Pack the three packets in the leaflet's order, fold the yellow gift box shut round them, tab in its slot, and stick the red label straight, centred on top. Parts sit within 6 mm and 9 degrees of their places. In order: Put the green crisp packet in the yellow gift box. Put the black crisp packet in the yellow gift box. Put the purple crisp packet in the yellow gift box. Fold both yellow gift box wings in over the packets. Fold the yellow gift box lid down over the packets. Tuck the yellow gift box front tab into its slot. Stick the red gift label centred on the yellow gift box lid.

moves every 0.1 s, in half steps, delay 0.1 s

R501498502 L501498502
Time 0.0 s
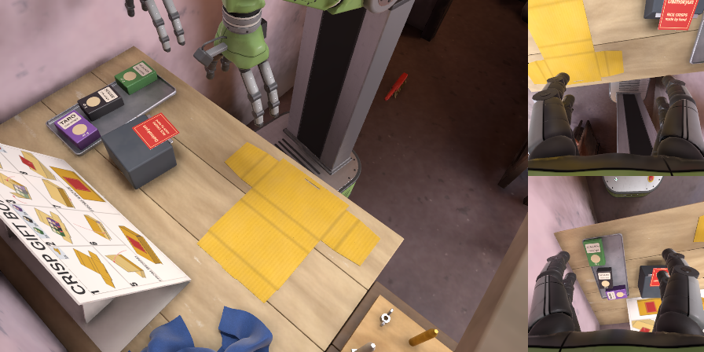C557 R453636433500600500566500424126t518426647i518574647m482574647r482426647e498601489 L503630379500600500435500576126t518574647i518426647m482426647r482574647e562594421

B502504500
B508516498
R504500498 B515530497
L506504489 B521541496
B524546496
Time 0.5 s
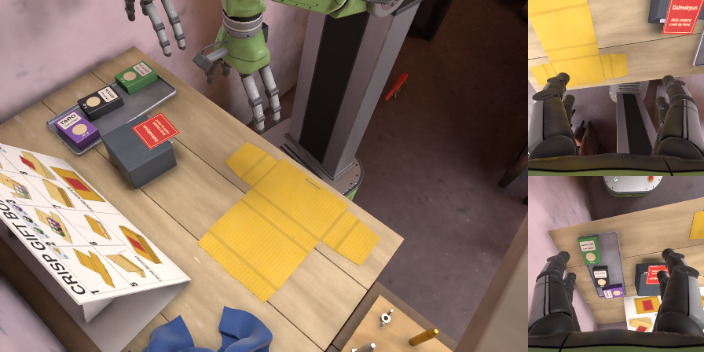C557 R455636424500600499565499424126t518426647i518574647m482574647r482426647e501601478 L505629370500600499435501576126t518574647i518426647m482426647r482574647e564594409

B524546495
B520539496
B513526497
B505511499
hold
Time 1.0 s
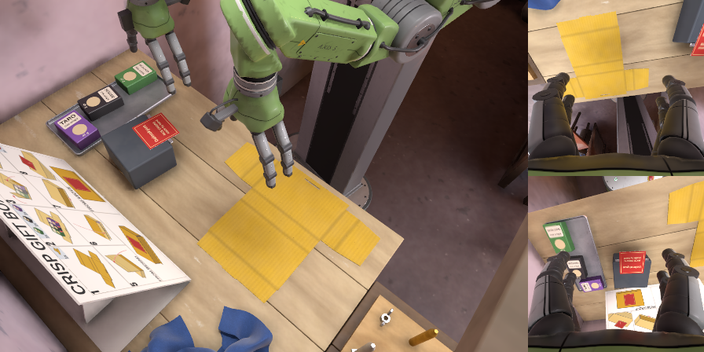C557 R460636403500600501564501423126t518426647i518574647m482574647r482426647e506601461 L508631348500600501436499577126t518574647i518426647m482426647r482574647e568594391

hold
hold
hold
hold
hold
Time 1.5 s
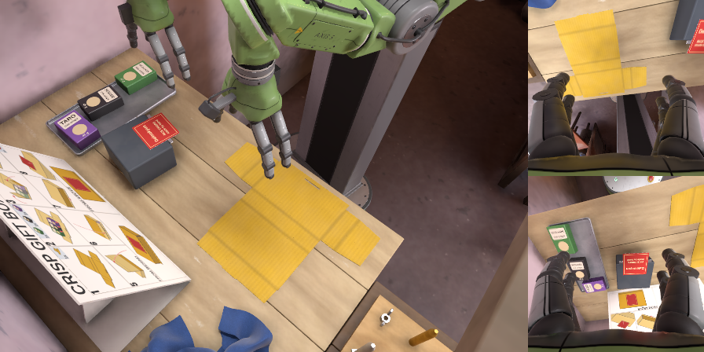C557 R459636406500600500564500423126t518426647i518574647m482574647r482426647e505601460 L508630351500600500436500577126t518574647i518426647m482426647r482574647e568594390

hold
hold
hold
hold
R487514519500522500500t500505500i500495500m500495500r500505500
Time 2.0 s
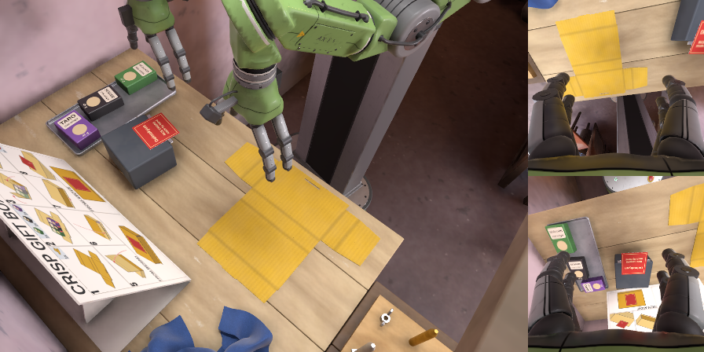C557 R459636406500600500564500423126t518426647i518574647m482574647r482426647e506601460 L508630351500600500436500577126t518574647i518426647m482426647r482574647e568594390

R472530536500546500500t500511500i500489500m500489500r500511500e500518515
R462540552500562500500t500511500i500489500m500489500r500511500e504518523
R459546560500570500500t500509499i500490499m500490499r500510499e504518523
R457550565500574500500t500501501i500496501m500496501r500504501e503526521 Le500498500
R456548563501576502500t500511502i500480502m500480502r500520502e498530516
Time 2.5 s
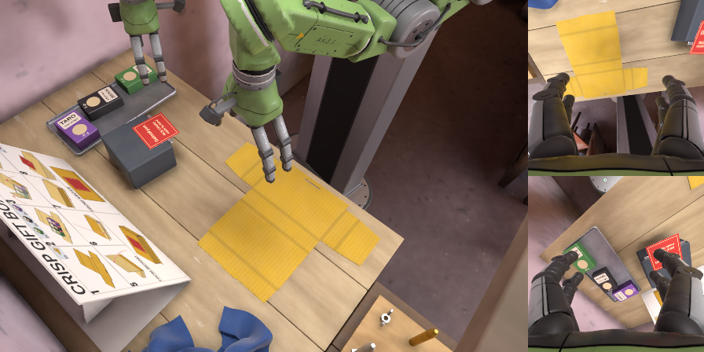C557 R449647419501600500514500401104t518439647i518560647m482560647r482441647e506607465 L508630350500600500436500577126t518574647i518426647m482426647r482574647e568594390

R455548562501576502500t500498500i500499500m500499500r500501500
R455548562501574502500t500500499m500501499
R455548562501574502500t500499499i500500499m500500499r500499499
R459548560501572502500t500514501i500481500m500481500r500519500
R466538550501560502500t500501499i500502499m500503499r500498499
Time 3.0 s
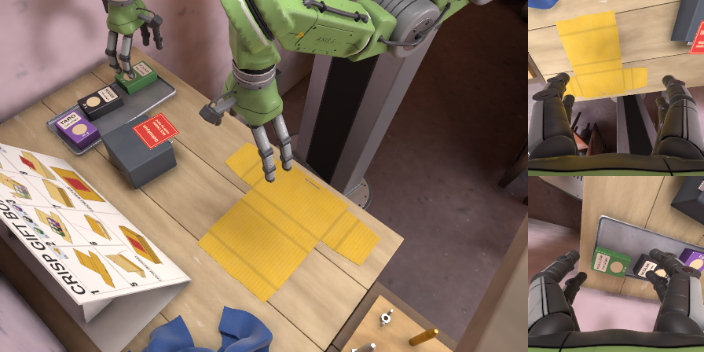C557 R438659433501600500453500412096t518442647i518554647m482553647r482446647e505614468 L508630350500600500436500577126t518574647i518426647m482426647r482574647e568594390

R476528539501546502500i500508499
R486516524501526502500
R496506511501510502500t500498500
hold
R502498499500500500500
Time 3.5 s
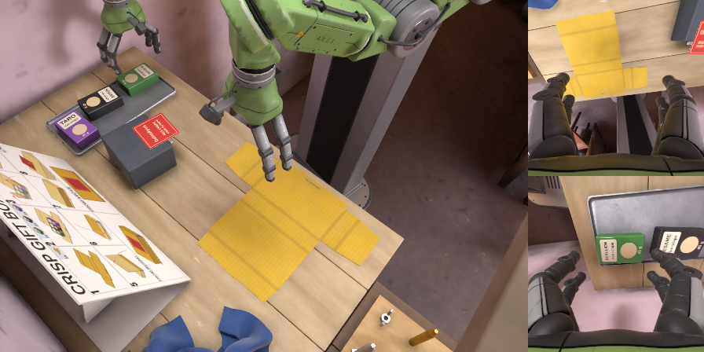C557 R433665441500600500429500429099t518442647i518557647m482558646r482443646e503618469 L508630350500600500436500577126t518574647i518426647m482426647r482574647e568594390

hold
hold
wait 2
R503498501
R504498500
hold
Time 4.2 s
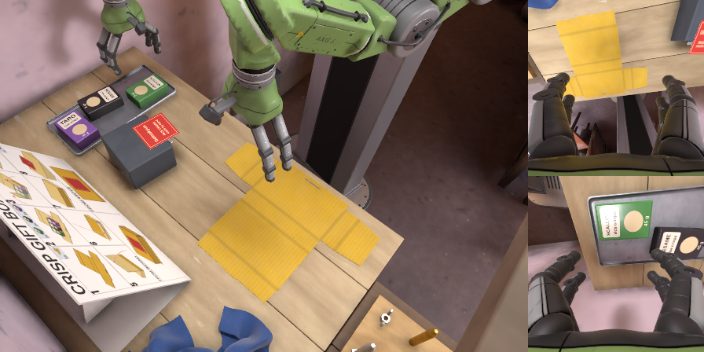C557 R433664440500600500430500429099t518442647i518558647m482558646r482443646e503618469 L508630350500600500436500577126t518574647i518426647m482426647r482574647e568594390

hold
hold
R505498496500480500500t500506500i500494500m500494500r500506500
R507498490500460500500i500489500m500489500
R511498484500444500500i500495500m500494500r500506500
R512498482500436500500i500495500m500494500r500506500
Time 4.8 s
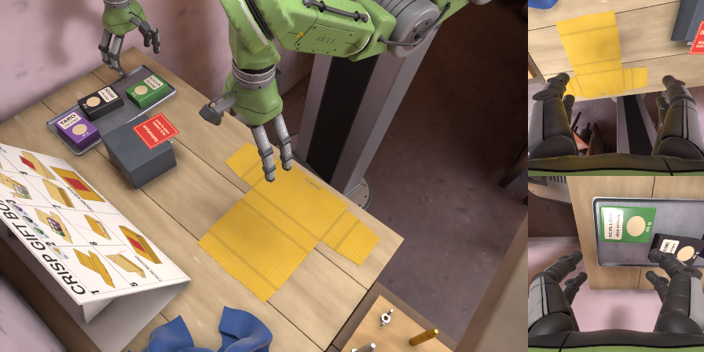C557 R434664439500600500440500420090t518447647i518553647m482553646r482447646e503618469 L508630350500600500436500577126t518574647i518426647m482426647r482574647e568594390

R513498481498432501500i500497500
R512498482498432501500t500502500
R512500482501432502500t500504500
R512500482501432502500t500502500m500499500r500501500
R512498482500432500500t500505500i500492500m500492500r500509500
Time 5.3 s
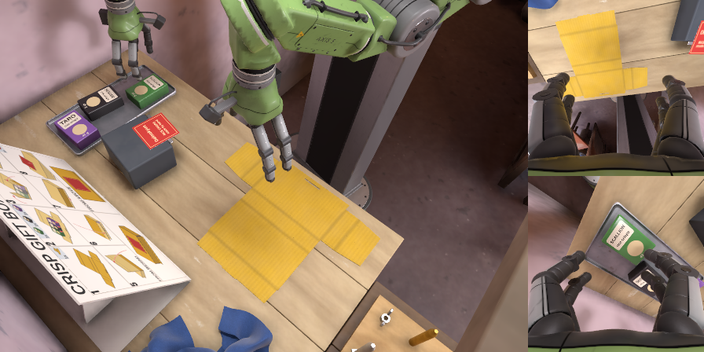C557 R437664434500600500504500400081t518451647i518547647m482547646r482452646e505616468 L508630350500600500436500577126t518574647i518426647m482426647r482574647e568594390

R512496482500432500500t500501500i500499500m500499500r500501500
R512498484500430500500t500502500i500501500m500501500
R512498484500434500500e504486498
R510498487500446500500e502488499
R508498488500460500500e501494497
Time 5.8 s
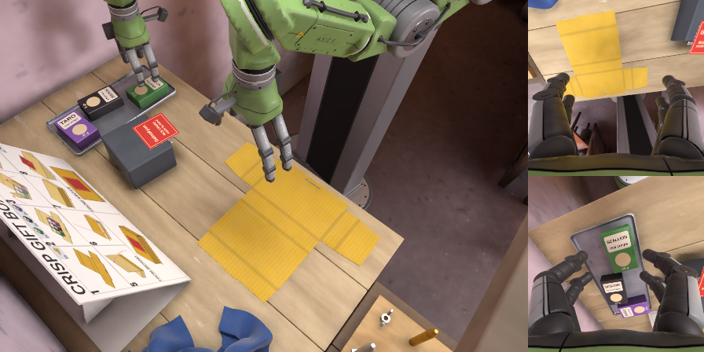C557 R439664429500600500558500418077t518453647i518546647m482546646r482454646e505614468 L508630350500600500436500577126t518574647i518426647m482426647r482574647e568594390

R506502493500478500500e500498500
R502498499500490500500
R501498502
hold
hold
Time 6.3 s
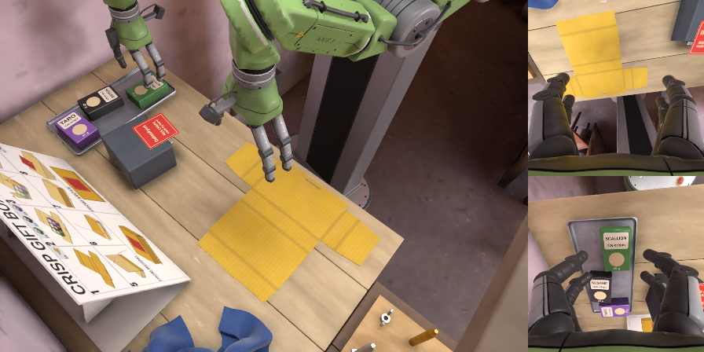C557 R440664428500600500573500432077t518453647i518547647m482546646r482454646e505612467 L508630350500600500436500577126t518574647i518426647m482426647r482574647e568594390

hold
R503520501
R503542501498500501500
R502556499
R502556499t500502500i500497500m500497500r500503500
R503550501t500508500i500492500m500491500r500509500
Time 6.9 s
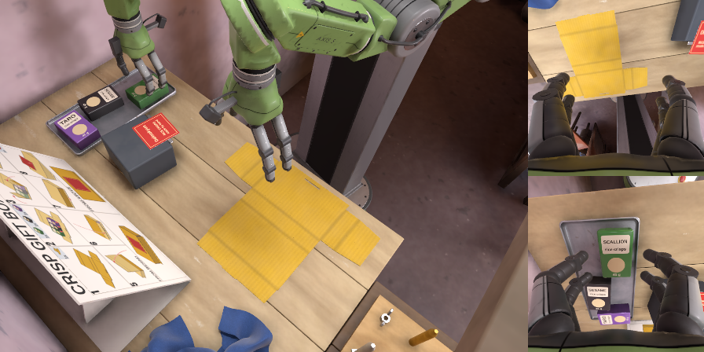C557 R440673427500600500573500432077t518453647i518547647m482546646r482454646e506616468 L508630350500600500436500577126t518574647i518426647m482426647r482574647e568594390

R503538501t500511500i500488500m500488500r500512500
R501522502t500511500i500488500m500488500r500512500
Rt500501500i500497500m500497500r500503500
Rt500505499i500493499m500492499r500508499
Rt500508498i500488498m500487498r500513498
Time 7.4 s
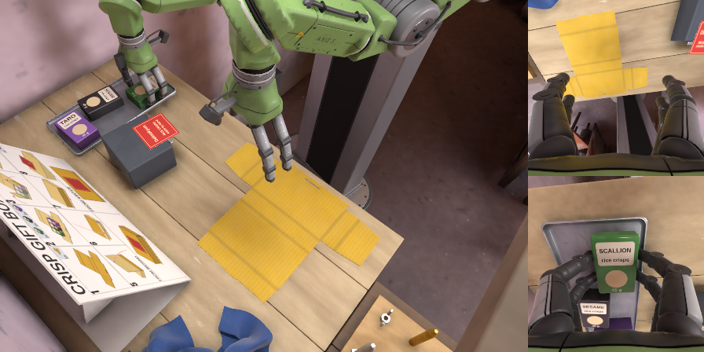C557 R440680427500600500573500432057t518463647i518536647m482536646r482464646e506618468 L508630350500600500436500577126t518574647i518426647m482426647r482574647e568594390

Rt500510498i500486497m500486497r500514497
R503498501t500508499
R503494501i500488498m500487498r500513498 L504500498500498500500t500497500i500503500m500503500r500497500
R503470501 L514506478500490500500t500492500i500509500m500509500r500491500
R504444498500498500500 L530516454500482500500t500488500i500512500m500512500r500488500
R517428488500488500500 L541524431500474500500t500489500i500511500m500511500r500489500
R535424476500474500500 L549528414498466501500t500492500i500509500m500509500r500491500
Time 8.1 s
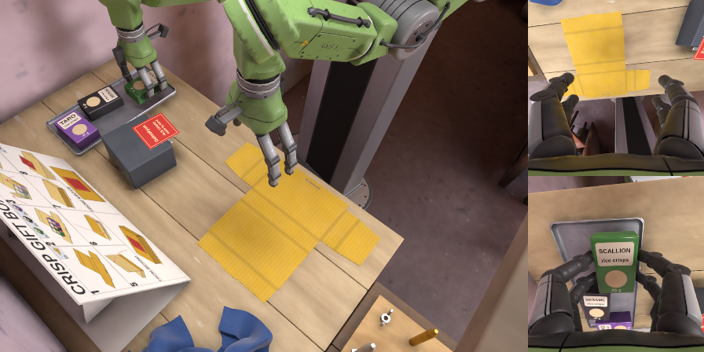C557 R440675427499600499573500432053t518465646i518534646m482534646r482466646e507616468 L511632346500600501431500572115t518566647i518435647m482435647r482565647e568595389

R557442457502454499500 L556530409498464501500t500494500i500504500m500504500r500496500
R578466443502436499500e507490497 L561530411498462501500t500499500i500501500m500501500r500499500e503510472
R588480437501428497500e510502498 L567530415497462499500t500497501i500514501m500514501r500486501e508504474
R587482435499426498500 L572530422497462499500t500503500i500501500m500501500r500499500e511504475
R589482434499426498500e508496499 L578530430497462499500t500499500i500500499m500500499r500500499e514510478
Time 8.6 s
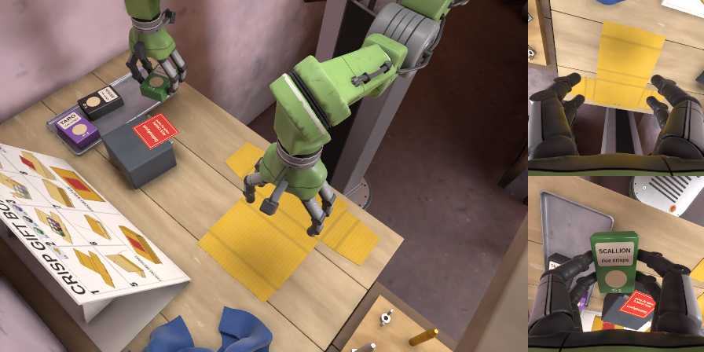C557 R456662416499600500595501470053t518465646i518534646m482534646r482466646e511613468 L526640322500600501411500546097t518557647i518444647m482444647r482556647e569599382

R589482434499426498500 L585528436497462499500t500499499i500495499m500495499r500505499
R590484436499426498500 L591530444497462499500
R590482436499426498500 L595528449497462499500
R590486436499428498500 L600528460497462499500
R587488435499428498500 L602528469497462499500
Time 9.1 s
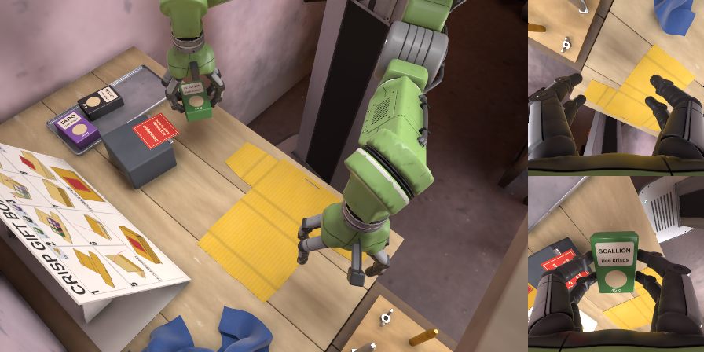C557 R481657396499600500590501543053t518465646i518534646m482534646r482466646e513610464 L551649304500600501400500509095t518556647i518444647m482444647r482556647e574603376

R587494435499426498500 L605526479497464499500
R588500437499426498500 L606524488497466499500
R588506437497426499500 L608524496499466498500
R588512437497426499500 L603522500499466498500
R588518437499428498500 L580516503499474498500
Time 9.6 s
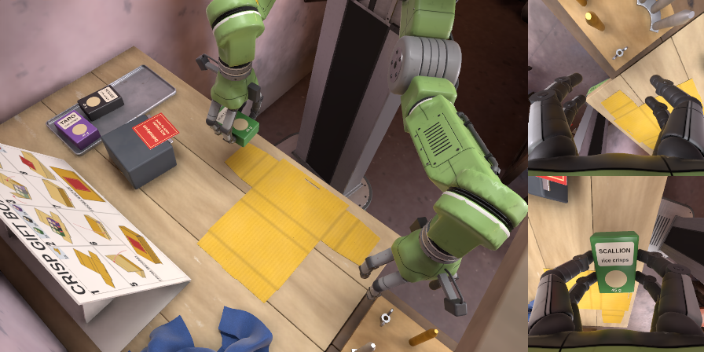C557 R502657381499600500550500587053t518465646i518534646m482534646r482466646e515608455 L576656300500600500402500479095t518556647i518444647m482444647r482556647e580607376

R587520435499428498500 L556510503499482498500
R587520435497426499500 L529506502499490498500
R587522435497426499500 L512502503
R588522437497426499500 L503498503
R588520437497428499500 L501496502500500500500
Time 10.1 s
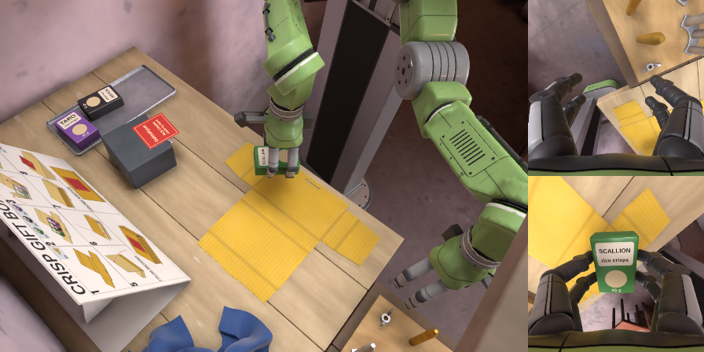C557 R525663363499600501485499599053t518465646i518534646m482534646r482466646e520606439 L590659300500600500406500465095t518556647i518444647m482444647r482556647e583608376

R588520437497428499500
R582518439497430497500
R566514453497444497500
R547510468497462499500
R526504484497480499500
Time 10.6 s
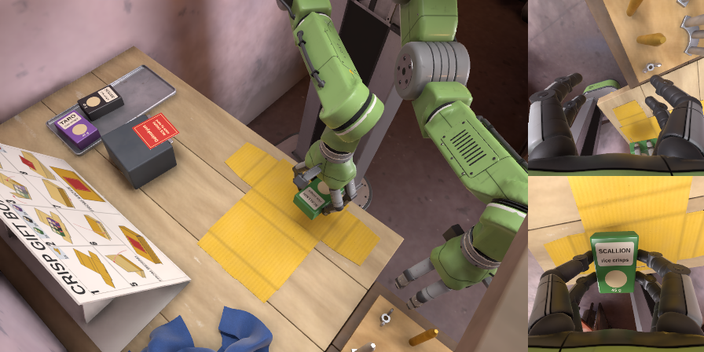C557 R546668347499600501431499572053t518465646i518534646m482534646r482465646e530599422 L590659300500600500407500465095t518556647i518444647m482444647r482556647e583608376

R508500494497490499500
hold
R501500502
R501498502499500498500
R502498504
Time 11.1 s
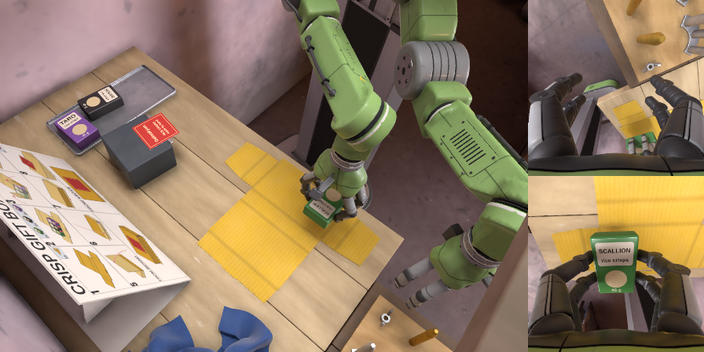C557 R549669344499600500424500565053t518465646i518534646m482534646r482466646e532597419 L590658300500600500406500465095t518556647i518444647m482444647r482556647e583608376

hold
hold
hold
L500496504
R497498503 L501496506
hold
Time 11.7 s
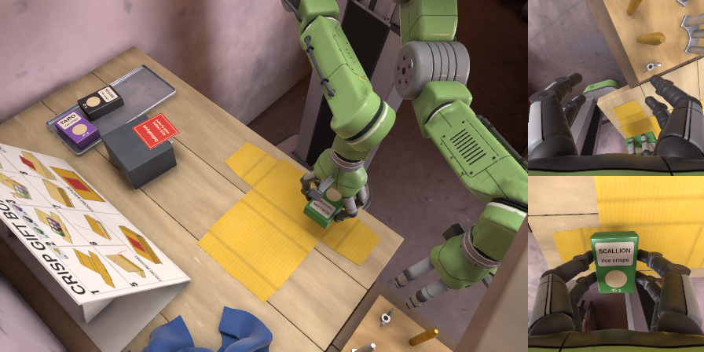C557 R549669344500600500424500564053t518465646i518534646m482534646r482466646e531598419 L590658300500600500406500465095t518556647i518444647m482444647r482556647e583608376

hold
hold
R496516506
R495534509
R495544509
R498540505
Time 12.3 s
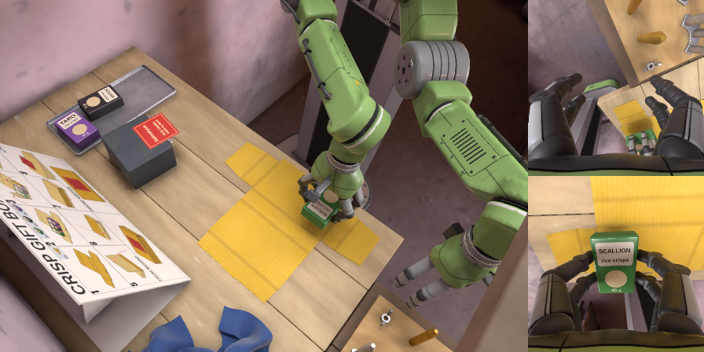C557 R549673345500600500423500564053t518465646i518534646m482534646r482466646e531599420 L590658300500600500406500465095t518556647i518444647m482444647r482556647e583608376

R500534504
R501524502t500506499i500492499m500491498r500510498
R501512502t500502500i500497500m500497500r500504500
Rt500499500i500501500m500501500r500499500e502482490
Rt500498500i500501500m500501500e502478490
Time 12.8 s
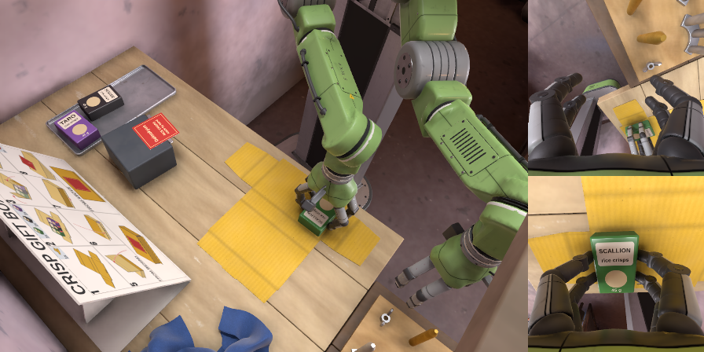C557 R548681345500600500424500564053t518465646i518534646m482535646r482465646e531601419 L590658300500600500406500465095t518556647i518444647m482444647r482556647e583608376

Rt500498500i500501500m500501500r500498500
Rt500498500i500502500m500502500r500498500e501490493
Rt500495500i500506500m500506500r500494500e501490493
Rt500494500i500508500m500507500r500493500
Rm500506500
hold
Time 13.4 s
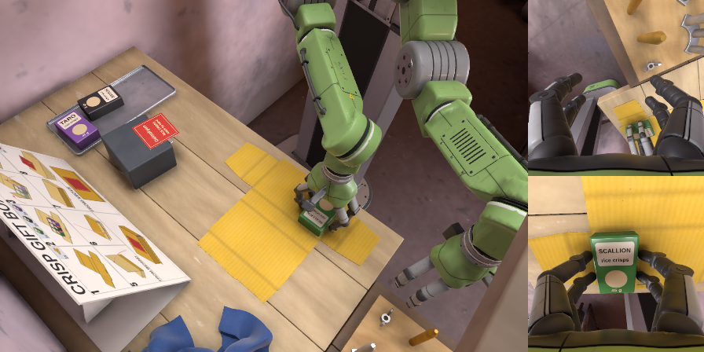C557 R548681345500600500424500564066t518459647i518540647m482541646r482459647e531599419 L590658300500600500406500465095t518556647i518444647m482444647r482556647e583608376

Rt500499500
hold
hold
R499470503
R498442505500502500500t500497500i500502500m500503500r500497500
R480426513500514500500i500503500
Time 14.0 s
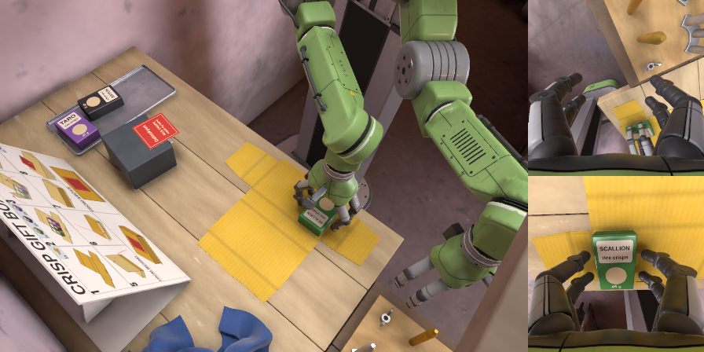C557 R548677345500600499424500565071t518456647i518544647m482544646r482456647e531599419 L590658300500600500406500465095t518556647i518444647m482444647r482556647e583608376

R457426526502530499500t500497500m500503500r500497500
R432442539502548499500
R413464550503562501500
R405478556503568501500
R402480555503568501500
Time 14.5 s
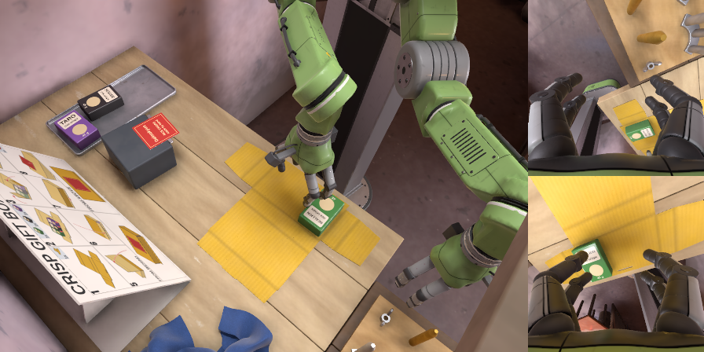C557 R530662355501600499460501591077t518453647i518547647m482547646r482453647e522602433 L590658300500600500406500465095t518556647i518444647m482444647r482556647e583608376

R402480555503568501500
R404480554503568501500
R404482554503570501500
R402480555501570502500
R400480556501570502500
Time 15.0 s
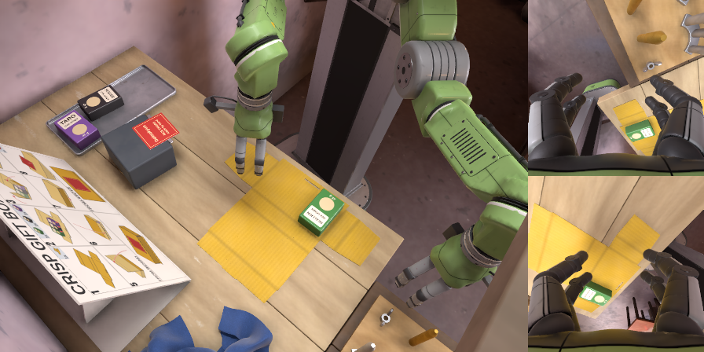C557 R504657369501600499521501598077t518453647i518547647m482547646r482453647e514605445 L590658300500600500407500465095t518556647i518444647m482444647r482556647e583608376

R403482557503568501500
R403486557503568501500
R400490556503570501500
R400498556503570501500
R400504556503570501500
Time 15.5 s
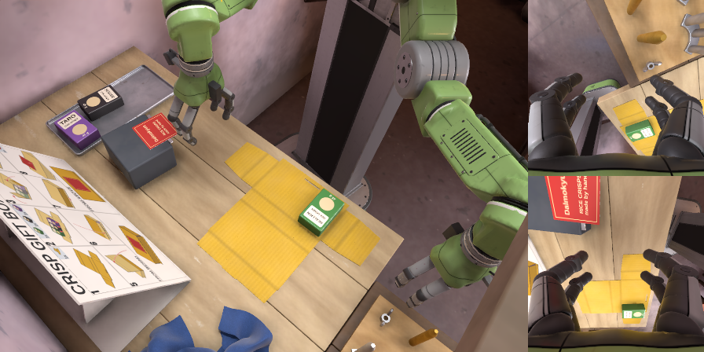C557 R480654381500600499571500571077t518453647i518547647m482547646r482453647e509606452 L590658300500600500407500465095t518556647i518444647m482444647r482556647e583608376

R403510557501570502500
R402512555501570502500
R402514555500568500500
R402516555500568500500
R404516554501568502500
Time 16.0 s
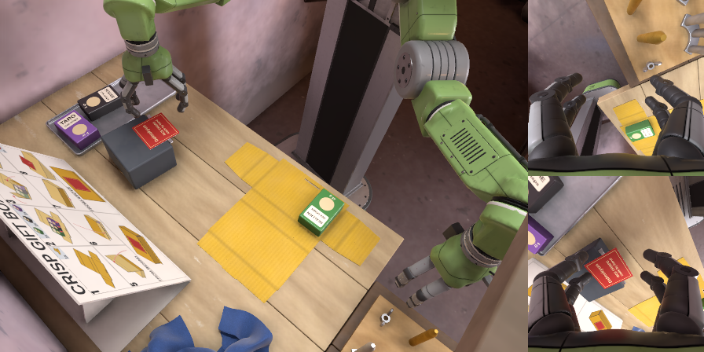C557 R454657395501600499599499515077t518453647i518547647m482547646r482453647e502609455 L590658300500600500407500465095t518556647i518444647m482444647r482556647e583608376

R404516554501568502500
R403514557501568502500
R405514556501568502500
R406516553501566502500
R409514552501564502500
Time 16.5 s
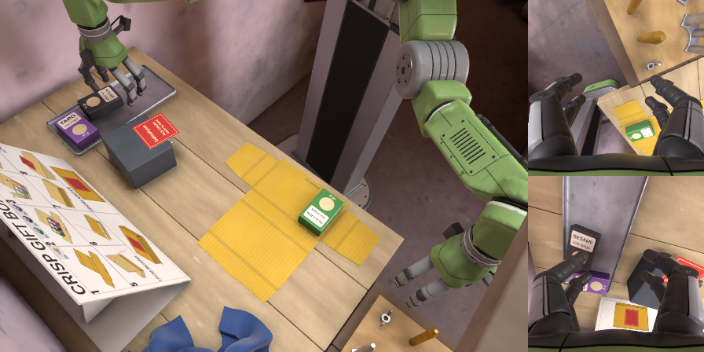C557 R429662409501600500588499453077t518453647i518547647m482547646r482453647e491610455 L590658300500600500406500465095t518556647i518444647m482444647r482556647e583608376

R427510542501552502500
R450506529501536502500
R474504516501518502500
R491500509501508502500
hold
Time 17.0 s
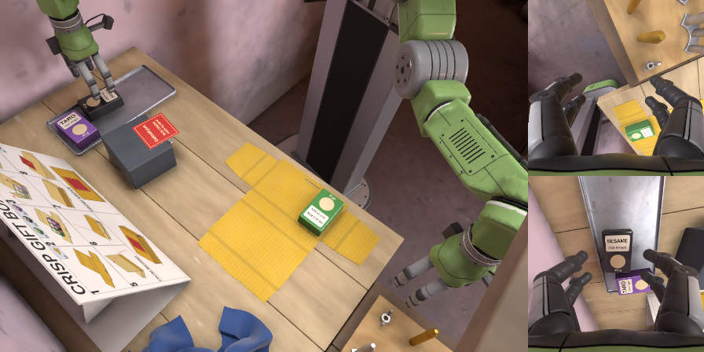C557 R414664417501600500567500426077t518453647i518547647m482547646r482453647e481609454 L590658300500600500406500465095t518556647i518444647m482444647r482556647e583608376

hold
hold
hold
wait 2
R502500499
hold
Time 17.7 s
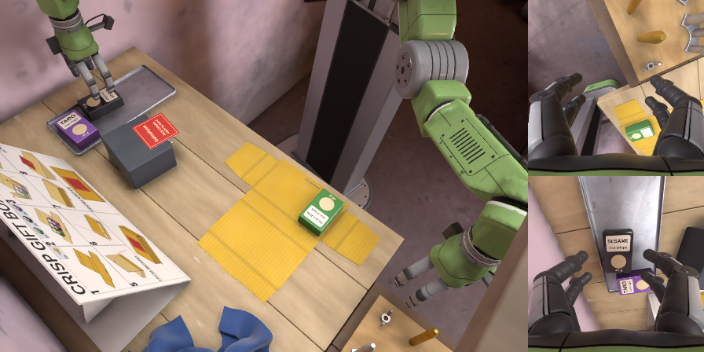C557 R414664417500600500567500425077t518453647i518547647m482547646r482453647e481609455 L590658300500600500406500465095t518556647i518444647m482444647r482556647e583608376

hold
Re503476503
Re503476503
hold
hold
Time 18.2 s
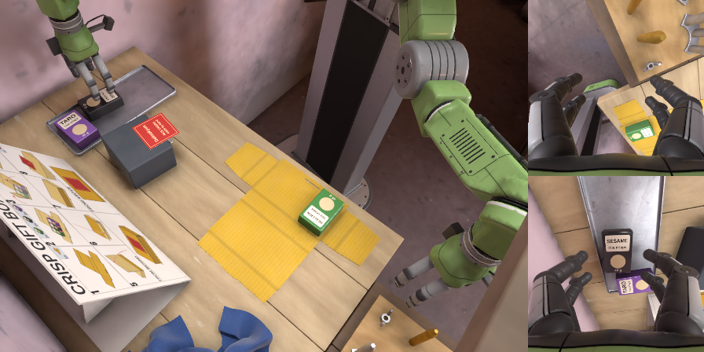C557 R414664417500600500567500425077t518453647i518547647m482547646r482453647e481607454 L590658300500600500406500465095t518556647i518444647m482444647r482556647e583608376

R502520499498500501500
R500542496
R500556496
R498556496t500503500i500497500m500497500r500503500
R500552500t500509500i500492500m500491500r500509500
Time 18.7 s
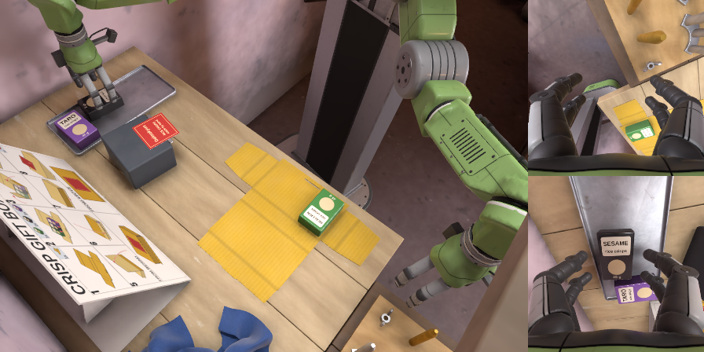C557 R414675416501600500567500425077t518453647i518546647m482546646r482453647e481610454 L590658300500600500406500465095t518556647i518444647m482444647r482556647e583608376

R500538500t500512500i500488500m500488500r500512500
R501520502t500512500i500488500m500488500r500512500
R501506502t500502500i500496500m500496500r500504500
Rt500505499i500492499m500492499r500508499
Rt500508498i500487498m500487498r500513498
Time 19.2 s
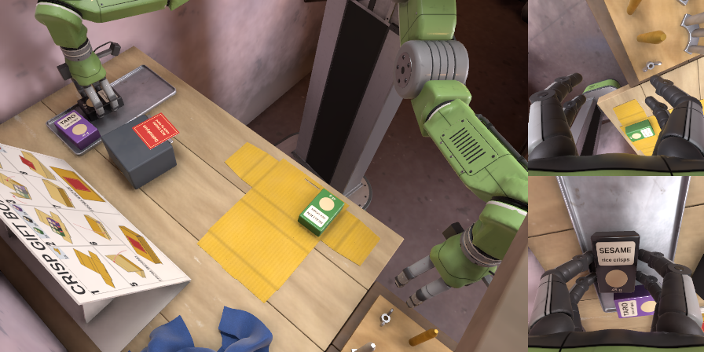C557 R413680415500600500567500425056t518464647i518536647m482536647r482464647e480611454 L590658300500600500406500465095t518556647i518444647m482444647r482556647e583608376

Rt500510498i500486497m500486497
Ri500488498m500487498
R501494502
R501472502m500488498r500513498
R503444501
R510418498
R522408495500494500500
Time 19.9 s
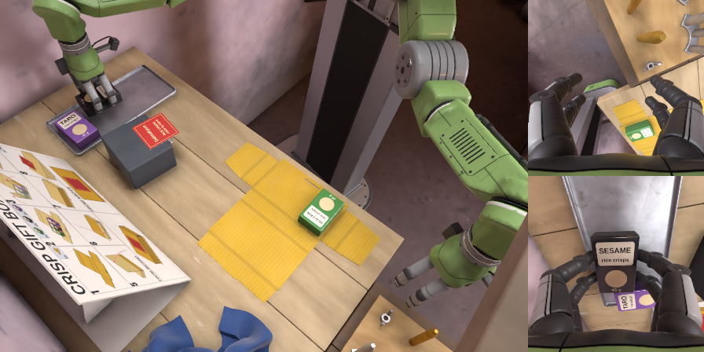C557 R414675415500600499567500425053t518466646i518534646m482534646r482466647e481610454 L590658300500600500406500465095t518556647i518444647m482444647r482556647e583608376

R537420485500472500500
R557446475502450499500
R572470465502436499500
R583484461502428499500
R589492458502426499500
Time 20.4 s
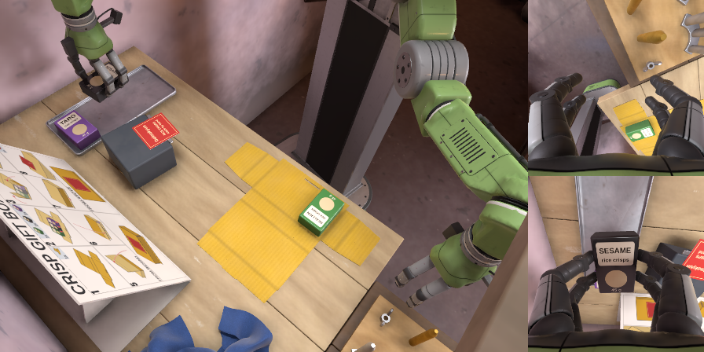C557 R427657409499600499589501455052t518466646i518534646m482534646r482466647e491607455 L590658300500600500407500465095t518556647i518444647m482444647r482556647e583608376

R589492460501428497500
R589492460499430498500
R589492460499428498500
R589494460500428500500
R587494459500430500500
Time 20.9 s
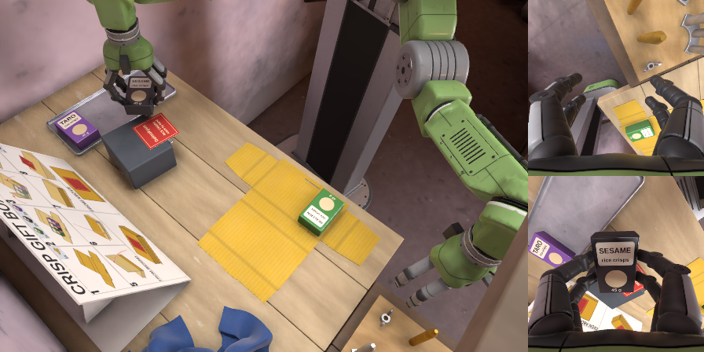C557 R449656399499600500599501514052t518466646i518534646m482534646r482466647e500607456 L590658300500600500407500465095t518556647i518444647m482444647r482556647e583608376

R588494461501430497500
R588496461501430497500
R589502460499428498500
R588504461499430498500
R588508461499430498500
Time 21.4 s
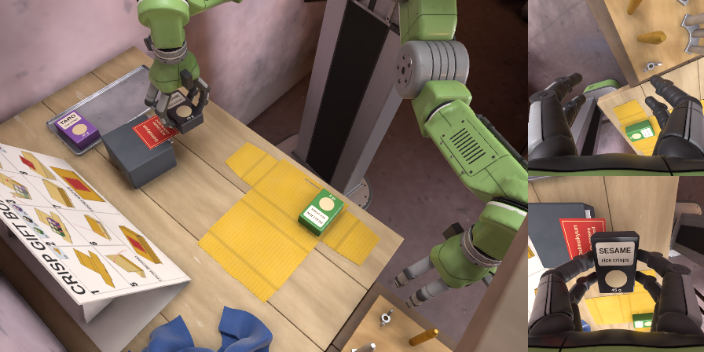C557 R473655388499600500569501572052t518466646i518534646m482534646r482466647e508606455 L590658300500600500406500465095t518556647i518444647m482444647r482556647e583608376

R589512460499430498500
R588516461499430498500
R587518459498430501500
R587522459497428499500
R588524461499430498500
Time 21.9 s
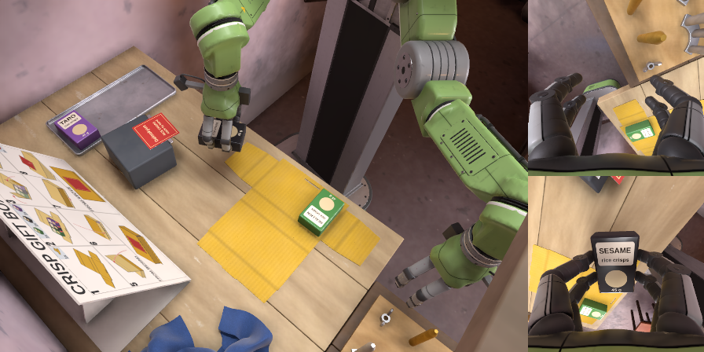C557 R496659376499600500511500599052t518466646i518534646m482534646r482466647e513605451 L590658300500600500406500465095t518556647i518444647m482444647r482556647e583608376

R589524460499430498500
R589524458497430499500
R587524459497430499500
R582522463497432499500
R566518471499446498500
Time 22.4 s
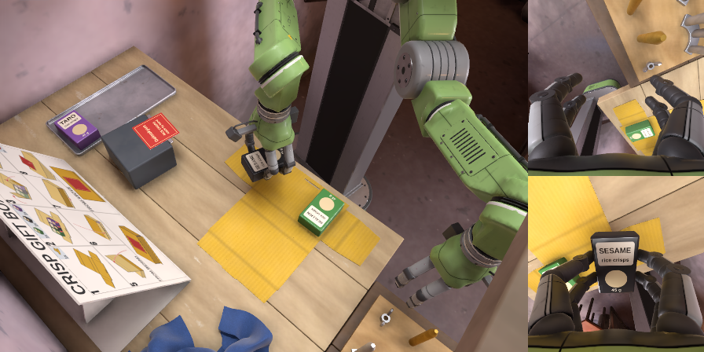C557 R520666365499600500447499585052t518466646i518534646m482534646r482466647e519605442 L590658300500600500406500465095t518556647i518444647m482444647r482556647e583608376

R547512479499462498500
R526506489497480499500
R510502498497492499500
R501498502
hold
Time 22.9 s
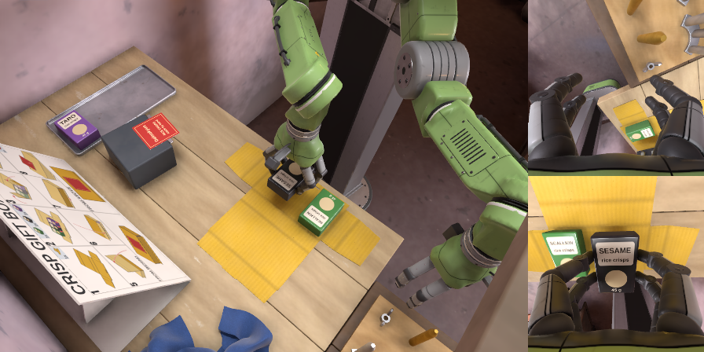C557 R531669360499600500423500564052t518466646i518534646m482534646r482466647e522604437 L590658300500600500406500465095t518556647i518444647m482444647r482556647e583608376

hold
hold
R503518501
R503536501499498498500
R502544504
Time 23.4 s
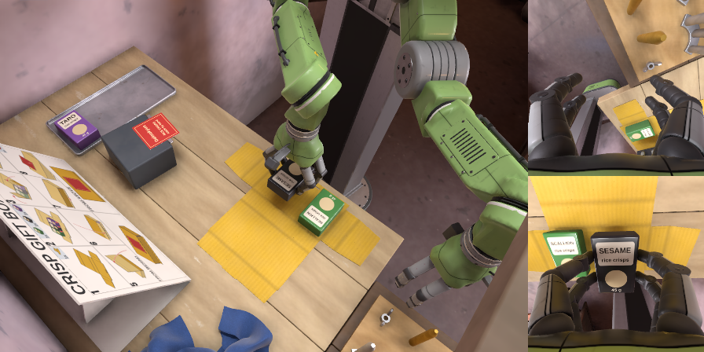C557 R531672359500600500423500564052t518466646i518534646m482534646r482466647e522605436 L590658300500600500407500465095t518556647i518444647m482444647r482556647e583608376

R501540502
R501534502500500500500
R501524502t500506499i500491498m500491498r500510498
R499512503t500502500i500497500m500497500r500503500
R500504504t500499500i500501500m500501500r500499500
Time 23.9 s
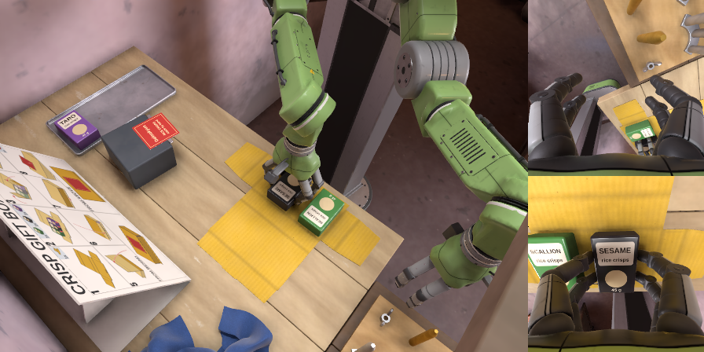C557 R531681359500600500423500564053t518465646i518534646m482534646r482466646e522607435 L590658300500600500406500465095t518556647i518444647m482444647r482556647e583608376

Rt500499500i500501500m500501500r500499500
Rt500498500i500502500m500502500r500498500
Rt500498500i500502500m500502500r500498500
Rt500495500i500505500m500505500r500495500
Rm500504500r500496500
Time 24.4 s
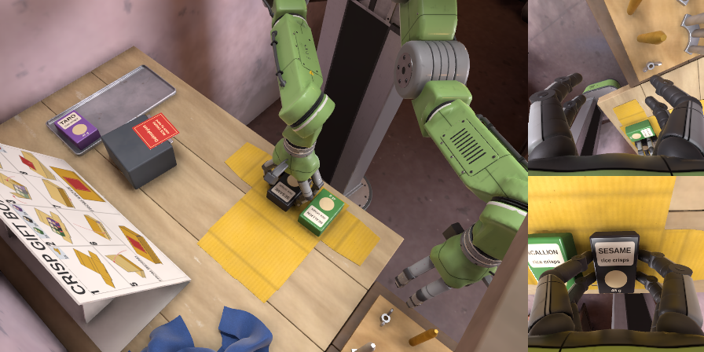C557 R531681359500600500423500564058t518463646i518537646m482537646r482463647e522607436 L590658300500600500407500465095t518556647i518444647m482444647r482556647e583608376

hold
Rt500499500
R501498502497500499500
R497494503491500489500
R494488505482500480500
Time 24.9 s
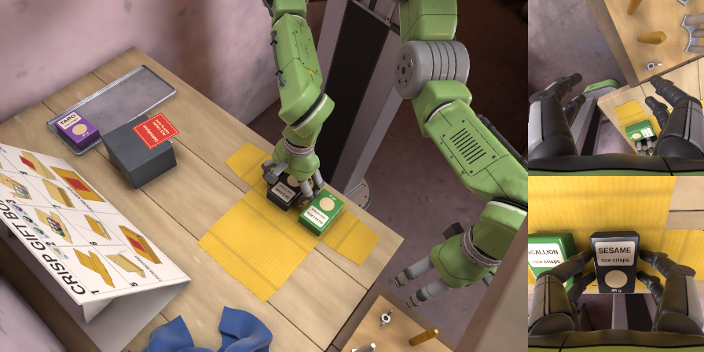C557 R531681359502600499423502564066t518459646i518541646m482540646r482459647e522608436 L590658300500600500406500465095t518556647i518444647m482444647r482556647e583608376

R493486508477500473500
R494488505477502473500
R502492499483502481500
R510494493491500489500
R517498488
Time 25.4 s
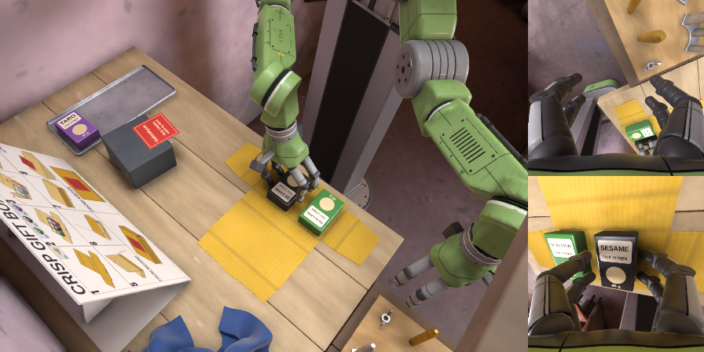C557 R532678359522596481427529562066t518459646i518541646m482541646r482459647e518613447 L590658300500600500406500465095t518556647i518444647m482444647r482556647e583608376

R519500485e503488483 Le500502500
R518498487
R515496489
R509500496
R506498499
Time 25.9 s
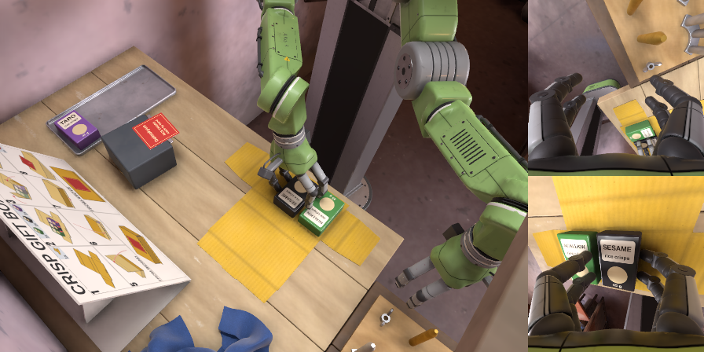C557 R535678355522596481427529562066t518459646i518541646m482541646r482459647e519611444 L590658300500600500406500465095t518556647i518444647m482444647r482556647e583608376

R503498501
hold
hold
R504498498
R505498498
hold
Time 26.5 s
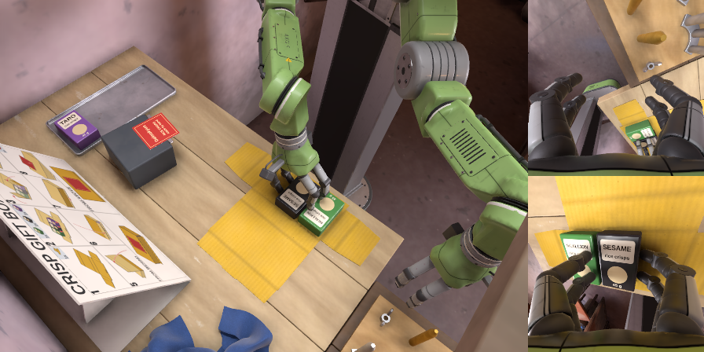C557 R537678354522596481427529561066t518459646i518541646m482541646r482459647e519611443 L590658300500600500406500465095t518556647i518444647m482444647r482556647e583608376

R503500501
hold
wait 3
R500498504
hold
hold
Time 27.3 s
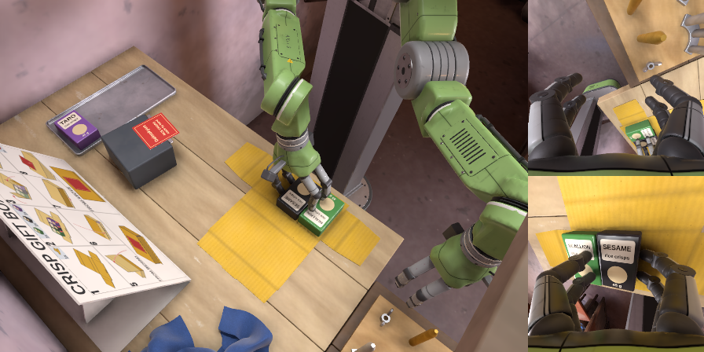C557 R537678354522596481427529562066t518459646i518541646m482541646r482459647e519611443 L590658300500600500406500465095t518556647i518444647m482444647r482556647e583608376

R499500503
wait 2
R499470503
R494440505t500497500i500503500m500503500r500497500
R472420510502506499500t500492500i500508500m500509500r500491500
R447418519504512498500t500487500i500514500m500514500r500486500
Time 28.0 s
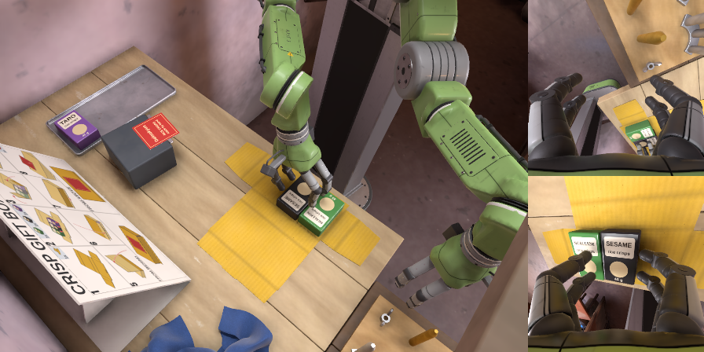C557 R536672354522596481427529562067t518458646i518542646m482541646r482459647e519610444 L590658300500600500406500465095t518556647i518444647m482444647r482556647e583608376

R424426525505516498500t500484500i500517500m500517500r500483500
R410440529507522497500t500484500i500516500m500516500r500484500
R407458528512536497500t500490500
R411470527515552495500
R416484527519564494500
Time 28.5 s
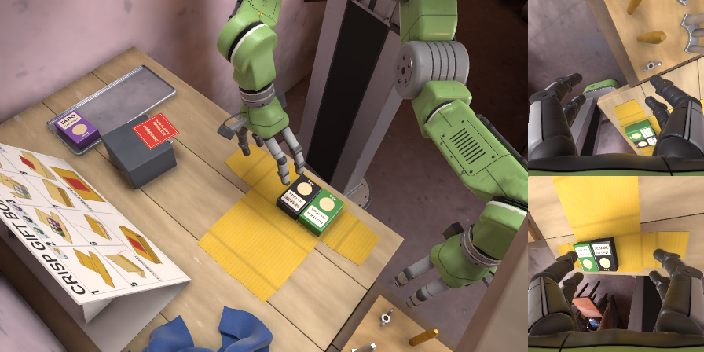C557 R514655361521596482445527579111t518436647i518563647m482563647r482437647e513605448 L590658300500600500406500465095t518556647i518444647m482444647r482556647e583608376

R417492526520570495500
R416494527520572495500
R416496527518572496500
R416498527518572496500
R416498527518572496500
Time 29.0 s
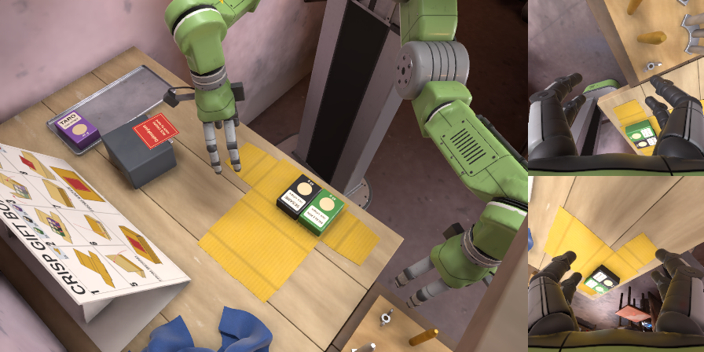C557 R494653367517598486500515599112t518436647i518564647m482564647r482436647e509605448 L590658300500600500407500465095t518556647i518444647m482444647r482556647e583608376

R417498526516572497500
R418498528514572498500
R418498528513572499500
R418498528513572499500
R417498526513572501500
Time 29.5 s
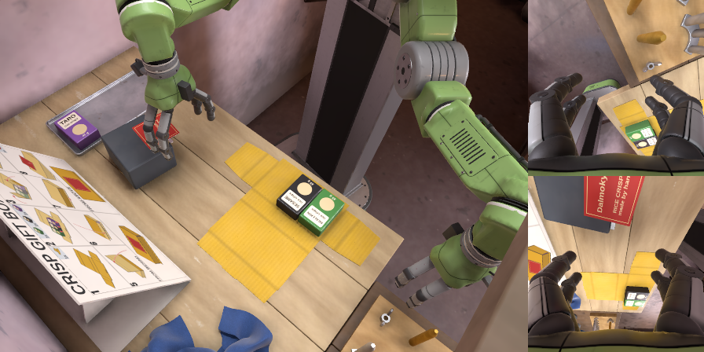C557 R472653374512599490562500578112t518436647i518564647m482564647r482436647e502604446 L590658300500600500406500465095t518556647i518444647m482444647r482556647e583608376

R417498526513572501500
R417496526512572501500
R418496528510574502500
R418498528508574503500
R418498528508572503500
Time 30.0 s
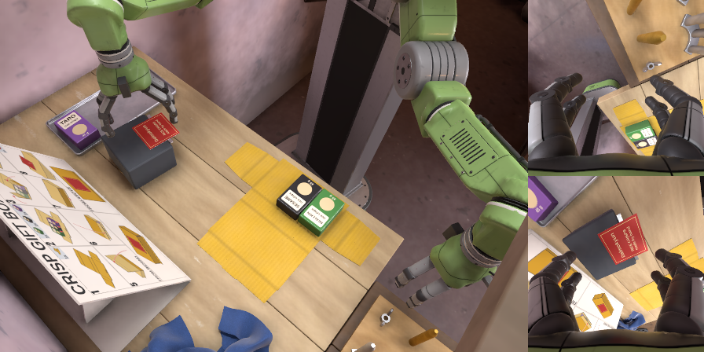C557 R449653380507600494598494521112t518436647i518564647m482564647r482436647e492603443 L590658300500600500406500465095t518556647i518444647m482444647r482556647e583608376

R419502525508572503500e460486489 Le499502498
R419506525506572504500
R416514527506564504500
R412522528504552505500
R410534529502538505500
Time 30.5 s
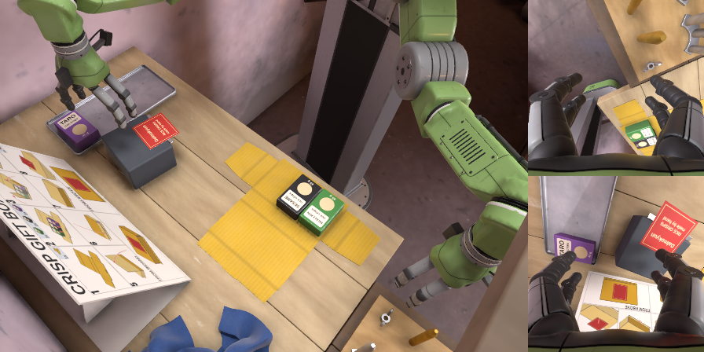C557 R427654387503600498590497457112t518436647i518564647m482564647r482436647e481600440 L590658300500600500407500465095t518556647i518444647m482444647r482556647e583608376

R411542531502526504500
R428536526501516502500
R451526518499510503500
R475514509
R491506504499502503500
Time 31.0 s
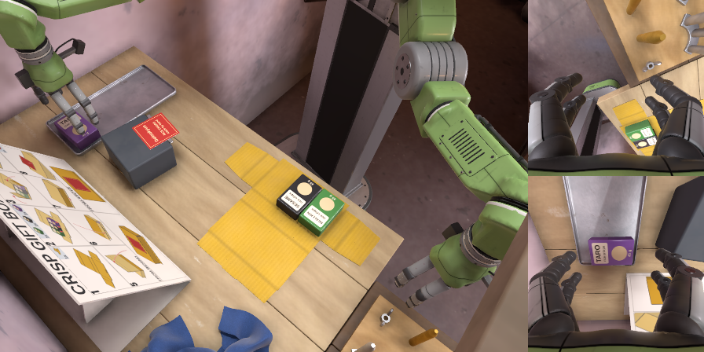C557 R406664393502600500577499437112t518436647i518564647m482564647r482436647e468596439 L590658300500600500407500465095t518556647i518444647m482444647r482556647e583608376

hold
hold
hold
hold
R502520504
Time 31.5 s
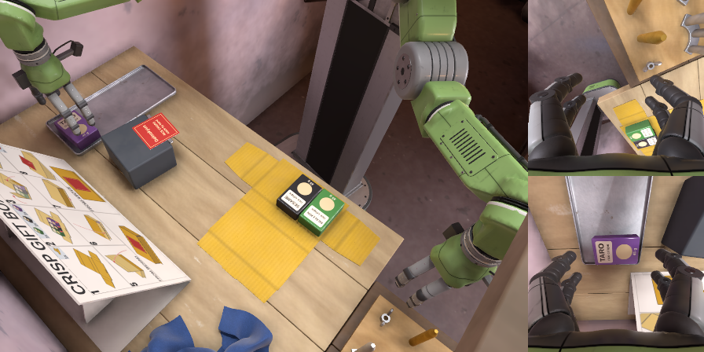C557 R405664393501600500577500436112t518436647i518564647m482564647r482436647e467596439 L590658300500600500407500465095t518556647i518444647m482444647r482556647e583608376

R503542503499500503500
R503556503
R501556502t500504500i500497500m500497500r500502500
R501548502t500510500i500492500m500492500r500508500
R502536504t500512500i500488500m500488500r500511500
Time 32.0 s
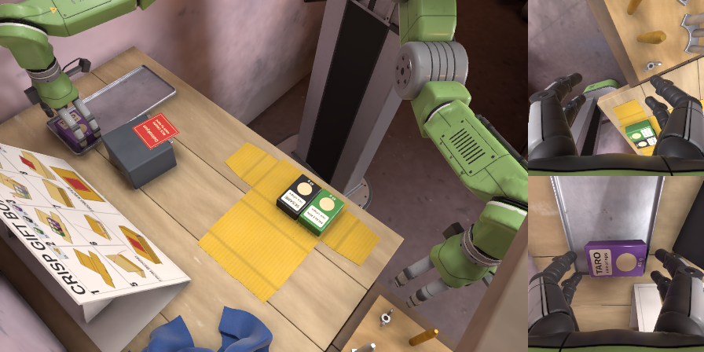C557 R405677393500600500577500436108t518438647i518562647m482562647r482437647e467598438 L590658300500600500406500465095t518556647i518444647m482444647r482556647e583608376

R501520502t500509500i500488500m500488500r500511500
Rt500505500i500495500m500495500r500509500
Rt500497500i500495500m500499500r500504500
Rt500495500m500496500
Rt500500501i500490501m500489501r500507501
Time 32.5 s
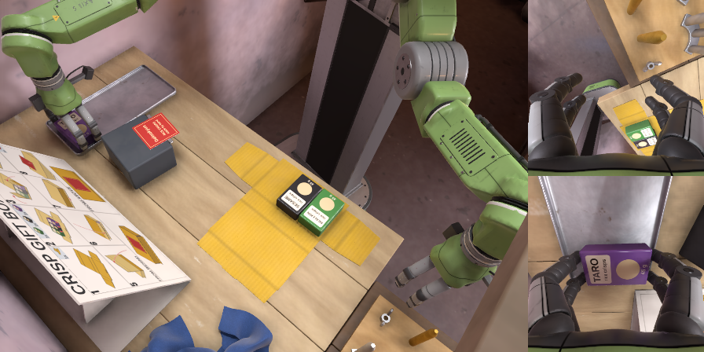C557 R405680393500600500577500436091t518446647i518553646m482553646r482448647e466598438 L590658300500600500407500465095t518556647i518444647m482444647r482556647e583608376

Rt500506501i500485500m500484500r500514500
Ri500485500m500484500r500515500
R502494504r500516500
R502472504i500488500m500487500
R503444503m500488500
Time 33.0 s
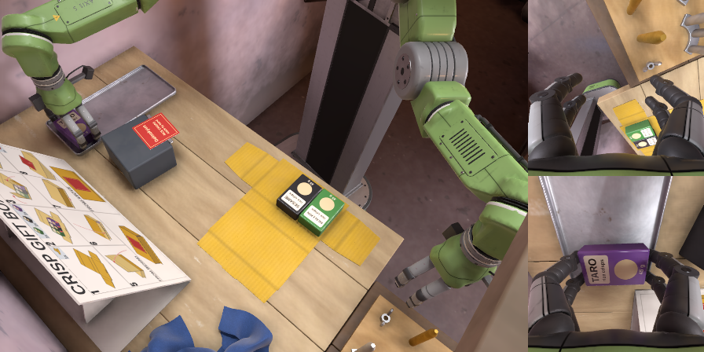C557 R405680393500600500577500436087t518446647i518549647m482549647r482447647e466598438 L590658300500600500406500465095t518556647i518444647m482444647r482556647e583608376

R511416500
R527404497502496499500
R554418489502482499500
R584446482502466499500
R600470479501458497500
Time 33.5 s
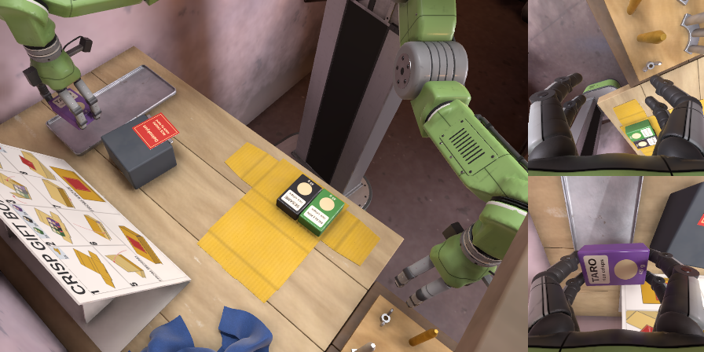C557 R413660392499600500582501443087t518446647i518549647m482549647r482447647e473600440 L590658300500600500407500465095t518556647i518444647m482444647r482556647e583608376

R606484477501458497500
R608492476501458497500
R609492475502458499500
R609492475502458499500
R609492475501458497500
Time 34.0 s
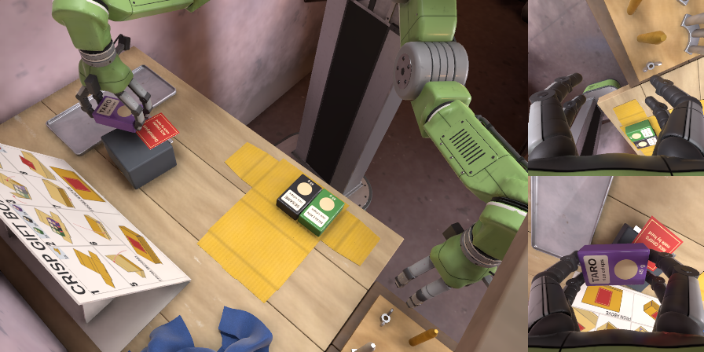C557 R441656385498600500598502478087t518446647i518549647m482549647r482447647e490605443 L590658300500600500406500465095t518556647i518444647m482444647r482556647e583608376

R608496476501458497500
R608498478501458497500
R608504478499460498500
R608508476499460498500
R608514478501460497500
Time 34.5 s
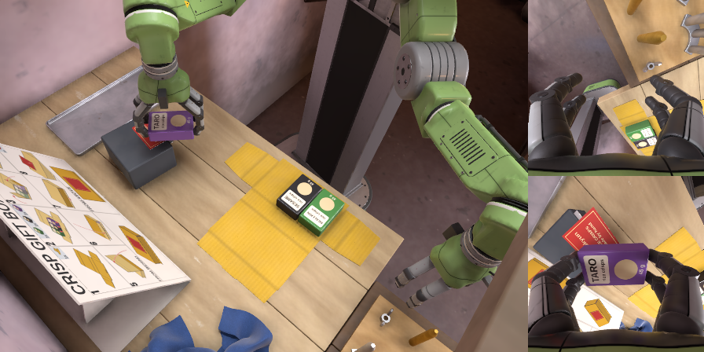C557 R470656378499600500599501515087t518446647i518549647m482549647r482447647e503607446 L590658300500600500406500465095t518556647i518444647m482444647r482556647e583608376

R606518477501460497500
R604522478499460498500
R604526478499460498500
R605528479499462498500
R602528478499462498500
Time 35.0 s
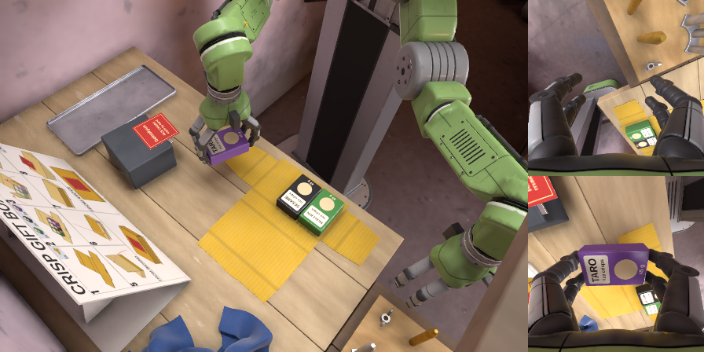C557 R501663371499600500585500553087t518446647i518549647m482549647r482447647e513610446 L590658300500600500406500465095t518556647i518444647m482444647r482556647e583608376

R600528479499462498500
R597528481499464498500
R576520484497470499500
R554514489497480499500
R529506496497490499500
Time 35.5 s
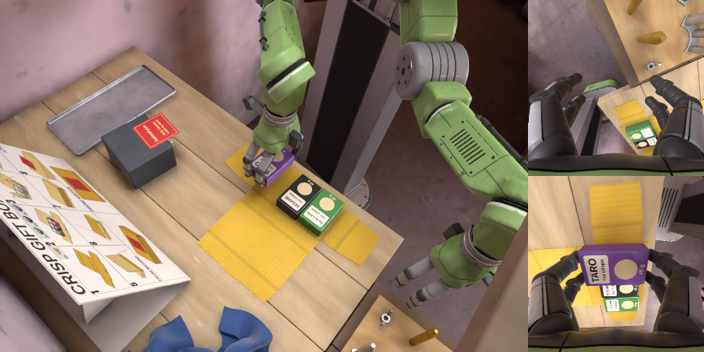C557 R522669366499600500567500575087t518446647i518549647m482549647r482447647e519611443 L590658300500600500406500465095t518556647i518444647m482444647r482556647e583608376

R511502500499496498500
hold
hold
R501498502
hold
hold
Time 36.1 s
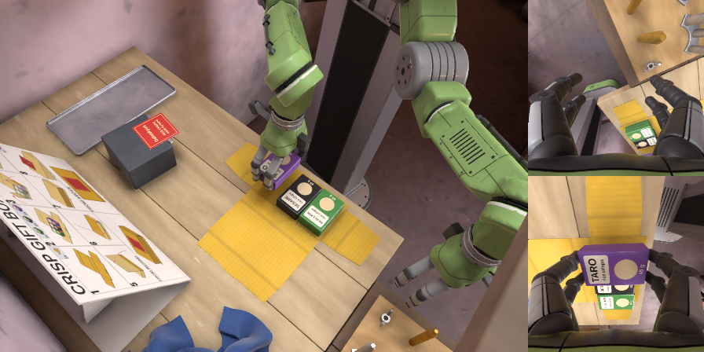C557 R524670366500600500564500577087t518446647i518549647m482549647r482447647e520612443 L590658300500600500406500465095t518556647i518444647m482444647r482556647e583608376

hold
R502516504
R503536503
R503542501
R501540502
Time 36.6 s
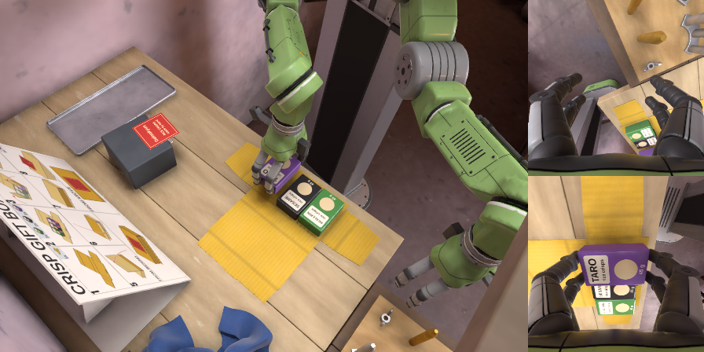C557 R525676365500600500564500577087t518446647i518549647m482549647r482447647e520613442 L590658300500600500406500465095t518556647i518444647m482444647r482556647e583608376

R501532502
R502522504t500504500i500491500m500491500r500512500
R501510502t500501500i500497500m500497500r500504500
Rt500499500i500501500m500501500r500499500
R499500503t500499500i500501500m500501500r500499500
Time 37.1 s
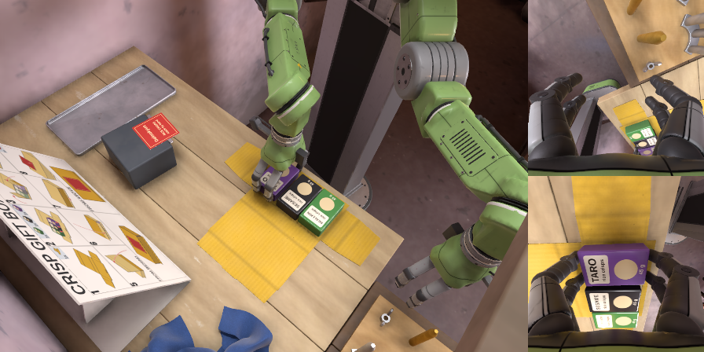C557 R525681365500600500564500577090t518444647i518550647m482550647r482445646e520615442 L590658300500600500406500465095t518556647i518444647m482444647r482556647e583608376

Rt500498500i500502500m500502500r500498500
Rt500497500i500502500m500502500r500498500
Rt500495500i500507500m500507500r500495500
Rt500495500i500510500m500509500r500493500
Rt500497500i500508500r500496500
hold
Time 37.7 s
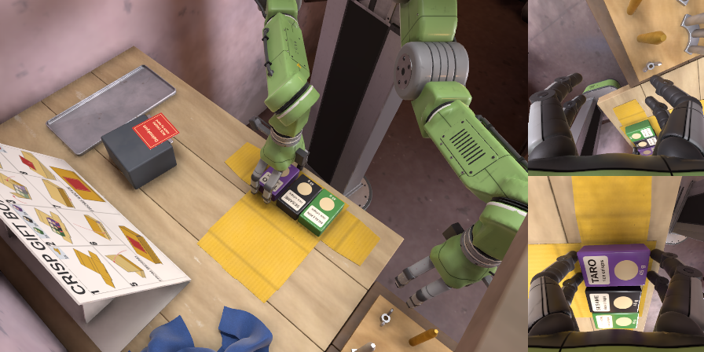C557 R525681365500600500564500577103t518439647i518558647m482558647r482439647e520615442 L590658300500600500406500465095t518556647i518444647m482444647r482556647e583608376

hold
hold
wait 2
R500474504t500501500
R493452510t500503500i500498500m500497500r500503500
R471448524t500505500i500496500m500496500r500505500
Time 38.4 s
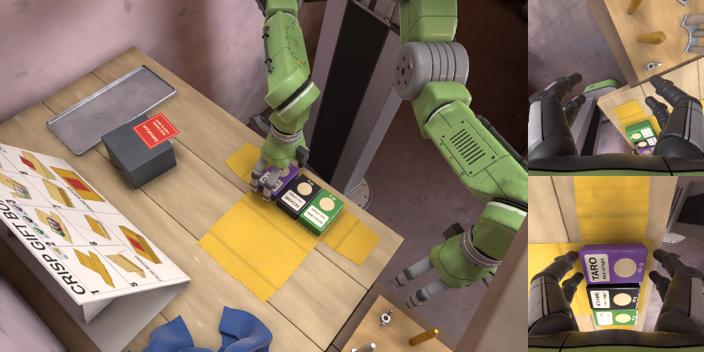C557 R525678366500600500564500577106t518439647i518560647m482560647r482439647e520614443 L590658300500600500406500465095t518556647i518444647m482444647r482556647e583608376

R447458543i500496500m500496500
R431478557i500495501m500495501r500505501
R428496561t500499500i500499500m500499500r500501500
R443504550t500499500i500498500m500497500r500503500
R461504535t500504500i500492500m500492500r500508500
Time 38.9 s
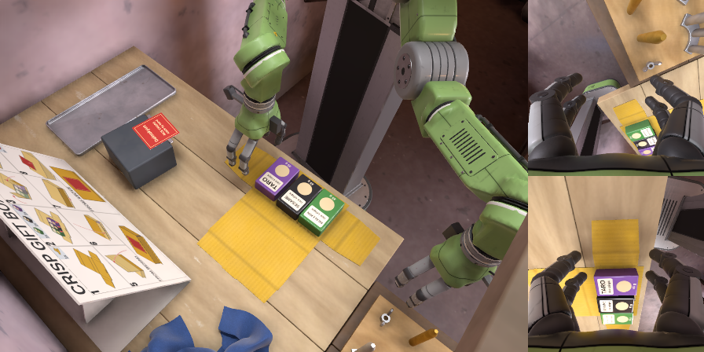C557 R510671377500600499564500577097t518442647i518556647m482555647r482445647e517615453 L590658300500600500406500465095t518556647i518444647m482444647r482556647e583608376

R479504521t500501500i500499500m500499500r500501500
R491500509t500501500i500502500m500503500r500497500
hold
hold
hold
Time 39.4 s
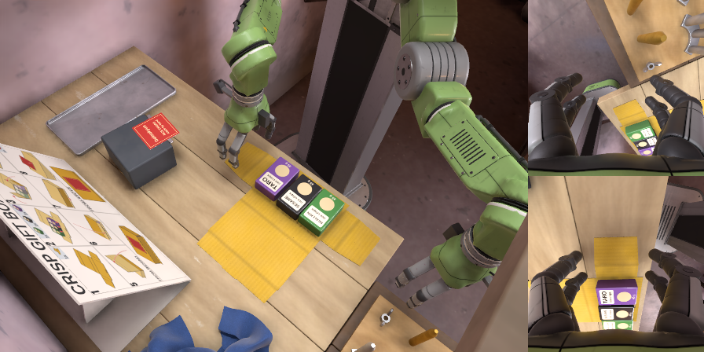C557 R506672381500600500564500577095t518444647i518555647m482555647r482444647e516615457 L590658300500600500407500465095t518556647i518444647m482444647r482556647e583608376

R499500503
L497498503 B500501500
R497498503 L495498502 B499502500
R493498503 L495498502 B498503500
R491498504 L493498503 B497504500
R489500505 L489498505 B496505500
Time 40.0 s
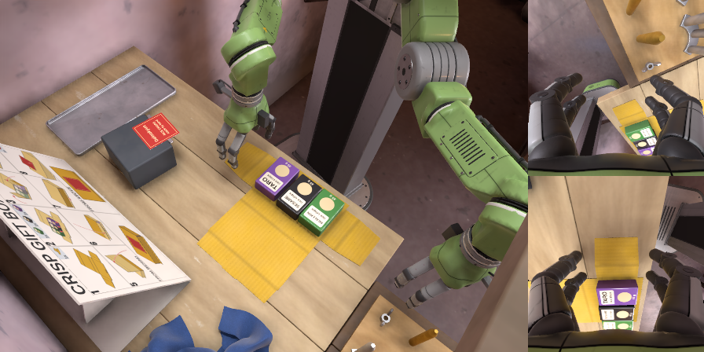C557 R506672380500600500564500577095t518444647i518555647m482555647r482444647e516615457 L590658300500600500407500464095t518556647i518444647m482444647r482556647e584608376

R485500507 L485498507 B495506500
R483498506 L484498507 B494507500
R481498506 L481498506 B493508500
R478498505 L478498505 B493509500
R476500506 L476498506 B493509500
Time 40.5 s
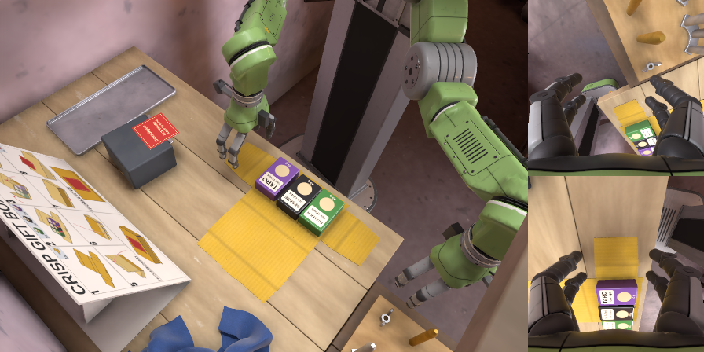C557 R506672381500600500564500577095t518444647i518555647m482555647r482444647e521615456 L590658300500600500407500465095t518556647i518444647m482444647r482556647e588609376

R475500507 L475498507 B492510500
R471500509 L471500509 B491511500
R471498509 L472498510 B490512500
R471498509 L471498509 B490512500
R471498509 L471498509 B490513500
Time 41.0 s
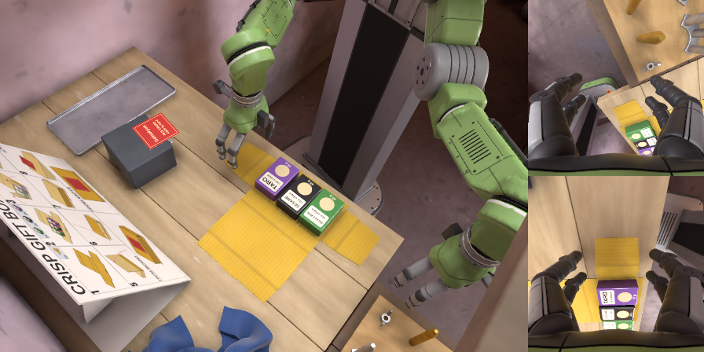C557 R506672380500600500564500577095t518444647i518555647m482555647r482444647e527615455 L590658300500600500407500465095t518556647i518444647m482444647r482556647e594609376

R469500509 L467498508 B489513500
R467500508 L467498508 B489513500
R467500510 L467498508 B489513500
R467498510 L467498510 B490514500
R467498508 L467498510 B489513500
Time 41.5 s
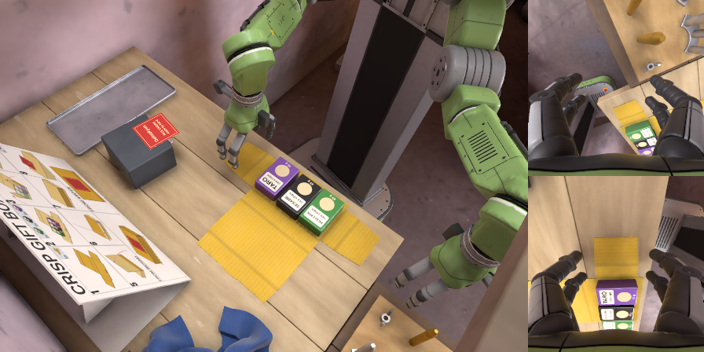C557 R506672381500600500564500577095t518444647i518555647m482555647r482444647e532614453 L590658300500600500406500465095t518556647i518444647m482444647r482556647e599610375

R468498508 L468498508 B489513500
R468498508 L469498509 B489513500
R469498509 L471498509 B490513500
R471500509 L473500508 B491512500
R473500508 L471498509 B491511500
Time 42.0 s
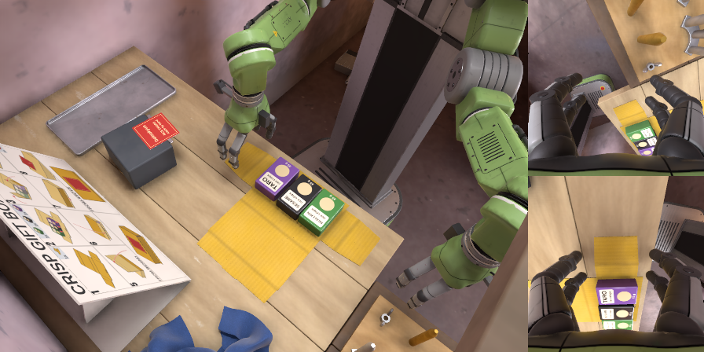C557 R506672380500600500564500577095t518444647i518555647m482555647r482444647e539614450 L590658300500600500406500465095t518556647i518444647m482444647r482556647e607610374

R472500506 L471498509 B491511500
R475498507 L475498507 B492510499
R477498508 L478498505 B492509499
R479498507 L481498506 B493508500
R481500506 L482498508 B494508501
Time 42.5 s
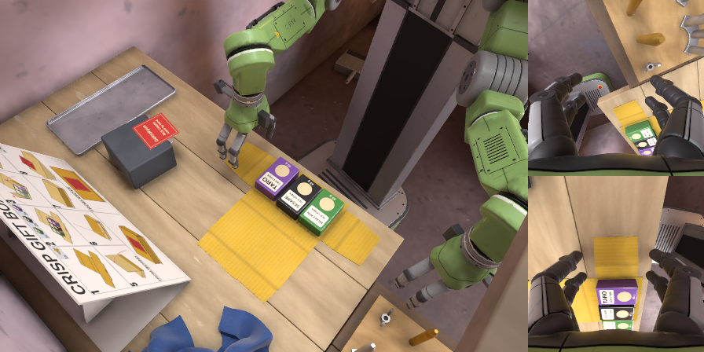C557 R506672381500600500564500576095t518444647i518555647m482555647r482444647e544613448 L590658300500600500406500465095t518556647i518444647m482444647r482556647e613610372

R485498505 L484498507 B495507500
R486498504 L486498504 B495506500
R489498505 L488498503 B496505500
R494500505 L491498504 B497504500
R495500504 L494498505
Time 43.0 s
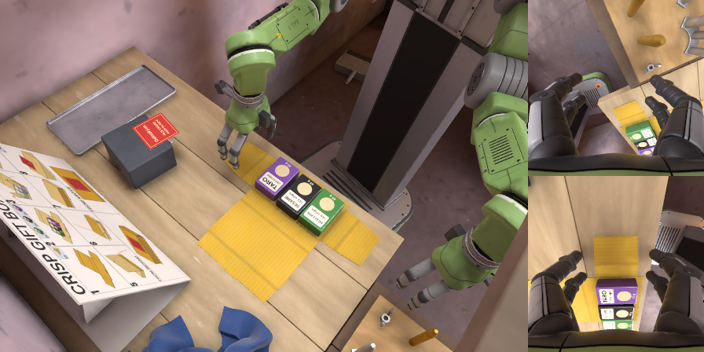C557 R506672380500600500564500577095t518444647i518555647m482555647r482444647e546613446 L590658299500600500406500465095t518556647i518444647m482444647r482556647e615610371

hold
hold
hold
hold
R501498502
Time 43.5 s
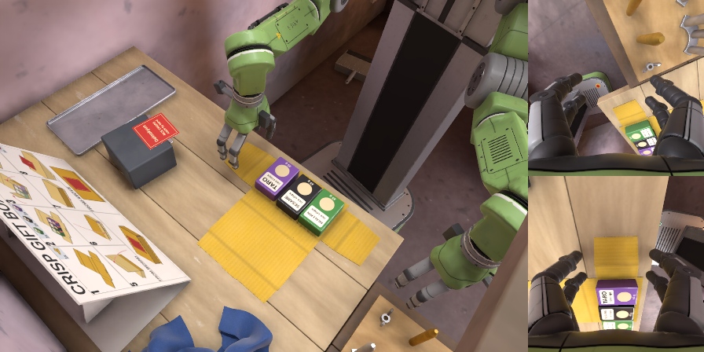C557 R506672380500600500564500576095t518444647i518555647m482555647r482444647e547613446 L590658300500600500406500465095t518556647i518444647m482444647r482556647e616610371

hold
hold
hold
L487506519500492500500
L472514536500482500500
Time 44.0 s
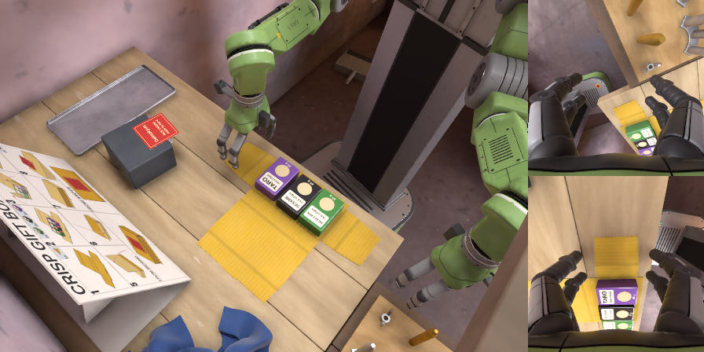C557 R506672380500600500564500576095t518444647i518555647m482555647r482444647e547613446 L589659301500600500407500463095t518556647i518444647m482444647r482556647e616611372

L459522556500474500500
L451526566500470500500
L447532572500466500500
L445532573501466502500
L447530572501466502500
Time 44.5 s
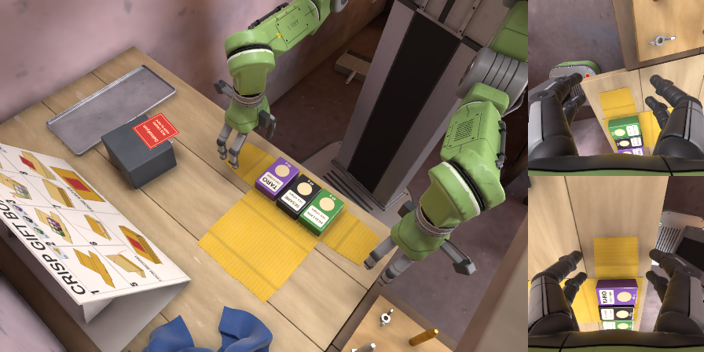C557 R506672380500600500564500576095t518444647i518555647m482555647r482444647e547613446 L576666318501600500421500438095t518556647i518444647m482444647r482556647e617617382

L451528566501468502500
L462522552501474502500
L474514536501484502500
L487506519500492500500
L494502507500496500500
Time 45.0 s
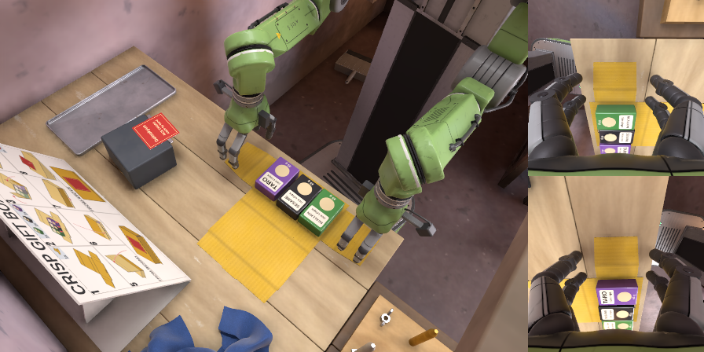C557 R506672380500600500564500576095t518444647i518555647m482555647r482444647e547613446 L567672329500600500435500424095t518556647i518444647m482444647r482556647e618619386

L499500503
hold
hold
hold
R501520502 L501520502501500502500t500501500i500499500m500499500r500501500
R499542503 L502540504
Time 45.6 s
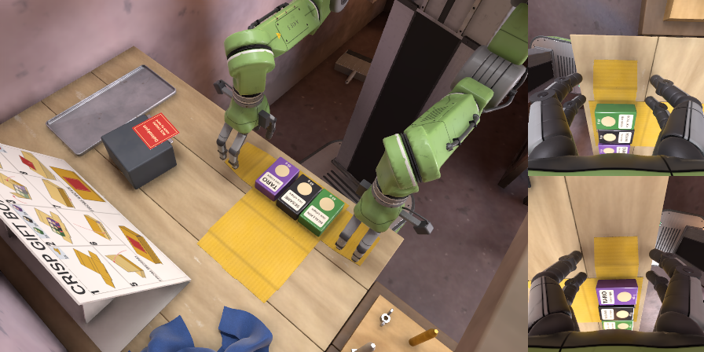C557 R506672380500600500564500576095t518444647i518555647m482556647r482444647e547613446 L567672329500600500435500424095t518556647i518444647m482444647r482556647e618620386

R499546503500498500500 L502546504
R499538503 L501540502
R502532504 L501532502
R502526504 L502526504498498501500
R501516502 L501514502
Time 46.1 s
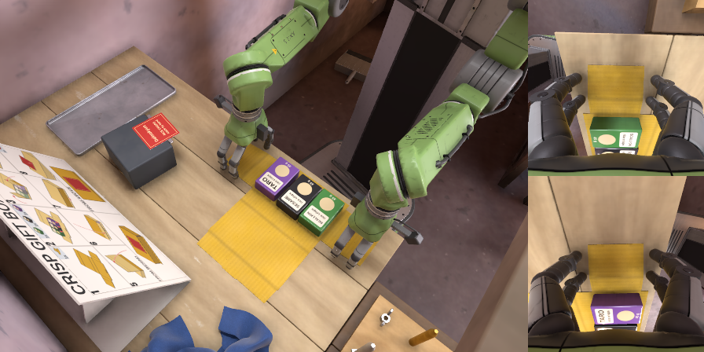C557 R506683381500600500564500577095t518444647i518555647m482556647r482444647e547616446 L567683330500600500436500424097t518557647i518444647m482444647r482556647e619622386

hold
L501508502
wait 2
R502504504t500504500i500497500m500497500r500502500 L502504504t500496500i500504500m500504500r500497500
R502502504t500509499i500492500m500492500r500508500 L502500504t500491500i500509500m500509500r500491500
Rt500512499i500488500m500488500r500512500 Lt500488500i500513500m500513500r500487500
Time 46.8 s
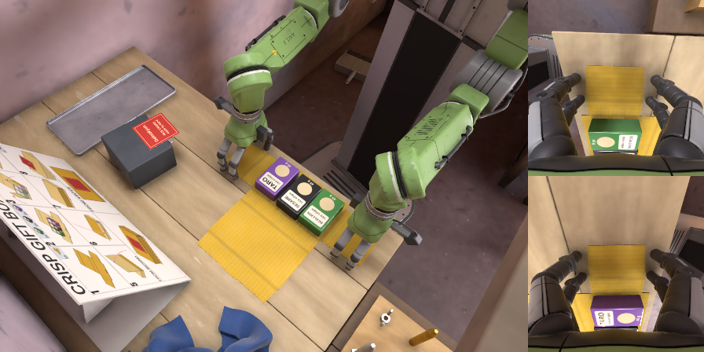C557 R506683381500600500564500577093t518446647i518556647m482555647r482444647e546616446 L567684330500600500436500423095t518555647i518444646m482444646r482556646e619623386

Ri500488500m500488500r500512500 Li500513500m500513500r500487500
Rt500505500i500487500m500488500r500512500 Lt500495500i500513500m500513500r500487500
Rt500503500i500488500m500488500r500512500 L503502501t500497500i500511501m500513501r500488501
Rt500504500i500495500m500499500r500505500 Lt500496500i500505500m500501500r500499500
Rt500505500i500495500r500501500 Lt500494500i500501500m500501500r500499500
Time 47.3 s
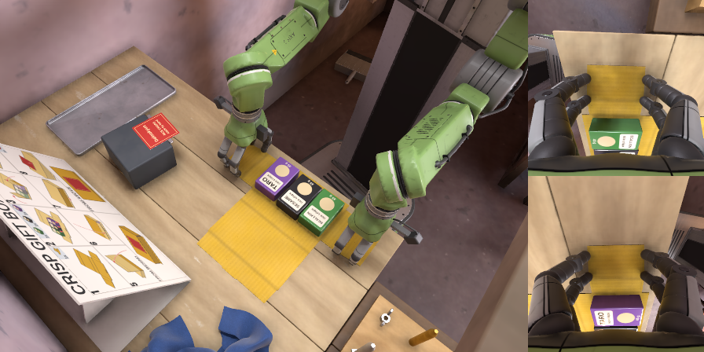C557 R506683381500600500564500577069t518457646i518542646m482546646r482454646e546616446 L567683330500600500436500423071t518544647i518457646m482453646r482546646e619623386

Ri500500501r500501500 Lt500496500r500500499
Rt500505500 Lt500495500
R503504501501500502500t500507499i500488499m500488500r500512500 Li500507500m500507500r500493500
R504496500509500511500t500515497i500476496m500475497r500524497 Lt500488498i500519498m500520499r500481499
R507488497518500520500t500522495i500466492m500465494r500534494 Lt500480496i500531495m500532496r500469496
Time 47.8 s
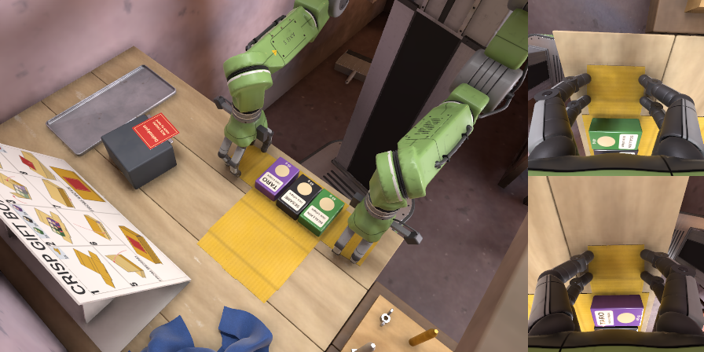C557 R506683381500600500564500577065t518462646i518542647m482547646r482454646e546616446 L567683330500600500436500423066t518539647i518457646m482453646r482546646e619623386

R508482494522500525500 Lt500478495i500534493m500535494r500466494
R510480493523500527500
R512482492523500527500
R512482492523500527500
R512484492523500527500 Lm500535494
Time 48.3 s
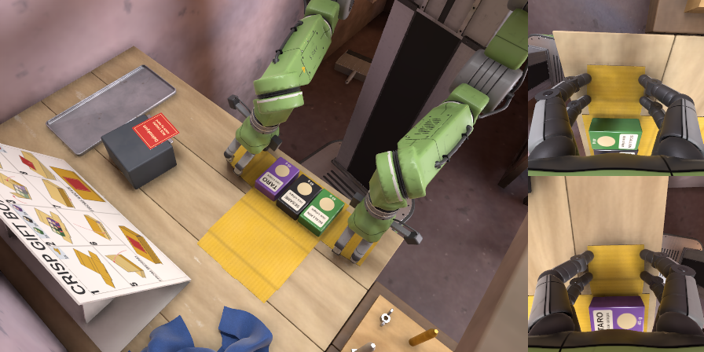C557 R507679380477595519564500577064t519461647i518542647m482546647r482454647e549614439 L567683330500600500436500423066t518539647i518457646m482453646r482546646e619623386

R513486490522500525500
R515486489522500525500
R515486489520500526500
R515488489520500526500
R512492492518500520500
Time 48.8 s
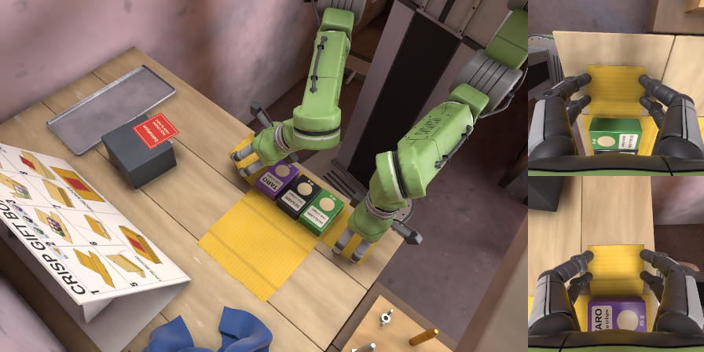C557 R509675378453579539564500577064t518461647i518542647m482546647r482454647e553609425 L567683330500600500436500423065t518539647i518457646m482453646r482546646e619623386

R502498499501500502500
R493506508483500481500t500522495
R489510514476500471500t500514498i500476496m500475497r500525497
R489510514474500470500t500499500i500495500m500492500r500508500
R488512512474500470500t500488500i500509500m500505500r500495500
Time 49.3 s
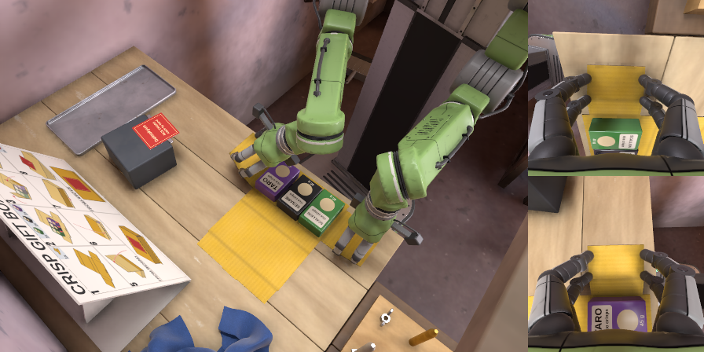C557 R509676378457583536564500577064t519461647i518542647m482546647r482454647e552610429 L567683329500600500436500423066t518539647i518457646m482453646r482546646e619622386

R489512509476500471500t500486500i500512500m500507500r500494500 L502502504499500498500
R493500508479500477500i500513500m500508500r500493500 L498494505491500489500
R496484506482500480500t500505500i500497500m500497500r500503500 L495486509482500480500
R500470504485508487500t500508500i500490500m500489500r500511500 L493480510478500475500
R499464503488518492500 L493480510477500473500
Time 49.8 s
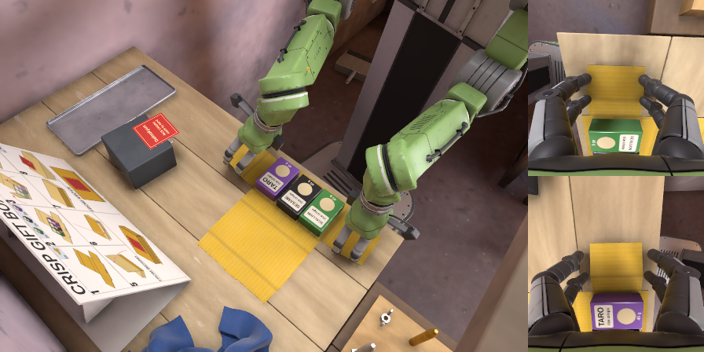C557 R507677379480596517564500577086t519449647i518552647m482551647r482449647e549613440 L566682330507600494436500423065t518539647i518457646m482453647r482546646e618622386

R497472503488540497500i500496500m500496500r500504500 L491482509477500473500
R498486505483560497500t500499500i500497500m500497500r500503500 L489482509477500473500
R497496503483570497500t500499500 L489484509477500473500
R496498506485572496500t500503500 L490486511477500473500
R494496507484572494500i500496499m500495499r500505499 L488486512477500473500
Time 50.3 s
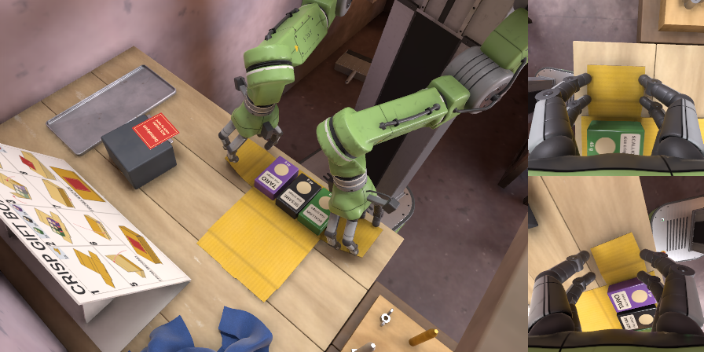C557 R507671380490599509592506538070t519455647i518541647m482541647r482459647e548614443 L564677332534590472436500423065t518539647i518457646m482453647r482546646e611620385

R494498507486572493500t500511499i500485498m500485498r500515498 L488486512477500473500
R494498507488572492500t500501500i500499500m500499500r500501500 L488488512480500474500
R494498507490572492500t499500500i500504500m500505500r500495500 L492492510485500481500
R494498507491572489500t500497501m500508501r500492501 L501498502499500498500
R494496507492570488500t500499500i500504500 L511506495514500518500
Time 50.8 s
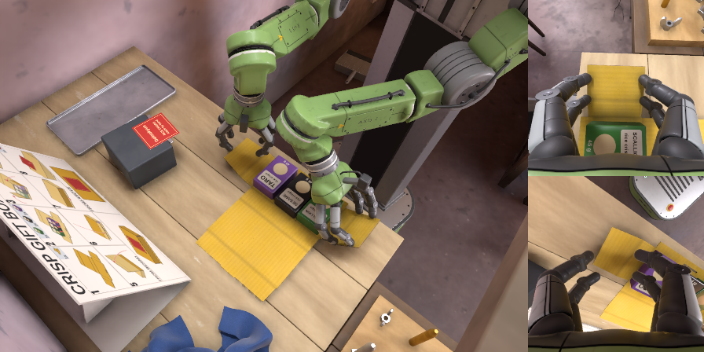C557 R505671381500600500596500472061t518460647i518538646m482537646r482463646e546617446 L562674334551574457436500423065t518539647i518457646m482453647r482546646e603618384

R498496505493558490500 L516510491521500528500t500486497i500524496m500526497r500475497
R500498504497542493500 L517510490525500531500t500501500i500505500m500509500r500492500
R500500504498524496500 L515512489525500531500t500512500i500492500m500496500r500504500
R501500502499510498500 L513510490524500529500t500513500i500489500m500494500r500506500
L508498494520500526500t500512500i500488500m500493500r500507500
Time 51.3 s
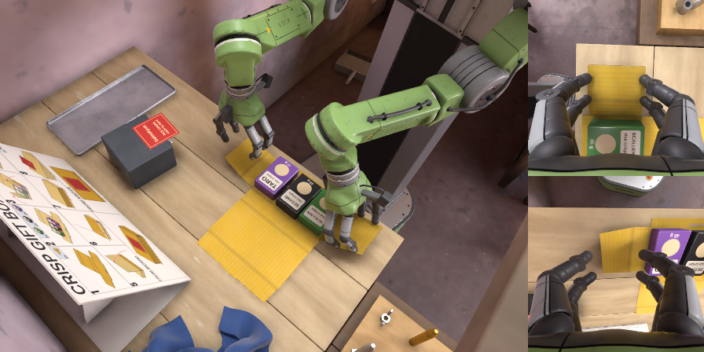C557 R505670382506600495577492437064t518460647i518540646m482540647r482460647e545618447 L564677332533591473436500423068t518542647i518458647m482454647r482547647e612620385

L504484498516500521500t500496500i500504500m500503500r500496500
R501498502500500500500 L503472501509494516500t500492500i500509500m500510500r500492500
R501498502 L503464501506482513500i500511500m500511500r500489500
L504472500502460514500i500505500m500505500r500495500
L504486498501440517500t500501500i500503500m500503500r500496500
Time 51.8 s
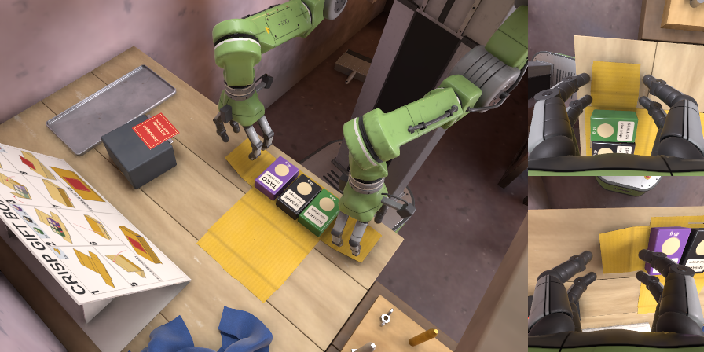C557 R505671382507600495576491436064t518460647i518540646m482540647r482460647e545618447 L565673331516598486441498419072t518544647i518457647m482457647r482544647e616620386

L505496498501430517500t500501500i500502500m500502500
L505496496501428517500t500497500
L505496498503428516500t500497500i500504500m500504500r500496500
L507498497505428515500t500490499i500515498m500514498r500485498
L507498497506428513500t500499500i500501500m500501500r500499500
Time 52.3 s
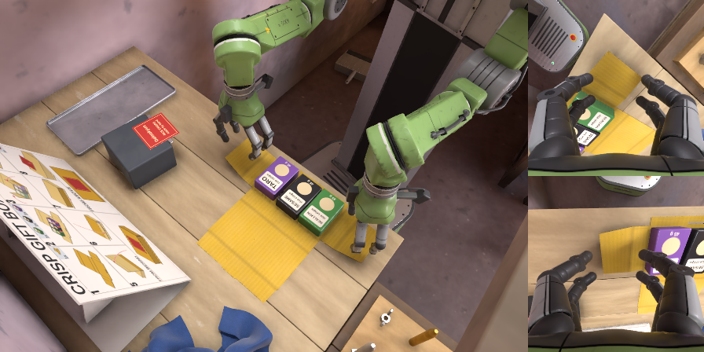C557 R505671382507600495577492436064t518460647i518540646m482540647r482460647e545618447 L566671330506600494499494400066t518542647i518460647m482460647r482540647e617622386

L507498497508428512500t500499500i500496500m500497500r500504500
L509498496509430511500t500502500r500508501
L509498496510432508500m500496500
L505498498510442507500
L504498498507458506500
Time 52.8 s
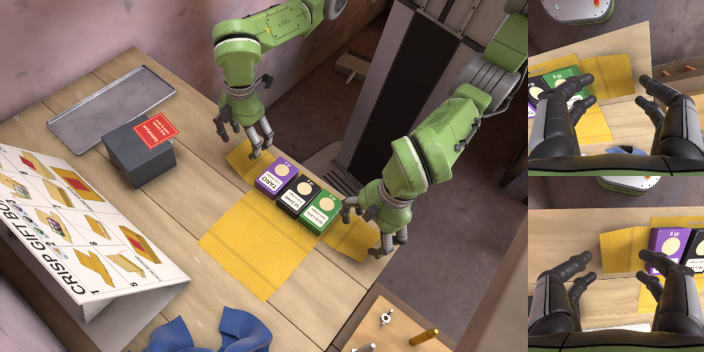C557 R505671382507600495577492436064t518460647i518540646m482540647r482460647e545618447 L567671329496600503561505421063t518540646i518461646m482461646r482539647e618624385

L504498498503476503500
L502498499503488501500
hold
hold
hold
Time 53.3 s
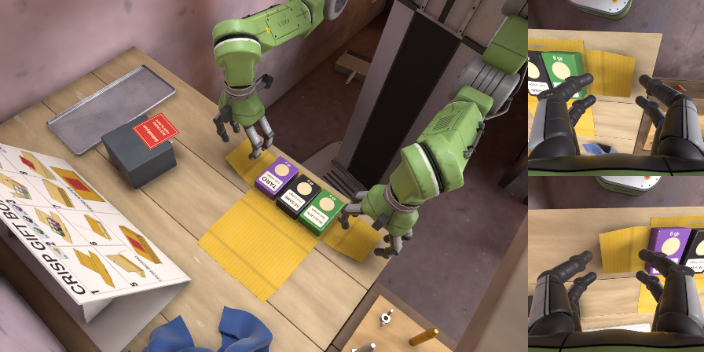C557 R505671382507600495577492436064t518460647i518540646m482540647r482460647e545618447 L568671329493600506577509437063t518540646i518460646m482460646r482540647e618624385

R502516504500502500500 L500514500500504500500
R503532503500504500500 L501530497
R503538503 L500540496497504499500
R503536501498502501500 L499538498
R501534502 L499534503
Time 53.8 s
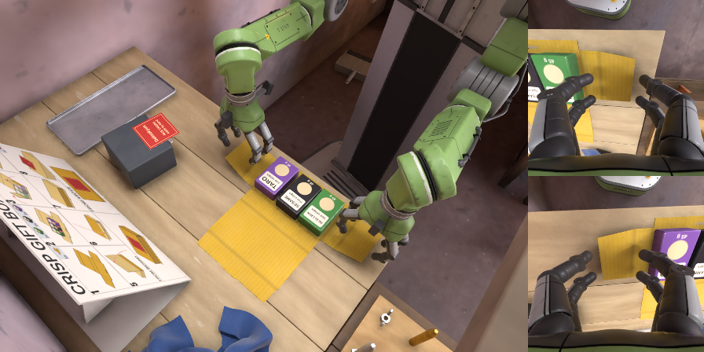C557 R505676382507600495575492435064t518460647i518540646m482540647r482460647e546620448 L568676328493600506575509435063t518540646i518460646m482460646r482540647e618625385

R503526501t500503500i500497500m500498500r500502500 L499526503t500498500i500503500m500502500r500497500
R506516499t500505499i500493499m500493499r500507499 L498516505t500495500i500507500m500507500r500493500
R509506496t500502500i500498500m500498500r500502500 L493506508t500498500i500502500m500502500r500498500
R512500492t500502500i500498500m500498500r500502500 L492500510t500498500i500502500m500502500r500498500
R513498490501500502500t500508499i500490499m500490499r500510499 L490496511499500498500t500492499i500511498m500511498r500489498
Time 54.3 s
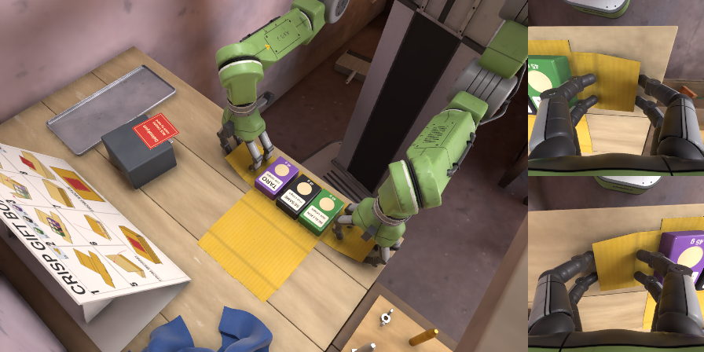C557 R506682381506600494575491435056t518463646i518536646m482535646r482465646e546621448 L566682329494600505575508434056t518536646i518464646m482464646r482536647e619626385

R510488493503500503500t500517497i500478495m500478495r500522495 L492488510t500482496i500524494m500524494r500476494
R508480494t500525494i500468490m500468490r500532490 L493480510497500497500t500475493i500533489m500533489r500466489
R507474497501500502500t500520494i500475491m500474491r500525491 L493476510i500525491m500524491r500475491
R509474496502500504500t500516496i500484495m500483495r500516495 L493472508497500499500t500485497i500517495m500516496r500484495
R510472493t500502502i500500503m500499502r500501502 L491472509498500496500t500512506i500482508m500481508r500518507
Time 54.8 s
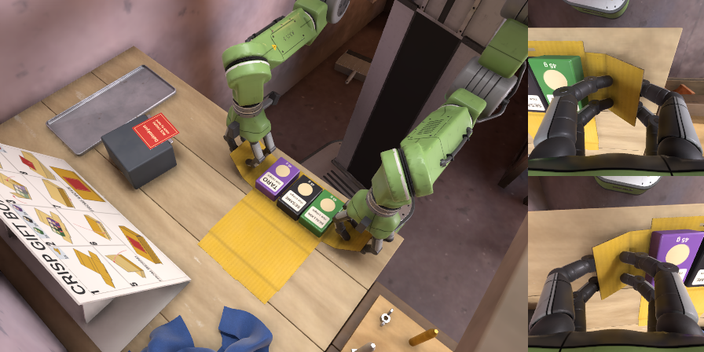C557 R508679379505600496575493435010t518484642i518510639m482511640r482489640e547620447 L564679331495600504575506434008t518514641i518490639m482491639r482510640e618626386

R513472490503500503500t500495504i500506505m500504504r500496503 L488472512t500513507i500480509m500479509r500518507
R517472488t500492504i500509505m500508504r500494503 L485472515497502497500i500480507m500479507r500520506
R516474486503500503500t500494503i500509504m500509504r500492503 L486474517t500502501i500498501m500498501r500504502
R515478489t500496502i500508503m500508503r500493503 L488478516499500498500t500493498i500513497m500513497r500488497
R515482489501500502500t500499501i500503502m500503502r500496502 L488480512498500496500t500486495i500523492m500524492r500476492
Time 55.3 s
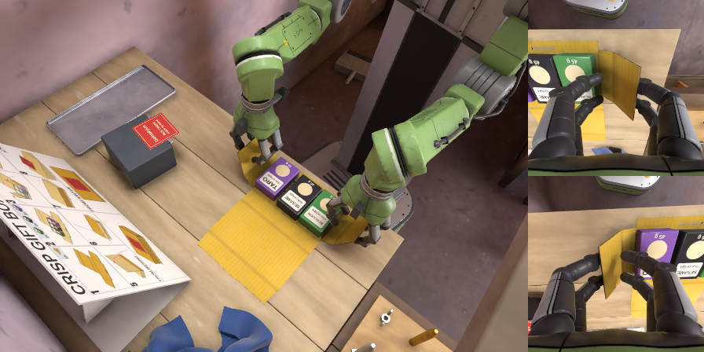C557 R512671376502600498575498434019t518481646i518516645m482516645r482483645e547618444 L560671334498600501575503434033t518524647i518475647m482474647r482527648e617624385

R514484492502500504500t500501500i500498500m500498500r500502500 L488484512t500481493i500528488m500528488r500470487
R512486492t500509497i500486495m500486495r500514495 L490488511497500499500t500483492i500525487m500525487r500472486
R508490494503500501500t500517493i500476489m500476489r500525489 L493490508t500490495i500516492m500515492r500482491
R507494497t500520491i500473486m500473486r500529486 L494492507t500489496i500518492m500517492r500478490
R507496497t500513494i500482491m500482491r500520490 L494494507i500517492
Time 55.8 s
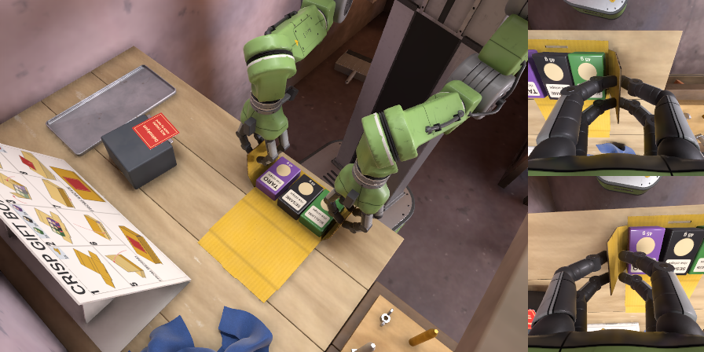C557 R515668373500600500575500434000t518491642i518505641m482505641r482492642e548617442 L558668336499600500575500434000t518508641i518495640m482496640r482508642e615624385

R507496497t500512495i500482491m500481491r500522489 L496496506
L498496505i500518490m500518490r500478488
Ri500482490 L500498504
R503498501t500512494m500481489r500523488
hold
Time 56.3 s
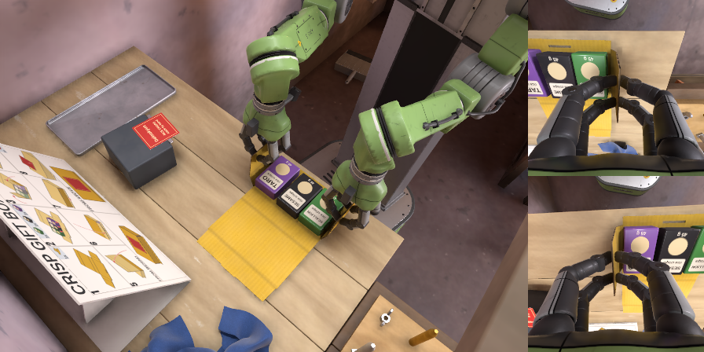C557 R516668373500600500575500434000t518492643i518504642m482504642r482492643e548617442 L557668337499600500575500434000t518508643i518495642m482496641r482508643e615624385

hold
R501500502
L501500502499500498500
R494506507504500505500 L505504498495500494500
R490514511509500509500 L511510491491502491500
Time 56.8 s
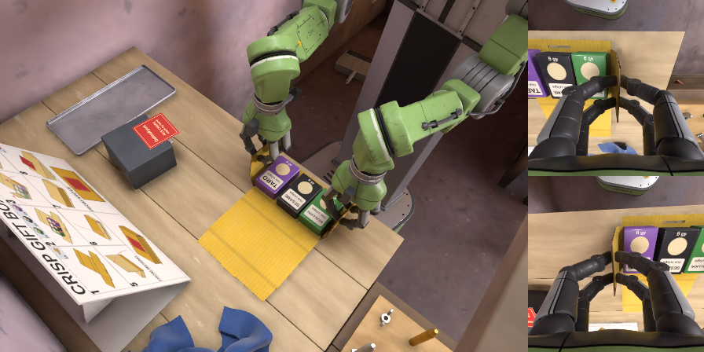C557 R515668373499600501575502434000t518492643i518504642m482504642r482492643e548617441 L557668337502600498575498434000t518508643i518495642m482496641r482508643e615624385

R488520512510500513500 L513516490490502487500
R492522510513500514500 L510520493487500486500
R496526506513498514500 L507526497488500488500
R499526503512498512500 L504528500488502488500
R500524500510500513500 L499526503489500485500
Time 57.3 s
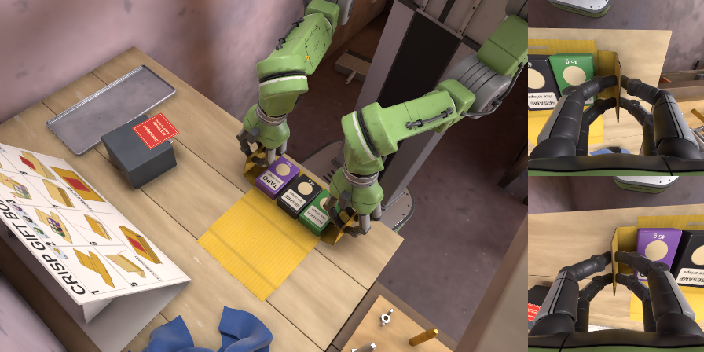C557 R513674375487598512574518436000t518492643i518504642m482504642r482492643e549617439 L560674334513598488574482435000t518508643i518496642m482496641r482508643e614624385

R502518499509500511500t500509496i500486493m500485492r500518491 L498520505491500489500t500492496i500514493m500513493r500483491
R498508505499500498500t500503499i500495498m500495498r500506498 L503508501501500502500t500497499i500505498m500505498r500494498
R492492510486500484500t500499500i500501500m500501500r500499500 L511494495514500516500t500501500i500499500m500499500r500501500
R487482515482500480500t500499500i500501500m500501500r500499500 L514482492518500520500t500501500m500499500r500501500
R486478517483500481500t500499500i500502500m500501500r500499500 L515476489517500519500t500502500i500499500m500498500r500501500
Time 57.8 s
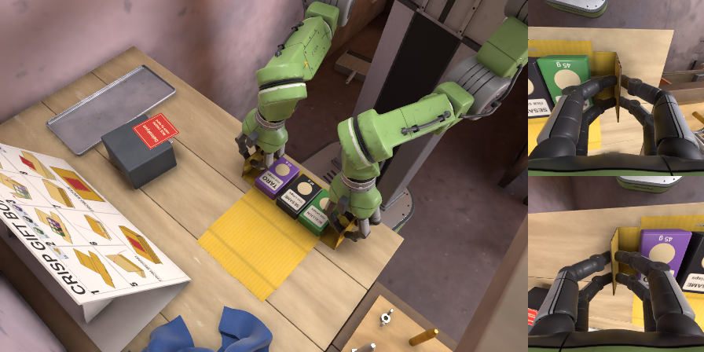C557 R511675376491599508575512435000t518490644i518506642m482506642r482490644e548618442 L561675333509599492575488435000t518510643i518494642m482494642r482510644e616625385

R486474517487500486500t500498500i500502500m500502500r500499500 L517474488513500514500t500502500i500498500m500498500r500501500
R483470516491500491500t500494500i500508501m500509501r500494500 L518470486509500509500t500507500i500492501m500492501r500507500
R482462514495500494500t500485502i500517503m500520503r500484502 L518462486505500506500t500514502i500481503m500483503r500517502
R486456513495500498500t500494502i500509503m500510503r500493502 L518458486501504502500t500513503m500483504
R504460505483496510500t500492502i500511503m500510503r500491502 L510462478496516491500t500510502i500487503m500487503r500511502
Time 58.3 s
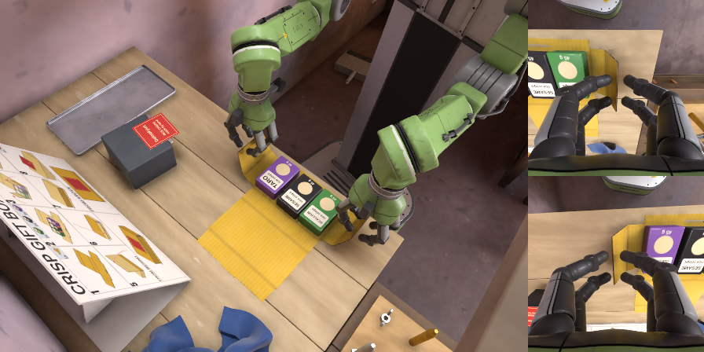C557 R507666380499600499575500434024t518478645i518519645m482520645r482479645e547617445 L565666330500600499575499433027t518523645i518479645m482480645r482523645e617623384

R525470493471494524500t500491501i500512501m500510501r500490501e541518558 L500472471492528482500t500505501m500493501
R539478485462492532500t500484501i500517501m500515501r500485501e555526578 L497482473490530478500i500497501m500496501r500502501
R544484480458492534500t500482500i500519500m500518500r500482500e553524588 L496492477492526482500
R541490484462492528500t500482500i500519500m500519500r500481500 L497498488495516489500
R531494486470494522500t500482500i500519500m500519500r500481500 L498498496498508495500i500499500
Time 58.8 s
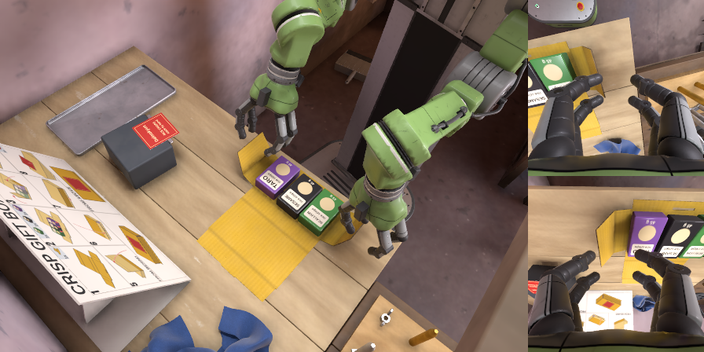C557 R515660375478593471579500439060t518461647i518537646m482537647r482463647e557622460 L565662323514599492558486420038t518528646i518473646m482473646r482528647e611619380

R518496492482496514500t500482500i500519500m500519500r500481500
R507498497490498507500t500482500i500519500m500519500r500481500
Rt500486500i500514500m500515500r500486500
hold
hold
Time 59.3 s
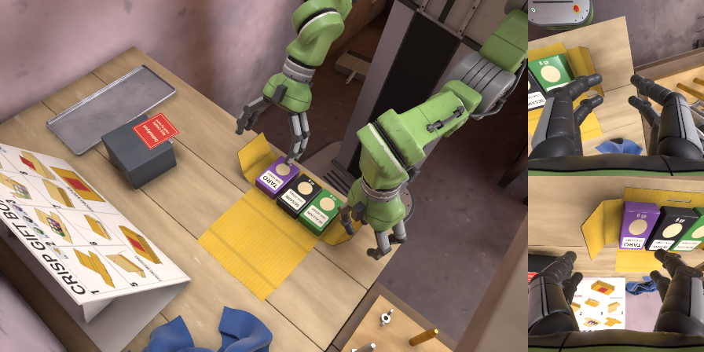C557 R518659373471587459581500441113t518434647i518564647m482564647r482436647e561623470 L565662323515598491556484418039t518528646i518472646m482472647r482528647e610618379

hold
Rt500501500i500501500
hold
L502500499
hold
hold
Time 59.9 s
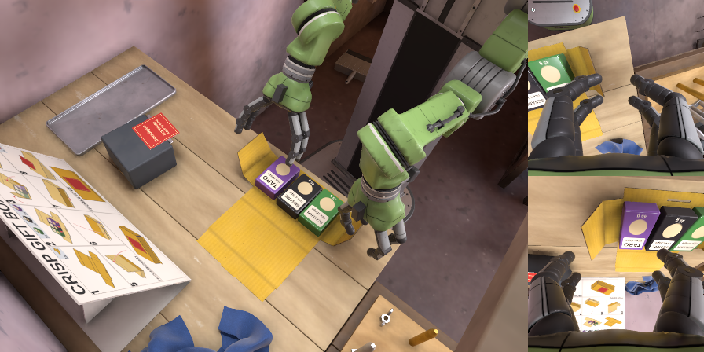C557 R518659373471587459581500441116t518434647i518566647m482566647r482435647e561623470 L565662323515598491556484418039t518528646i518472646m482472647r482528647e610619379

hold
Lt500497501i500501501m500501501r500499501
Lt500482503i500505503m500499505r500495504
Lt500460500i500512508m500511507r500488507
Lt500444489i500514507m500517507r500483507
Lt500451482i500510506m500518504
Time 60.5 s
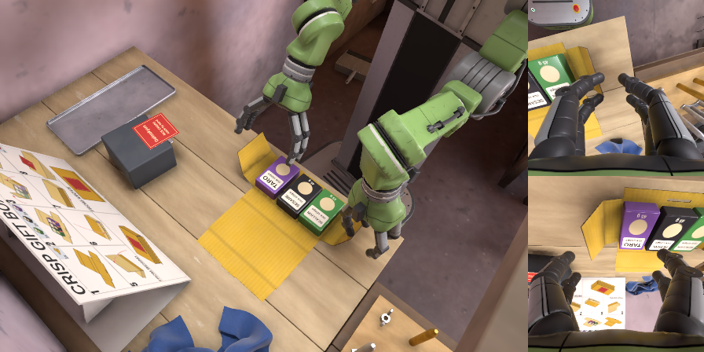C557 R518659373471587459581500441116t518434647i518566647m482566647r482435647e561623470 L565662323515598491556484419000t518491648i518479654m482478654r482520654e611619379

Lt500471485i500511501
Lt500476483i500517499r500494500
Lt499488491i500513499m500504499r500496499
Lt496494494i500524491m500508492r500494493
Lt490507500i500525475m500505475r500495477
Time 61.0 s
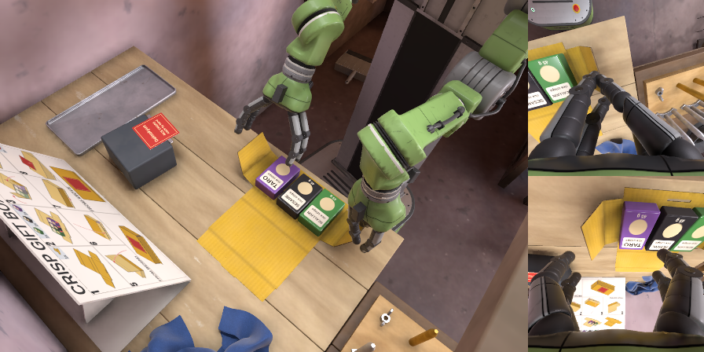C557 R518659373471587459581500441116t518434647i518566647m482566647r482435647e561623470 L565662323515598491556484419000t517479645i518471657m482493654r482507654e611619379

Lt485519501i500519458m500501460r500501460
Lt487519502i500514457m500495461r500503463
Lt494513501m500496477r500504476
Lt496508500i500496491r500500488
Lt497504500i500498497m500497497r500503495
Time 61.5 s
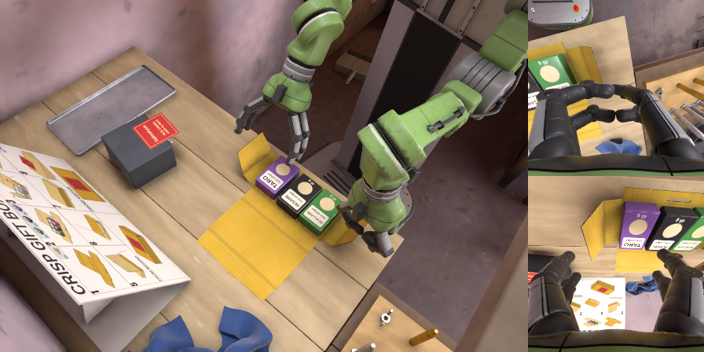C557 R518659373471587459581500441116t518434647i518566647m482566647r482435647e561623470 L565662323515598491556484419000t502499646i518488611m482491612r482509611e611619379

Lt498502500i500499498m500498496
L501514502t500499500i500501497
L503542503t500500501
L496554511501498502500t500499500
L480544524503492507500t500499500i500501499
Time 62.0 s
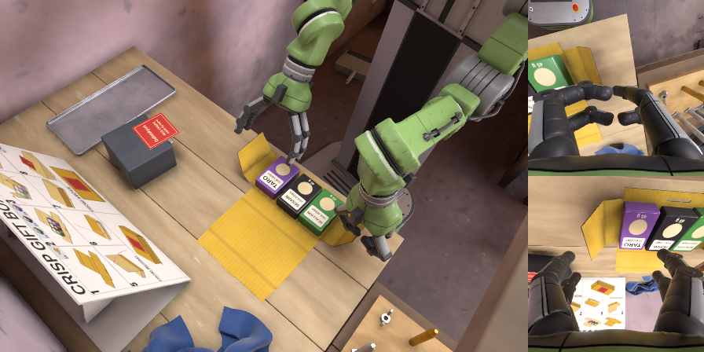C557 R518659373471587459581500441116t518434647i518566647m482566647r482435647e561623470 L565669323515599492556485419000t500501647i518488609m482489608r482511609e611621380

R503512501 L467522534506484513500t500499500
R506534504 L461500540506478517500
R513546501 L457486537506474519500
R526542489495500504500 L461484535507470516500
R536526477492498506500 L465490529509466516500
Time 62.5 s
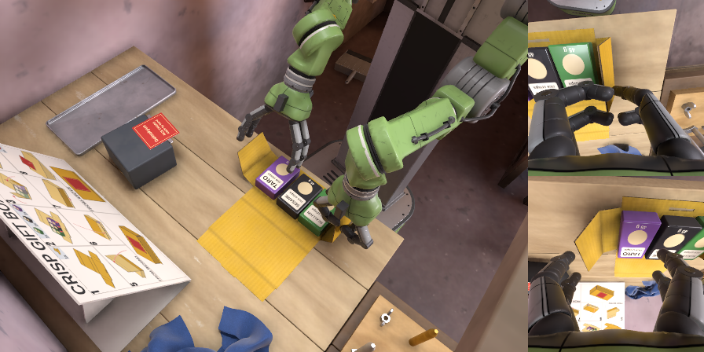C557 R520668372470586459581500441116t518434647i518566647m482566647r482435647e561624471 L554670332502600498573497432000t500500647i518489608m482489608r482511609e611623381

R543504470490496507500 L470498522510464513500
R548490465488494508500 L474504516511464510500
R550486465486492508500 L477510512513464510500t500499500
R546492466484492509500 L483516510514466511500
R542500470483492510500 L488518508511470510500
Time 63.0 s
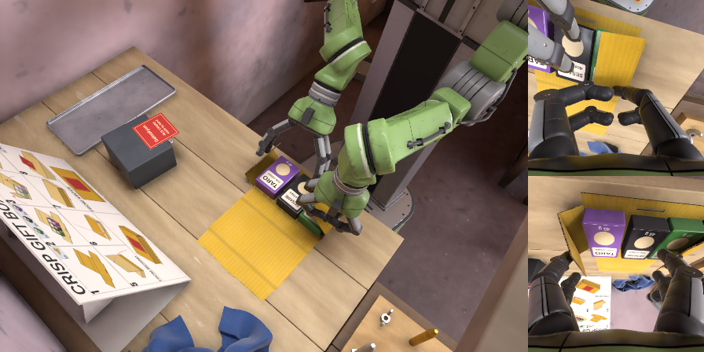C557 R531667364466579449583501445117t518433647i518566647m482566647r482434647e560625472 L547672336493600507590509457000t500500647i518489608m482489608r482511609e610624380

R537510475486492508500 L493514503510478507500
R533516476t500501500 L496508502504488505500
R522520481
R513520490497500499500 L501502502
R505518498 L501502502500500500500
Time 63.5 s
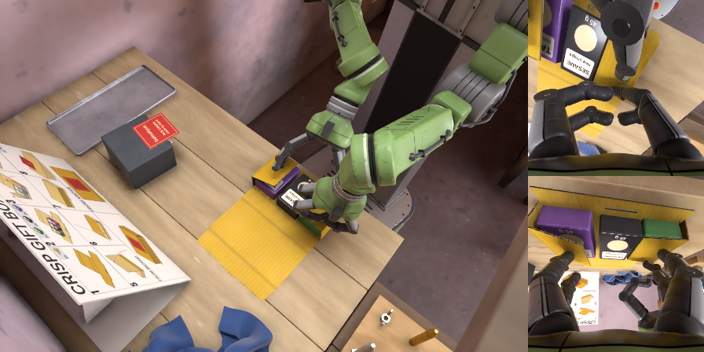C557 R539671357464573442585500448117t518433646i518566647m482566647r482434647e560626470 L545674337487599511594516471000t500498646i518489608m482489608r482511609e611625380

Rt500502500 Lt500502501
hold
R501504502
Lt501503501
Rt501501501
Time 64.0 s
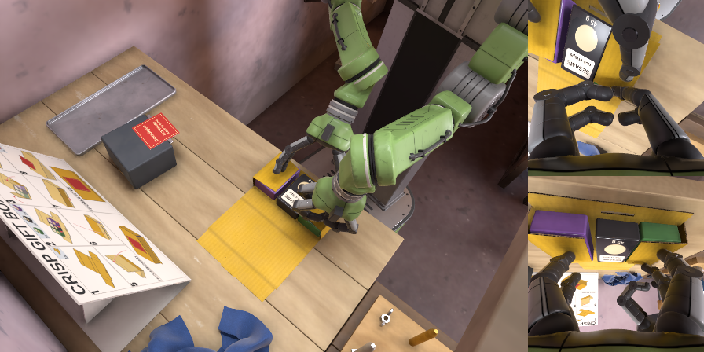C557 R539672357465573442585499448115t518435646i518566647m482566647r482434647e560626470 L545674337487599511594516471000t500499646i518489608m482489608r482511609e611625380

Lt501503502
R502504504499500503500t501500501 L500496489500506500500t500503502
R502506504494502505500 L492488467498514501500
R501508506491504509500 L480482450494526501500
R501508506489504509500 L469482446487540501500t499500500
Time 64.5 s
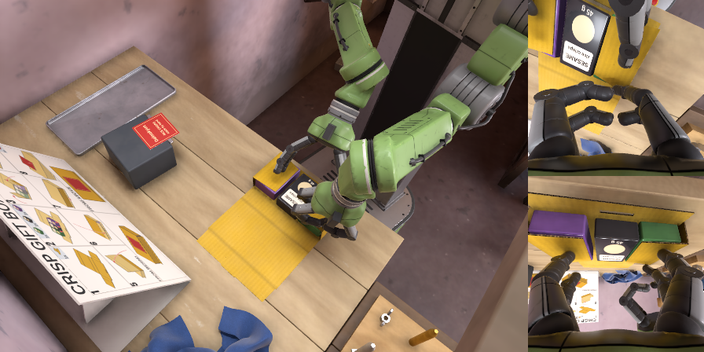C557 R540672357462570439585500447117t518434647i518567646m482566647r482434647e559627471 L544673333487599511592516464000t501502648i518489608m482489608r482511609e609625378

R501508506488504508500t501500500 L463488451478552499500t500498499
R500508504488504508500i500497501 L460496459472560497500t500498499
R500510504492502506500 L459500468471564493500
R500510504t501501500i500496501 L458502470470566492500
L456504469470564487500
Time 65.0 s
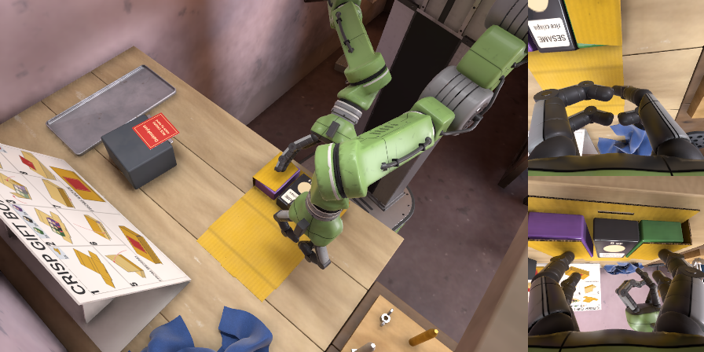C557 R540671357457561434584499445119t518433647i518568646m482566647r482434647e559627475 L533672320493600493557499418000t500500647i518489608m482489608r482511609e597620371

R498512505t501502500 L454504470471564484500
Ri500496501 L455504472473564484500
Rt501503500 L456504471474562481500
Ri500495501 L456504469474562477500
L456504471475562474500
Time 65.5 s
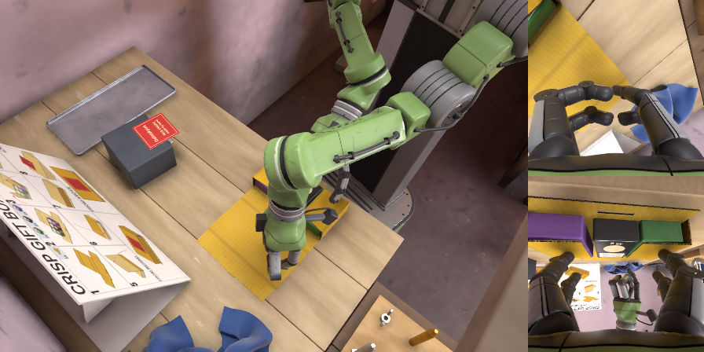C557 R540672357457561433584499445118t518433646i518568646m482566647r482434647e559627475 L522673311500597474506474404000t500500647i518489608m482489608r482511609e589617369

L456506471477562473500
Rt502503501i500494502 L456506471476560471500
L460506474478556470500
L468510477482548471500
R500512504t502504501 L477518484486534478500
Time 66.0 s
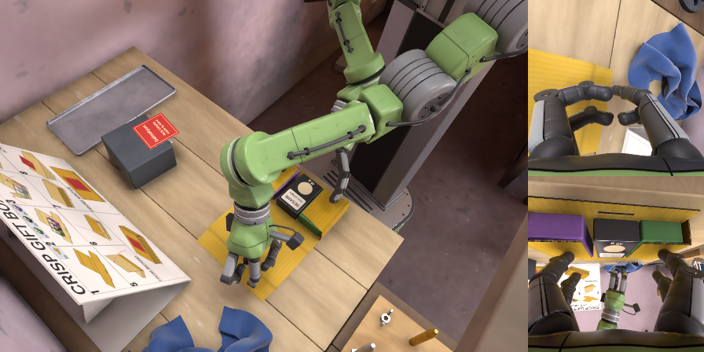C557 R540671357457561433584499446118t518433646i518567646m482566647r482434647e559627475 L511675303506589454449463422000t500500647i518489608m482489608r482511609e576610367

Ri500494502 L488530492
R500512504503502501500 L497536499
Ri500494502 L503534501
Ri500493502 L503526503
L508514507
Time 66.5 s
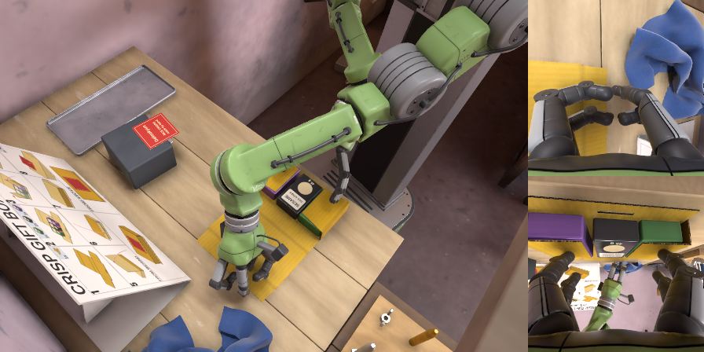C557 R540671357457561433584499446117t518434646i518567646m482566647r482434647e559627475 L509683302507586449438464430000t500500647i518489608m482489608r482511609e570606365

Rt502504502 L509502509
L512500512
Ri500493502 L511500510
Rt502504501 L511500510
L509494509
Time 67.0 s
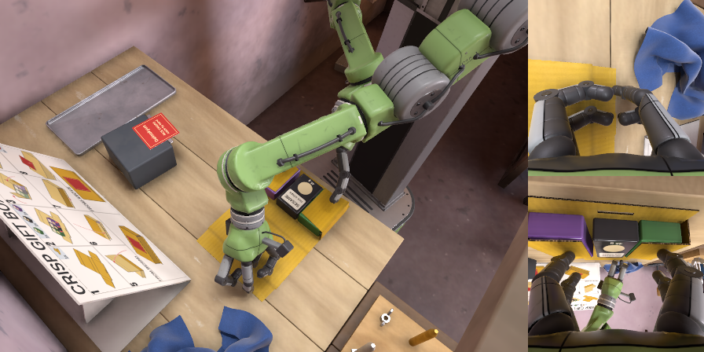C557 R540671357457561433584500445116t518434647i518566647m482566647r482434647e559627475 L511683304507586449438463430000t500501647i518489608m482489608r482511609e574609367

L507484506t500498499
L504470505
L508458507t500495497
L512448512t500494497
Rt502504500 L520440520t500492496
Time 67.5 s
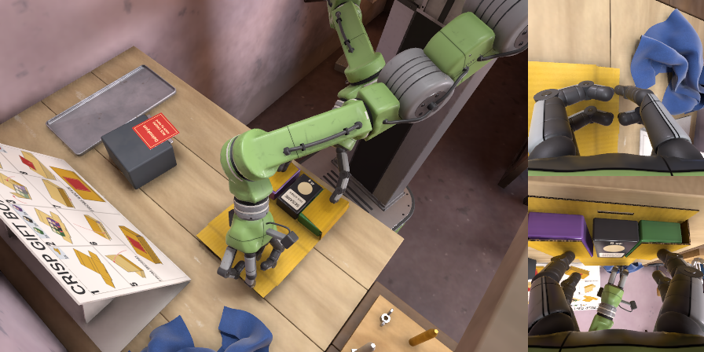C557 R540671357457561433584500446116t518434647i518566647m482566647r482434647e559627475 L512676306506586449438463430001t500505649i518489608m482489608r482511609e577611369

Ri500493501 L526438528
L532444536t501490497
L535454539t501487495
L534468537t501485494
L517490519t501484494
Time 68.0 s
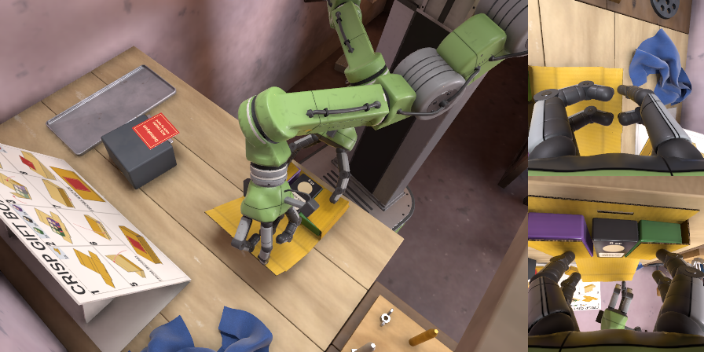C557 R540671357457561433584500446115t519434646i518565646m482566647r482434647e559627475 L519661313505586448439462431004t499509650i518489608m482489608r482511609e585615375

Ri500495502 L494518492t501484493
L473546468t501483493
L462564454503500497500t501482492
Ri500495502 L463562455t501482491
Ri500495502 L469544466t501485492
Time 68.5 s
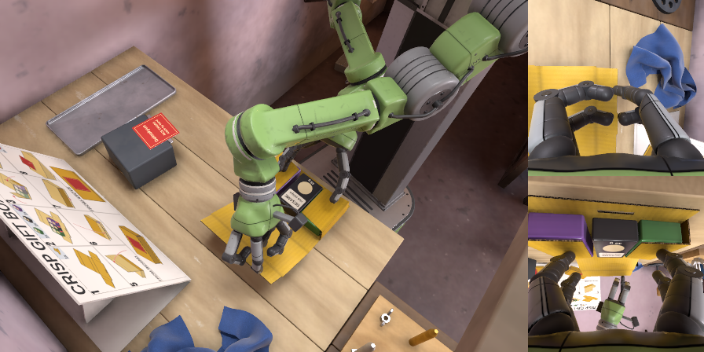C557 R540671357457561433584499446115t519435646i518565647m482566647r482434647e559627475 L513668306507586449438464430000t500499647i518489608m482489608r482511609e580612371

L481524478
L491510489t500496498
Rt501503502 L496502495t499508505
Lt499511506
Ri500495501 Lt500510505
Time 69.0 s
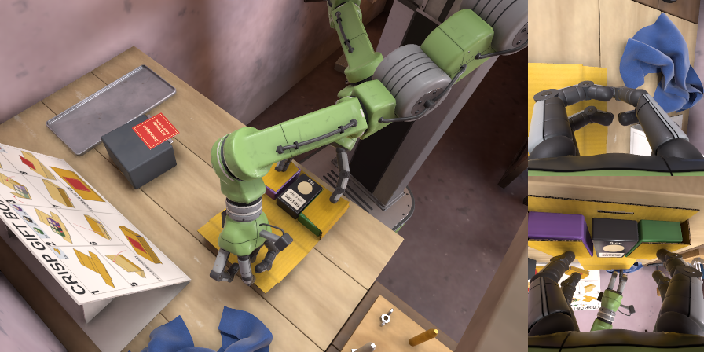C557 R540671357457561433584499445115t519434647i518566647m482566647r482434647e559627475 L509673302507586450438464430000t500495644i518489608m482489608r482511609e574608367

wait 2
Rt501503500
hold
L502500499
Ri500496501 L501500497
hold
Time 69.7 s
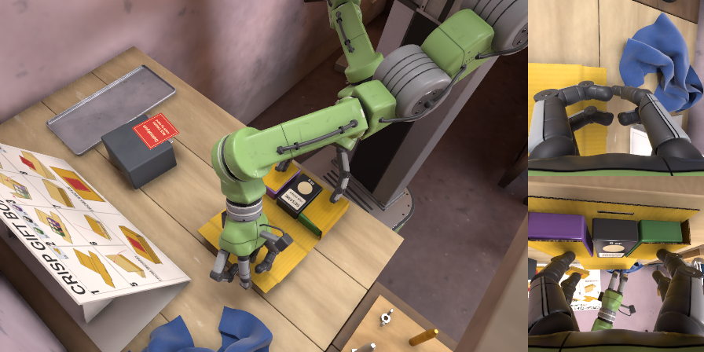C557 R540671357457561434584499445115t518434647i518566647m482566647r482434647e559627475 L509673302507586449438464430000t500499647i518489608m482489608r482511609e574608367

L500500500
hold
L500504500501502502500
L504520498507508506500
L508534499514516511500
Rt502502500 L514532502522522514500
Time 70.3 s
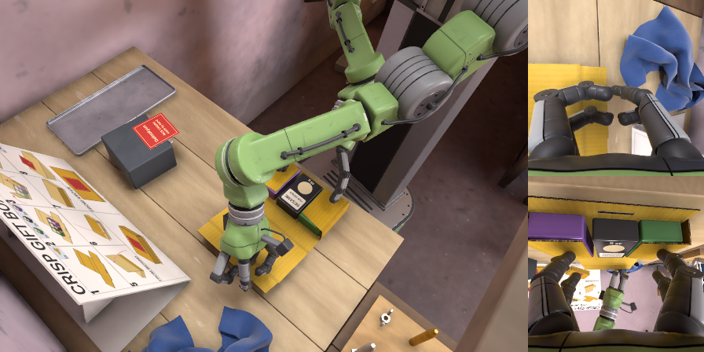C557 R540671357457561434584499445115t518435647i518566647m482566647r482434647e559627475 L510677302501589454436465432000t500500647i518489608m482489608r482511609e577610366

L517514508529526516500
L518484512534524511500
L520456515536522502500
L523438522530534493500
L526432530522548486500
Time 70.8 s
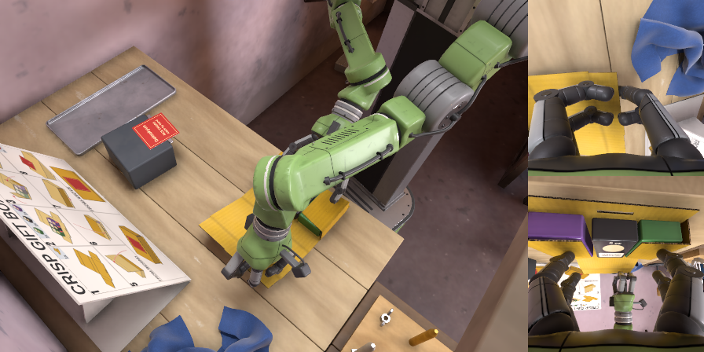C557 R540671357457561433584499445116t519434646i518566647m482566647r482434647e559627475 L513673306488597479424477439000t500500647i518489608m482489608r482511609e584612364

L535432539512562484500
L540432546506570484500t499499500
Rt501502501 L548436553504572485500
L550442559502570486500
L555454565504566485500t500499499
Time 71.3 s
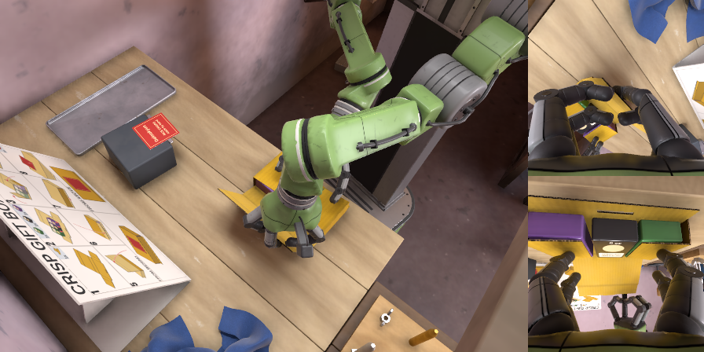C557 R540671357457561433584499445116t519434646i518566647m482566647r482434647e559627475 L524656317492599492401491491000t500501648i518489608m482489608r482511609e589610366

L562466569507564486500
L562480571508564488500
L565494572506562489500t500498499
Ri500497501 L565510572505556491500
L562524569504544494500
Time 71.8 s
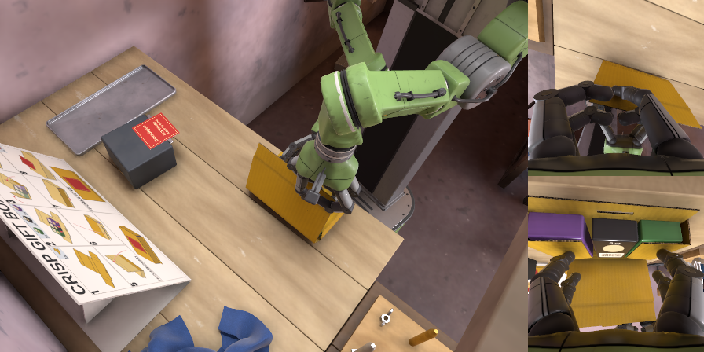C557 R540671357457561434584499445116t518434647i518566647m482566647r482434647e559627475 L540650336498600498412499547000t500500647i518489608m482489608r482511609e601609376

L550528557503526497500
L533528535
L506534504
Rt501502501 L479538479
L458546455t500501500
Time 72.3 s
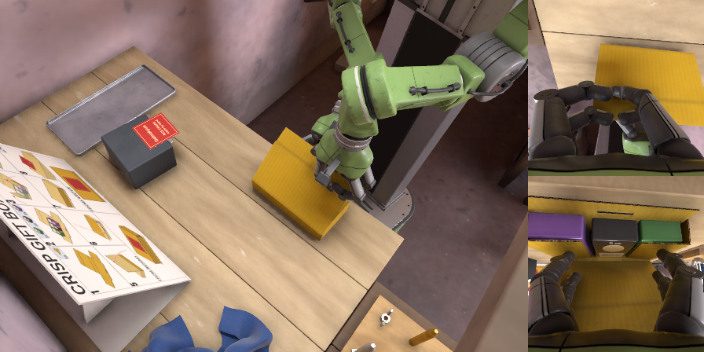C557 R540671357457561433584499445115t518434647i518566647m482566647r482434647e559627475 L547659344500600500420500561000t500499646i518489608m482489608r482511609e611613383

L447554440
L445556435498500501500
L448554438495500504500t500501501
L456554450491500509500
L468554464490500511500
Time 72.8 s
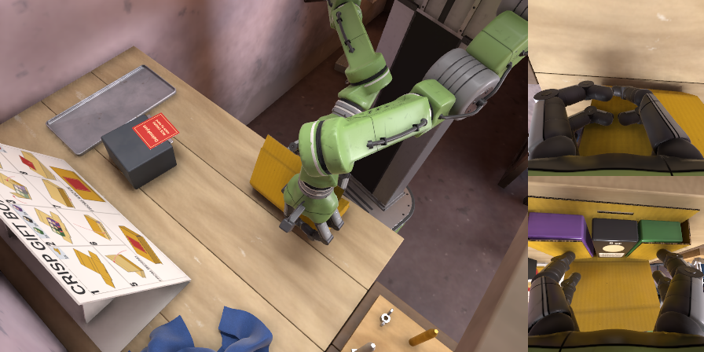C557 R540671357457561434584499445116t518434647i518566647m482566647r482434647e559627475 L533673328499600498421501561000t500500647i518489608m482489608r482511609e597615373

L487550486494500507500
Rt502502500 L503542503500500500500
L516520517505500496500
L522500525506498495500
L525488526
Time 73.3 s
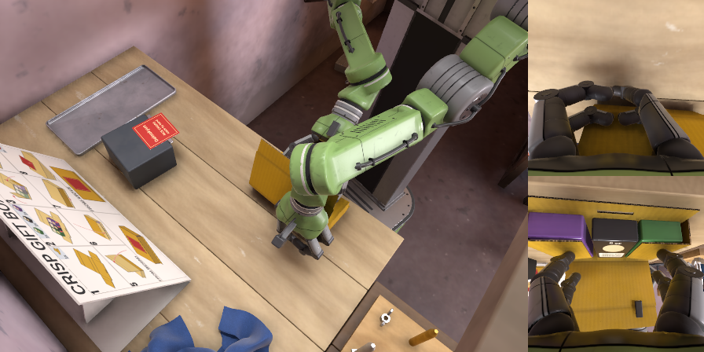C557 R540671357457561434584499445116t518434646i518566647m482566647r482434647e559627475 L534681329500600499421500561000t500500647i518489608m482489608r482511609e598616374

Ri500497501 L521484523502500499500m500500501
L521484521
L517484519
L513476514
L511466510
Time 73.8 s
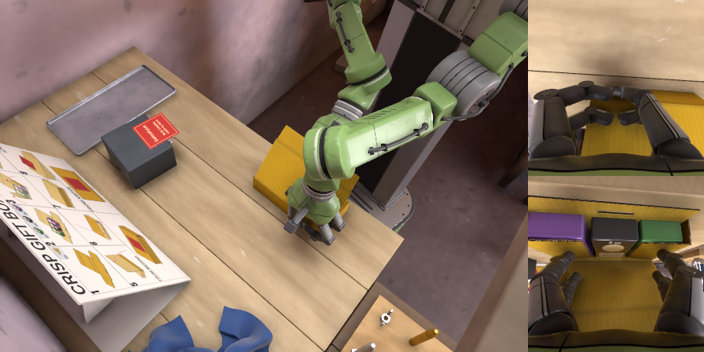C557 R540671357457561433584499445116t519434646i518566647m482566647r482434647e559627475 L539676334500600500421500561000t500500647i518489608m482489608r482511609e603617377

L516456517503500501500
L527452527503500503500
L534450533503500503500
L534450533503500503500
L529456526505500502500t498500499
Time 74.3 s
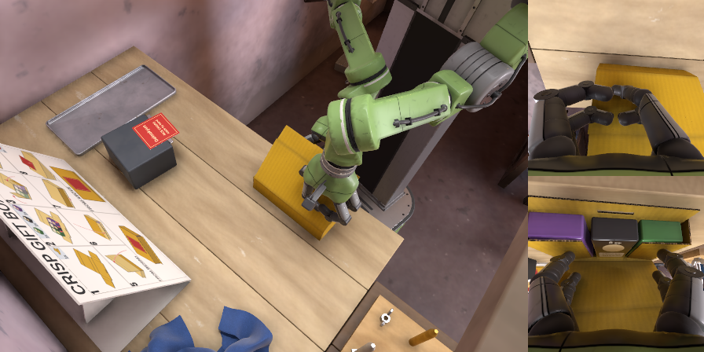C557 R540671357457561433584499445116t519434646i518566647m482566647r482434647e559627475 L544665340497600501421497561000t501500647i518489608m482489609r482511609e608615381

R498512505 L525466522504498500500
R501506508r500500499 L517484514502494499500t498501499
R507500515r500499499 L511500510502486499500t499500499
R519498527 L508506507504474498500t499496498
R530498542t501501501i500498501 L510508508504462498500t499500500
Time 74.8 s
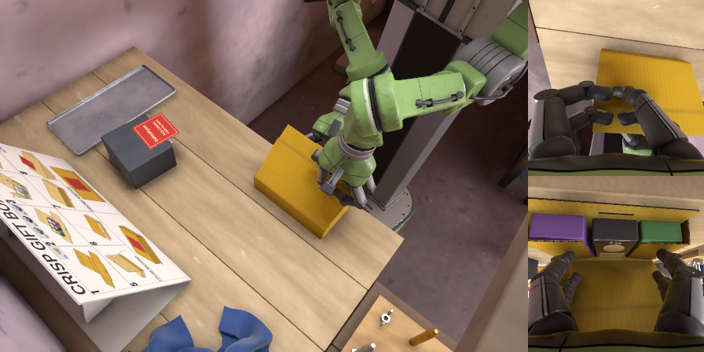C557 R541671359457562434584500445113t519435647i518565647m482566647r482435646e559627476 L549659344496600503417495555000t499500646i518489608m482489609r482511609e614614385

R533498555505500498500 L511510510504450500500t500497499
R531498565510500493500t500499500i500501500 L513512510504442500500t500503501
R528496567515500489500 L516516511504440498500
R527496565518500487500t499499499i500502499 L515522513504438498500t501502501
R524494557520500487500t499499500i500502499 L515526513506438499500t501503501
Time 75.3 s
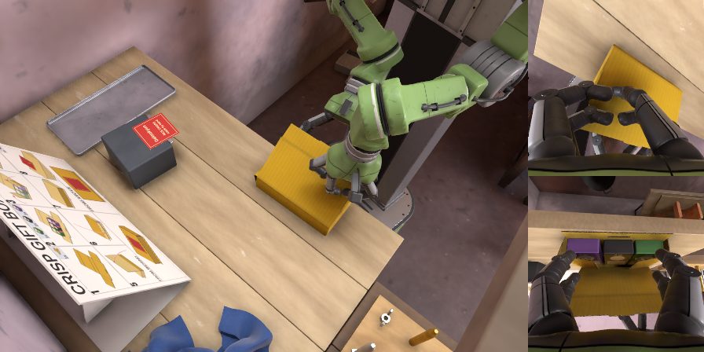C557 R549671374460569439584500445113t520435647i518564648m482566647r482434646e555625486 L552663347495600505401494508000t499499645i518489608m482489609r482511609e617617386

R519492548520500487500 L514528511506436499500t501506502
R513488534521500488500t499499500 L513530510505436498500t501507502
R505484520523500488500 L512530508505436498500t501505501
R492476506529502482500 L511526506505444498500t500505501
R478472495535498480500 L511522504504454498500t501500500
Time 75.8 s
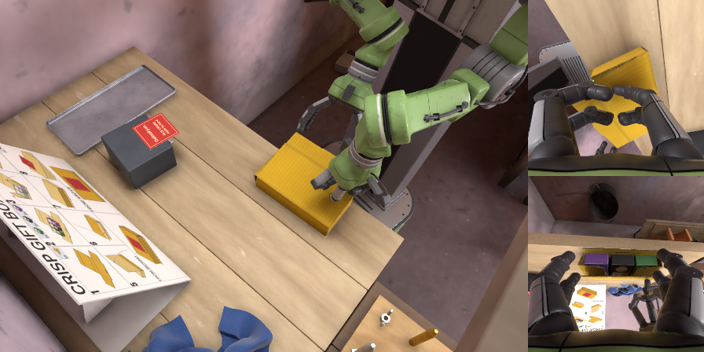C557 R552668384470584454584500445116t518434647i518566647m482566647r482434646e554622488 L555670349493600506413497452000t501504647i518489608m482489609r482511609e621622389

R469478485536476488500 L505512502502470499500t501498499
R469488479534456498500 L504506500502486499500t501496499
R480494485521464504500 Lt500496499
R493496494 L501502502500500500500t500495499
hold
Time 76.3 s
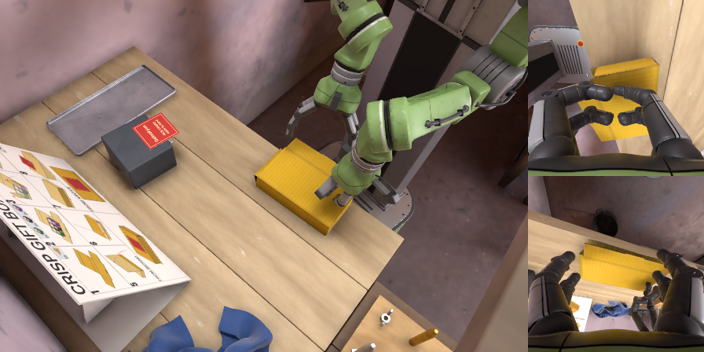C557 R546665381482594472594508466116t518434647i518566647m482566647r482434646e560622474 L557672349492599507423499436000t501502646i518489608m482489609r482511609e622623390

Lt500500501
R501500502 Lt500500501
Lt500500501
Lt499500501
R500502500 Lt499501501
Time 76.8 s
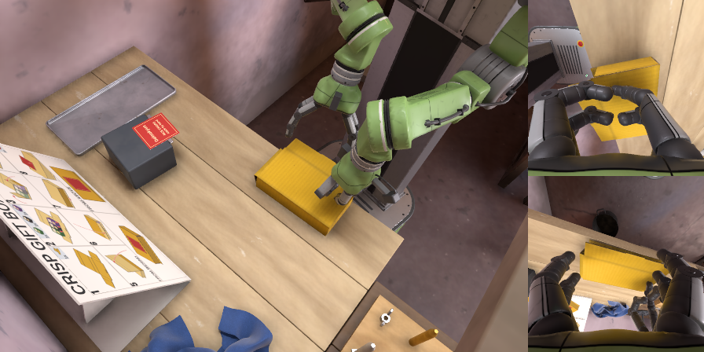C557 R546665381482594472594508466116t518434647i518566647m482566647r482434646e560622473 L557672350492599507423498436000t501499646i518489608m482489609r482511609e622623390

hold
hold
hold
R485502487513472501500
R467506471525444502500 Lt500502501
R459506463529432500500
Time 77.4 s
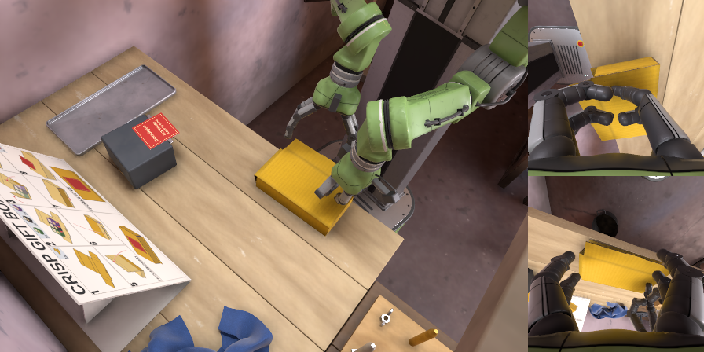C557 R544666379485596476597510480116t518434647i518566647m482566647r482434646e560622466 L557672350492600506423498436000t500500647i518489608m482489609r482511609e622623390

R459506463529430500500 L500500500
R459506463525428497500
R460506465524428494500
R461506467523430492500
R464506468520432491500
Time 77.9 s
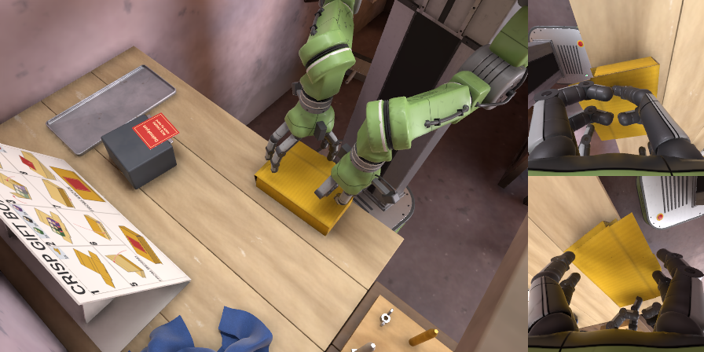C557 R535668370497600493592506539116t518434647i518566647m482566647r482434646e555617449 L556672350492599507423498436000t500500647i518489608m482489609r482511609e622623390

R471504474514446492500
R481502482507462492500
R490502493503478497500
R496500500502490499500
R499500503500498500500
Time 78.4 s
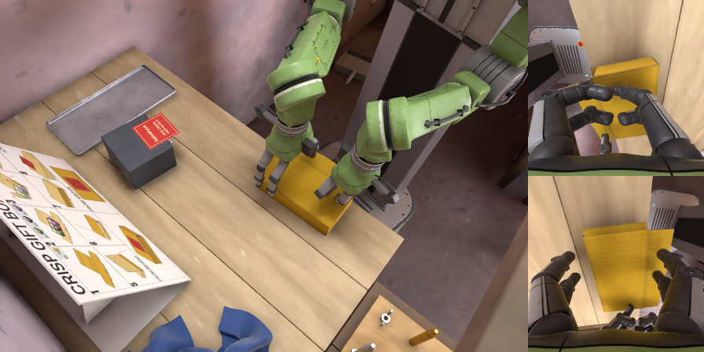C557 R528669364505600505567493574116t518434647i518566647m482566647r482434646e549611434 L556672350492599507423498436000t500500647i518489608m482489609r482511609e623623391

R501498502
hold
hold
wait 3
R502498504
L502500504t500501500
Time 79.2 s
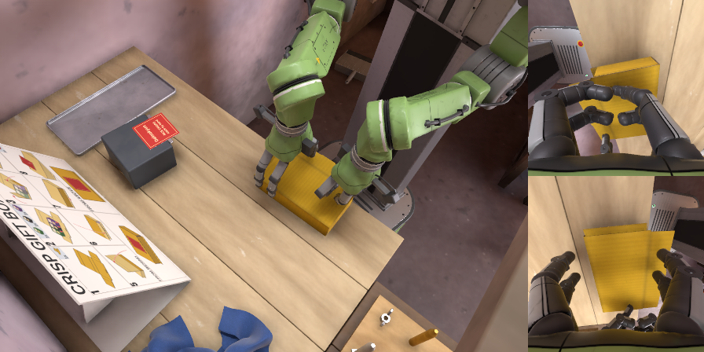C557 R528669364505600506566493575116t518434647i518566647m482566647r482434646e549611434 L556672350492599507423498436000t500500647i518489608m482489609r482511609e622623391

R501498502
hold
hold
R507512510500494500500 L501498506500494500500
R510524517498488501500 L500498509500488500500
R509530516496490502500 L500498509500490500500t500499500
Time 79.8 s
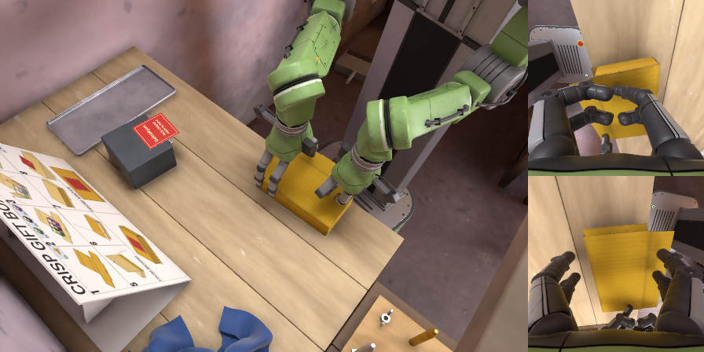C557 R528670365505600506565493576116t518434647i518566647m482566647r482434646e549612435 L557672350492599507424498435000t500501647i518489608m482489609r482511609e623623391

R507526510495496502500
R503520507492500506500
R502516505489500509500
R502516505487500510500
R502518505487500510500m500499500
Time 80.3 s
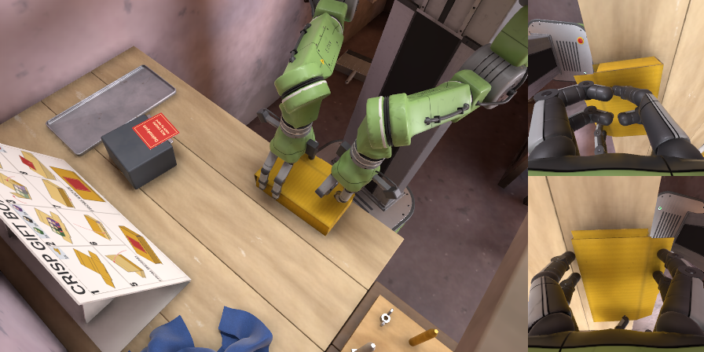C557 R530676367501600500562499579117t518434647i518567646m482567647r482434646e552615441 L556672351492599506427498432000t500500647i518489608m482489609r482511609e623623391

R503520507486500513500
R502516505486500513500t500503500i500498501r500504501
R499510503i500493502m500494502r500507502
R497506499t500507501i500487503m500488503r500512502
R497502497500500500500
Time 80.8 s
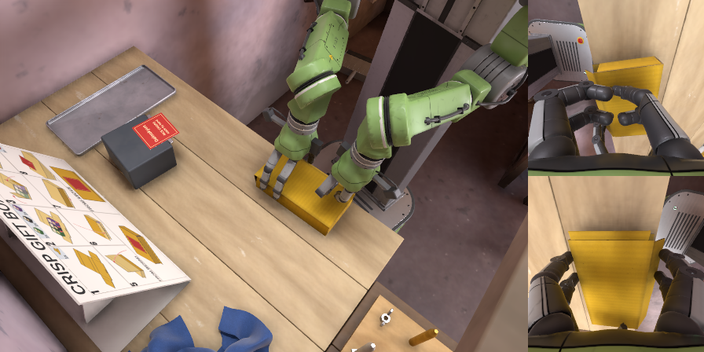C557 R530679367493599491561512578117t518435647i518568646m482568646r482435646e554619447 L556672351492599506427498432000t500500647i518489608m482489609r482511609e623623391

R497498497501500497500i500488503m500489503r500510502
R497498497503500497500t500506501i500489502m500490502r500511502
R497498497t500507501i500489501m500490501r500512502
R497500499500500500500t500507501i500489501m500490501r500513502
R498500501497500503500t500507501i500489501m500490501r500513502
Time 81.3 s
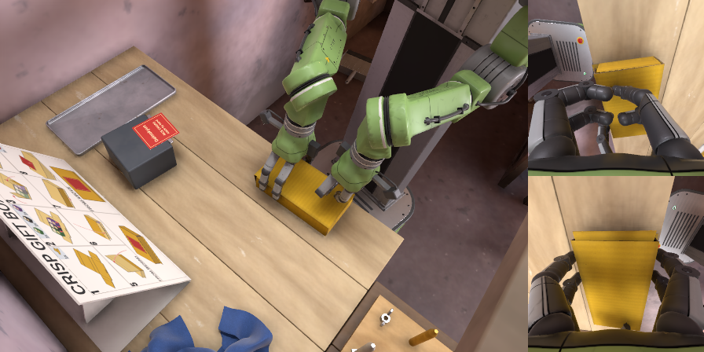C557 R529679366494600492561510578103t518440647i518559648m482559648r482441647e554618445 L556672351492599506427498432000t500500647i518489608m482489609r482511609e623623391

R501502502497500503500t500507502i500489502m500490502r500514502
R501504502496500502500t500507501i500489501m500490501r500514501
Rt500508501i500489501m500490501r500515501
R501504502
hold
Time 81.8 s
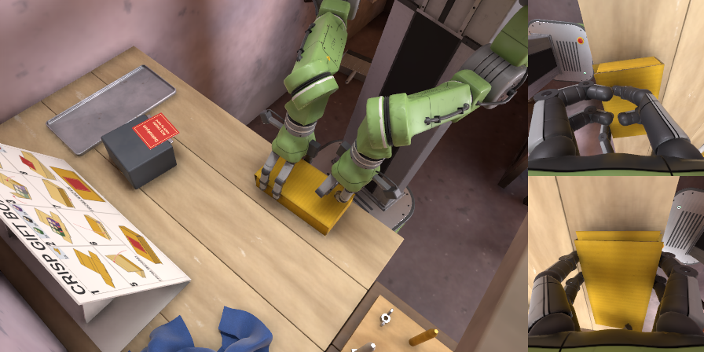C557 R529679366492599489561513578096t518444648i518555648m482555649r482444648e554619446 L556672351492599506427498432000t500500647i518489608m482489609r482511609e623623391

hold
R501504502 L501502502
R501506502 L501506502
R501508502 L501508502
Ri500488501 L501508502
hold
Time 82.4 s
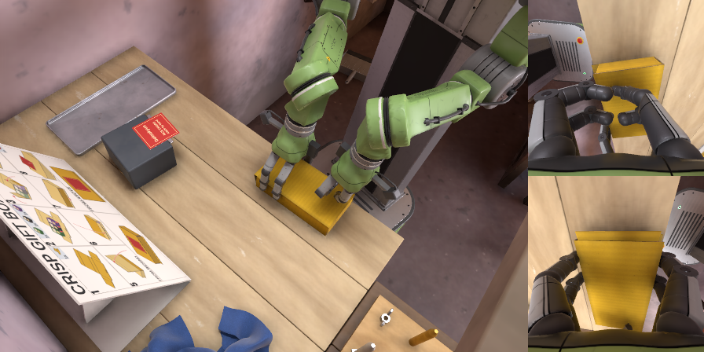C557 R528679365492599489561513578096t518444648i518556648m482556649r482445648e554619446 L556673351492599506427498432000t500499646i518489608m482489609r482511609e623623391

Rt500506501i500489501 Lt500502501
R501504502m500491501r500513501
R502504504t500504501i500492501m500493501r500509501
R502504505t500502500i500497500m500498500r500503500
R502506505t500499500i500501500m500501500r500499500 L503502503t500503501
R504506505i500502500m500502500 Lt501503502
R505504506t500501500i500501500m500501500r500501500 Lt501503502
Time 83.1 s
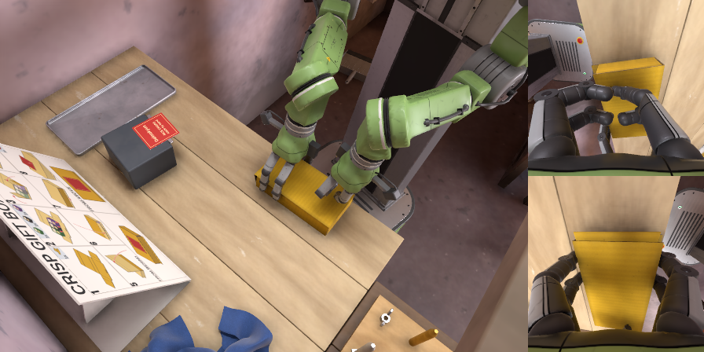C557 R529680366492599489561513578099t518442648i518556648m482556649r482442648e554619447 L556673351492599506427498432000t500499646i518489608m482489609r482511609e623623391

R505500506t500501500i500501500m500501500r500501500 L501502502
Rt500499500i500501500m500501500r500500501
Ri500500501m500500501 Lt500504502
Ri500499500m500498500
R501500502i500499500m500498500 L501500502t500505502
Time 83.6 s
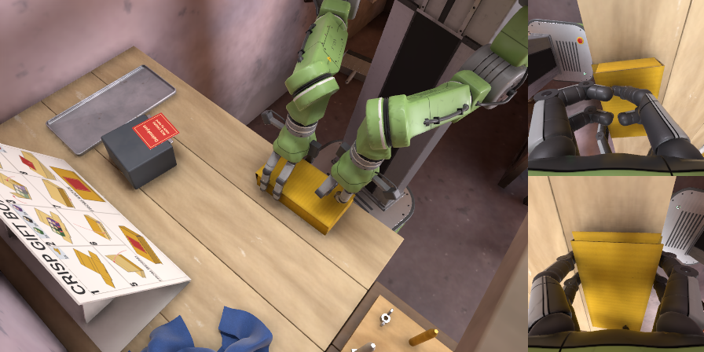C557 R529680367493599490561513578102t518440648i518557649m482557649r482440648e554619447 L556673351492599506427498432000t500499646i518489608m482489609r482511609e623623391

R499498503t500498501i500502500m500501500r500499501
R490494507504500498500t500494500i500506499m500506499r500495500 L501502502
R476492515506500495500t500494499i500507499m500508499r500493499 L501504502
R456492533506500495500i500506498m500507498r500495498 L501506502
R435496551505500498500t500499499r500498499 L501508502
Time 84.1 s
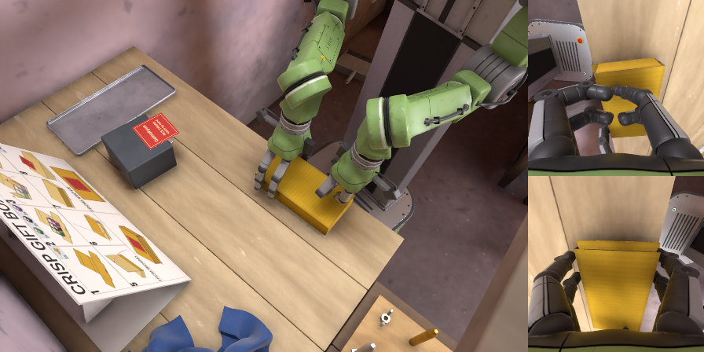C557 R524679370495600493561508579114t518433647i518563648m482563648r482434648e553618447 L556673351492599506427498432000t500500646i518489608m482489609r482511609e623623391

R424498560504500498500i500503499m500503499r500500499
R429498562503500497500
R464502567500500489500 L503502503
R503506565495500480500 L503498503
R525506555494500481500 L501494502
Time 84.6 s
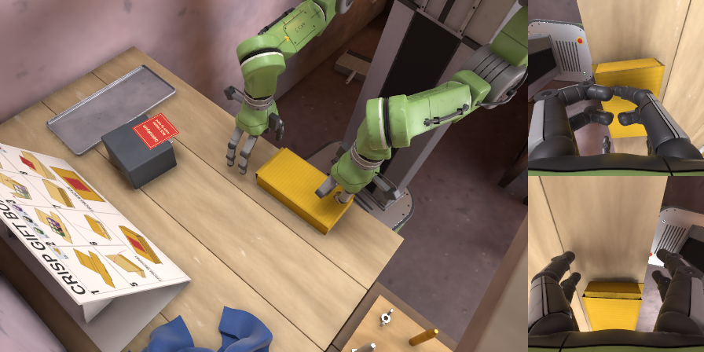C557 R512680387504600493562503579116t518434647i518566647m482566647r482434647e552619455 L556673351492599506427498432000t500501647i518489608m482489609r482511609e623623391

R527504541495500485500 L501490502t500503502
R519502522498500490500
R508502507 L503496501
Lt500499500
R501500502
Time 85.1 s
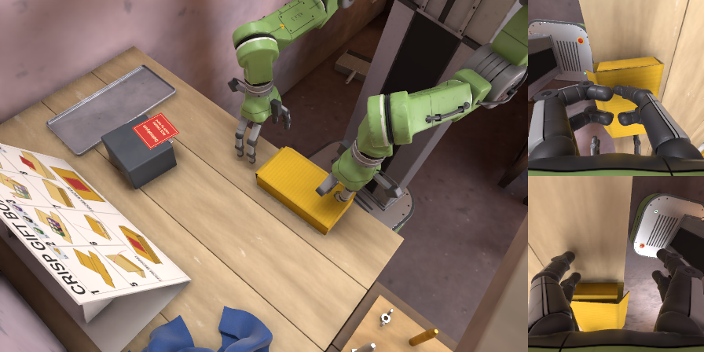C557 R516680392512599490562500579116t518434647i518566647m482566647r482434647e555619460 L556671351492599506427498432000t500503649i518489608m482489609r482511609e623623391

hold
hold
Lt500499499
hold
R500488500 L500502500
R500468500 L501506497501504502500t500498499
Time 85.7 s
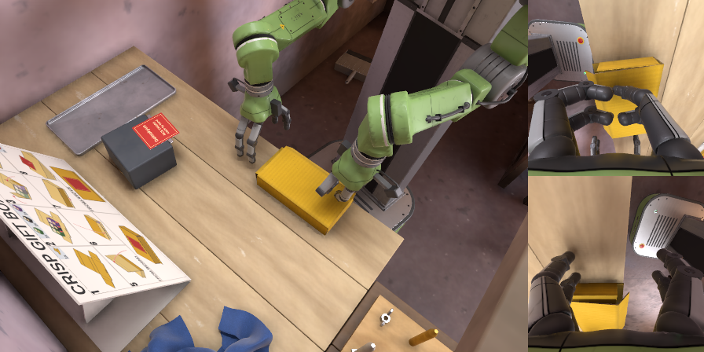C557 R516680392512599491562500579116t518434647i518566647m482566647r482434647e555619460 L556671351492599506427498432000t500501648i518489608m482489609r482511609e623623391

R507452490 L503508497501506502500
R517446475504500500500
R527456453508500503500 Lt501500500
R538478433511502506500
R544494421514502507500
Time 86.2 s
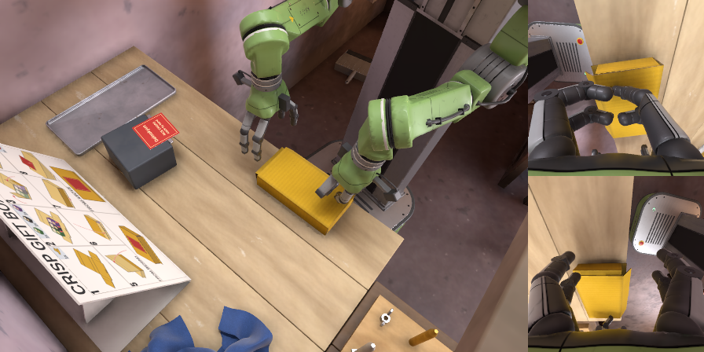C557 R520669385510599494562498578116t518434647i518566647m482566647r482434647e553616456 L557672350491599507425498434000t500500647i518489608m482489609r482511609e623623391

R545498420514502507500
R538498433511502506500
R529498452506500504500
R519498474503500501500
R508498490
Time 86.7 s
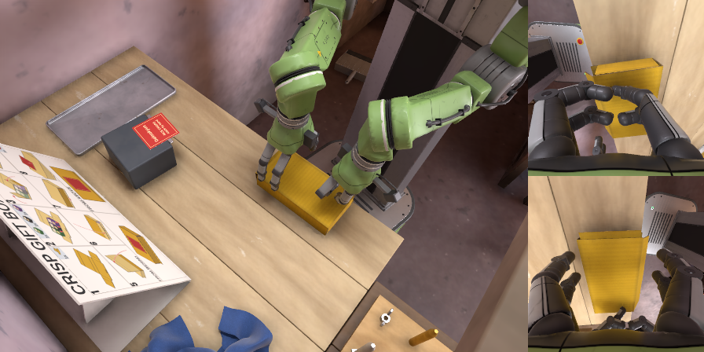C557 R530669367505600505564493577116t518434647i518566647m482566647r482434647e550613438 L557672350491599507425498434000t500499646i518489608m482489609r482511609e623623391

R504498498500500500500
hold
hold
hold
R496514502 L499500503
R495528502498500501500
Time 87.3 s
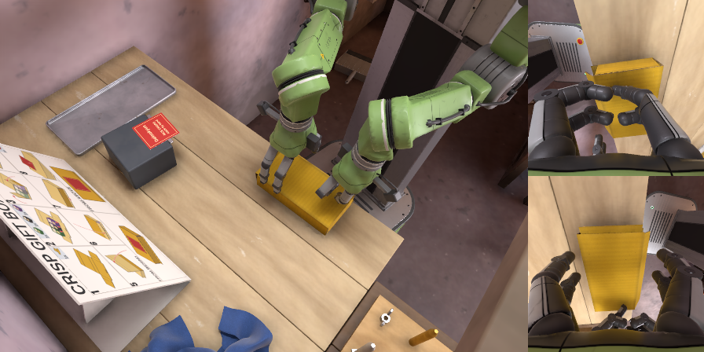C557 R530669367505600505563493577116t518434647i518566647m482566647r482434647e550612437 L557672350491599507425498434000t501500647i518489608m482489609r482511609e623623391

R497530503497500503500 L500498504499500498500
R502524505494500505500 Lt499501501
R504518505491500509500
R503516507489500509500 L501500502
R502512505489500509500
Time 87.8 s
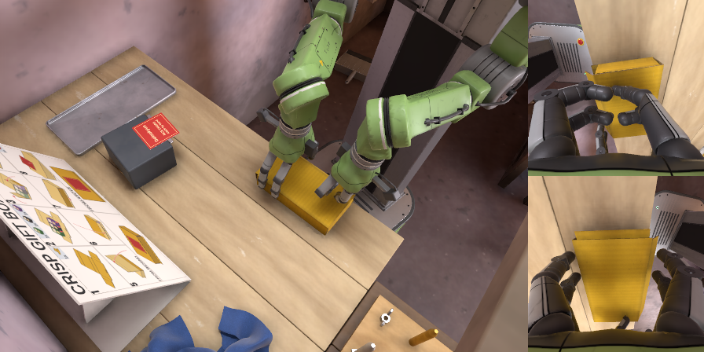C557 R530676367501600502564498577116t518434647i518566647m482566647r482434647e551616440 L556672351492599507425499434000t500500647i518489608m482489609r482511609e623623391

R502512504487500510500 Lt500501500
R503512503487500510500
R502510504489500509500t500504500i500497500m500501500r500502500
R498506501492500506500i500496501m500497501r500504501 Lt500499500
R497502499t500507501i500490502m500490502r500510502
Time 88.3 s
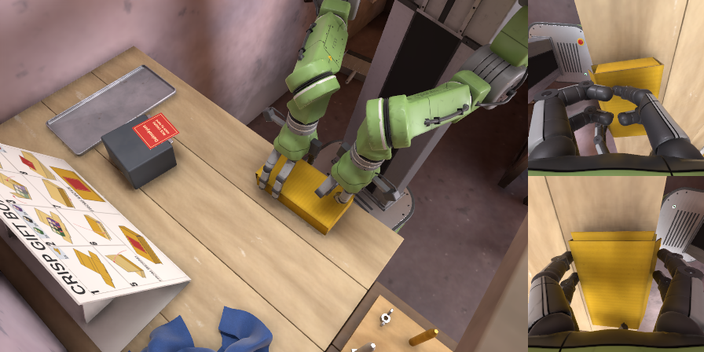C557 R530679367492599490563512577114t518435647i518566646m482567647r482435647e555620448 L556672351492599507425499434000t500501647i518489608m482489609r482511609e623623391

R497498497502500499500t500507501i500489502m500489502r500510502
R497496497503500497500t500507501i500488502m500489502r500511502
R498494496503500497500t500508501i500489501m500490501r500511501
R499494498504500498500t500508501i500489501m500490501r500512501
R499498498t500509501i500488501m500489501r500513501 Lt501501500
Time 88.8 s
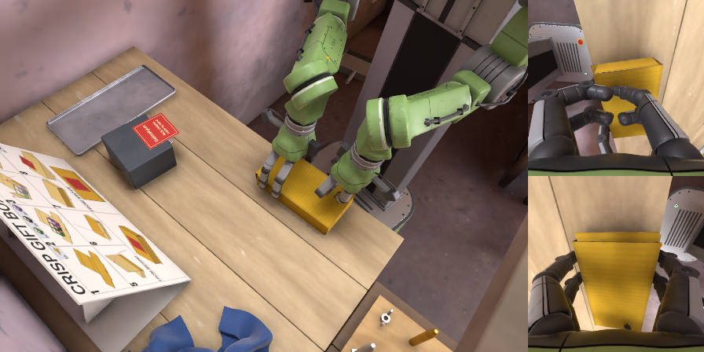C557 R529679366493599491563511577100t518442648i518558648m482558649r482442648e554619446 L556672350492599507425499434000t500499647i518489608m482489609r482511609e623623391

R499500498498500501500i500487501m500489501r500513501 Lt501502500
R500502500495500502500t500508501i500486501m500487501r500514501
R500502500495500504500t500509501i500485501m500486501r500514501 Lt500502500
Rt500509500
R498502501 Lt500501501
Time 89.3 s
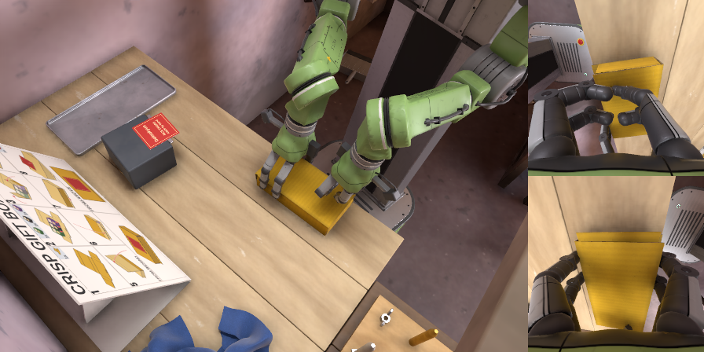C557 R529679366492599490563513577095t518444648i518556648m482556649r482445648e554619446 L556672351492599507425499434000t500500646i518489608m482489609r482511609e623623391

Lt500501501
Ri500484501
R501502502498500501500
L501504502
R498504501 L501506502
R498506501 L501508502t500501501
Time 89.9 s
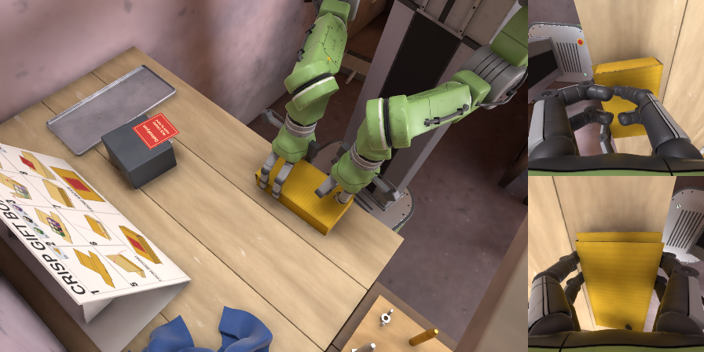C557 R528679366492599490563513577095t518445648i518556648m482556649r482445648e554619446 L556673350492599506425498434000t500500646i518489608m482489609r482511609e623623391

L501510502
hold
Rt500506501i500488501m500489501r500510501 L502508504
R501504502t500502500i500496500m500496500r500504500 L502508504
R502504504t500499500i500501500m500501500r500499500
R502504504
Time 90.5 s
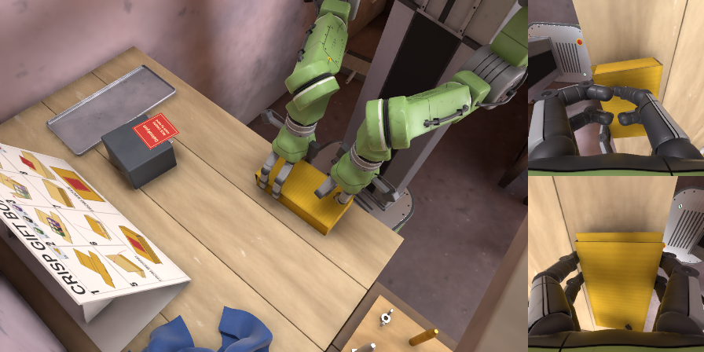C557 R529679366491599489563514577097t518444647i518557648m482557648r482445648e554620447 L556673350492599506425498434000t500499646i518489608m482489609r482511609e623623391

R502504505 Lt501503502
Lt501504502
Ri500499500m500499500
Ri500498500m500498500 Lt501505503
Rt500502500m500496500
Rr500502501 Lt500505503
Rt500503501r500503501 L503506503t500506503
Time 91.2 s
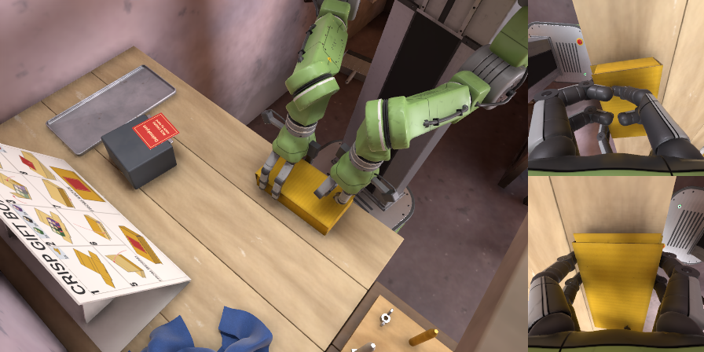C557 R529680366491599489563514577098t518442647i518556648m482555648r482442648e554620447 L556673350492599506425498434000t500499646i518489608m482489609r482511609e623623391

Rm500497500 L503504503
Rt500504501r500504501 L502502504
Rm500496500 Lt501506503
Rt500504500
Ri500499500r500504500 L501502502
Rt500505500i500498500m500495500r500505500
L501500502
Rt500505501m500495501
Rm500494501
Rr500505501 Lt500505502
Ri500497501m500493501
L501502502t499504501
Rm500492501 L501504502
Rt500503501i500499501m500494501r500503501 L501506502
R503500501 L501506502
R503500503t500503501
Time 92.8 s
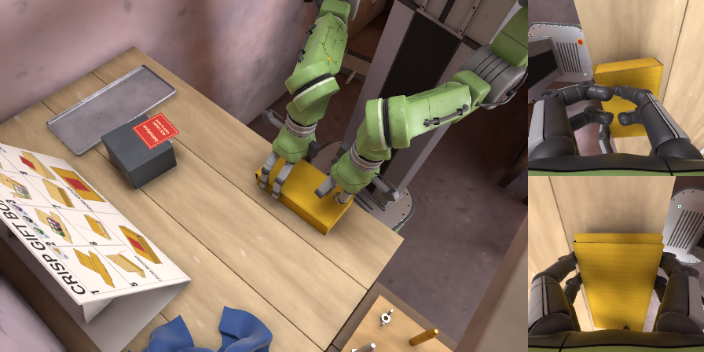C557 R529680366491599489563514576098t518443648i518556648m482555648r482443649e554620447 L556673350492599506425498434000t500501647i518489608m482489609r482511609e623623391

Rm500494501 Lt500503501
hold
Rt500503500i500501499
Rm500495501 Lt501503502
L502502504
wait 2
Rr500503501 L503502501
Lt500502501
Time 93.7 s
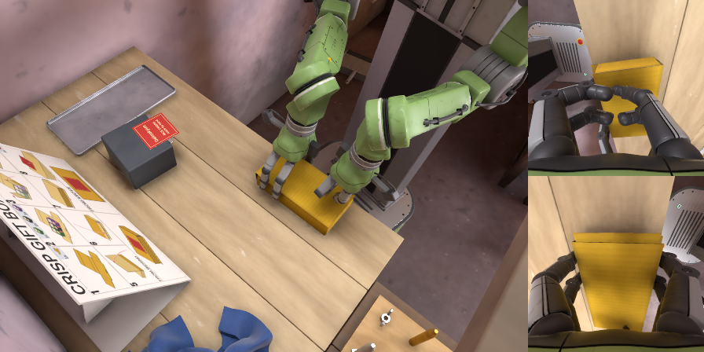C557 R529680367492599489563513576099t518442648i518557648m482555649r482442649e554620448 L556673351492599507425498434000t500501647i518489608m482489609r482511609e623623391

hold
Rr500503500
hold
Rt499501500i500501500m500497500r500502500
Rt499500501i500502501m500498501r500500501 L501504502t500501501
Rt499499501m500499501
Ri500501500
Rm500500501r500501500 Lt501501501
Rt501500500m500501500r500501500
Rr500500499
Rt501499499m500501499
Rm500501499r500499500
hold
Rm500501500
Rt500496500i500503500m500505499r500497499
Rt500495499i500506499m500507498r500495498 Lt501501500
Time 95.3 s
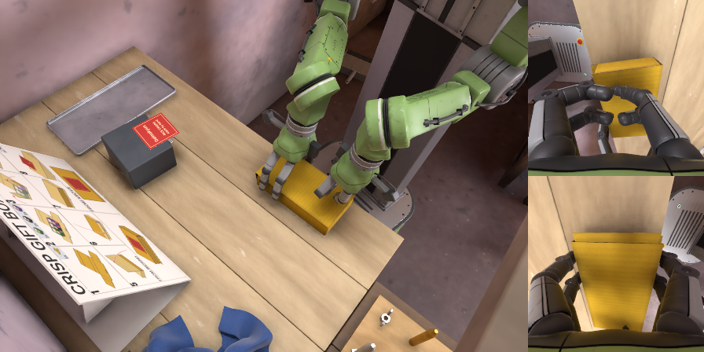C557 R529680367492599490563513577104t518439647i518559648m482557649r482440649e555620448 L556673350492599506425498434000t500500647i518489608m482489609r482511609e623623391

R501500502i500506499m500507498
Rm500505499r500496499
Rm500503499r500498499
Ri500501499
hold
Rm500501500r500499500
Ri500501500
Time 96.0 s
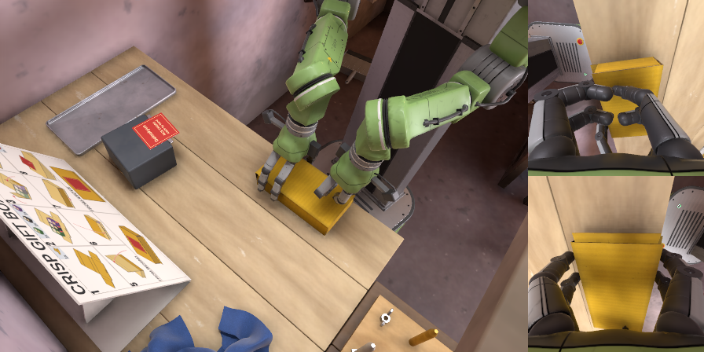C557 R529680367492599490563513576116t518434646i518566647m482566647r482434647e555620448 L556673351492599507425498434000t500500647i518489608m482489609r482511609e623623391

L503502501t500500501
hold
L503500503
hold
hold
L501500502
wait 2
L501502502
L501504502t500499500
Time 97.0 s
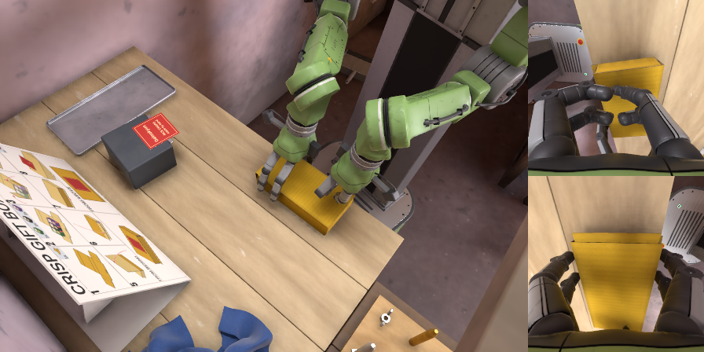C557 R529680367492599490563513576116t518434646i518566647m482566647r482434647e555620448 L556673351492599507425498434000t500500647i518489608m482489609r482511609e623623391

L501506502
R499498503 L501508502
R491496509505500496500 Lt501501500
R478492519508500494500 L503508503
R456492535506500495500
R438496552505500496500 Lt501502501
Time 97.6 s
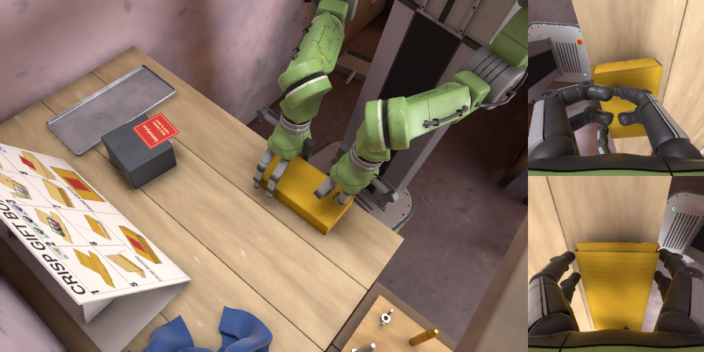C557 R526679369494600493563509577116t518434646i518566647m482566647r482434647e553619447 L556673350492599506425498434000t500499646i518489608m482489609r482511609e623623391

R427498563
R433496565503500497500
R469502567500500489500 Lt501503502
R504506564494500483500
R524508553494500481500
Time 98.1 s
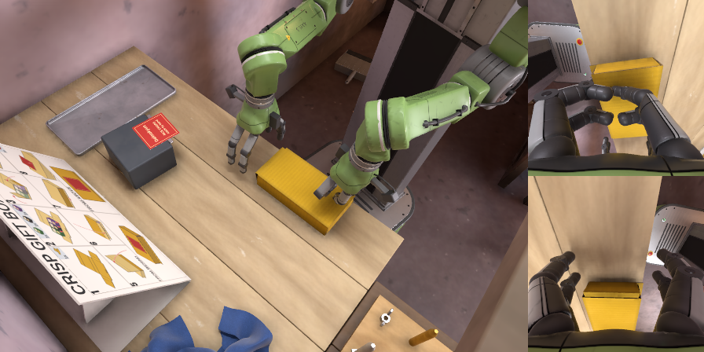C557 R512679386502600493564504577116t518434646i518566647m482566647r482434647e552619454 L556673350492599506425498434000t500499646i518489608m482489609r482511609e623623391

R525504537494500483500
R518502520 L503508503t501503502
R509502509498498496500
Lt501503503
hold
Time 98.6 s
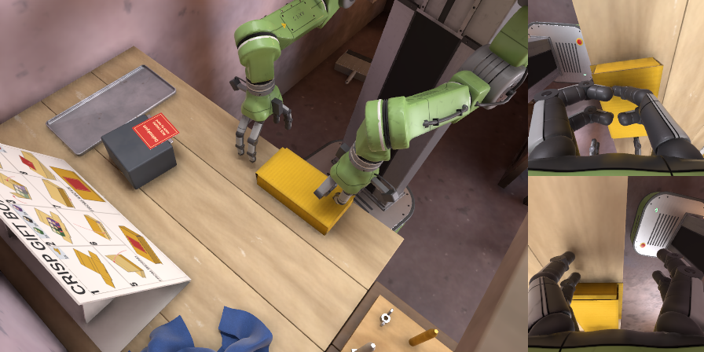C557 R517680393512599489563501578116t518434646i518566647m482566647r482434647e555620461 L556673350492599506425498434000t500499646i518489608m482489609r482511609e623623391

Lt501504503
hold
L504508505
L503502503t501505503
L503496503t501505503
L503492501t501505502
L501488502
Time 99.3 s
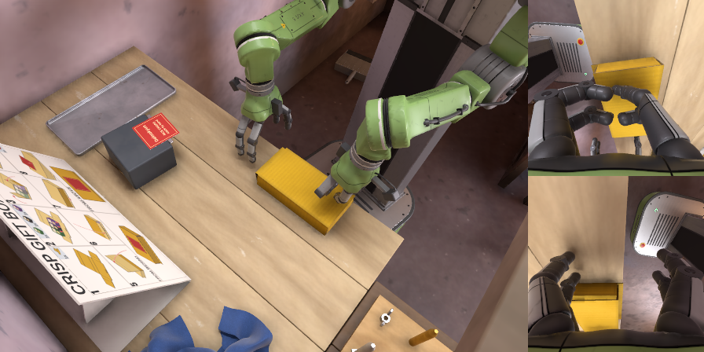C557 R517681393512599490563501578116t518434646i518566647m482566647r482434647e555620461 L556672351492599507425499434000t501503649i518489608m482489609r482511609e623623391

L501488502t500499499
Lt499496498
hold
hold
R504498500502502499500 L510500483501500502500
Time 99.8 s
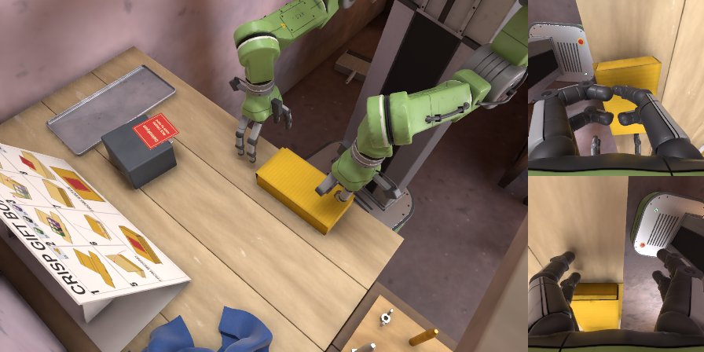C557 R517680393512599490563501578116t518434646i518566647m482566647r482434647e555620461 L556671351492599507425499434000t500501647i518489608m482489609r482511609e623623391

R506498499 L517500460
R506498499500502500500 L523500439502500504500
L528502430502500504500
R503500501 L528518439502500504500
L520534456501500502500
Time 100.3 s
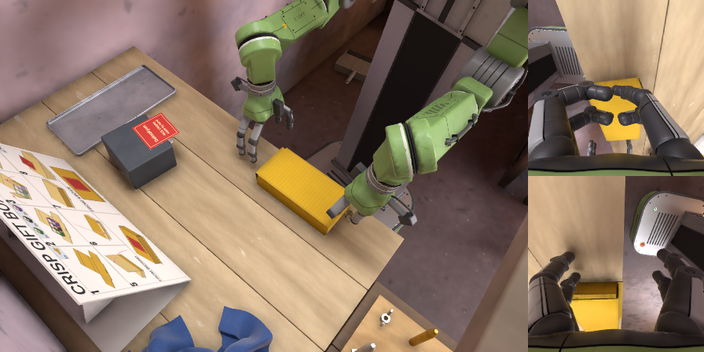C557 R518680392512599490564500577116t518434646i518566647m482566647r482434647e555620461 L561672337489599509425498434000t500500647i518489608m482489609r482511609e620622388

L508540479
R503498501 L501534497
R512498492 L490518511
R523496483 L479502521
R524494480 L477494521
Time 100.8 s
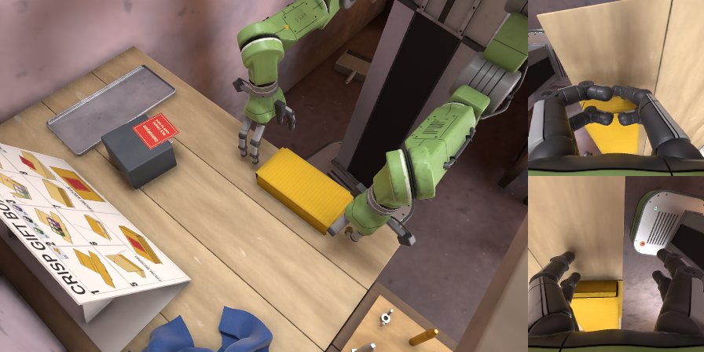C557 R519680391512599490564500577116t518434646i518566647m482566647r482434647e556620461 L561680334489599509425498434000t500500647i518489608m482489609r482511609e619624386

R521494484 L480494520
R518496487 L483496516
R516496491 L489496514
R508498494 L495498509
R504498498 L498498505
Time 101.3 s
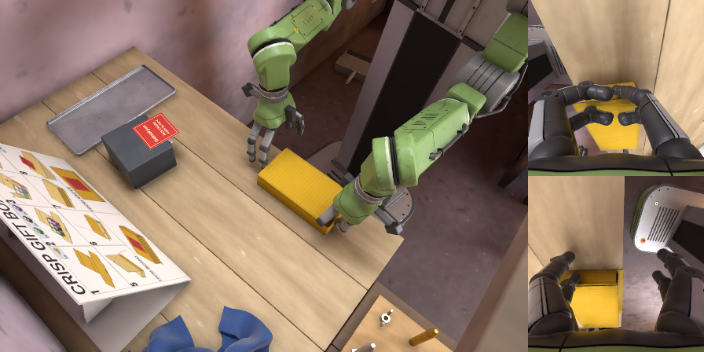C557 R524679387512599490564500577116t518434646i518566647m482566647r482434647e556620460 L557679338489599509425498434000t500500647i518489608m482489609r482511609e618624387

hold
Lt500500499
hold
Rr500500499
L502500499t499500500
R493498510 L510498493
R484496518e500490504 L519496485e500502500
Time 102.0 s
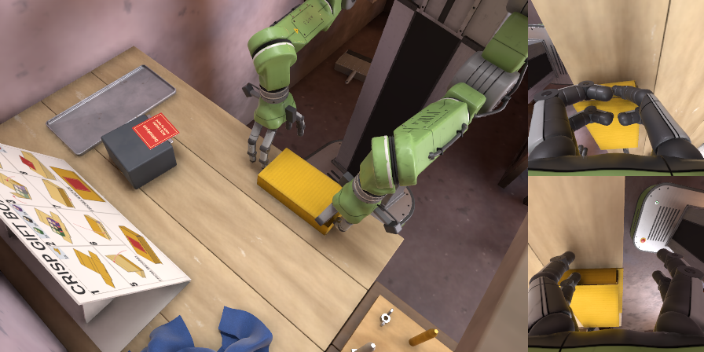C557 R524679387512599490564500577116t518434646i518566647m482566647r482434646e556620460 L556679339489599509425498434000t500500646i518489608m482489609r482511609e618624386

R479490521e500492504 L523488483e501498497
R481478517e499492503 L518476486e499498498
R486458513 L514456492
R493442510r500500501 L508440494
R496444506 L505446498
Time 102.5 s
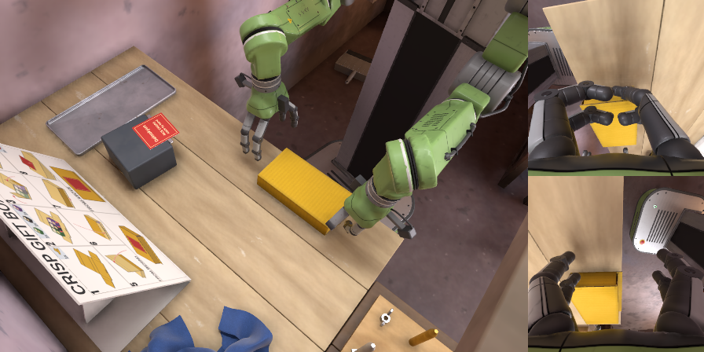C557 R519672391512599490564500577116t518434646i518566647m482566647r482434646e556617461 L561672335489599509425497434000t500500647i518489608m482489609r482511609e618623386

R497460503 L504462498
R499478503 L503480501
R501490502 L501490502
L501496502
hold
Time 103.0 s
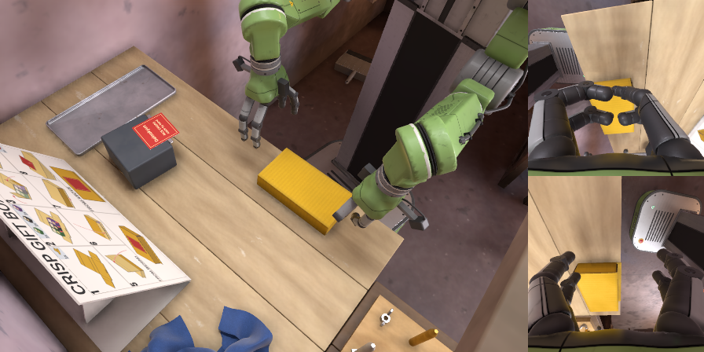C557 R519665392512599490564500577116t518434646i518566647m482566647r482434647e555615460 L562664334489599509425498434000t500500647i518489608m482489609r482511609e618621385

hold
hold
R488498503498504505500t500506500i500494500m500495500r500505500e501512502 Le497510497
R474498505495506513500t500512500i500489500m500489500r500510500
R468498506494506516500t500511500i500488500m500488500r500511500
R465498505494504516500t500508500i500488500m500488500r500511500
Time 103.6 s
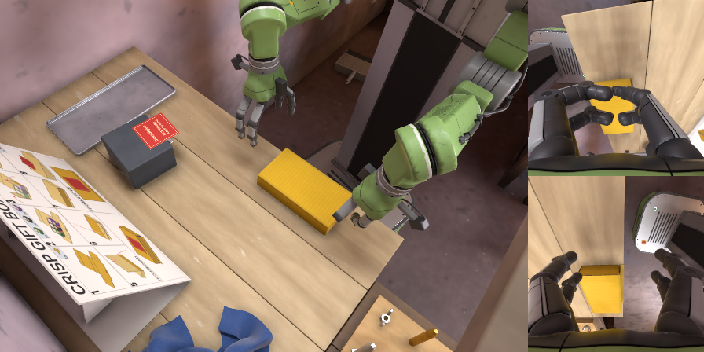C557 R515665392506599487566505575100t518442646i518559647m482559647r482441647e556618461 L562664334489599509425498434000t500500647i518489608m482489609r482511609e617622385

R465500505494504516500t500504500i500488500m500488500r500511500
R465498505492506517500t500504500i500488500m500488500r500511500
R466498507492506517500t500505500i500488500m500488500r500511500
R466498507493506518500t500507500i500488500m500488500r500511500
R467500504493506518500t500509500i500488500m500488500r500512500
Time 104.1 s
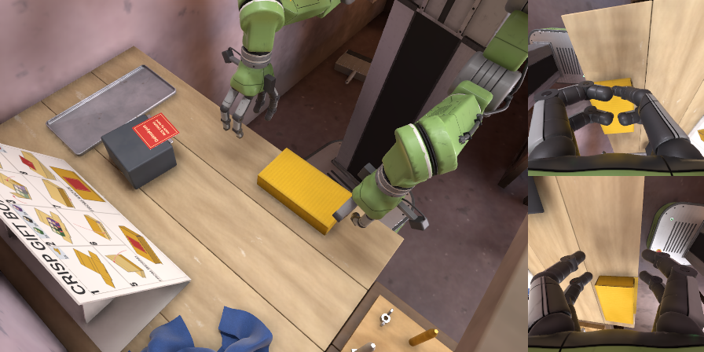C557 R505665393491598481568520571074t518451646i518541647m482541647r482457647e558619464 L562665334489599509425498434000t500500647i518489608m482489609r482511609e617622385

R468500506492506517500t500509500i500488500m500488500r500512500
R466498507492506517500t500509500i500488500m500488500r500512500
R466500507492506517500t500512500i500488500m500488500r500513500
R465498505492506517500t500512500i500495500m500495500r500512500
R466500507492506517500t500512500i500495500m500495500r500506500
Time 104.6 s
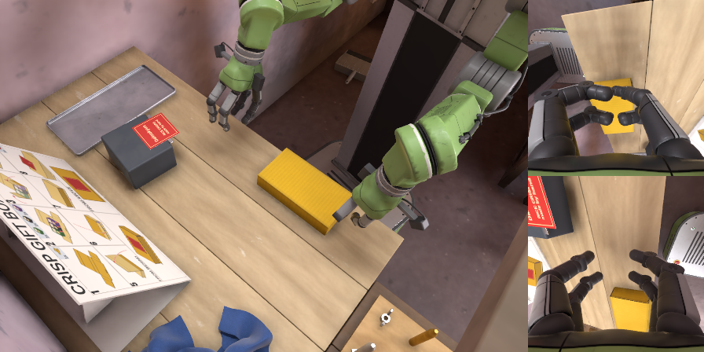C557 R496665394477594476568533566045t518464646i518525647m482525647r482473647e559621466 L562665334489599509425498434000t500500647i518489608m482489609r482511609e617622385

R466498507492504517500t500512500i500496500m500496500r500504500
R467500504492504517500t500501500i500495499m500495499r500505499
R467500504491506515500t500504499i500488497m500488497r500512497
R466498507491506515500t500503500i500499500m500499500r500501500
R466498507490506517500t500505499i500496499m500496499r500504499
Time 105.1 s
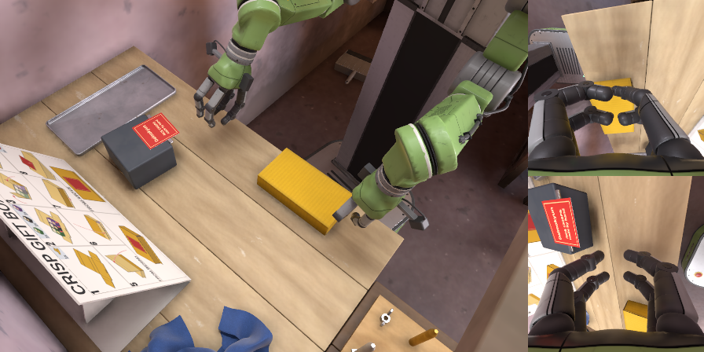C557 R486665394463588471565547560025t518476646i518517646m482517646r482484646e561622468 L562665334489599509425498434000t500500647i518489608m482489609r482511609e617622385

R465498505490506517500t500500501i500505501m500505501r500495501
R465500505490504517500t500501501i500504501
R465498505489504516500r500496501
R466500507491506515500m500502501
R468498506491506515500
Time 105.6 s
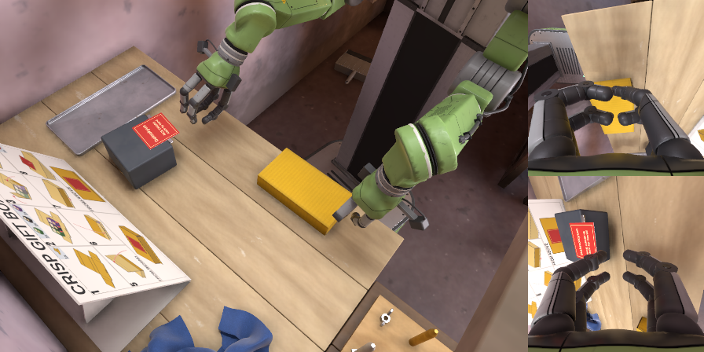C557 R476664395449579466560561552022t518480647i518518646m482518646r482482646e563624470 L562665334489599509425498434000t500500647i518489608m482489609r482511609e617622385

R472500506491504515500
R477500504492502512500
R486500504497502508500
R495498502
hold
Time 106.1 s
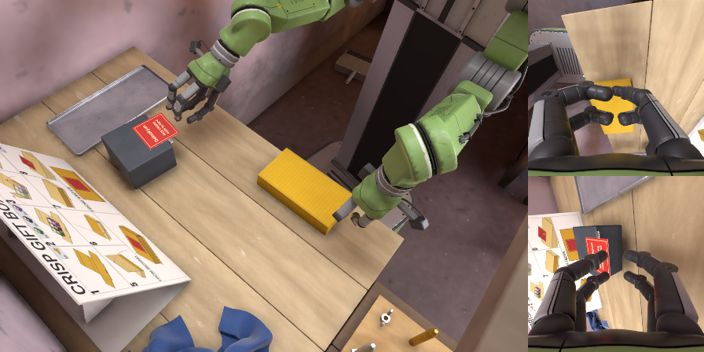C557 R468664396440571463554570546022t518481647i518519647m482519647r482481647e564625470 L562664334489599509425498434000t500500647i518489608m482489609r482511609e617622385

R501498502498500501500
hold
hold
R487510486
R472518471
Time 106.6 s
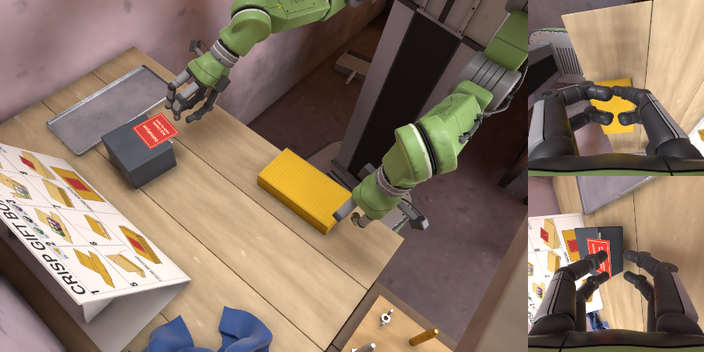C557 R468664396440570463554571546022t518481647i518519647m482519647r482481647e564625470 L562665334489599509425498434000t500500647i518489608m482489609r482511609e617622385

R466512467500498500500 L500500500
R470502472t500504500i500497500m500497500r500503500
R481490482t500506500i500495500m500495500r500505500
R493482494t500506500m500494500r500505500
R500484500t500506500i500495500m500494500r500505500
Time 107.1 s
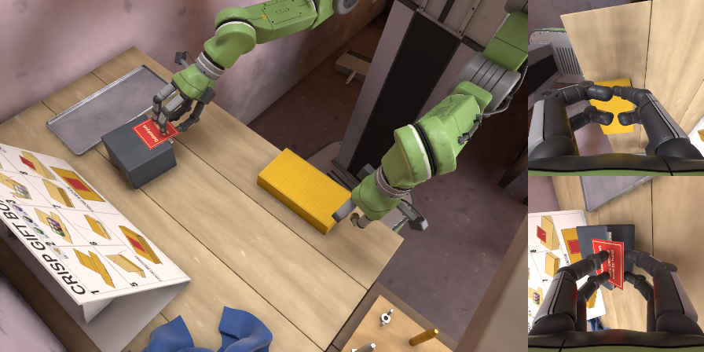C557 R460666389440571462554571546016t518484647i518517647m482517647r482483647e556625464 L561665334489599509425498434000t500500647i518489608m482489609r482511609e617622385

Rt500506500i500495500m500494500r500505500
Rt500506500i500495500m500494500r500505500
Rt500506500i500495500m500494500r500506500
Ri500495500m500494500r500506500
Ri500495500r500505500
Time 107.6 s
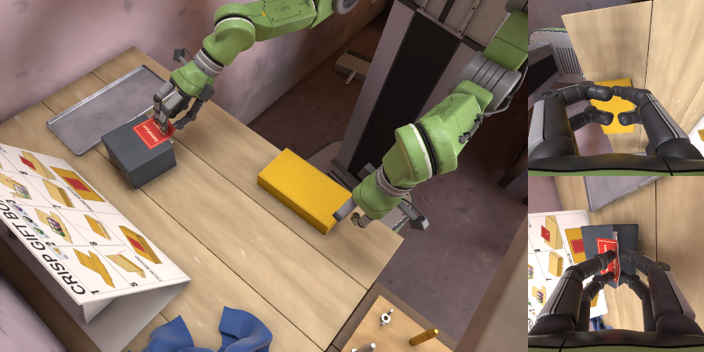C557 R460664389440570462554571546000t518494647i518510647m482509647r482491647e556625463 L562665334489599509425498434000t500500647i518489608m482489609r482511609e617622385

Rt500503498i500496498m500496498r500503498
Rt500509495i500490494m500489494r500510494
R501496502t500514493i500483491m500482490r500517491
R504484505t500515493i500481490m500481490r500519490
R509466509t500514493m500481490
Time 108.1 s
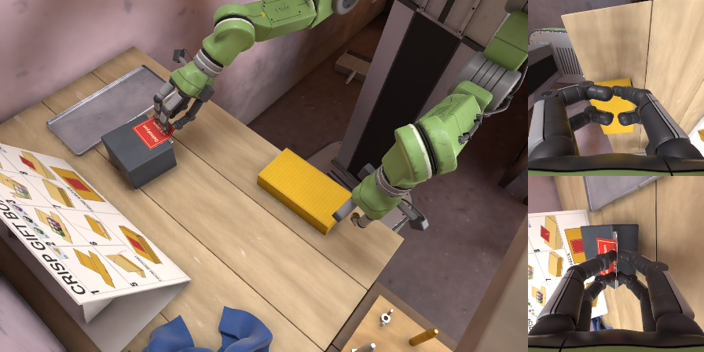C557 R460665389440571462554570546000t518496646i518508646m482506646r482494646e556625463 L561665334489599509425498434000t500500647i518489608m482489609r482511609e617622385

R515444513
R525432513
R542448501i500480490
R560464486502498499500
R580486473504494498500
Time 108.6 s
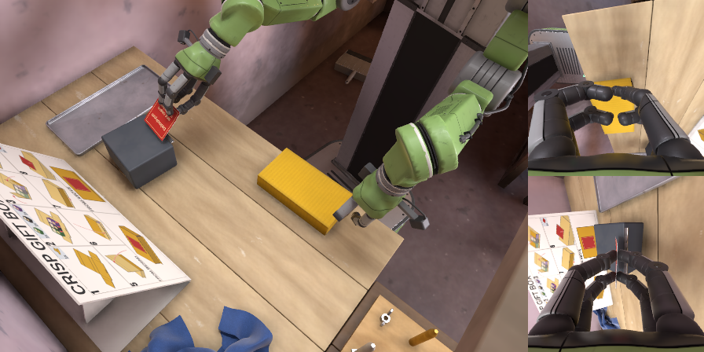C557 R467652390440570462553571546000t518497646i518508646m482505646r482495646e560623467 L562664334489599509425497434000t500500647i518489608m482489609r482511609e617622385

R596504464503494497500
R603510461503494497500
R605510460503494497500
R605510460501492497500
R605512460501492497500
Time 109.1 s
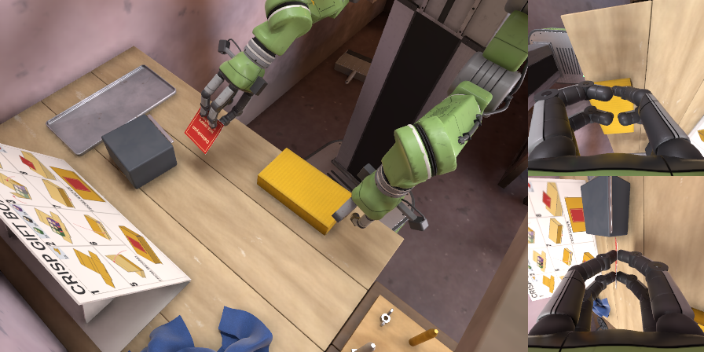C557 R493653380443573461552568551000t518497646i518508646m482505646r482495646e562623472 L562665334489599509425498434000t500500647i518489608m482489609r482511609e617622385

R605512460503492497500
R605512460503494497500
R603510461502494495500
R605510460502492495500
R603512461503492497500
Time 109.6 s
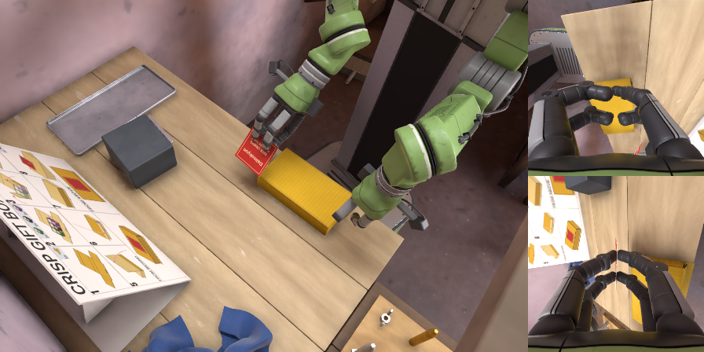C557 R518655370447574460551566555000t518497646i518508646m482505646r482495646e560623471 L562665334489599509425498434000t500500647i518489608m482489609r482511609e617622385

R598510460501492497500
R578508469501494497500
R556506479501496497500
R531502491
R514500498
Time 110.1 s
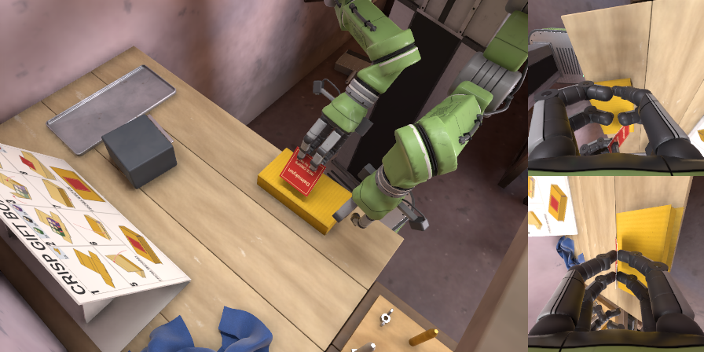C557 R540658361450576458549565558000t518497646i518508646m482505646r482495646e560623463 L562665334489599509425498434000t500500647i518489608m482489609r482511609e617622385

hold
hold
hold
R498514496495498502500
R496530491492498506500
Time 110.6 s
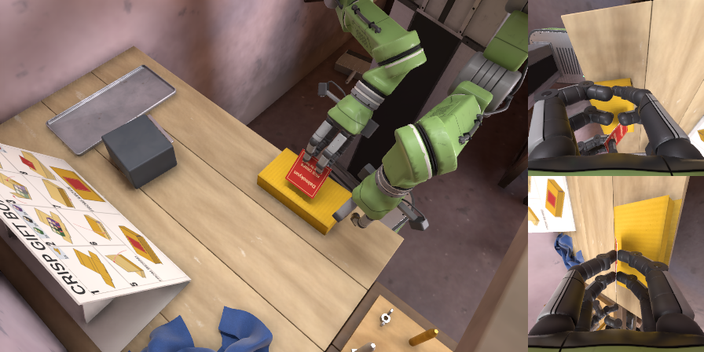C557 R542658361450576458549565558000t518497646i518508646m482505646r482495646e560624463 L562665334489599509425498434000t500500647i518489608m482489609r482511609e617622385

R498532495
R500524500499500498500
R506522508506500493500
R510524513511500491500
R510524513518500486500
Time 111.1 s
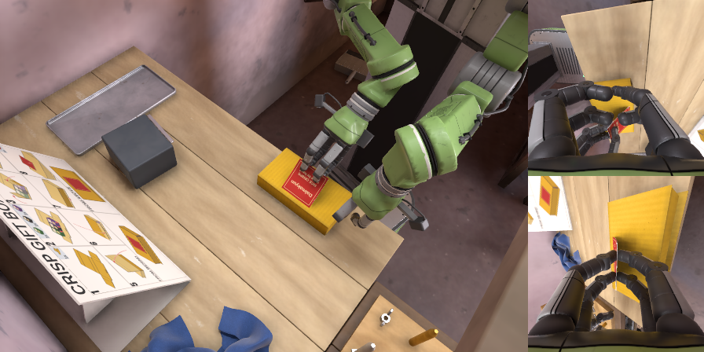C557 R542666360451576457549564559000t518497646i518508646m482505646r482495646e560624463 L562665334489599509425498434000t500500647i518489608m482489609r482511609e617622385

R507524510522500481500
R502520505527500477500
R501514502528500474500
R499508498525498473500
R497504499524498472500
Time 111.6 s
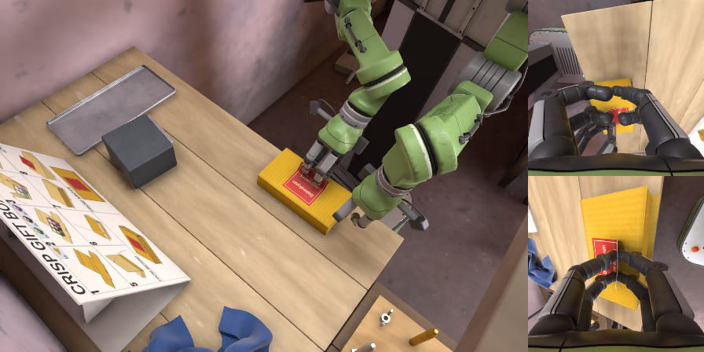C557 R543672362465590474558543569000t518497646i518508646m482506646r482495646e560623455 L562665334489599509425498434000t500500647i518489608m482489609r482511609e617622385

R497502499524498472500
R495504498524498472500
R495506498524498470500
R496508500524498470500
R498510501521500473500
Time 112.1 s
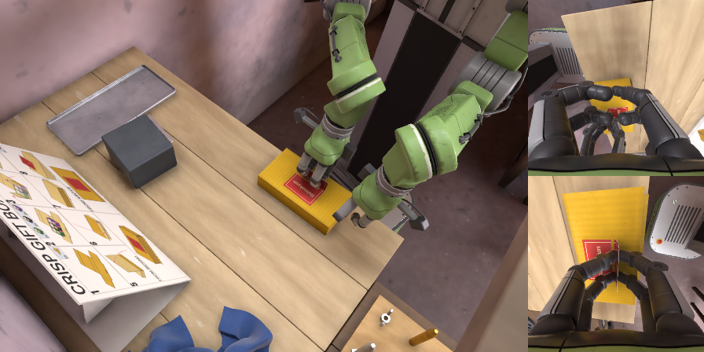C557 R543672361490599495564511576000t518497646i518508646m482506646r482495646e557618441 L562665334489599509425498434000t500500647i518489608m482489609r482511609e617622385

R498510501518500477500t500511494
R500510504511500484500
R502510505505500491500
hold
hold
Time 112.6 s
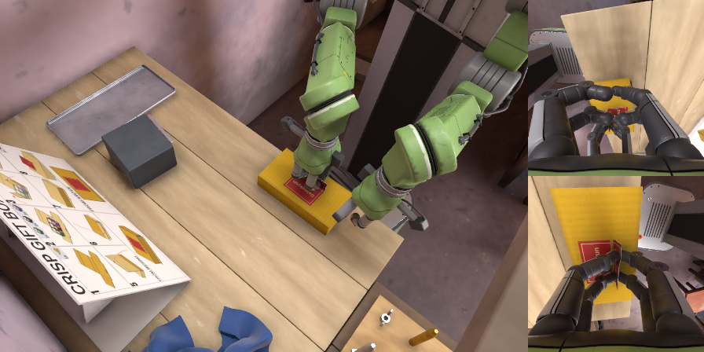C557 R542673361506599508564490576000t518498645i518509646m482506646r482495646e553614431 L562665334489599509425498434000t500500647i518489608m482489609r482511609e617622385

R503510507501500497500t500507497i500484493m500485493r500514494
R503510507502500495500t500503499i500494498m500495498r500505498
R506508508t500499500i500501500m500501500r500499500
R507508510t500498500r500499500
R507506510t500497500i500500499m500501499r500498500
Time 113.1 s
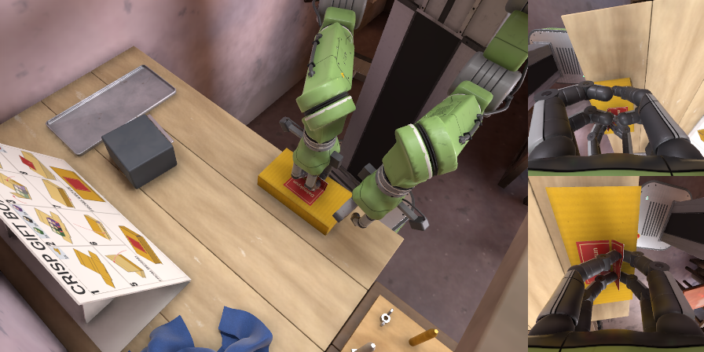C557 R543673361508599509564488576000t518498645i518511647m482507647r482494646e553614431 L562665334489599509425498434000t500500647i518489608m482489609r482511609e617622385

R507504510t500497501i500501499m500501499r500498500
R507504510t500492501i500504499m500505499r500494500
R507502510t500484501i500511499m500512499r500487500
R504500509t500476501i500519499m500518499r500479500
R503500507t500474501i500522499m500514500r500476500
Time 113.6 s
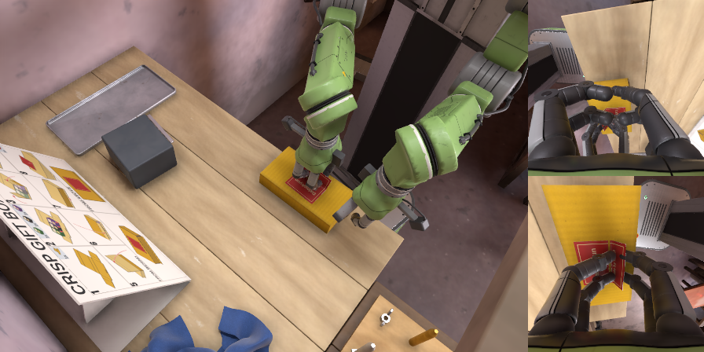C557 R544673363509599509564487576012t518488644i518516646m482516646r482487645e553614433 L562665334489599509425498434000t500500647i518489608m482489609r482511609e617622385

R506502508t500478501i500520499m500508500r500479500
R506502508t500481502i500517499r500483501
R504502509t500497502i500499500m500496500r500500502
R504504509t500508501i500487499m500489498r500513500
R503504507t500515499i500478496m500482495r500522497
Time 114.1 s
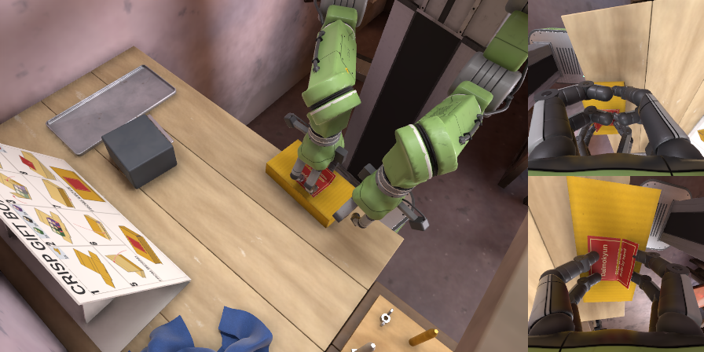C557 R545673364508599508564489576044t518469644i518530645m482526646r482469645e554615435 L562665334489599509425498434000t500500647i518489608m482489609r482511609e617622385

R502504505t500516497i500478495m500483494r500521495
R502498504i500485496m500489496
R502492505t500491503i500516505m500515505r500487504
R508492512i500523506m500518506
R514494518i500524505
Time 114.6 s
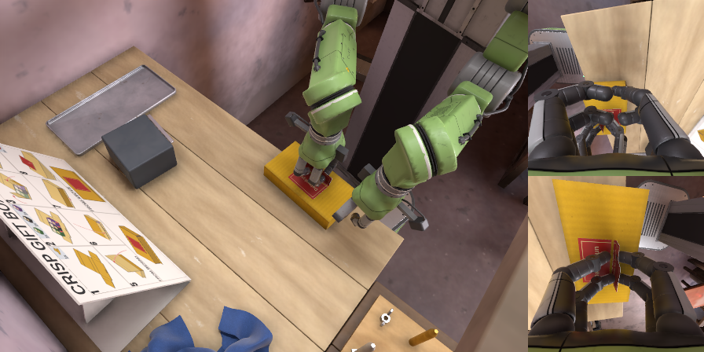C557 R546672365509599509564487576010t518484643i518511643m482510642r482489642e554615435 L562665334489599509425498434000t500500647i518489608m482489609r482511609e617622385

R515498519i500516502
R512502517
R506504508i500504500
R503506503i500500499
Ri500497499
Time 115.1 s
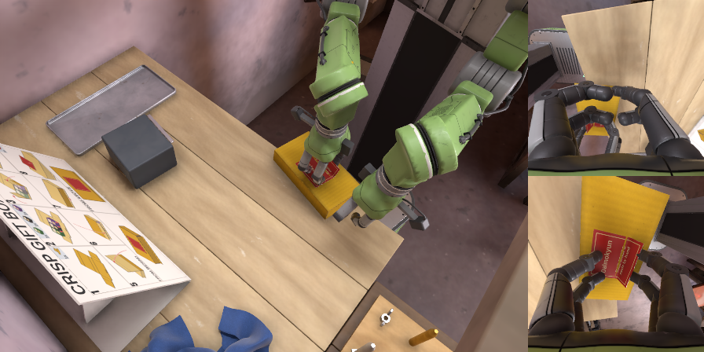C557 R548672368508599509564488576045t518474647i518536648m482525647r482474646e555616439 L562664334489599509425498434000t500500647i518489608m482489609r482511609e617622385

R502506504i500495499
Ri500493499
Ri500492500
R501506502502498499500i500492500
R495504494502496499500i500492500r500499501
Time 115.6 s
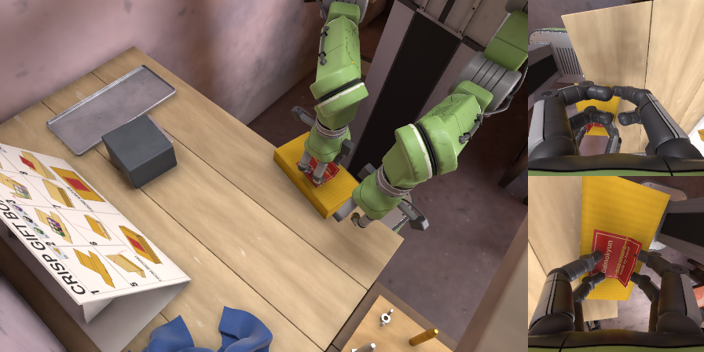C557 R548672368508599509564488576041t518474646i518532647m482526647r482474646e555616438 L562665334489599509425498434000t500500647i518489608m482489609r482511609e617622385

R489502485500492500500i500492499
R485504481500490500500i500493499
R485504481500488500500t500498501i500495499
R483502481500488500500r500497501
R484502483500490500500r500496501
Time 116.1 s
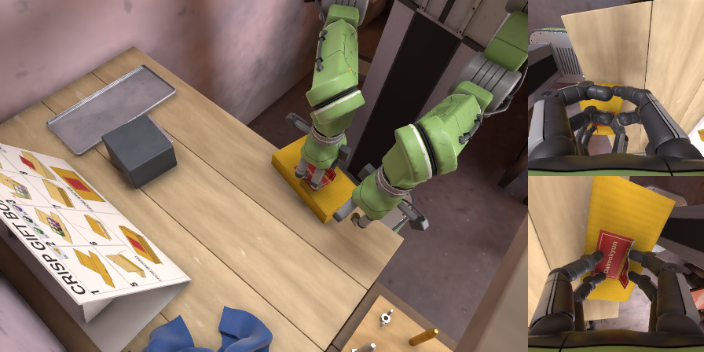C557 R546673364507599510558488581033t518476646i518525647m482526647r482476646e554614434 L562665334489599509425498434000t500500647i518489608m482489609r482511609e617622385

R486502482500490500500t500496501
R485504481500490500500r500496501
R483504481500488500500t500496501i500498500
R483504481500488500500r500496501
R486504482500490500500i500499500
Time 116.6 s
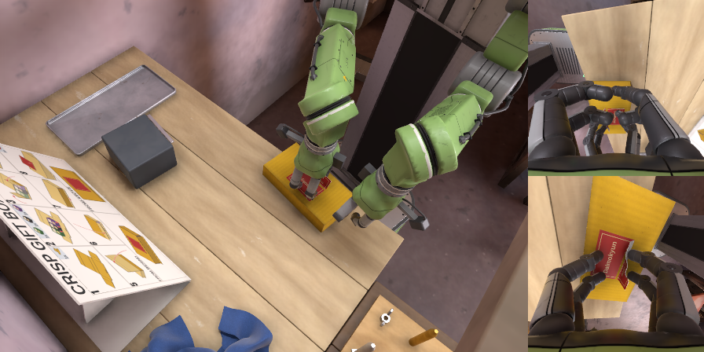C557 R542672359506599510550488586032t518475646i518524646m482526647r482475646e552612428 L562665334489599509425498434000t500500647i518489608m482489609r482511609e617622385

R487504486500492500500t500495501i500500499r500495501
R492504493i500501499
R495504498
R498504501502498499500i500501500
Ri500501500
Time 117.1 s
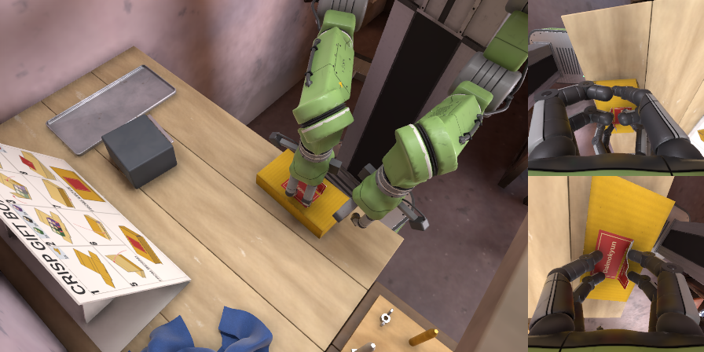C557 R539672355506599510545488589034t519474646i518525646m482526647r482474647e551610424 L562665334489599509425498434000t500500647i518489608m482489609r482511609e617622385

hold
R499504503500500500500
Ri500501500
hold
R500504504
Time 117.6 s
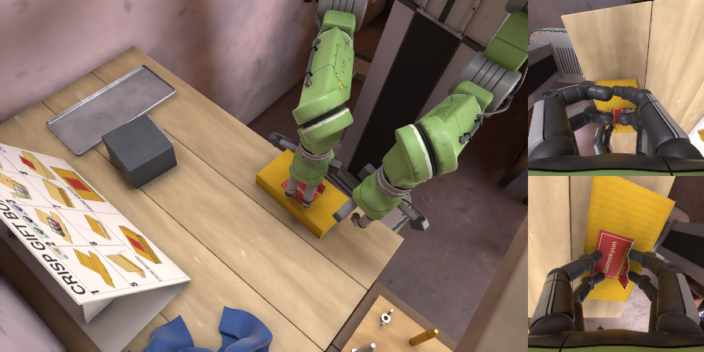C557 R539672355506599511544488589036t519474647i518525646m482526647r482474647e551610424 L562665334489599509425498434000t500500647i518489608m482489609r482511609e617622385

R501498508500506500500i500501501
R503494512500514500500
R507494515502524499500t499498501
R511496519502532499500t500502500r500502500
R511498519500534500500t500503499r500503499
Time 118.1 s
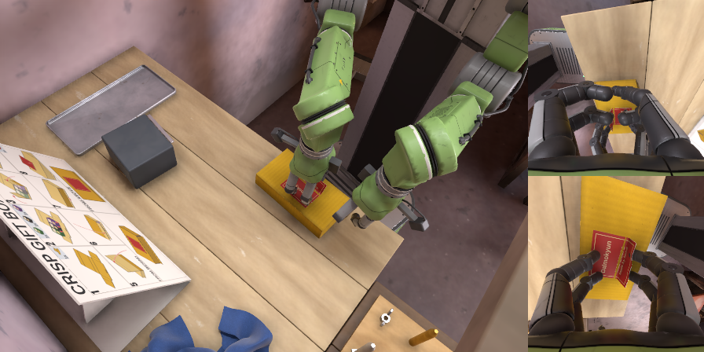C557 R540672357507599510553488584040t518470647i518527647m482526647r482471647e551611426 L562665334489599509425498434000t500500647i518489608m482489609r482511609e617622385

R510498517500528500500
R508498512500518500500t500502499
R504498505500508500500t500501500r500501500
Ri500499499
hold
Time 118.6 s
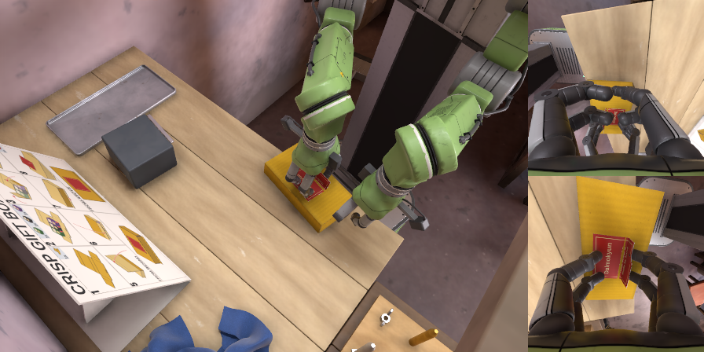C557 R542672360509599509569488571037t518474646i518527647m482526647r482473647e552613430 L562665334489599509425498434000t500500647i518489608m482489609r482511609e617622385

hold
R500502504
R499506503
R497508499500496500500
R493504494500490500500
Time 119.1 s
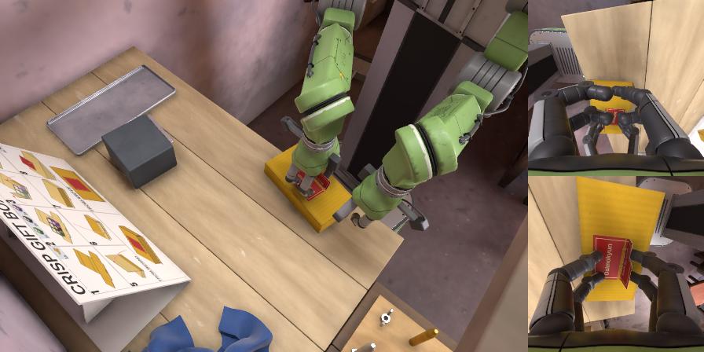C557 R542672360509599509569488571035t518475646i518526646m482526647r482475646e552613430 L562665334489599509425498434000t500500647i518489608m482489609r482511609e618622385

R491502491500486500500
R489502490500486500500t500497501
R489502490500488500500r500497501
R490502492500488500500
R491502491500486500500r500496501
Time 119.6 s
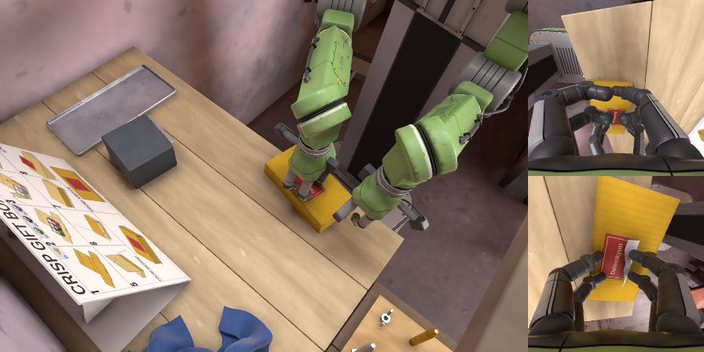C557 R539673357507599510560488579034t518475646i518526646m482526647r482476646e551611426 L562665334489599509425498434000t500500647i518489608m482489609r482511609e617622385

R491502491500486500500t500497500
R490502492500488500500t500496500r500495501
R490502492500488500500
R493502494503492497500t500497501r500495501
R497504499506498495500r500495501
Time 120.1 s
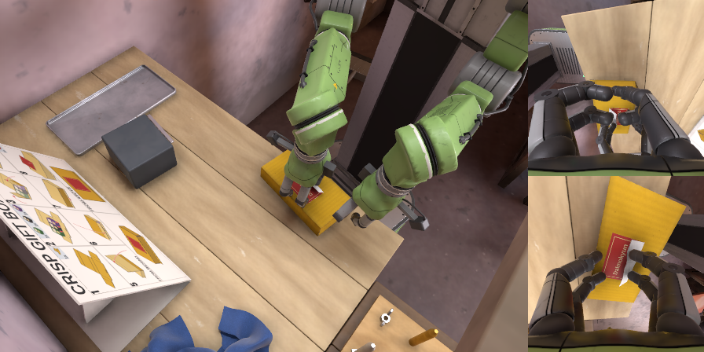C557 R537672354507599511551487585037t518473646i518526646m482526647r482475646e549609422 L562665334489599509425498434000t500500647i518489608m482489609r482511609e617622385

R498504501512500492500t500499501i500499500r500495501
R498502501519500489500
R498502501523500488500r500495501
R498502501523498488500
R498504501521500488500
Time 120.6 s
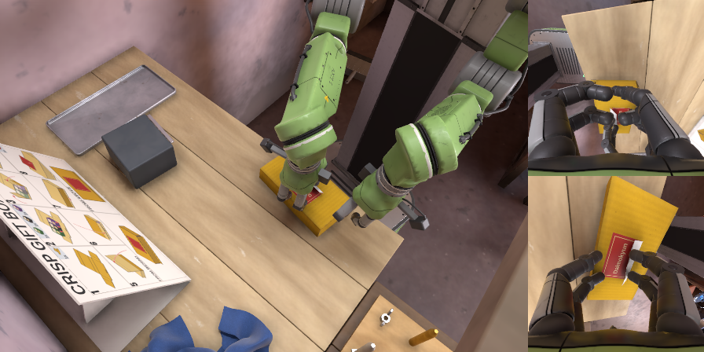C557 R536672353515596524549472582036t518474646i518526647m482526647r482474646e545601411 L562665334489599509425498434000t500500647i518489608m482489609r482511609e617622385

R501504502517500490500
R502504505516500491500
R501502506512500492500r500495502
R501504508508500494500r500496502
hold
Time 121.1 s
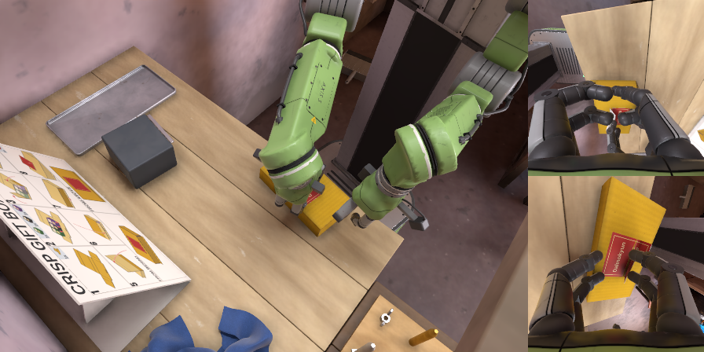C557 R536671352521591536546458578036t518474646i518526646m482526647r482473646e542593402 L562665334489599509425498434000t500500647i518489608m482489609r482511609e618622385

Rt500497502
hold
R504506509
Rt500497501
R504506509t500495501i500502500m500502500r500495501
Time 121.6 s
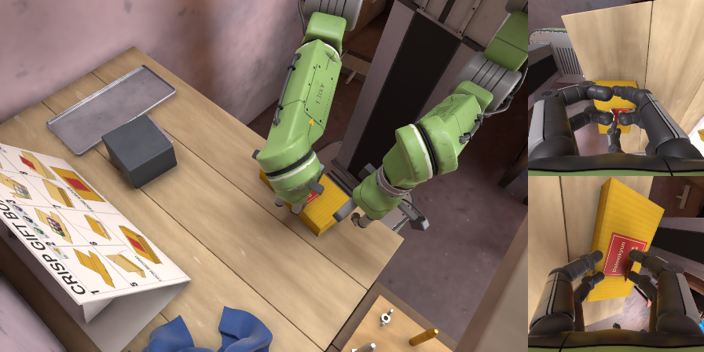C557 R536671352522590537546457578036t518474647i518526646m482526647r482473647e542592401 L562665334489599509425498434000t500500647i518489608m482489609r482511609e618622385

R504498509t500490500i500506500m500506500r500490500
R505490511502502499500t500489500m500506500r500489500
R506488513502512499500t500490500r500490500
R510490517499522498500t500499500r500497500
R512494521499526498500t500503499r500503499
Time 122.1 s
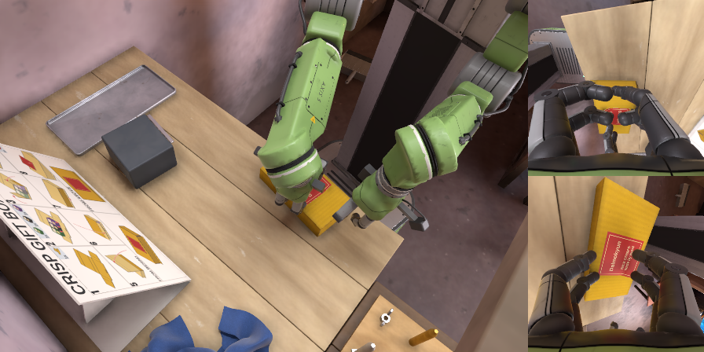C557 R537669353523590537549456576051t518464647i518531647m482531647r482464647e542594403 L562665334489599509425498434000t500500647i518489608m482489609r482511609e618622385

R512496523502528499500t500504499r500505499
R513498520502528499500
R513502520502526499500r500502500
R509506516502516499500t500501500
R506510508
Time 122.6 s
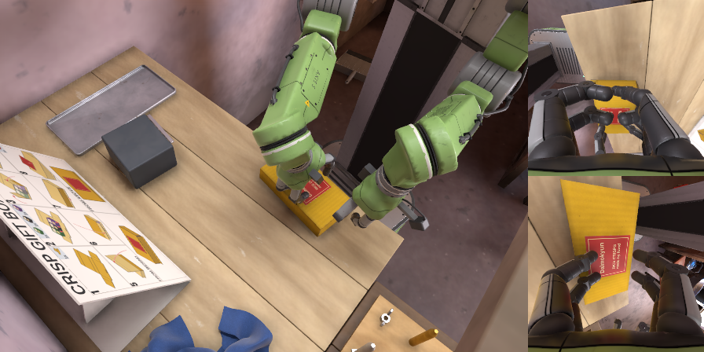C557 R540669358532590530566456562048t518467646i518532647m482532647r482468646e543601412 L562665334489599509425498434000t500500647i518489608m482489609r482511609e618622385

R504510505
hold
hold
R502498504491502509500t500502501i500497500m500497500r500503500
R502494505484502518500t500502500i500495499m500495499r500505499
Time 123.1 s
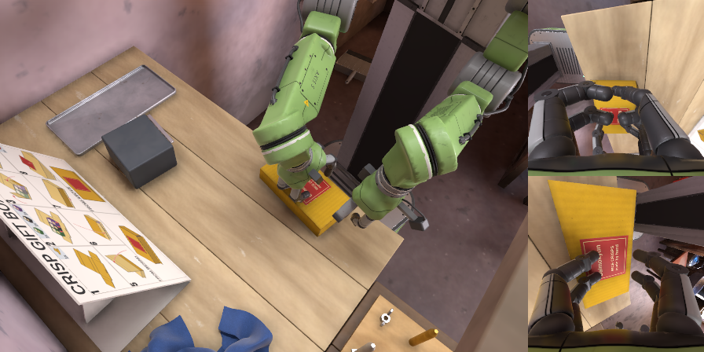C557 R541670359533590530567456560047t519469646i518532647m482532647r482468646e543602413 L562665334489599509425498434000t500500647i518489608m482489609r482511609e618622385

R502496505479500522500t500508498i500487497m500487497r500513497
R502500505479500522500t500514496i500480494m500479494r500520494
R500506504480500524500t500500501i500501501m500502501r500498501
R500508504480500524500i500508503r500492503
R500508504479500522500
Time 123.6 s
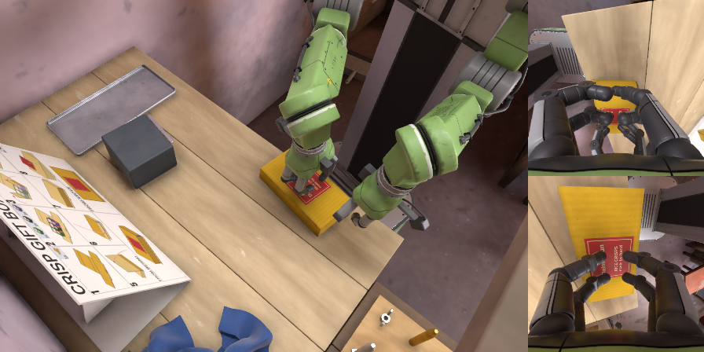C557 R541671359512599511574484565026t519477645i518520644m482520645r482480644e551612428 L562665334489599509425498434000t500500647i518489608m482489609r482511609e617622385

R502508504480500520500m500505501
R501512502489500514500
R501514502
R501510502
hold
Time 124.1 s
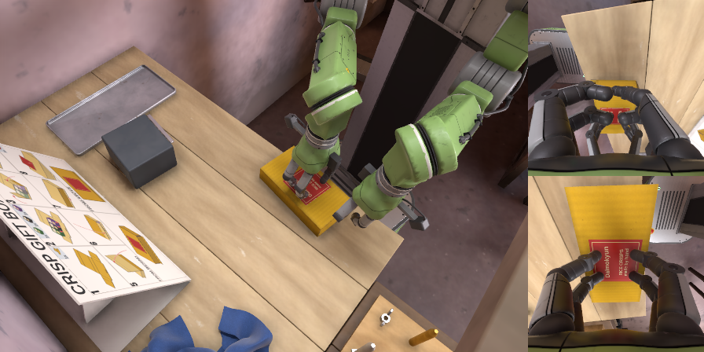C557 R540673359500600500575500566039t519472647i518528647m482528647r482473647e554616434 L562665334489599509425498434000t500500647i518489608m482489609r482511609e617622385

hold
Rr500499500
R500496504
R501478506
R500458511497500503500
R505444520492500510500
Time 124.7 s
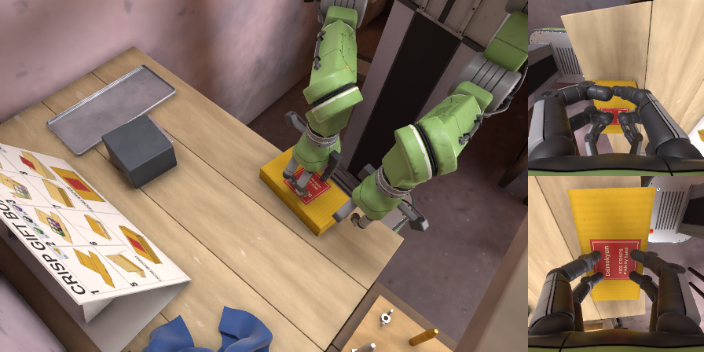C557 R540670359500600500575500566040t519472647i518528647m482528647r482472646e554616434 L562665334489599509425498434000t500500647i518489608m482489609r482511609e617622385

R507440530485500515500e516496550 Le500502500
R508438538484500518500
R506444537486500517500
R504454529489500514500
R502470519492500510500
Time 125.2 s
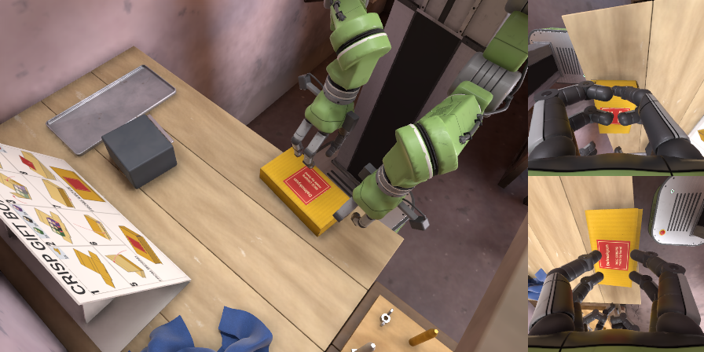C557 R541654367485598486574521564040t519472647i518528647m482528647r482472646e558615449 L562665334489599509425498434000t500500647i518489608m482489609r482511609e617623385

R502484510496500506500
hold
hold
hold
hold
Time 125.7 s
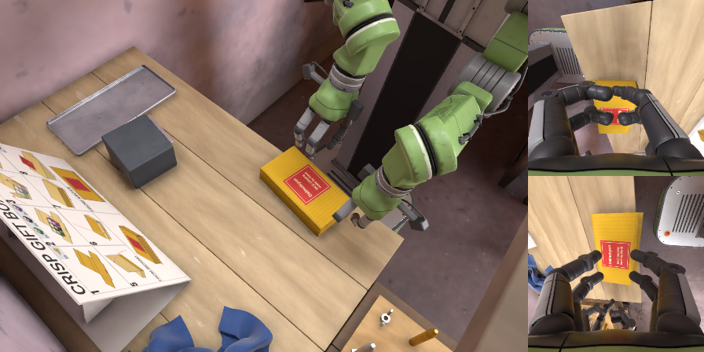C557 R541652368482597484573524564040t519472647i518528647m482528647r482472646e558615451 L562665334489599509425498434000t500500647i518489608m482489609r482511609e617623385

hold
hold
hold
hold
hold
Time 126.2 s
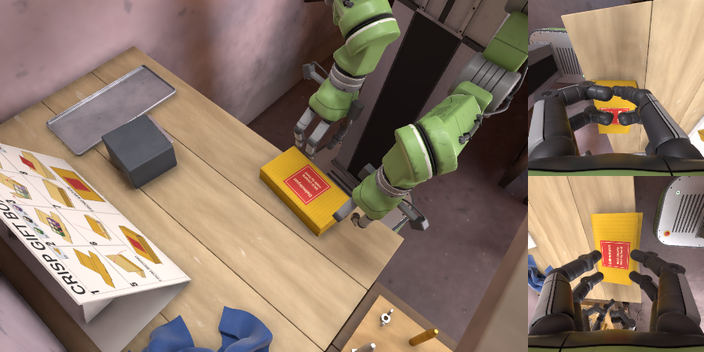C557 R541652368482597484573524564040t519472647i518528647m482528647r482472646e558615451 L562665334489599509425498434000t500500647i518489608m482489609r482511609e617623385

hold
hold
hold
hold
hold
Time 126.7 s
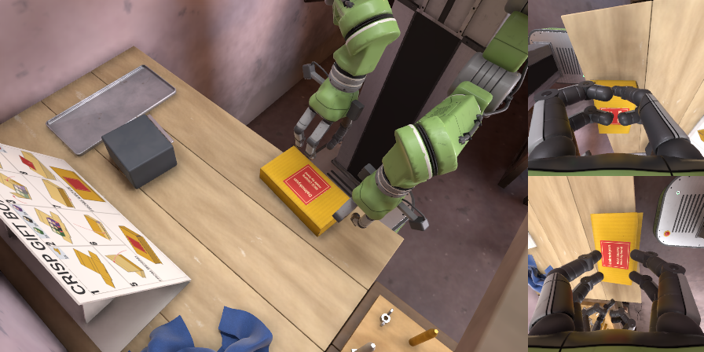C557 R541652368482597484573524564040t519472647i518528647m482528647r482472646e558615451 L562665334489599509425498434000t500500647i518489608m482489609r482511609e617623385

done
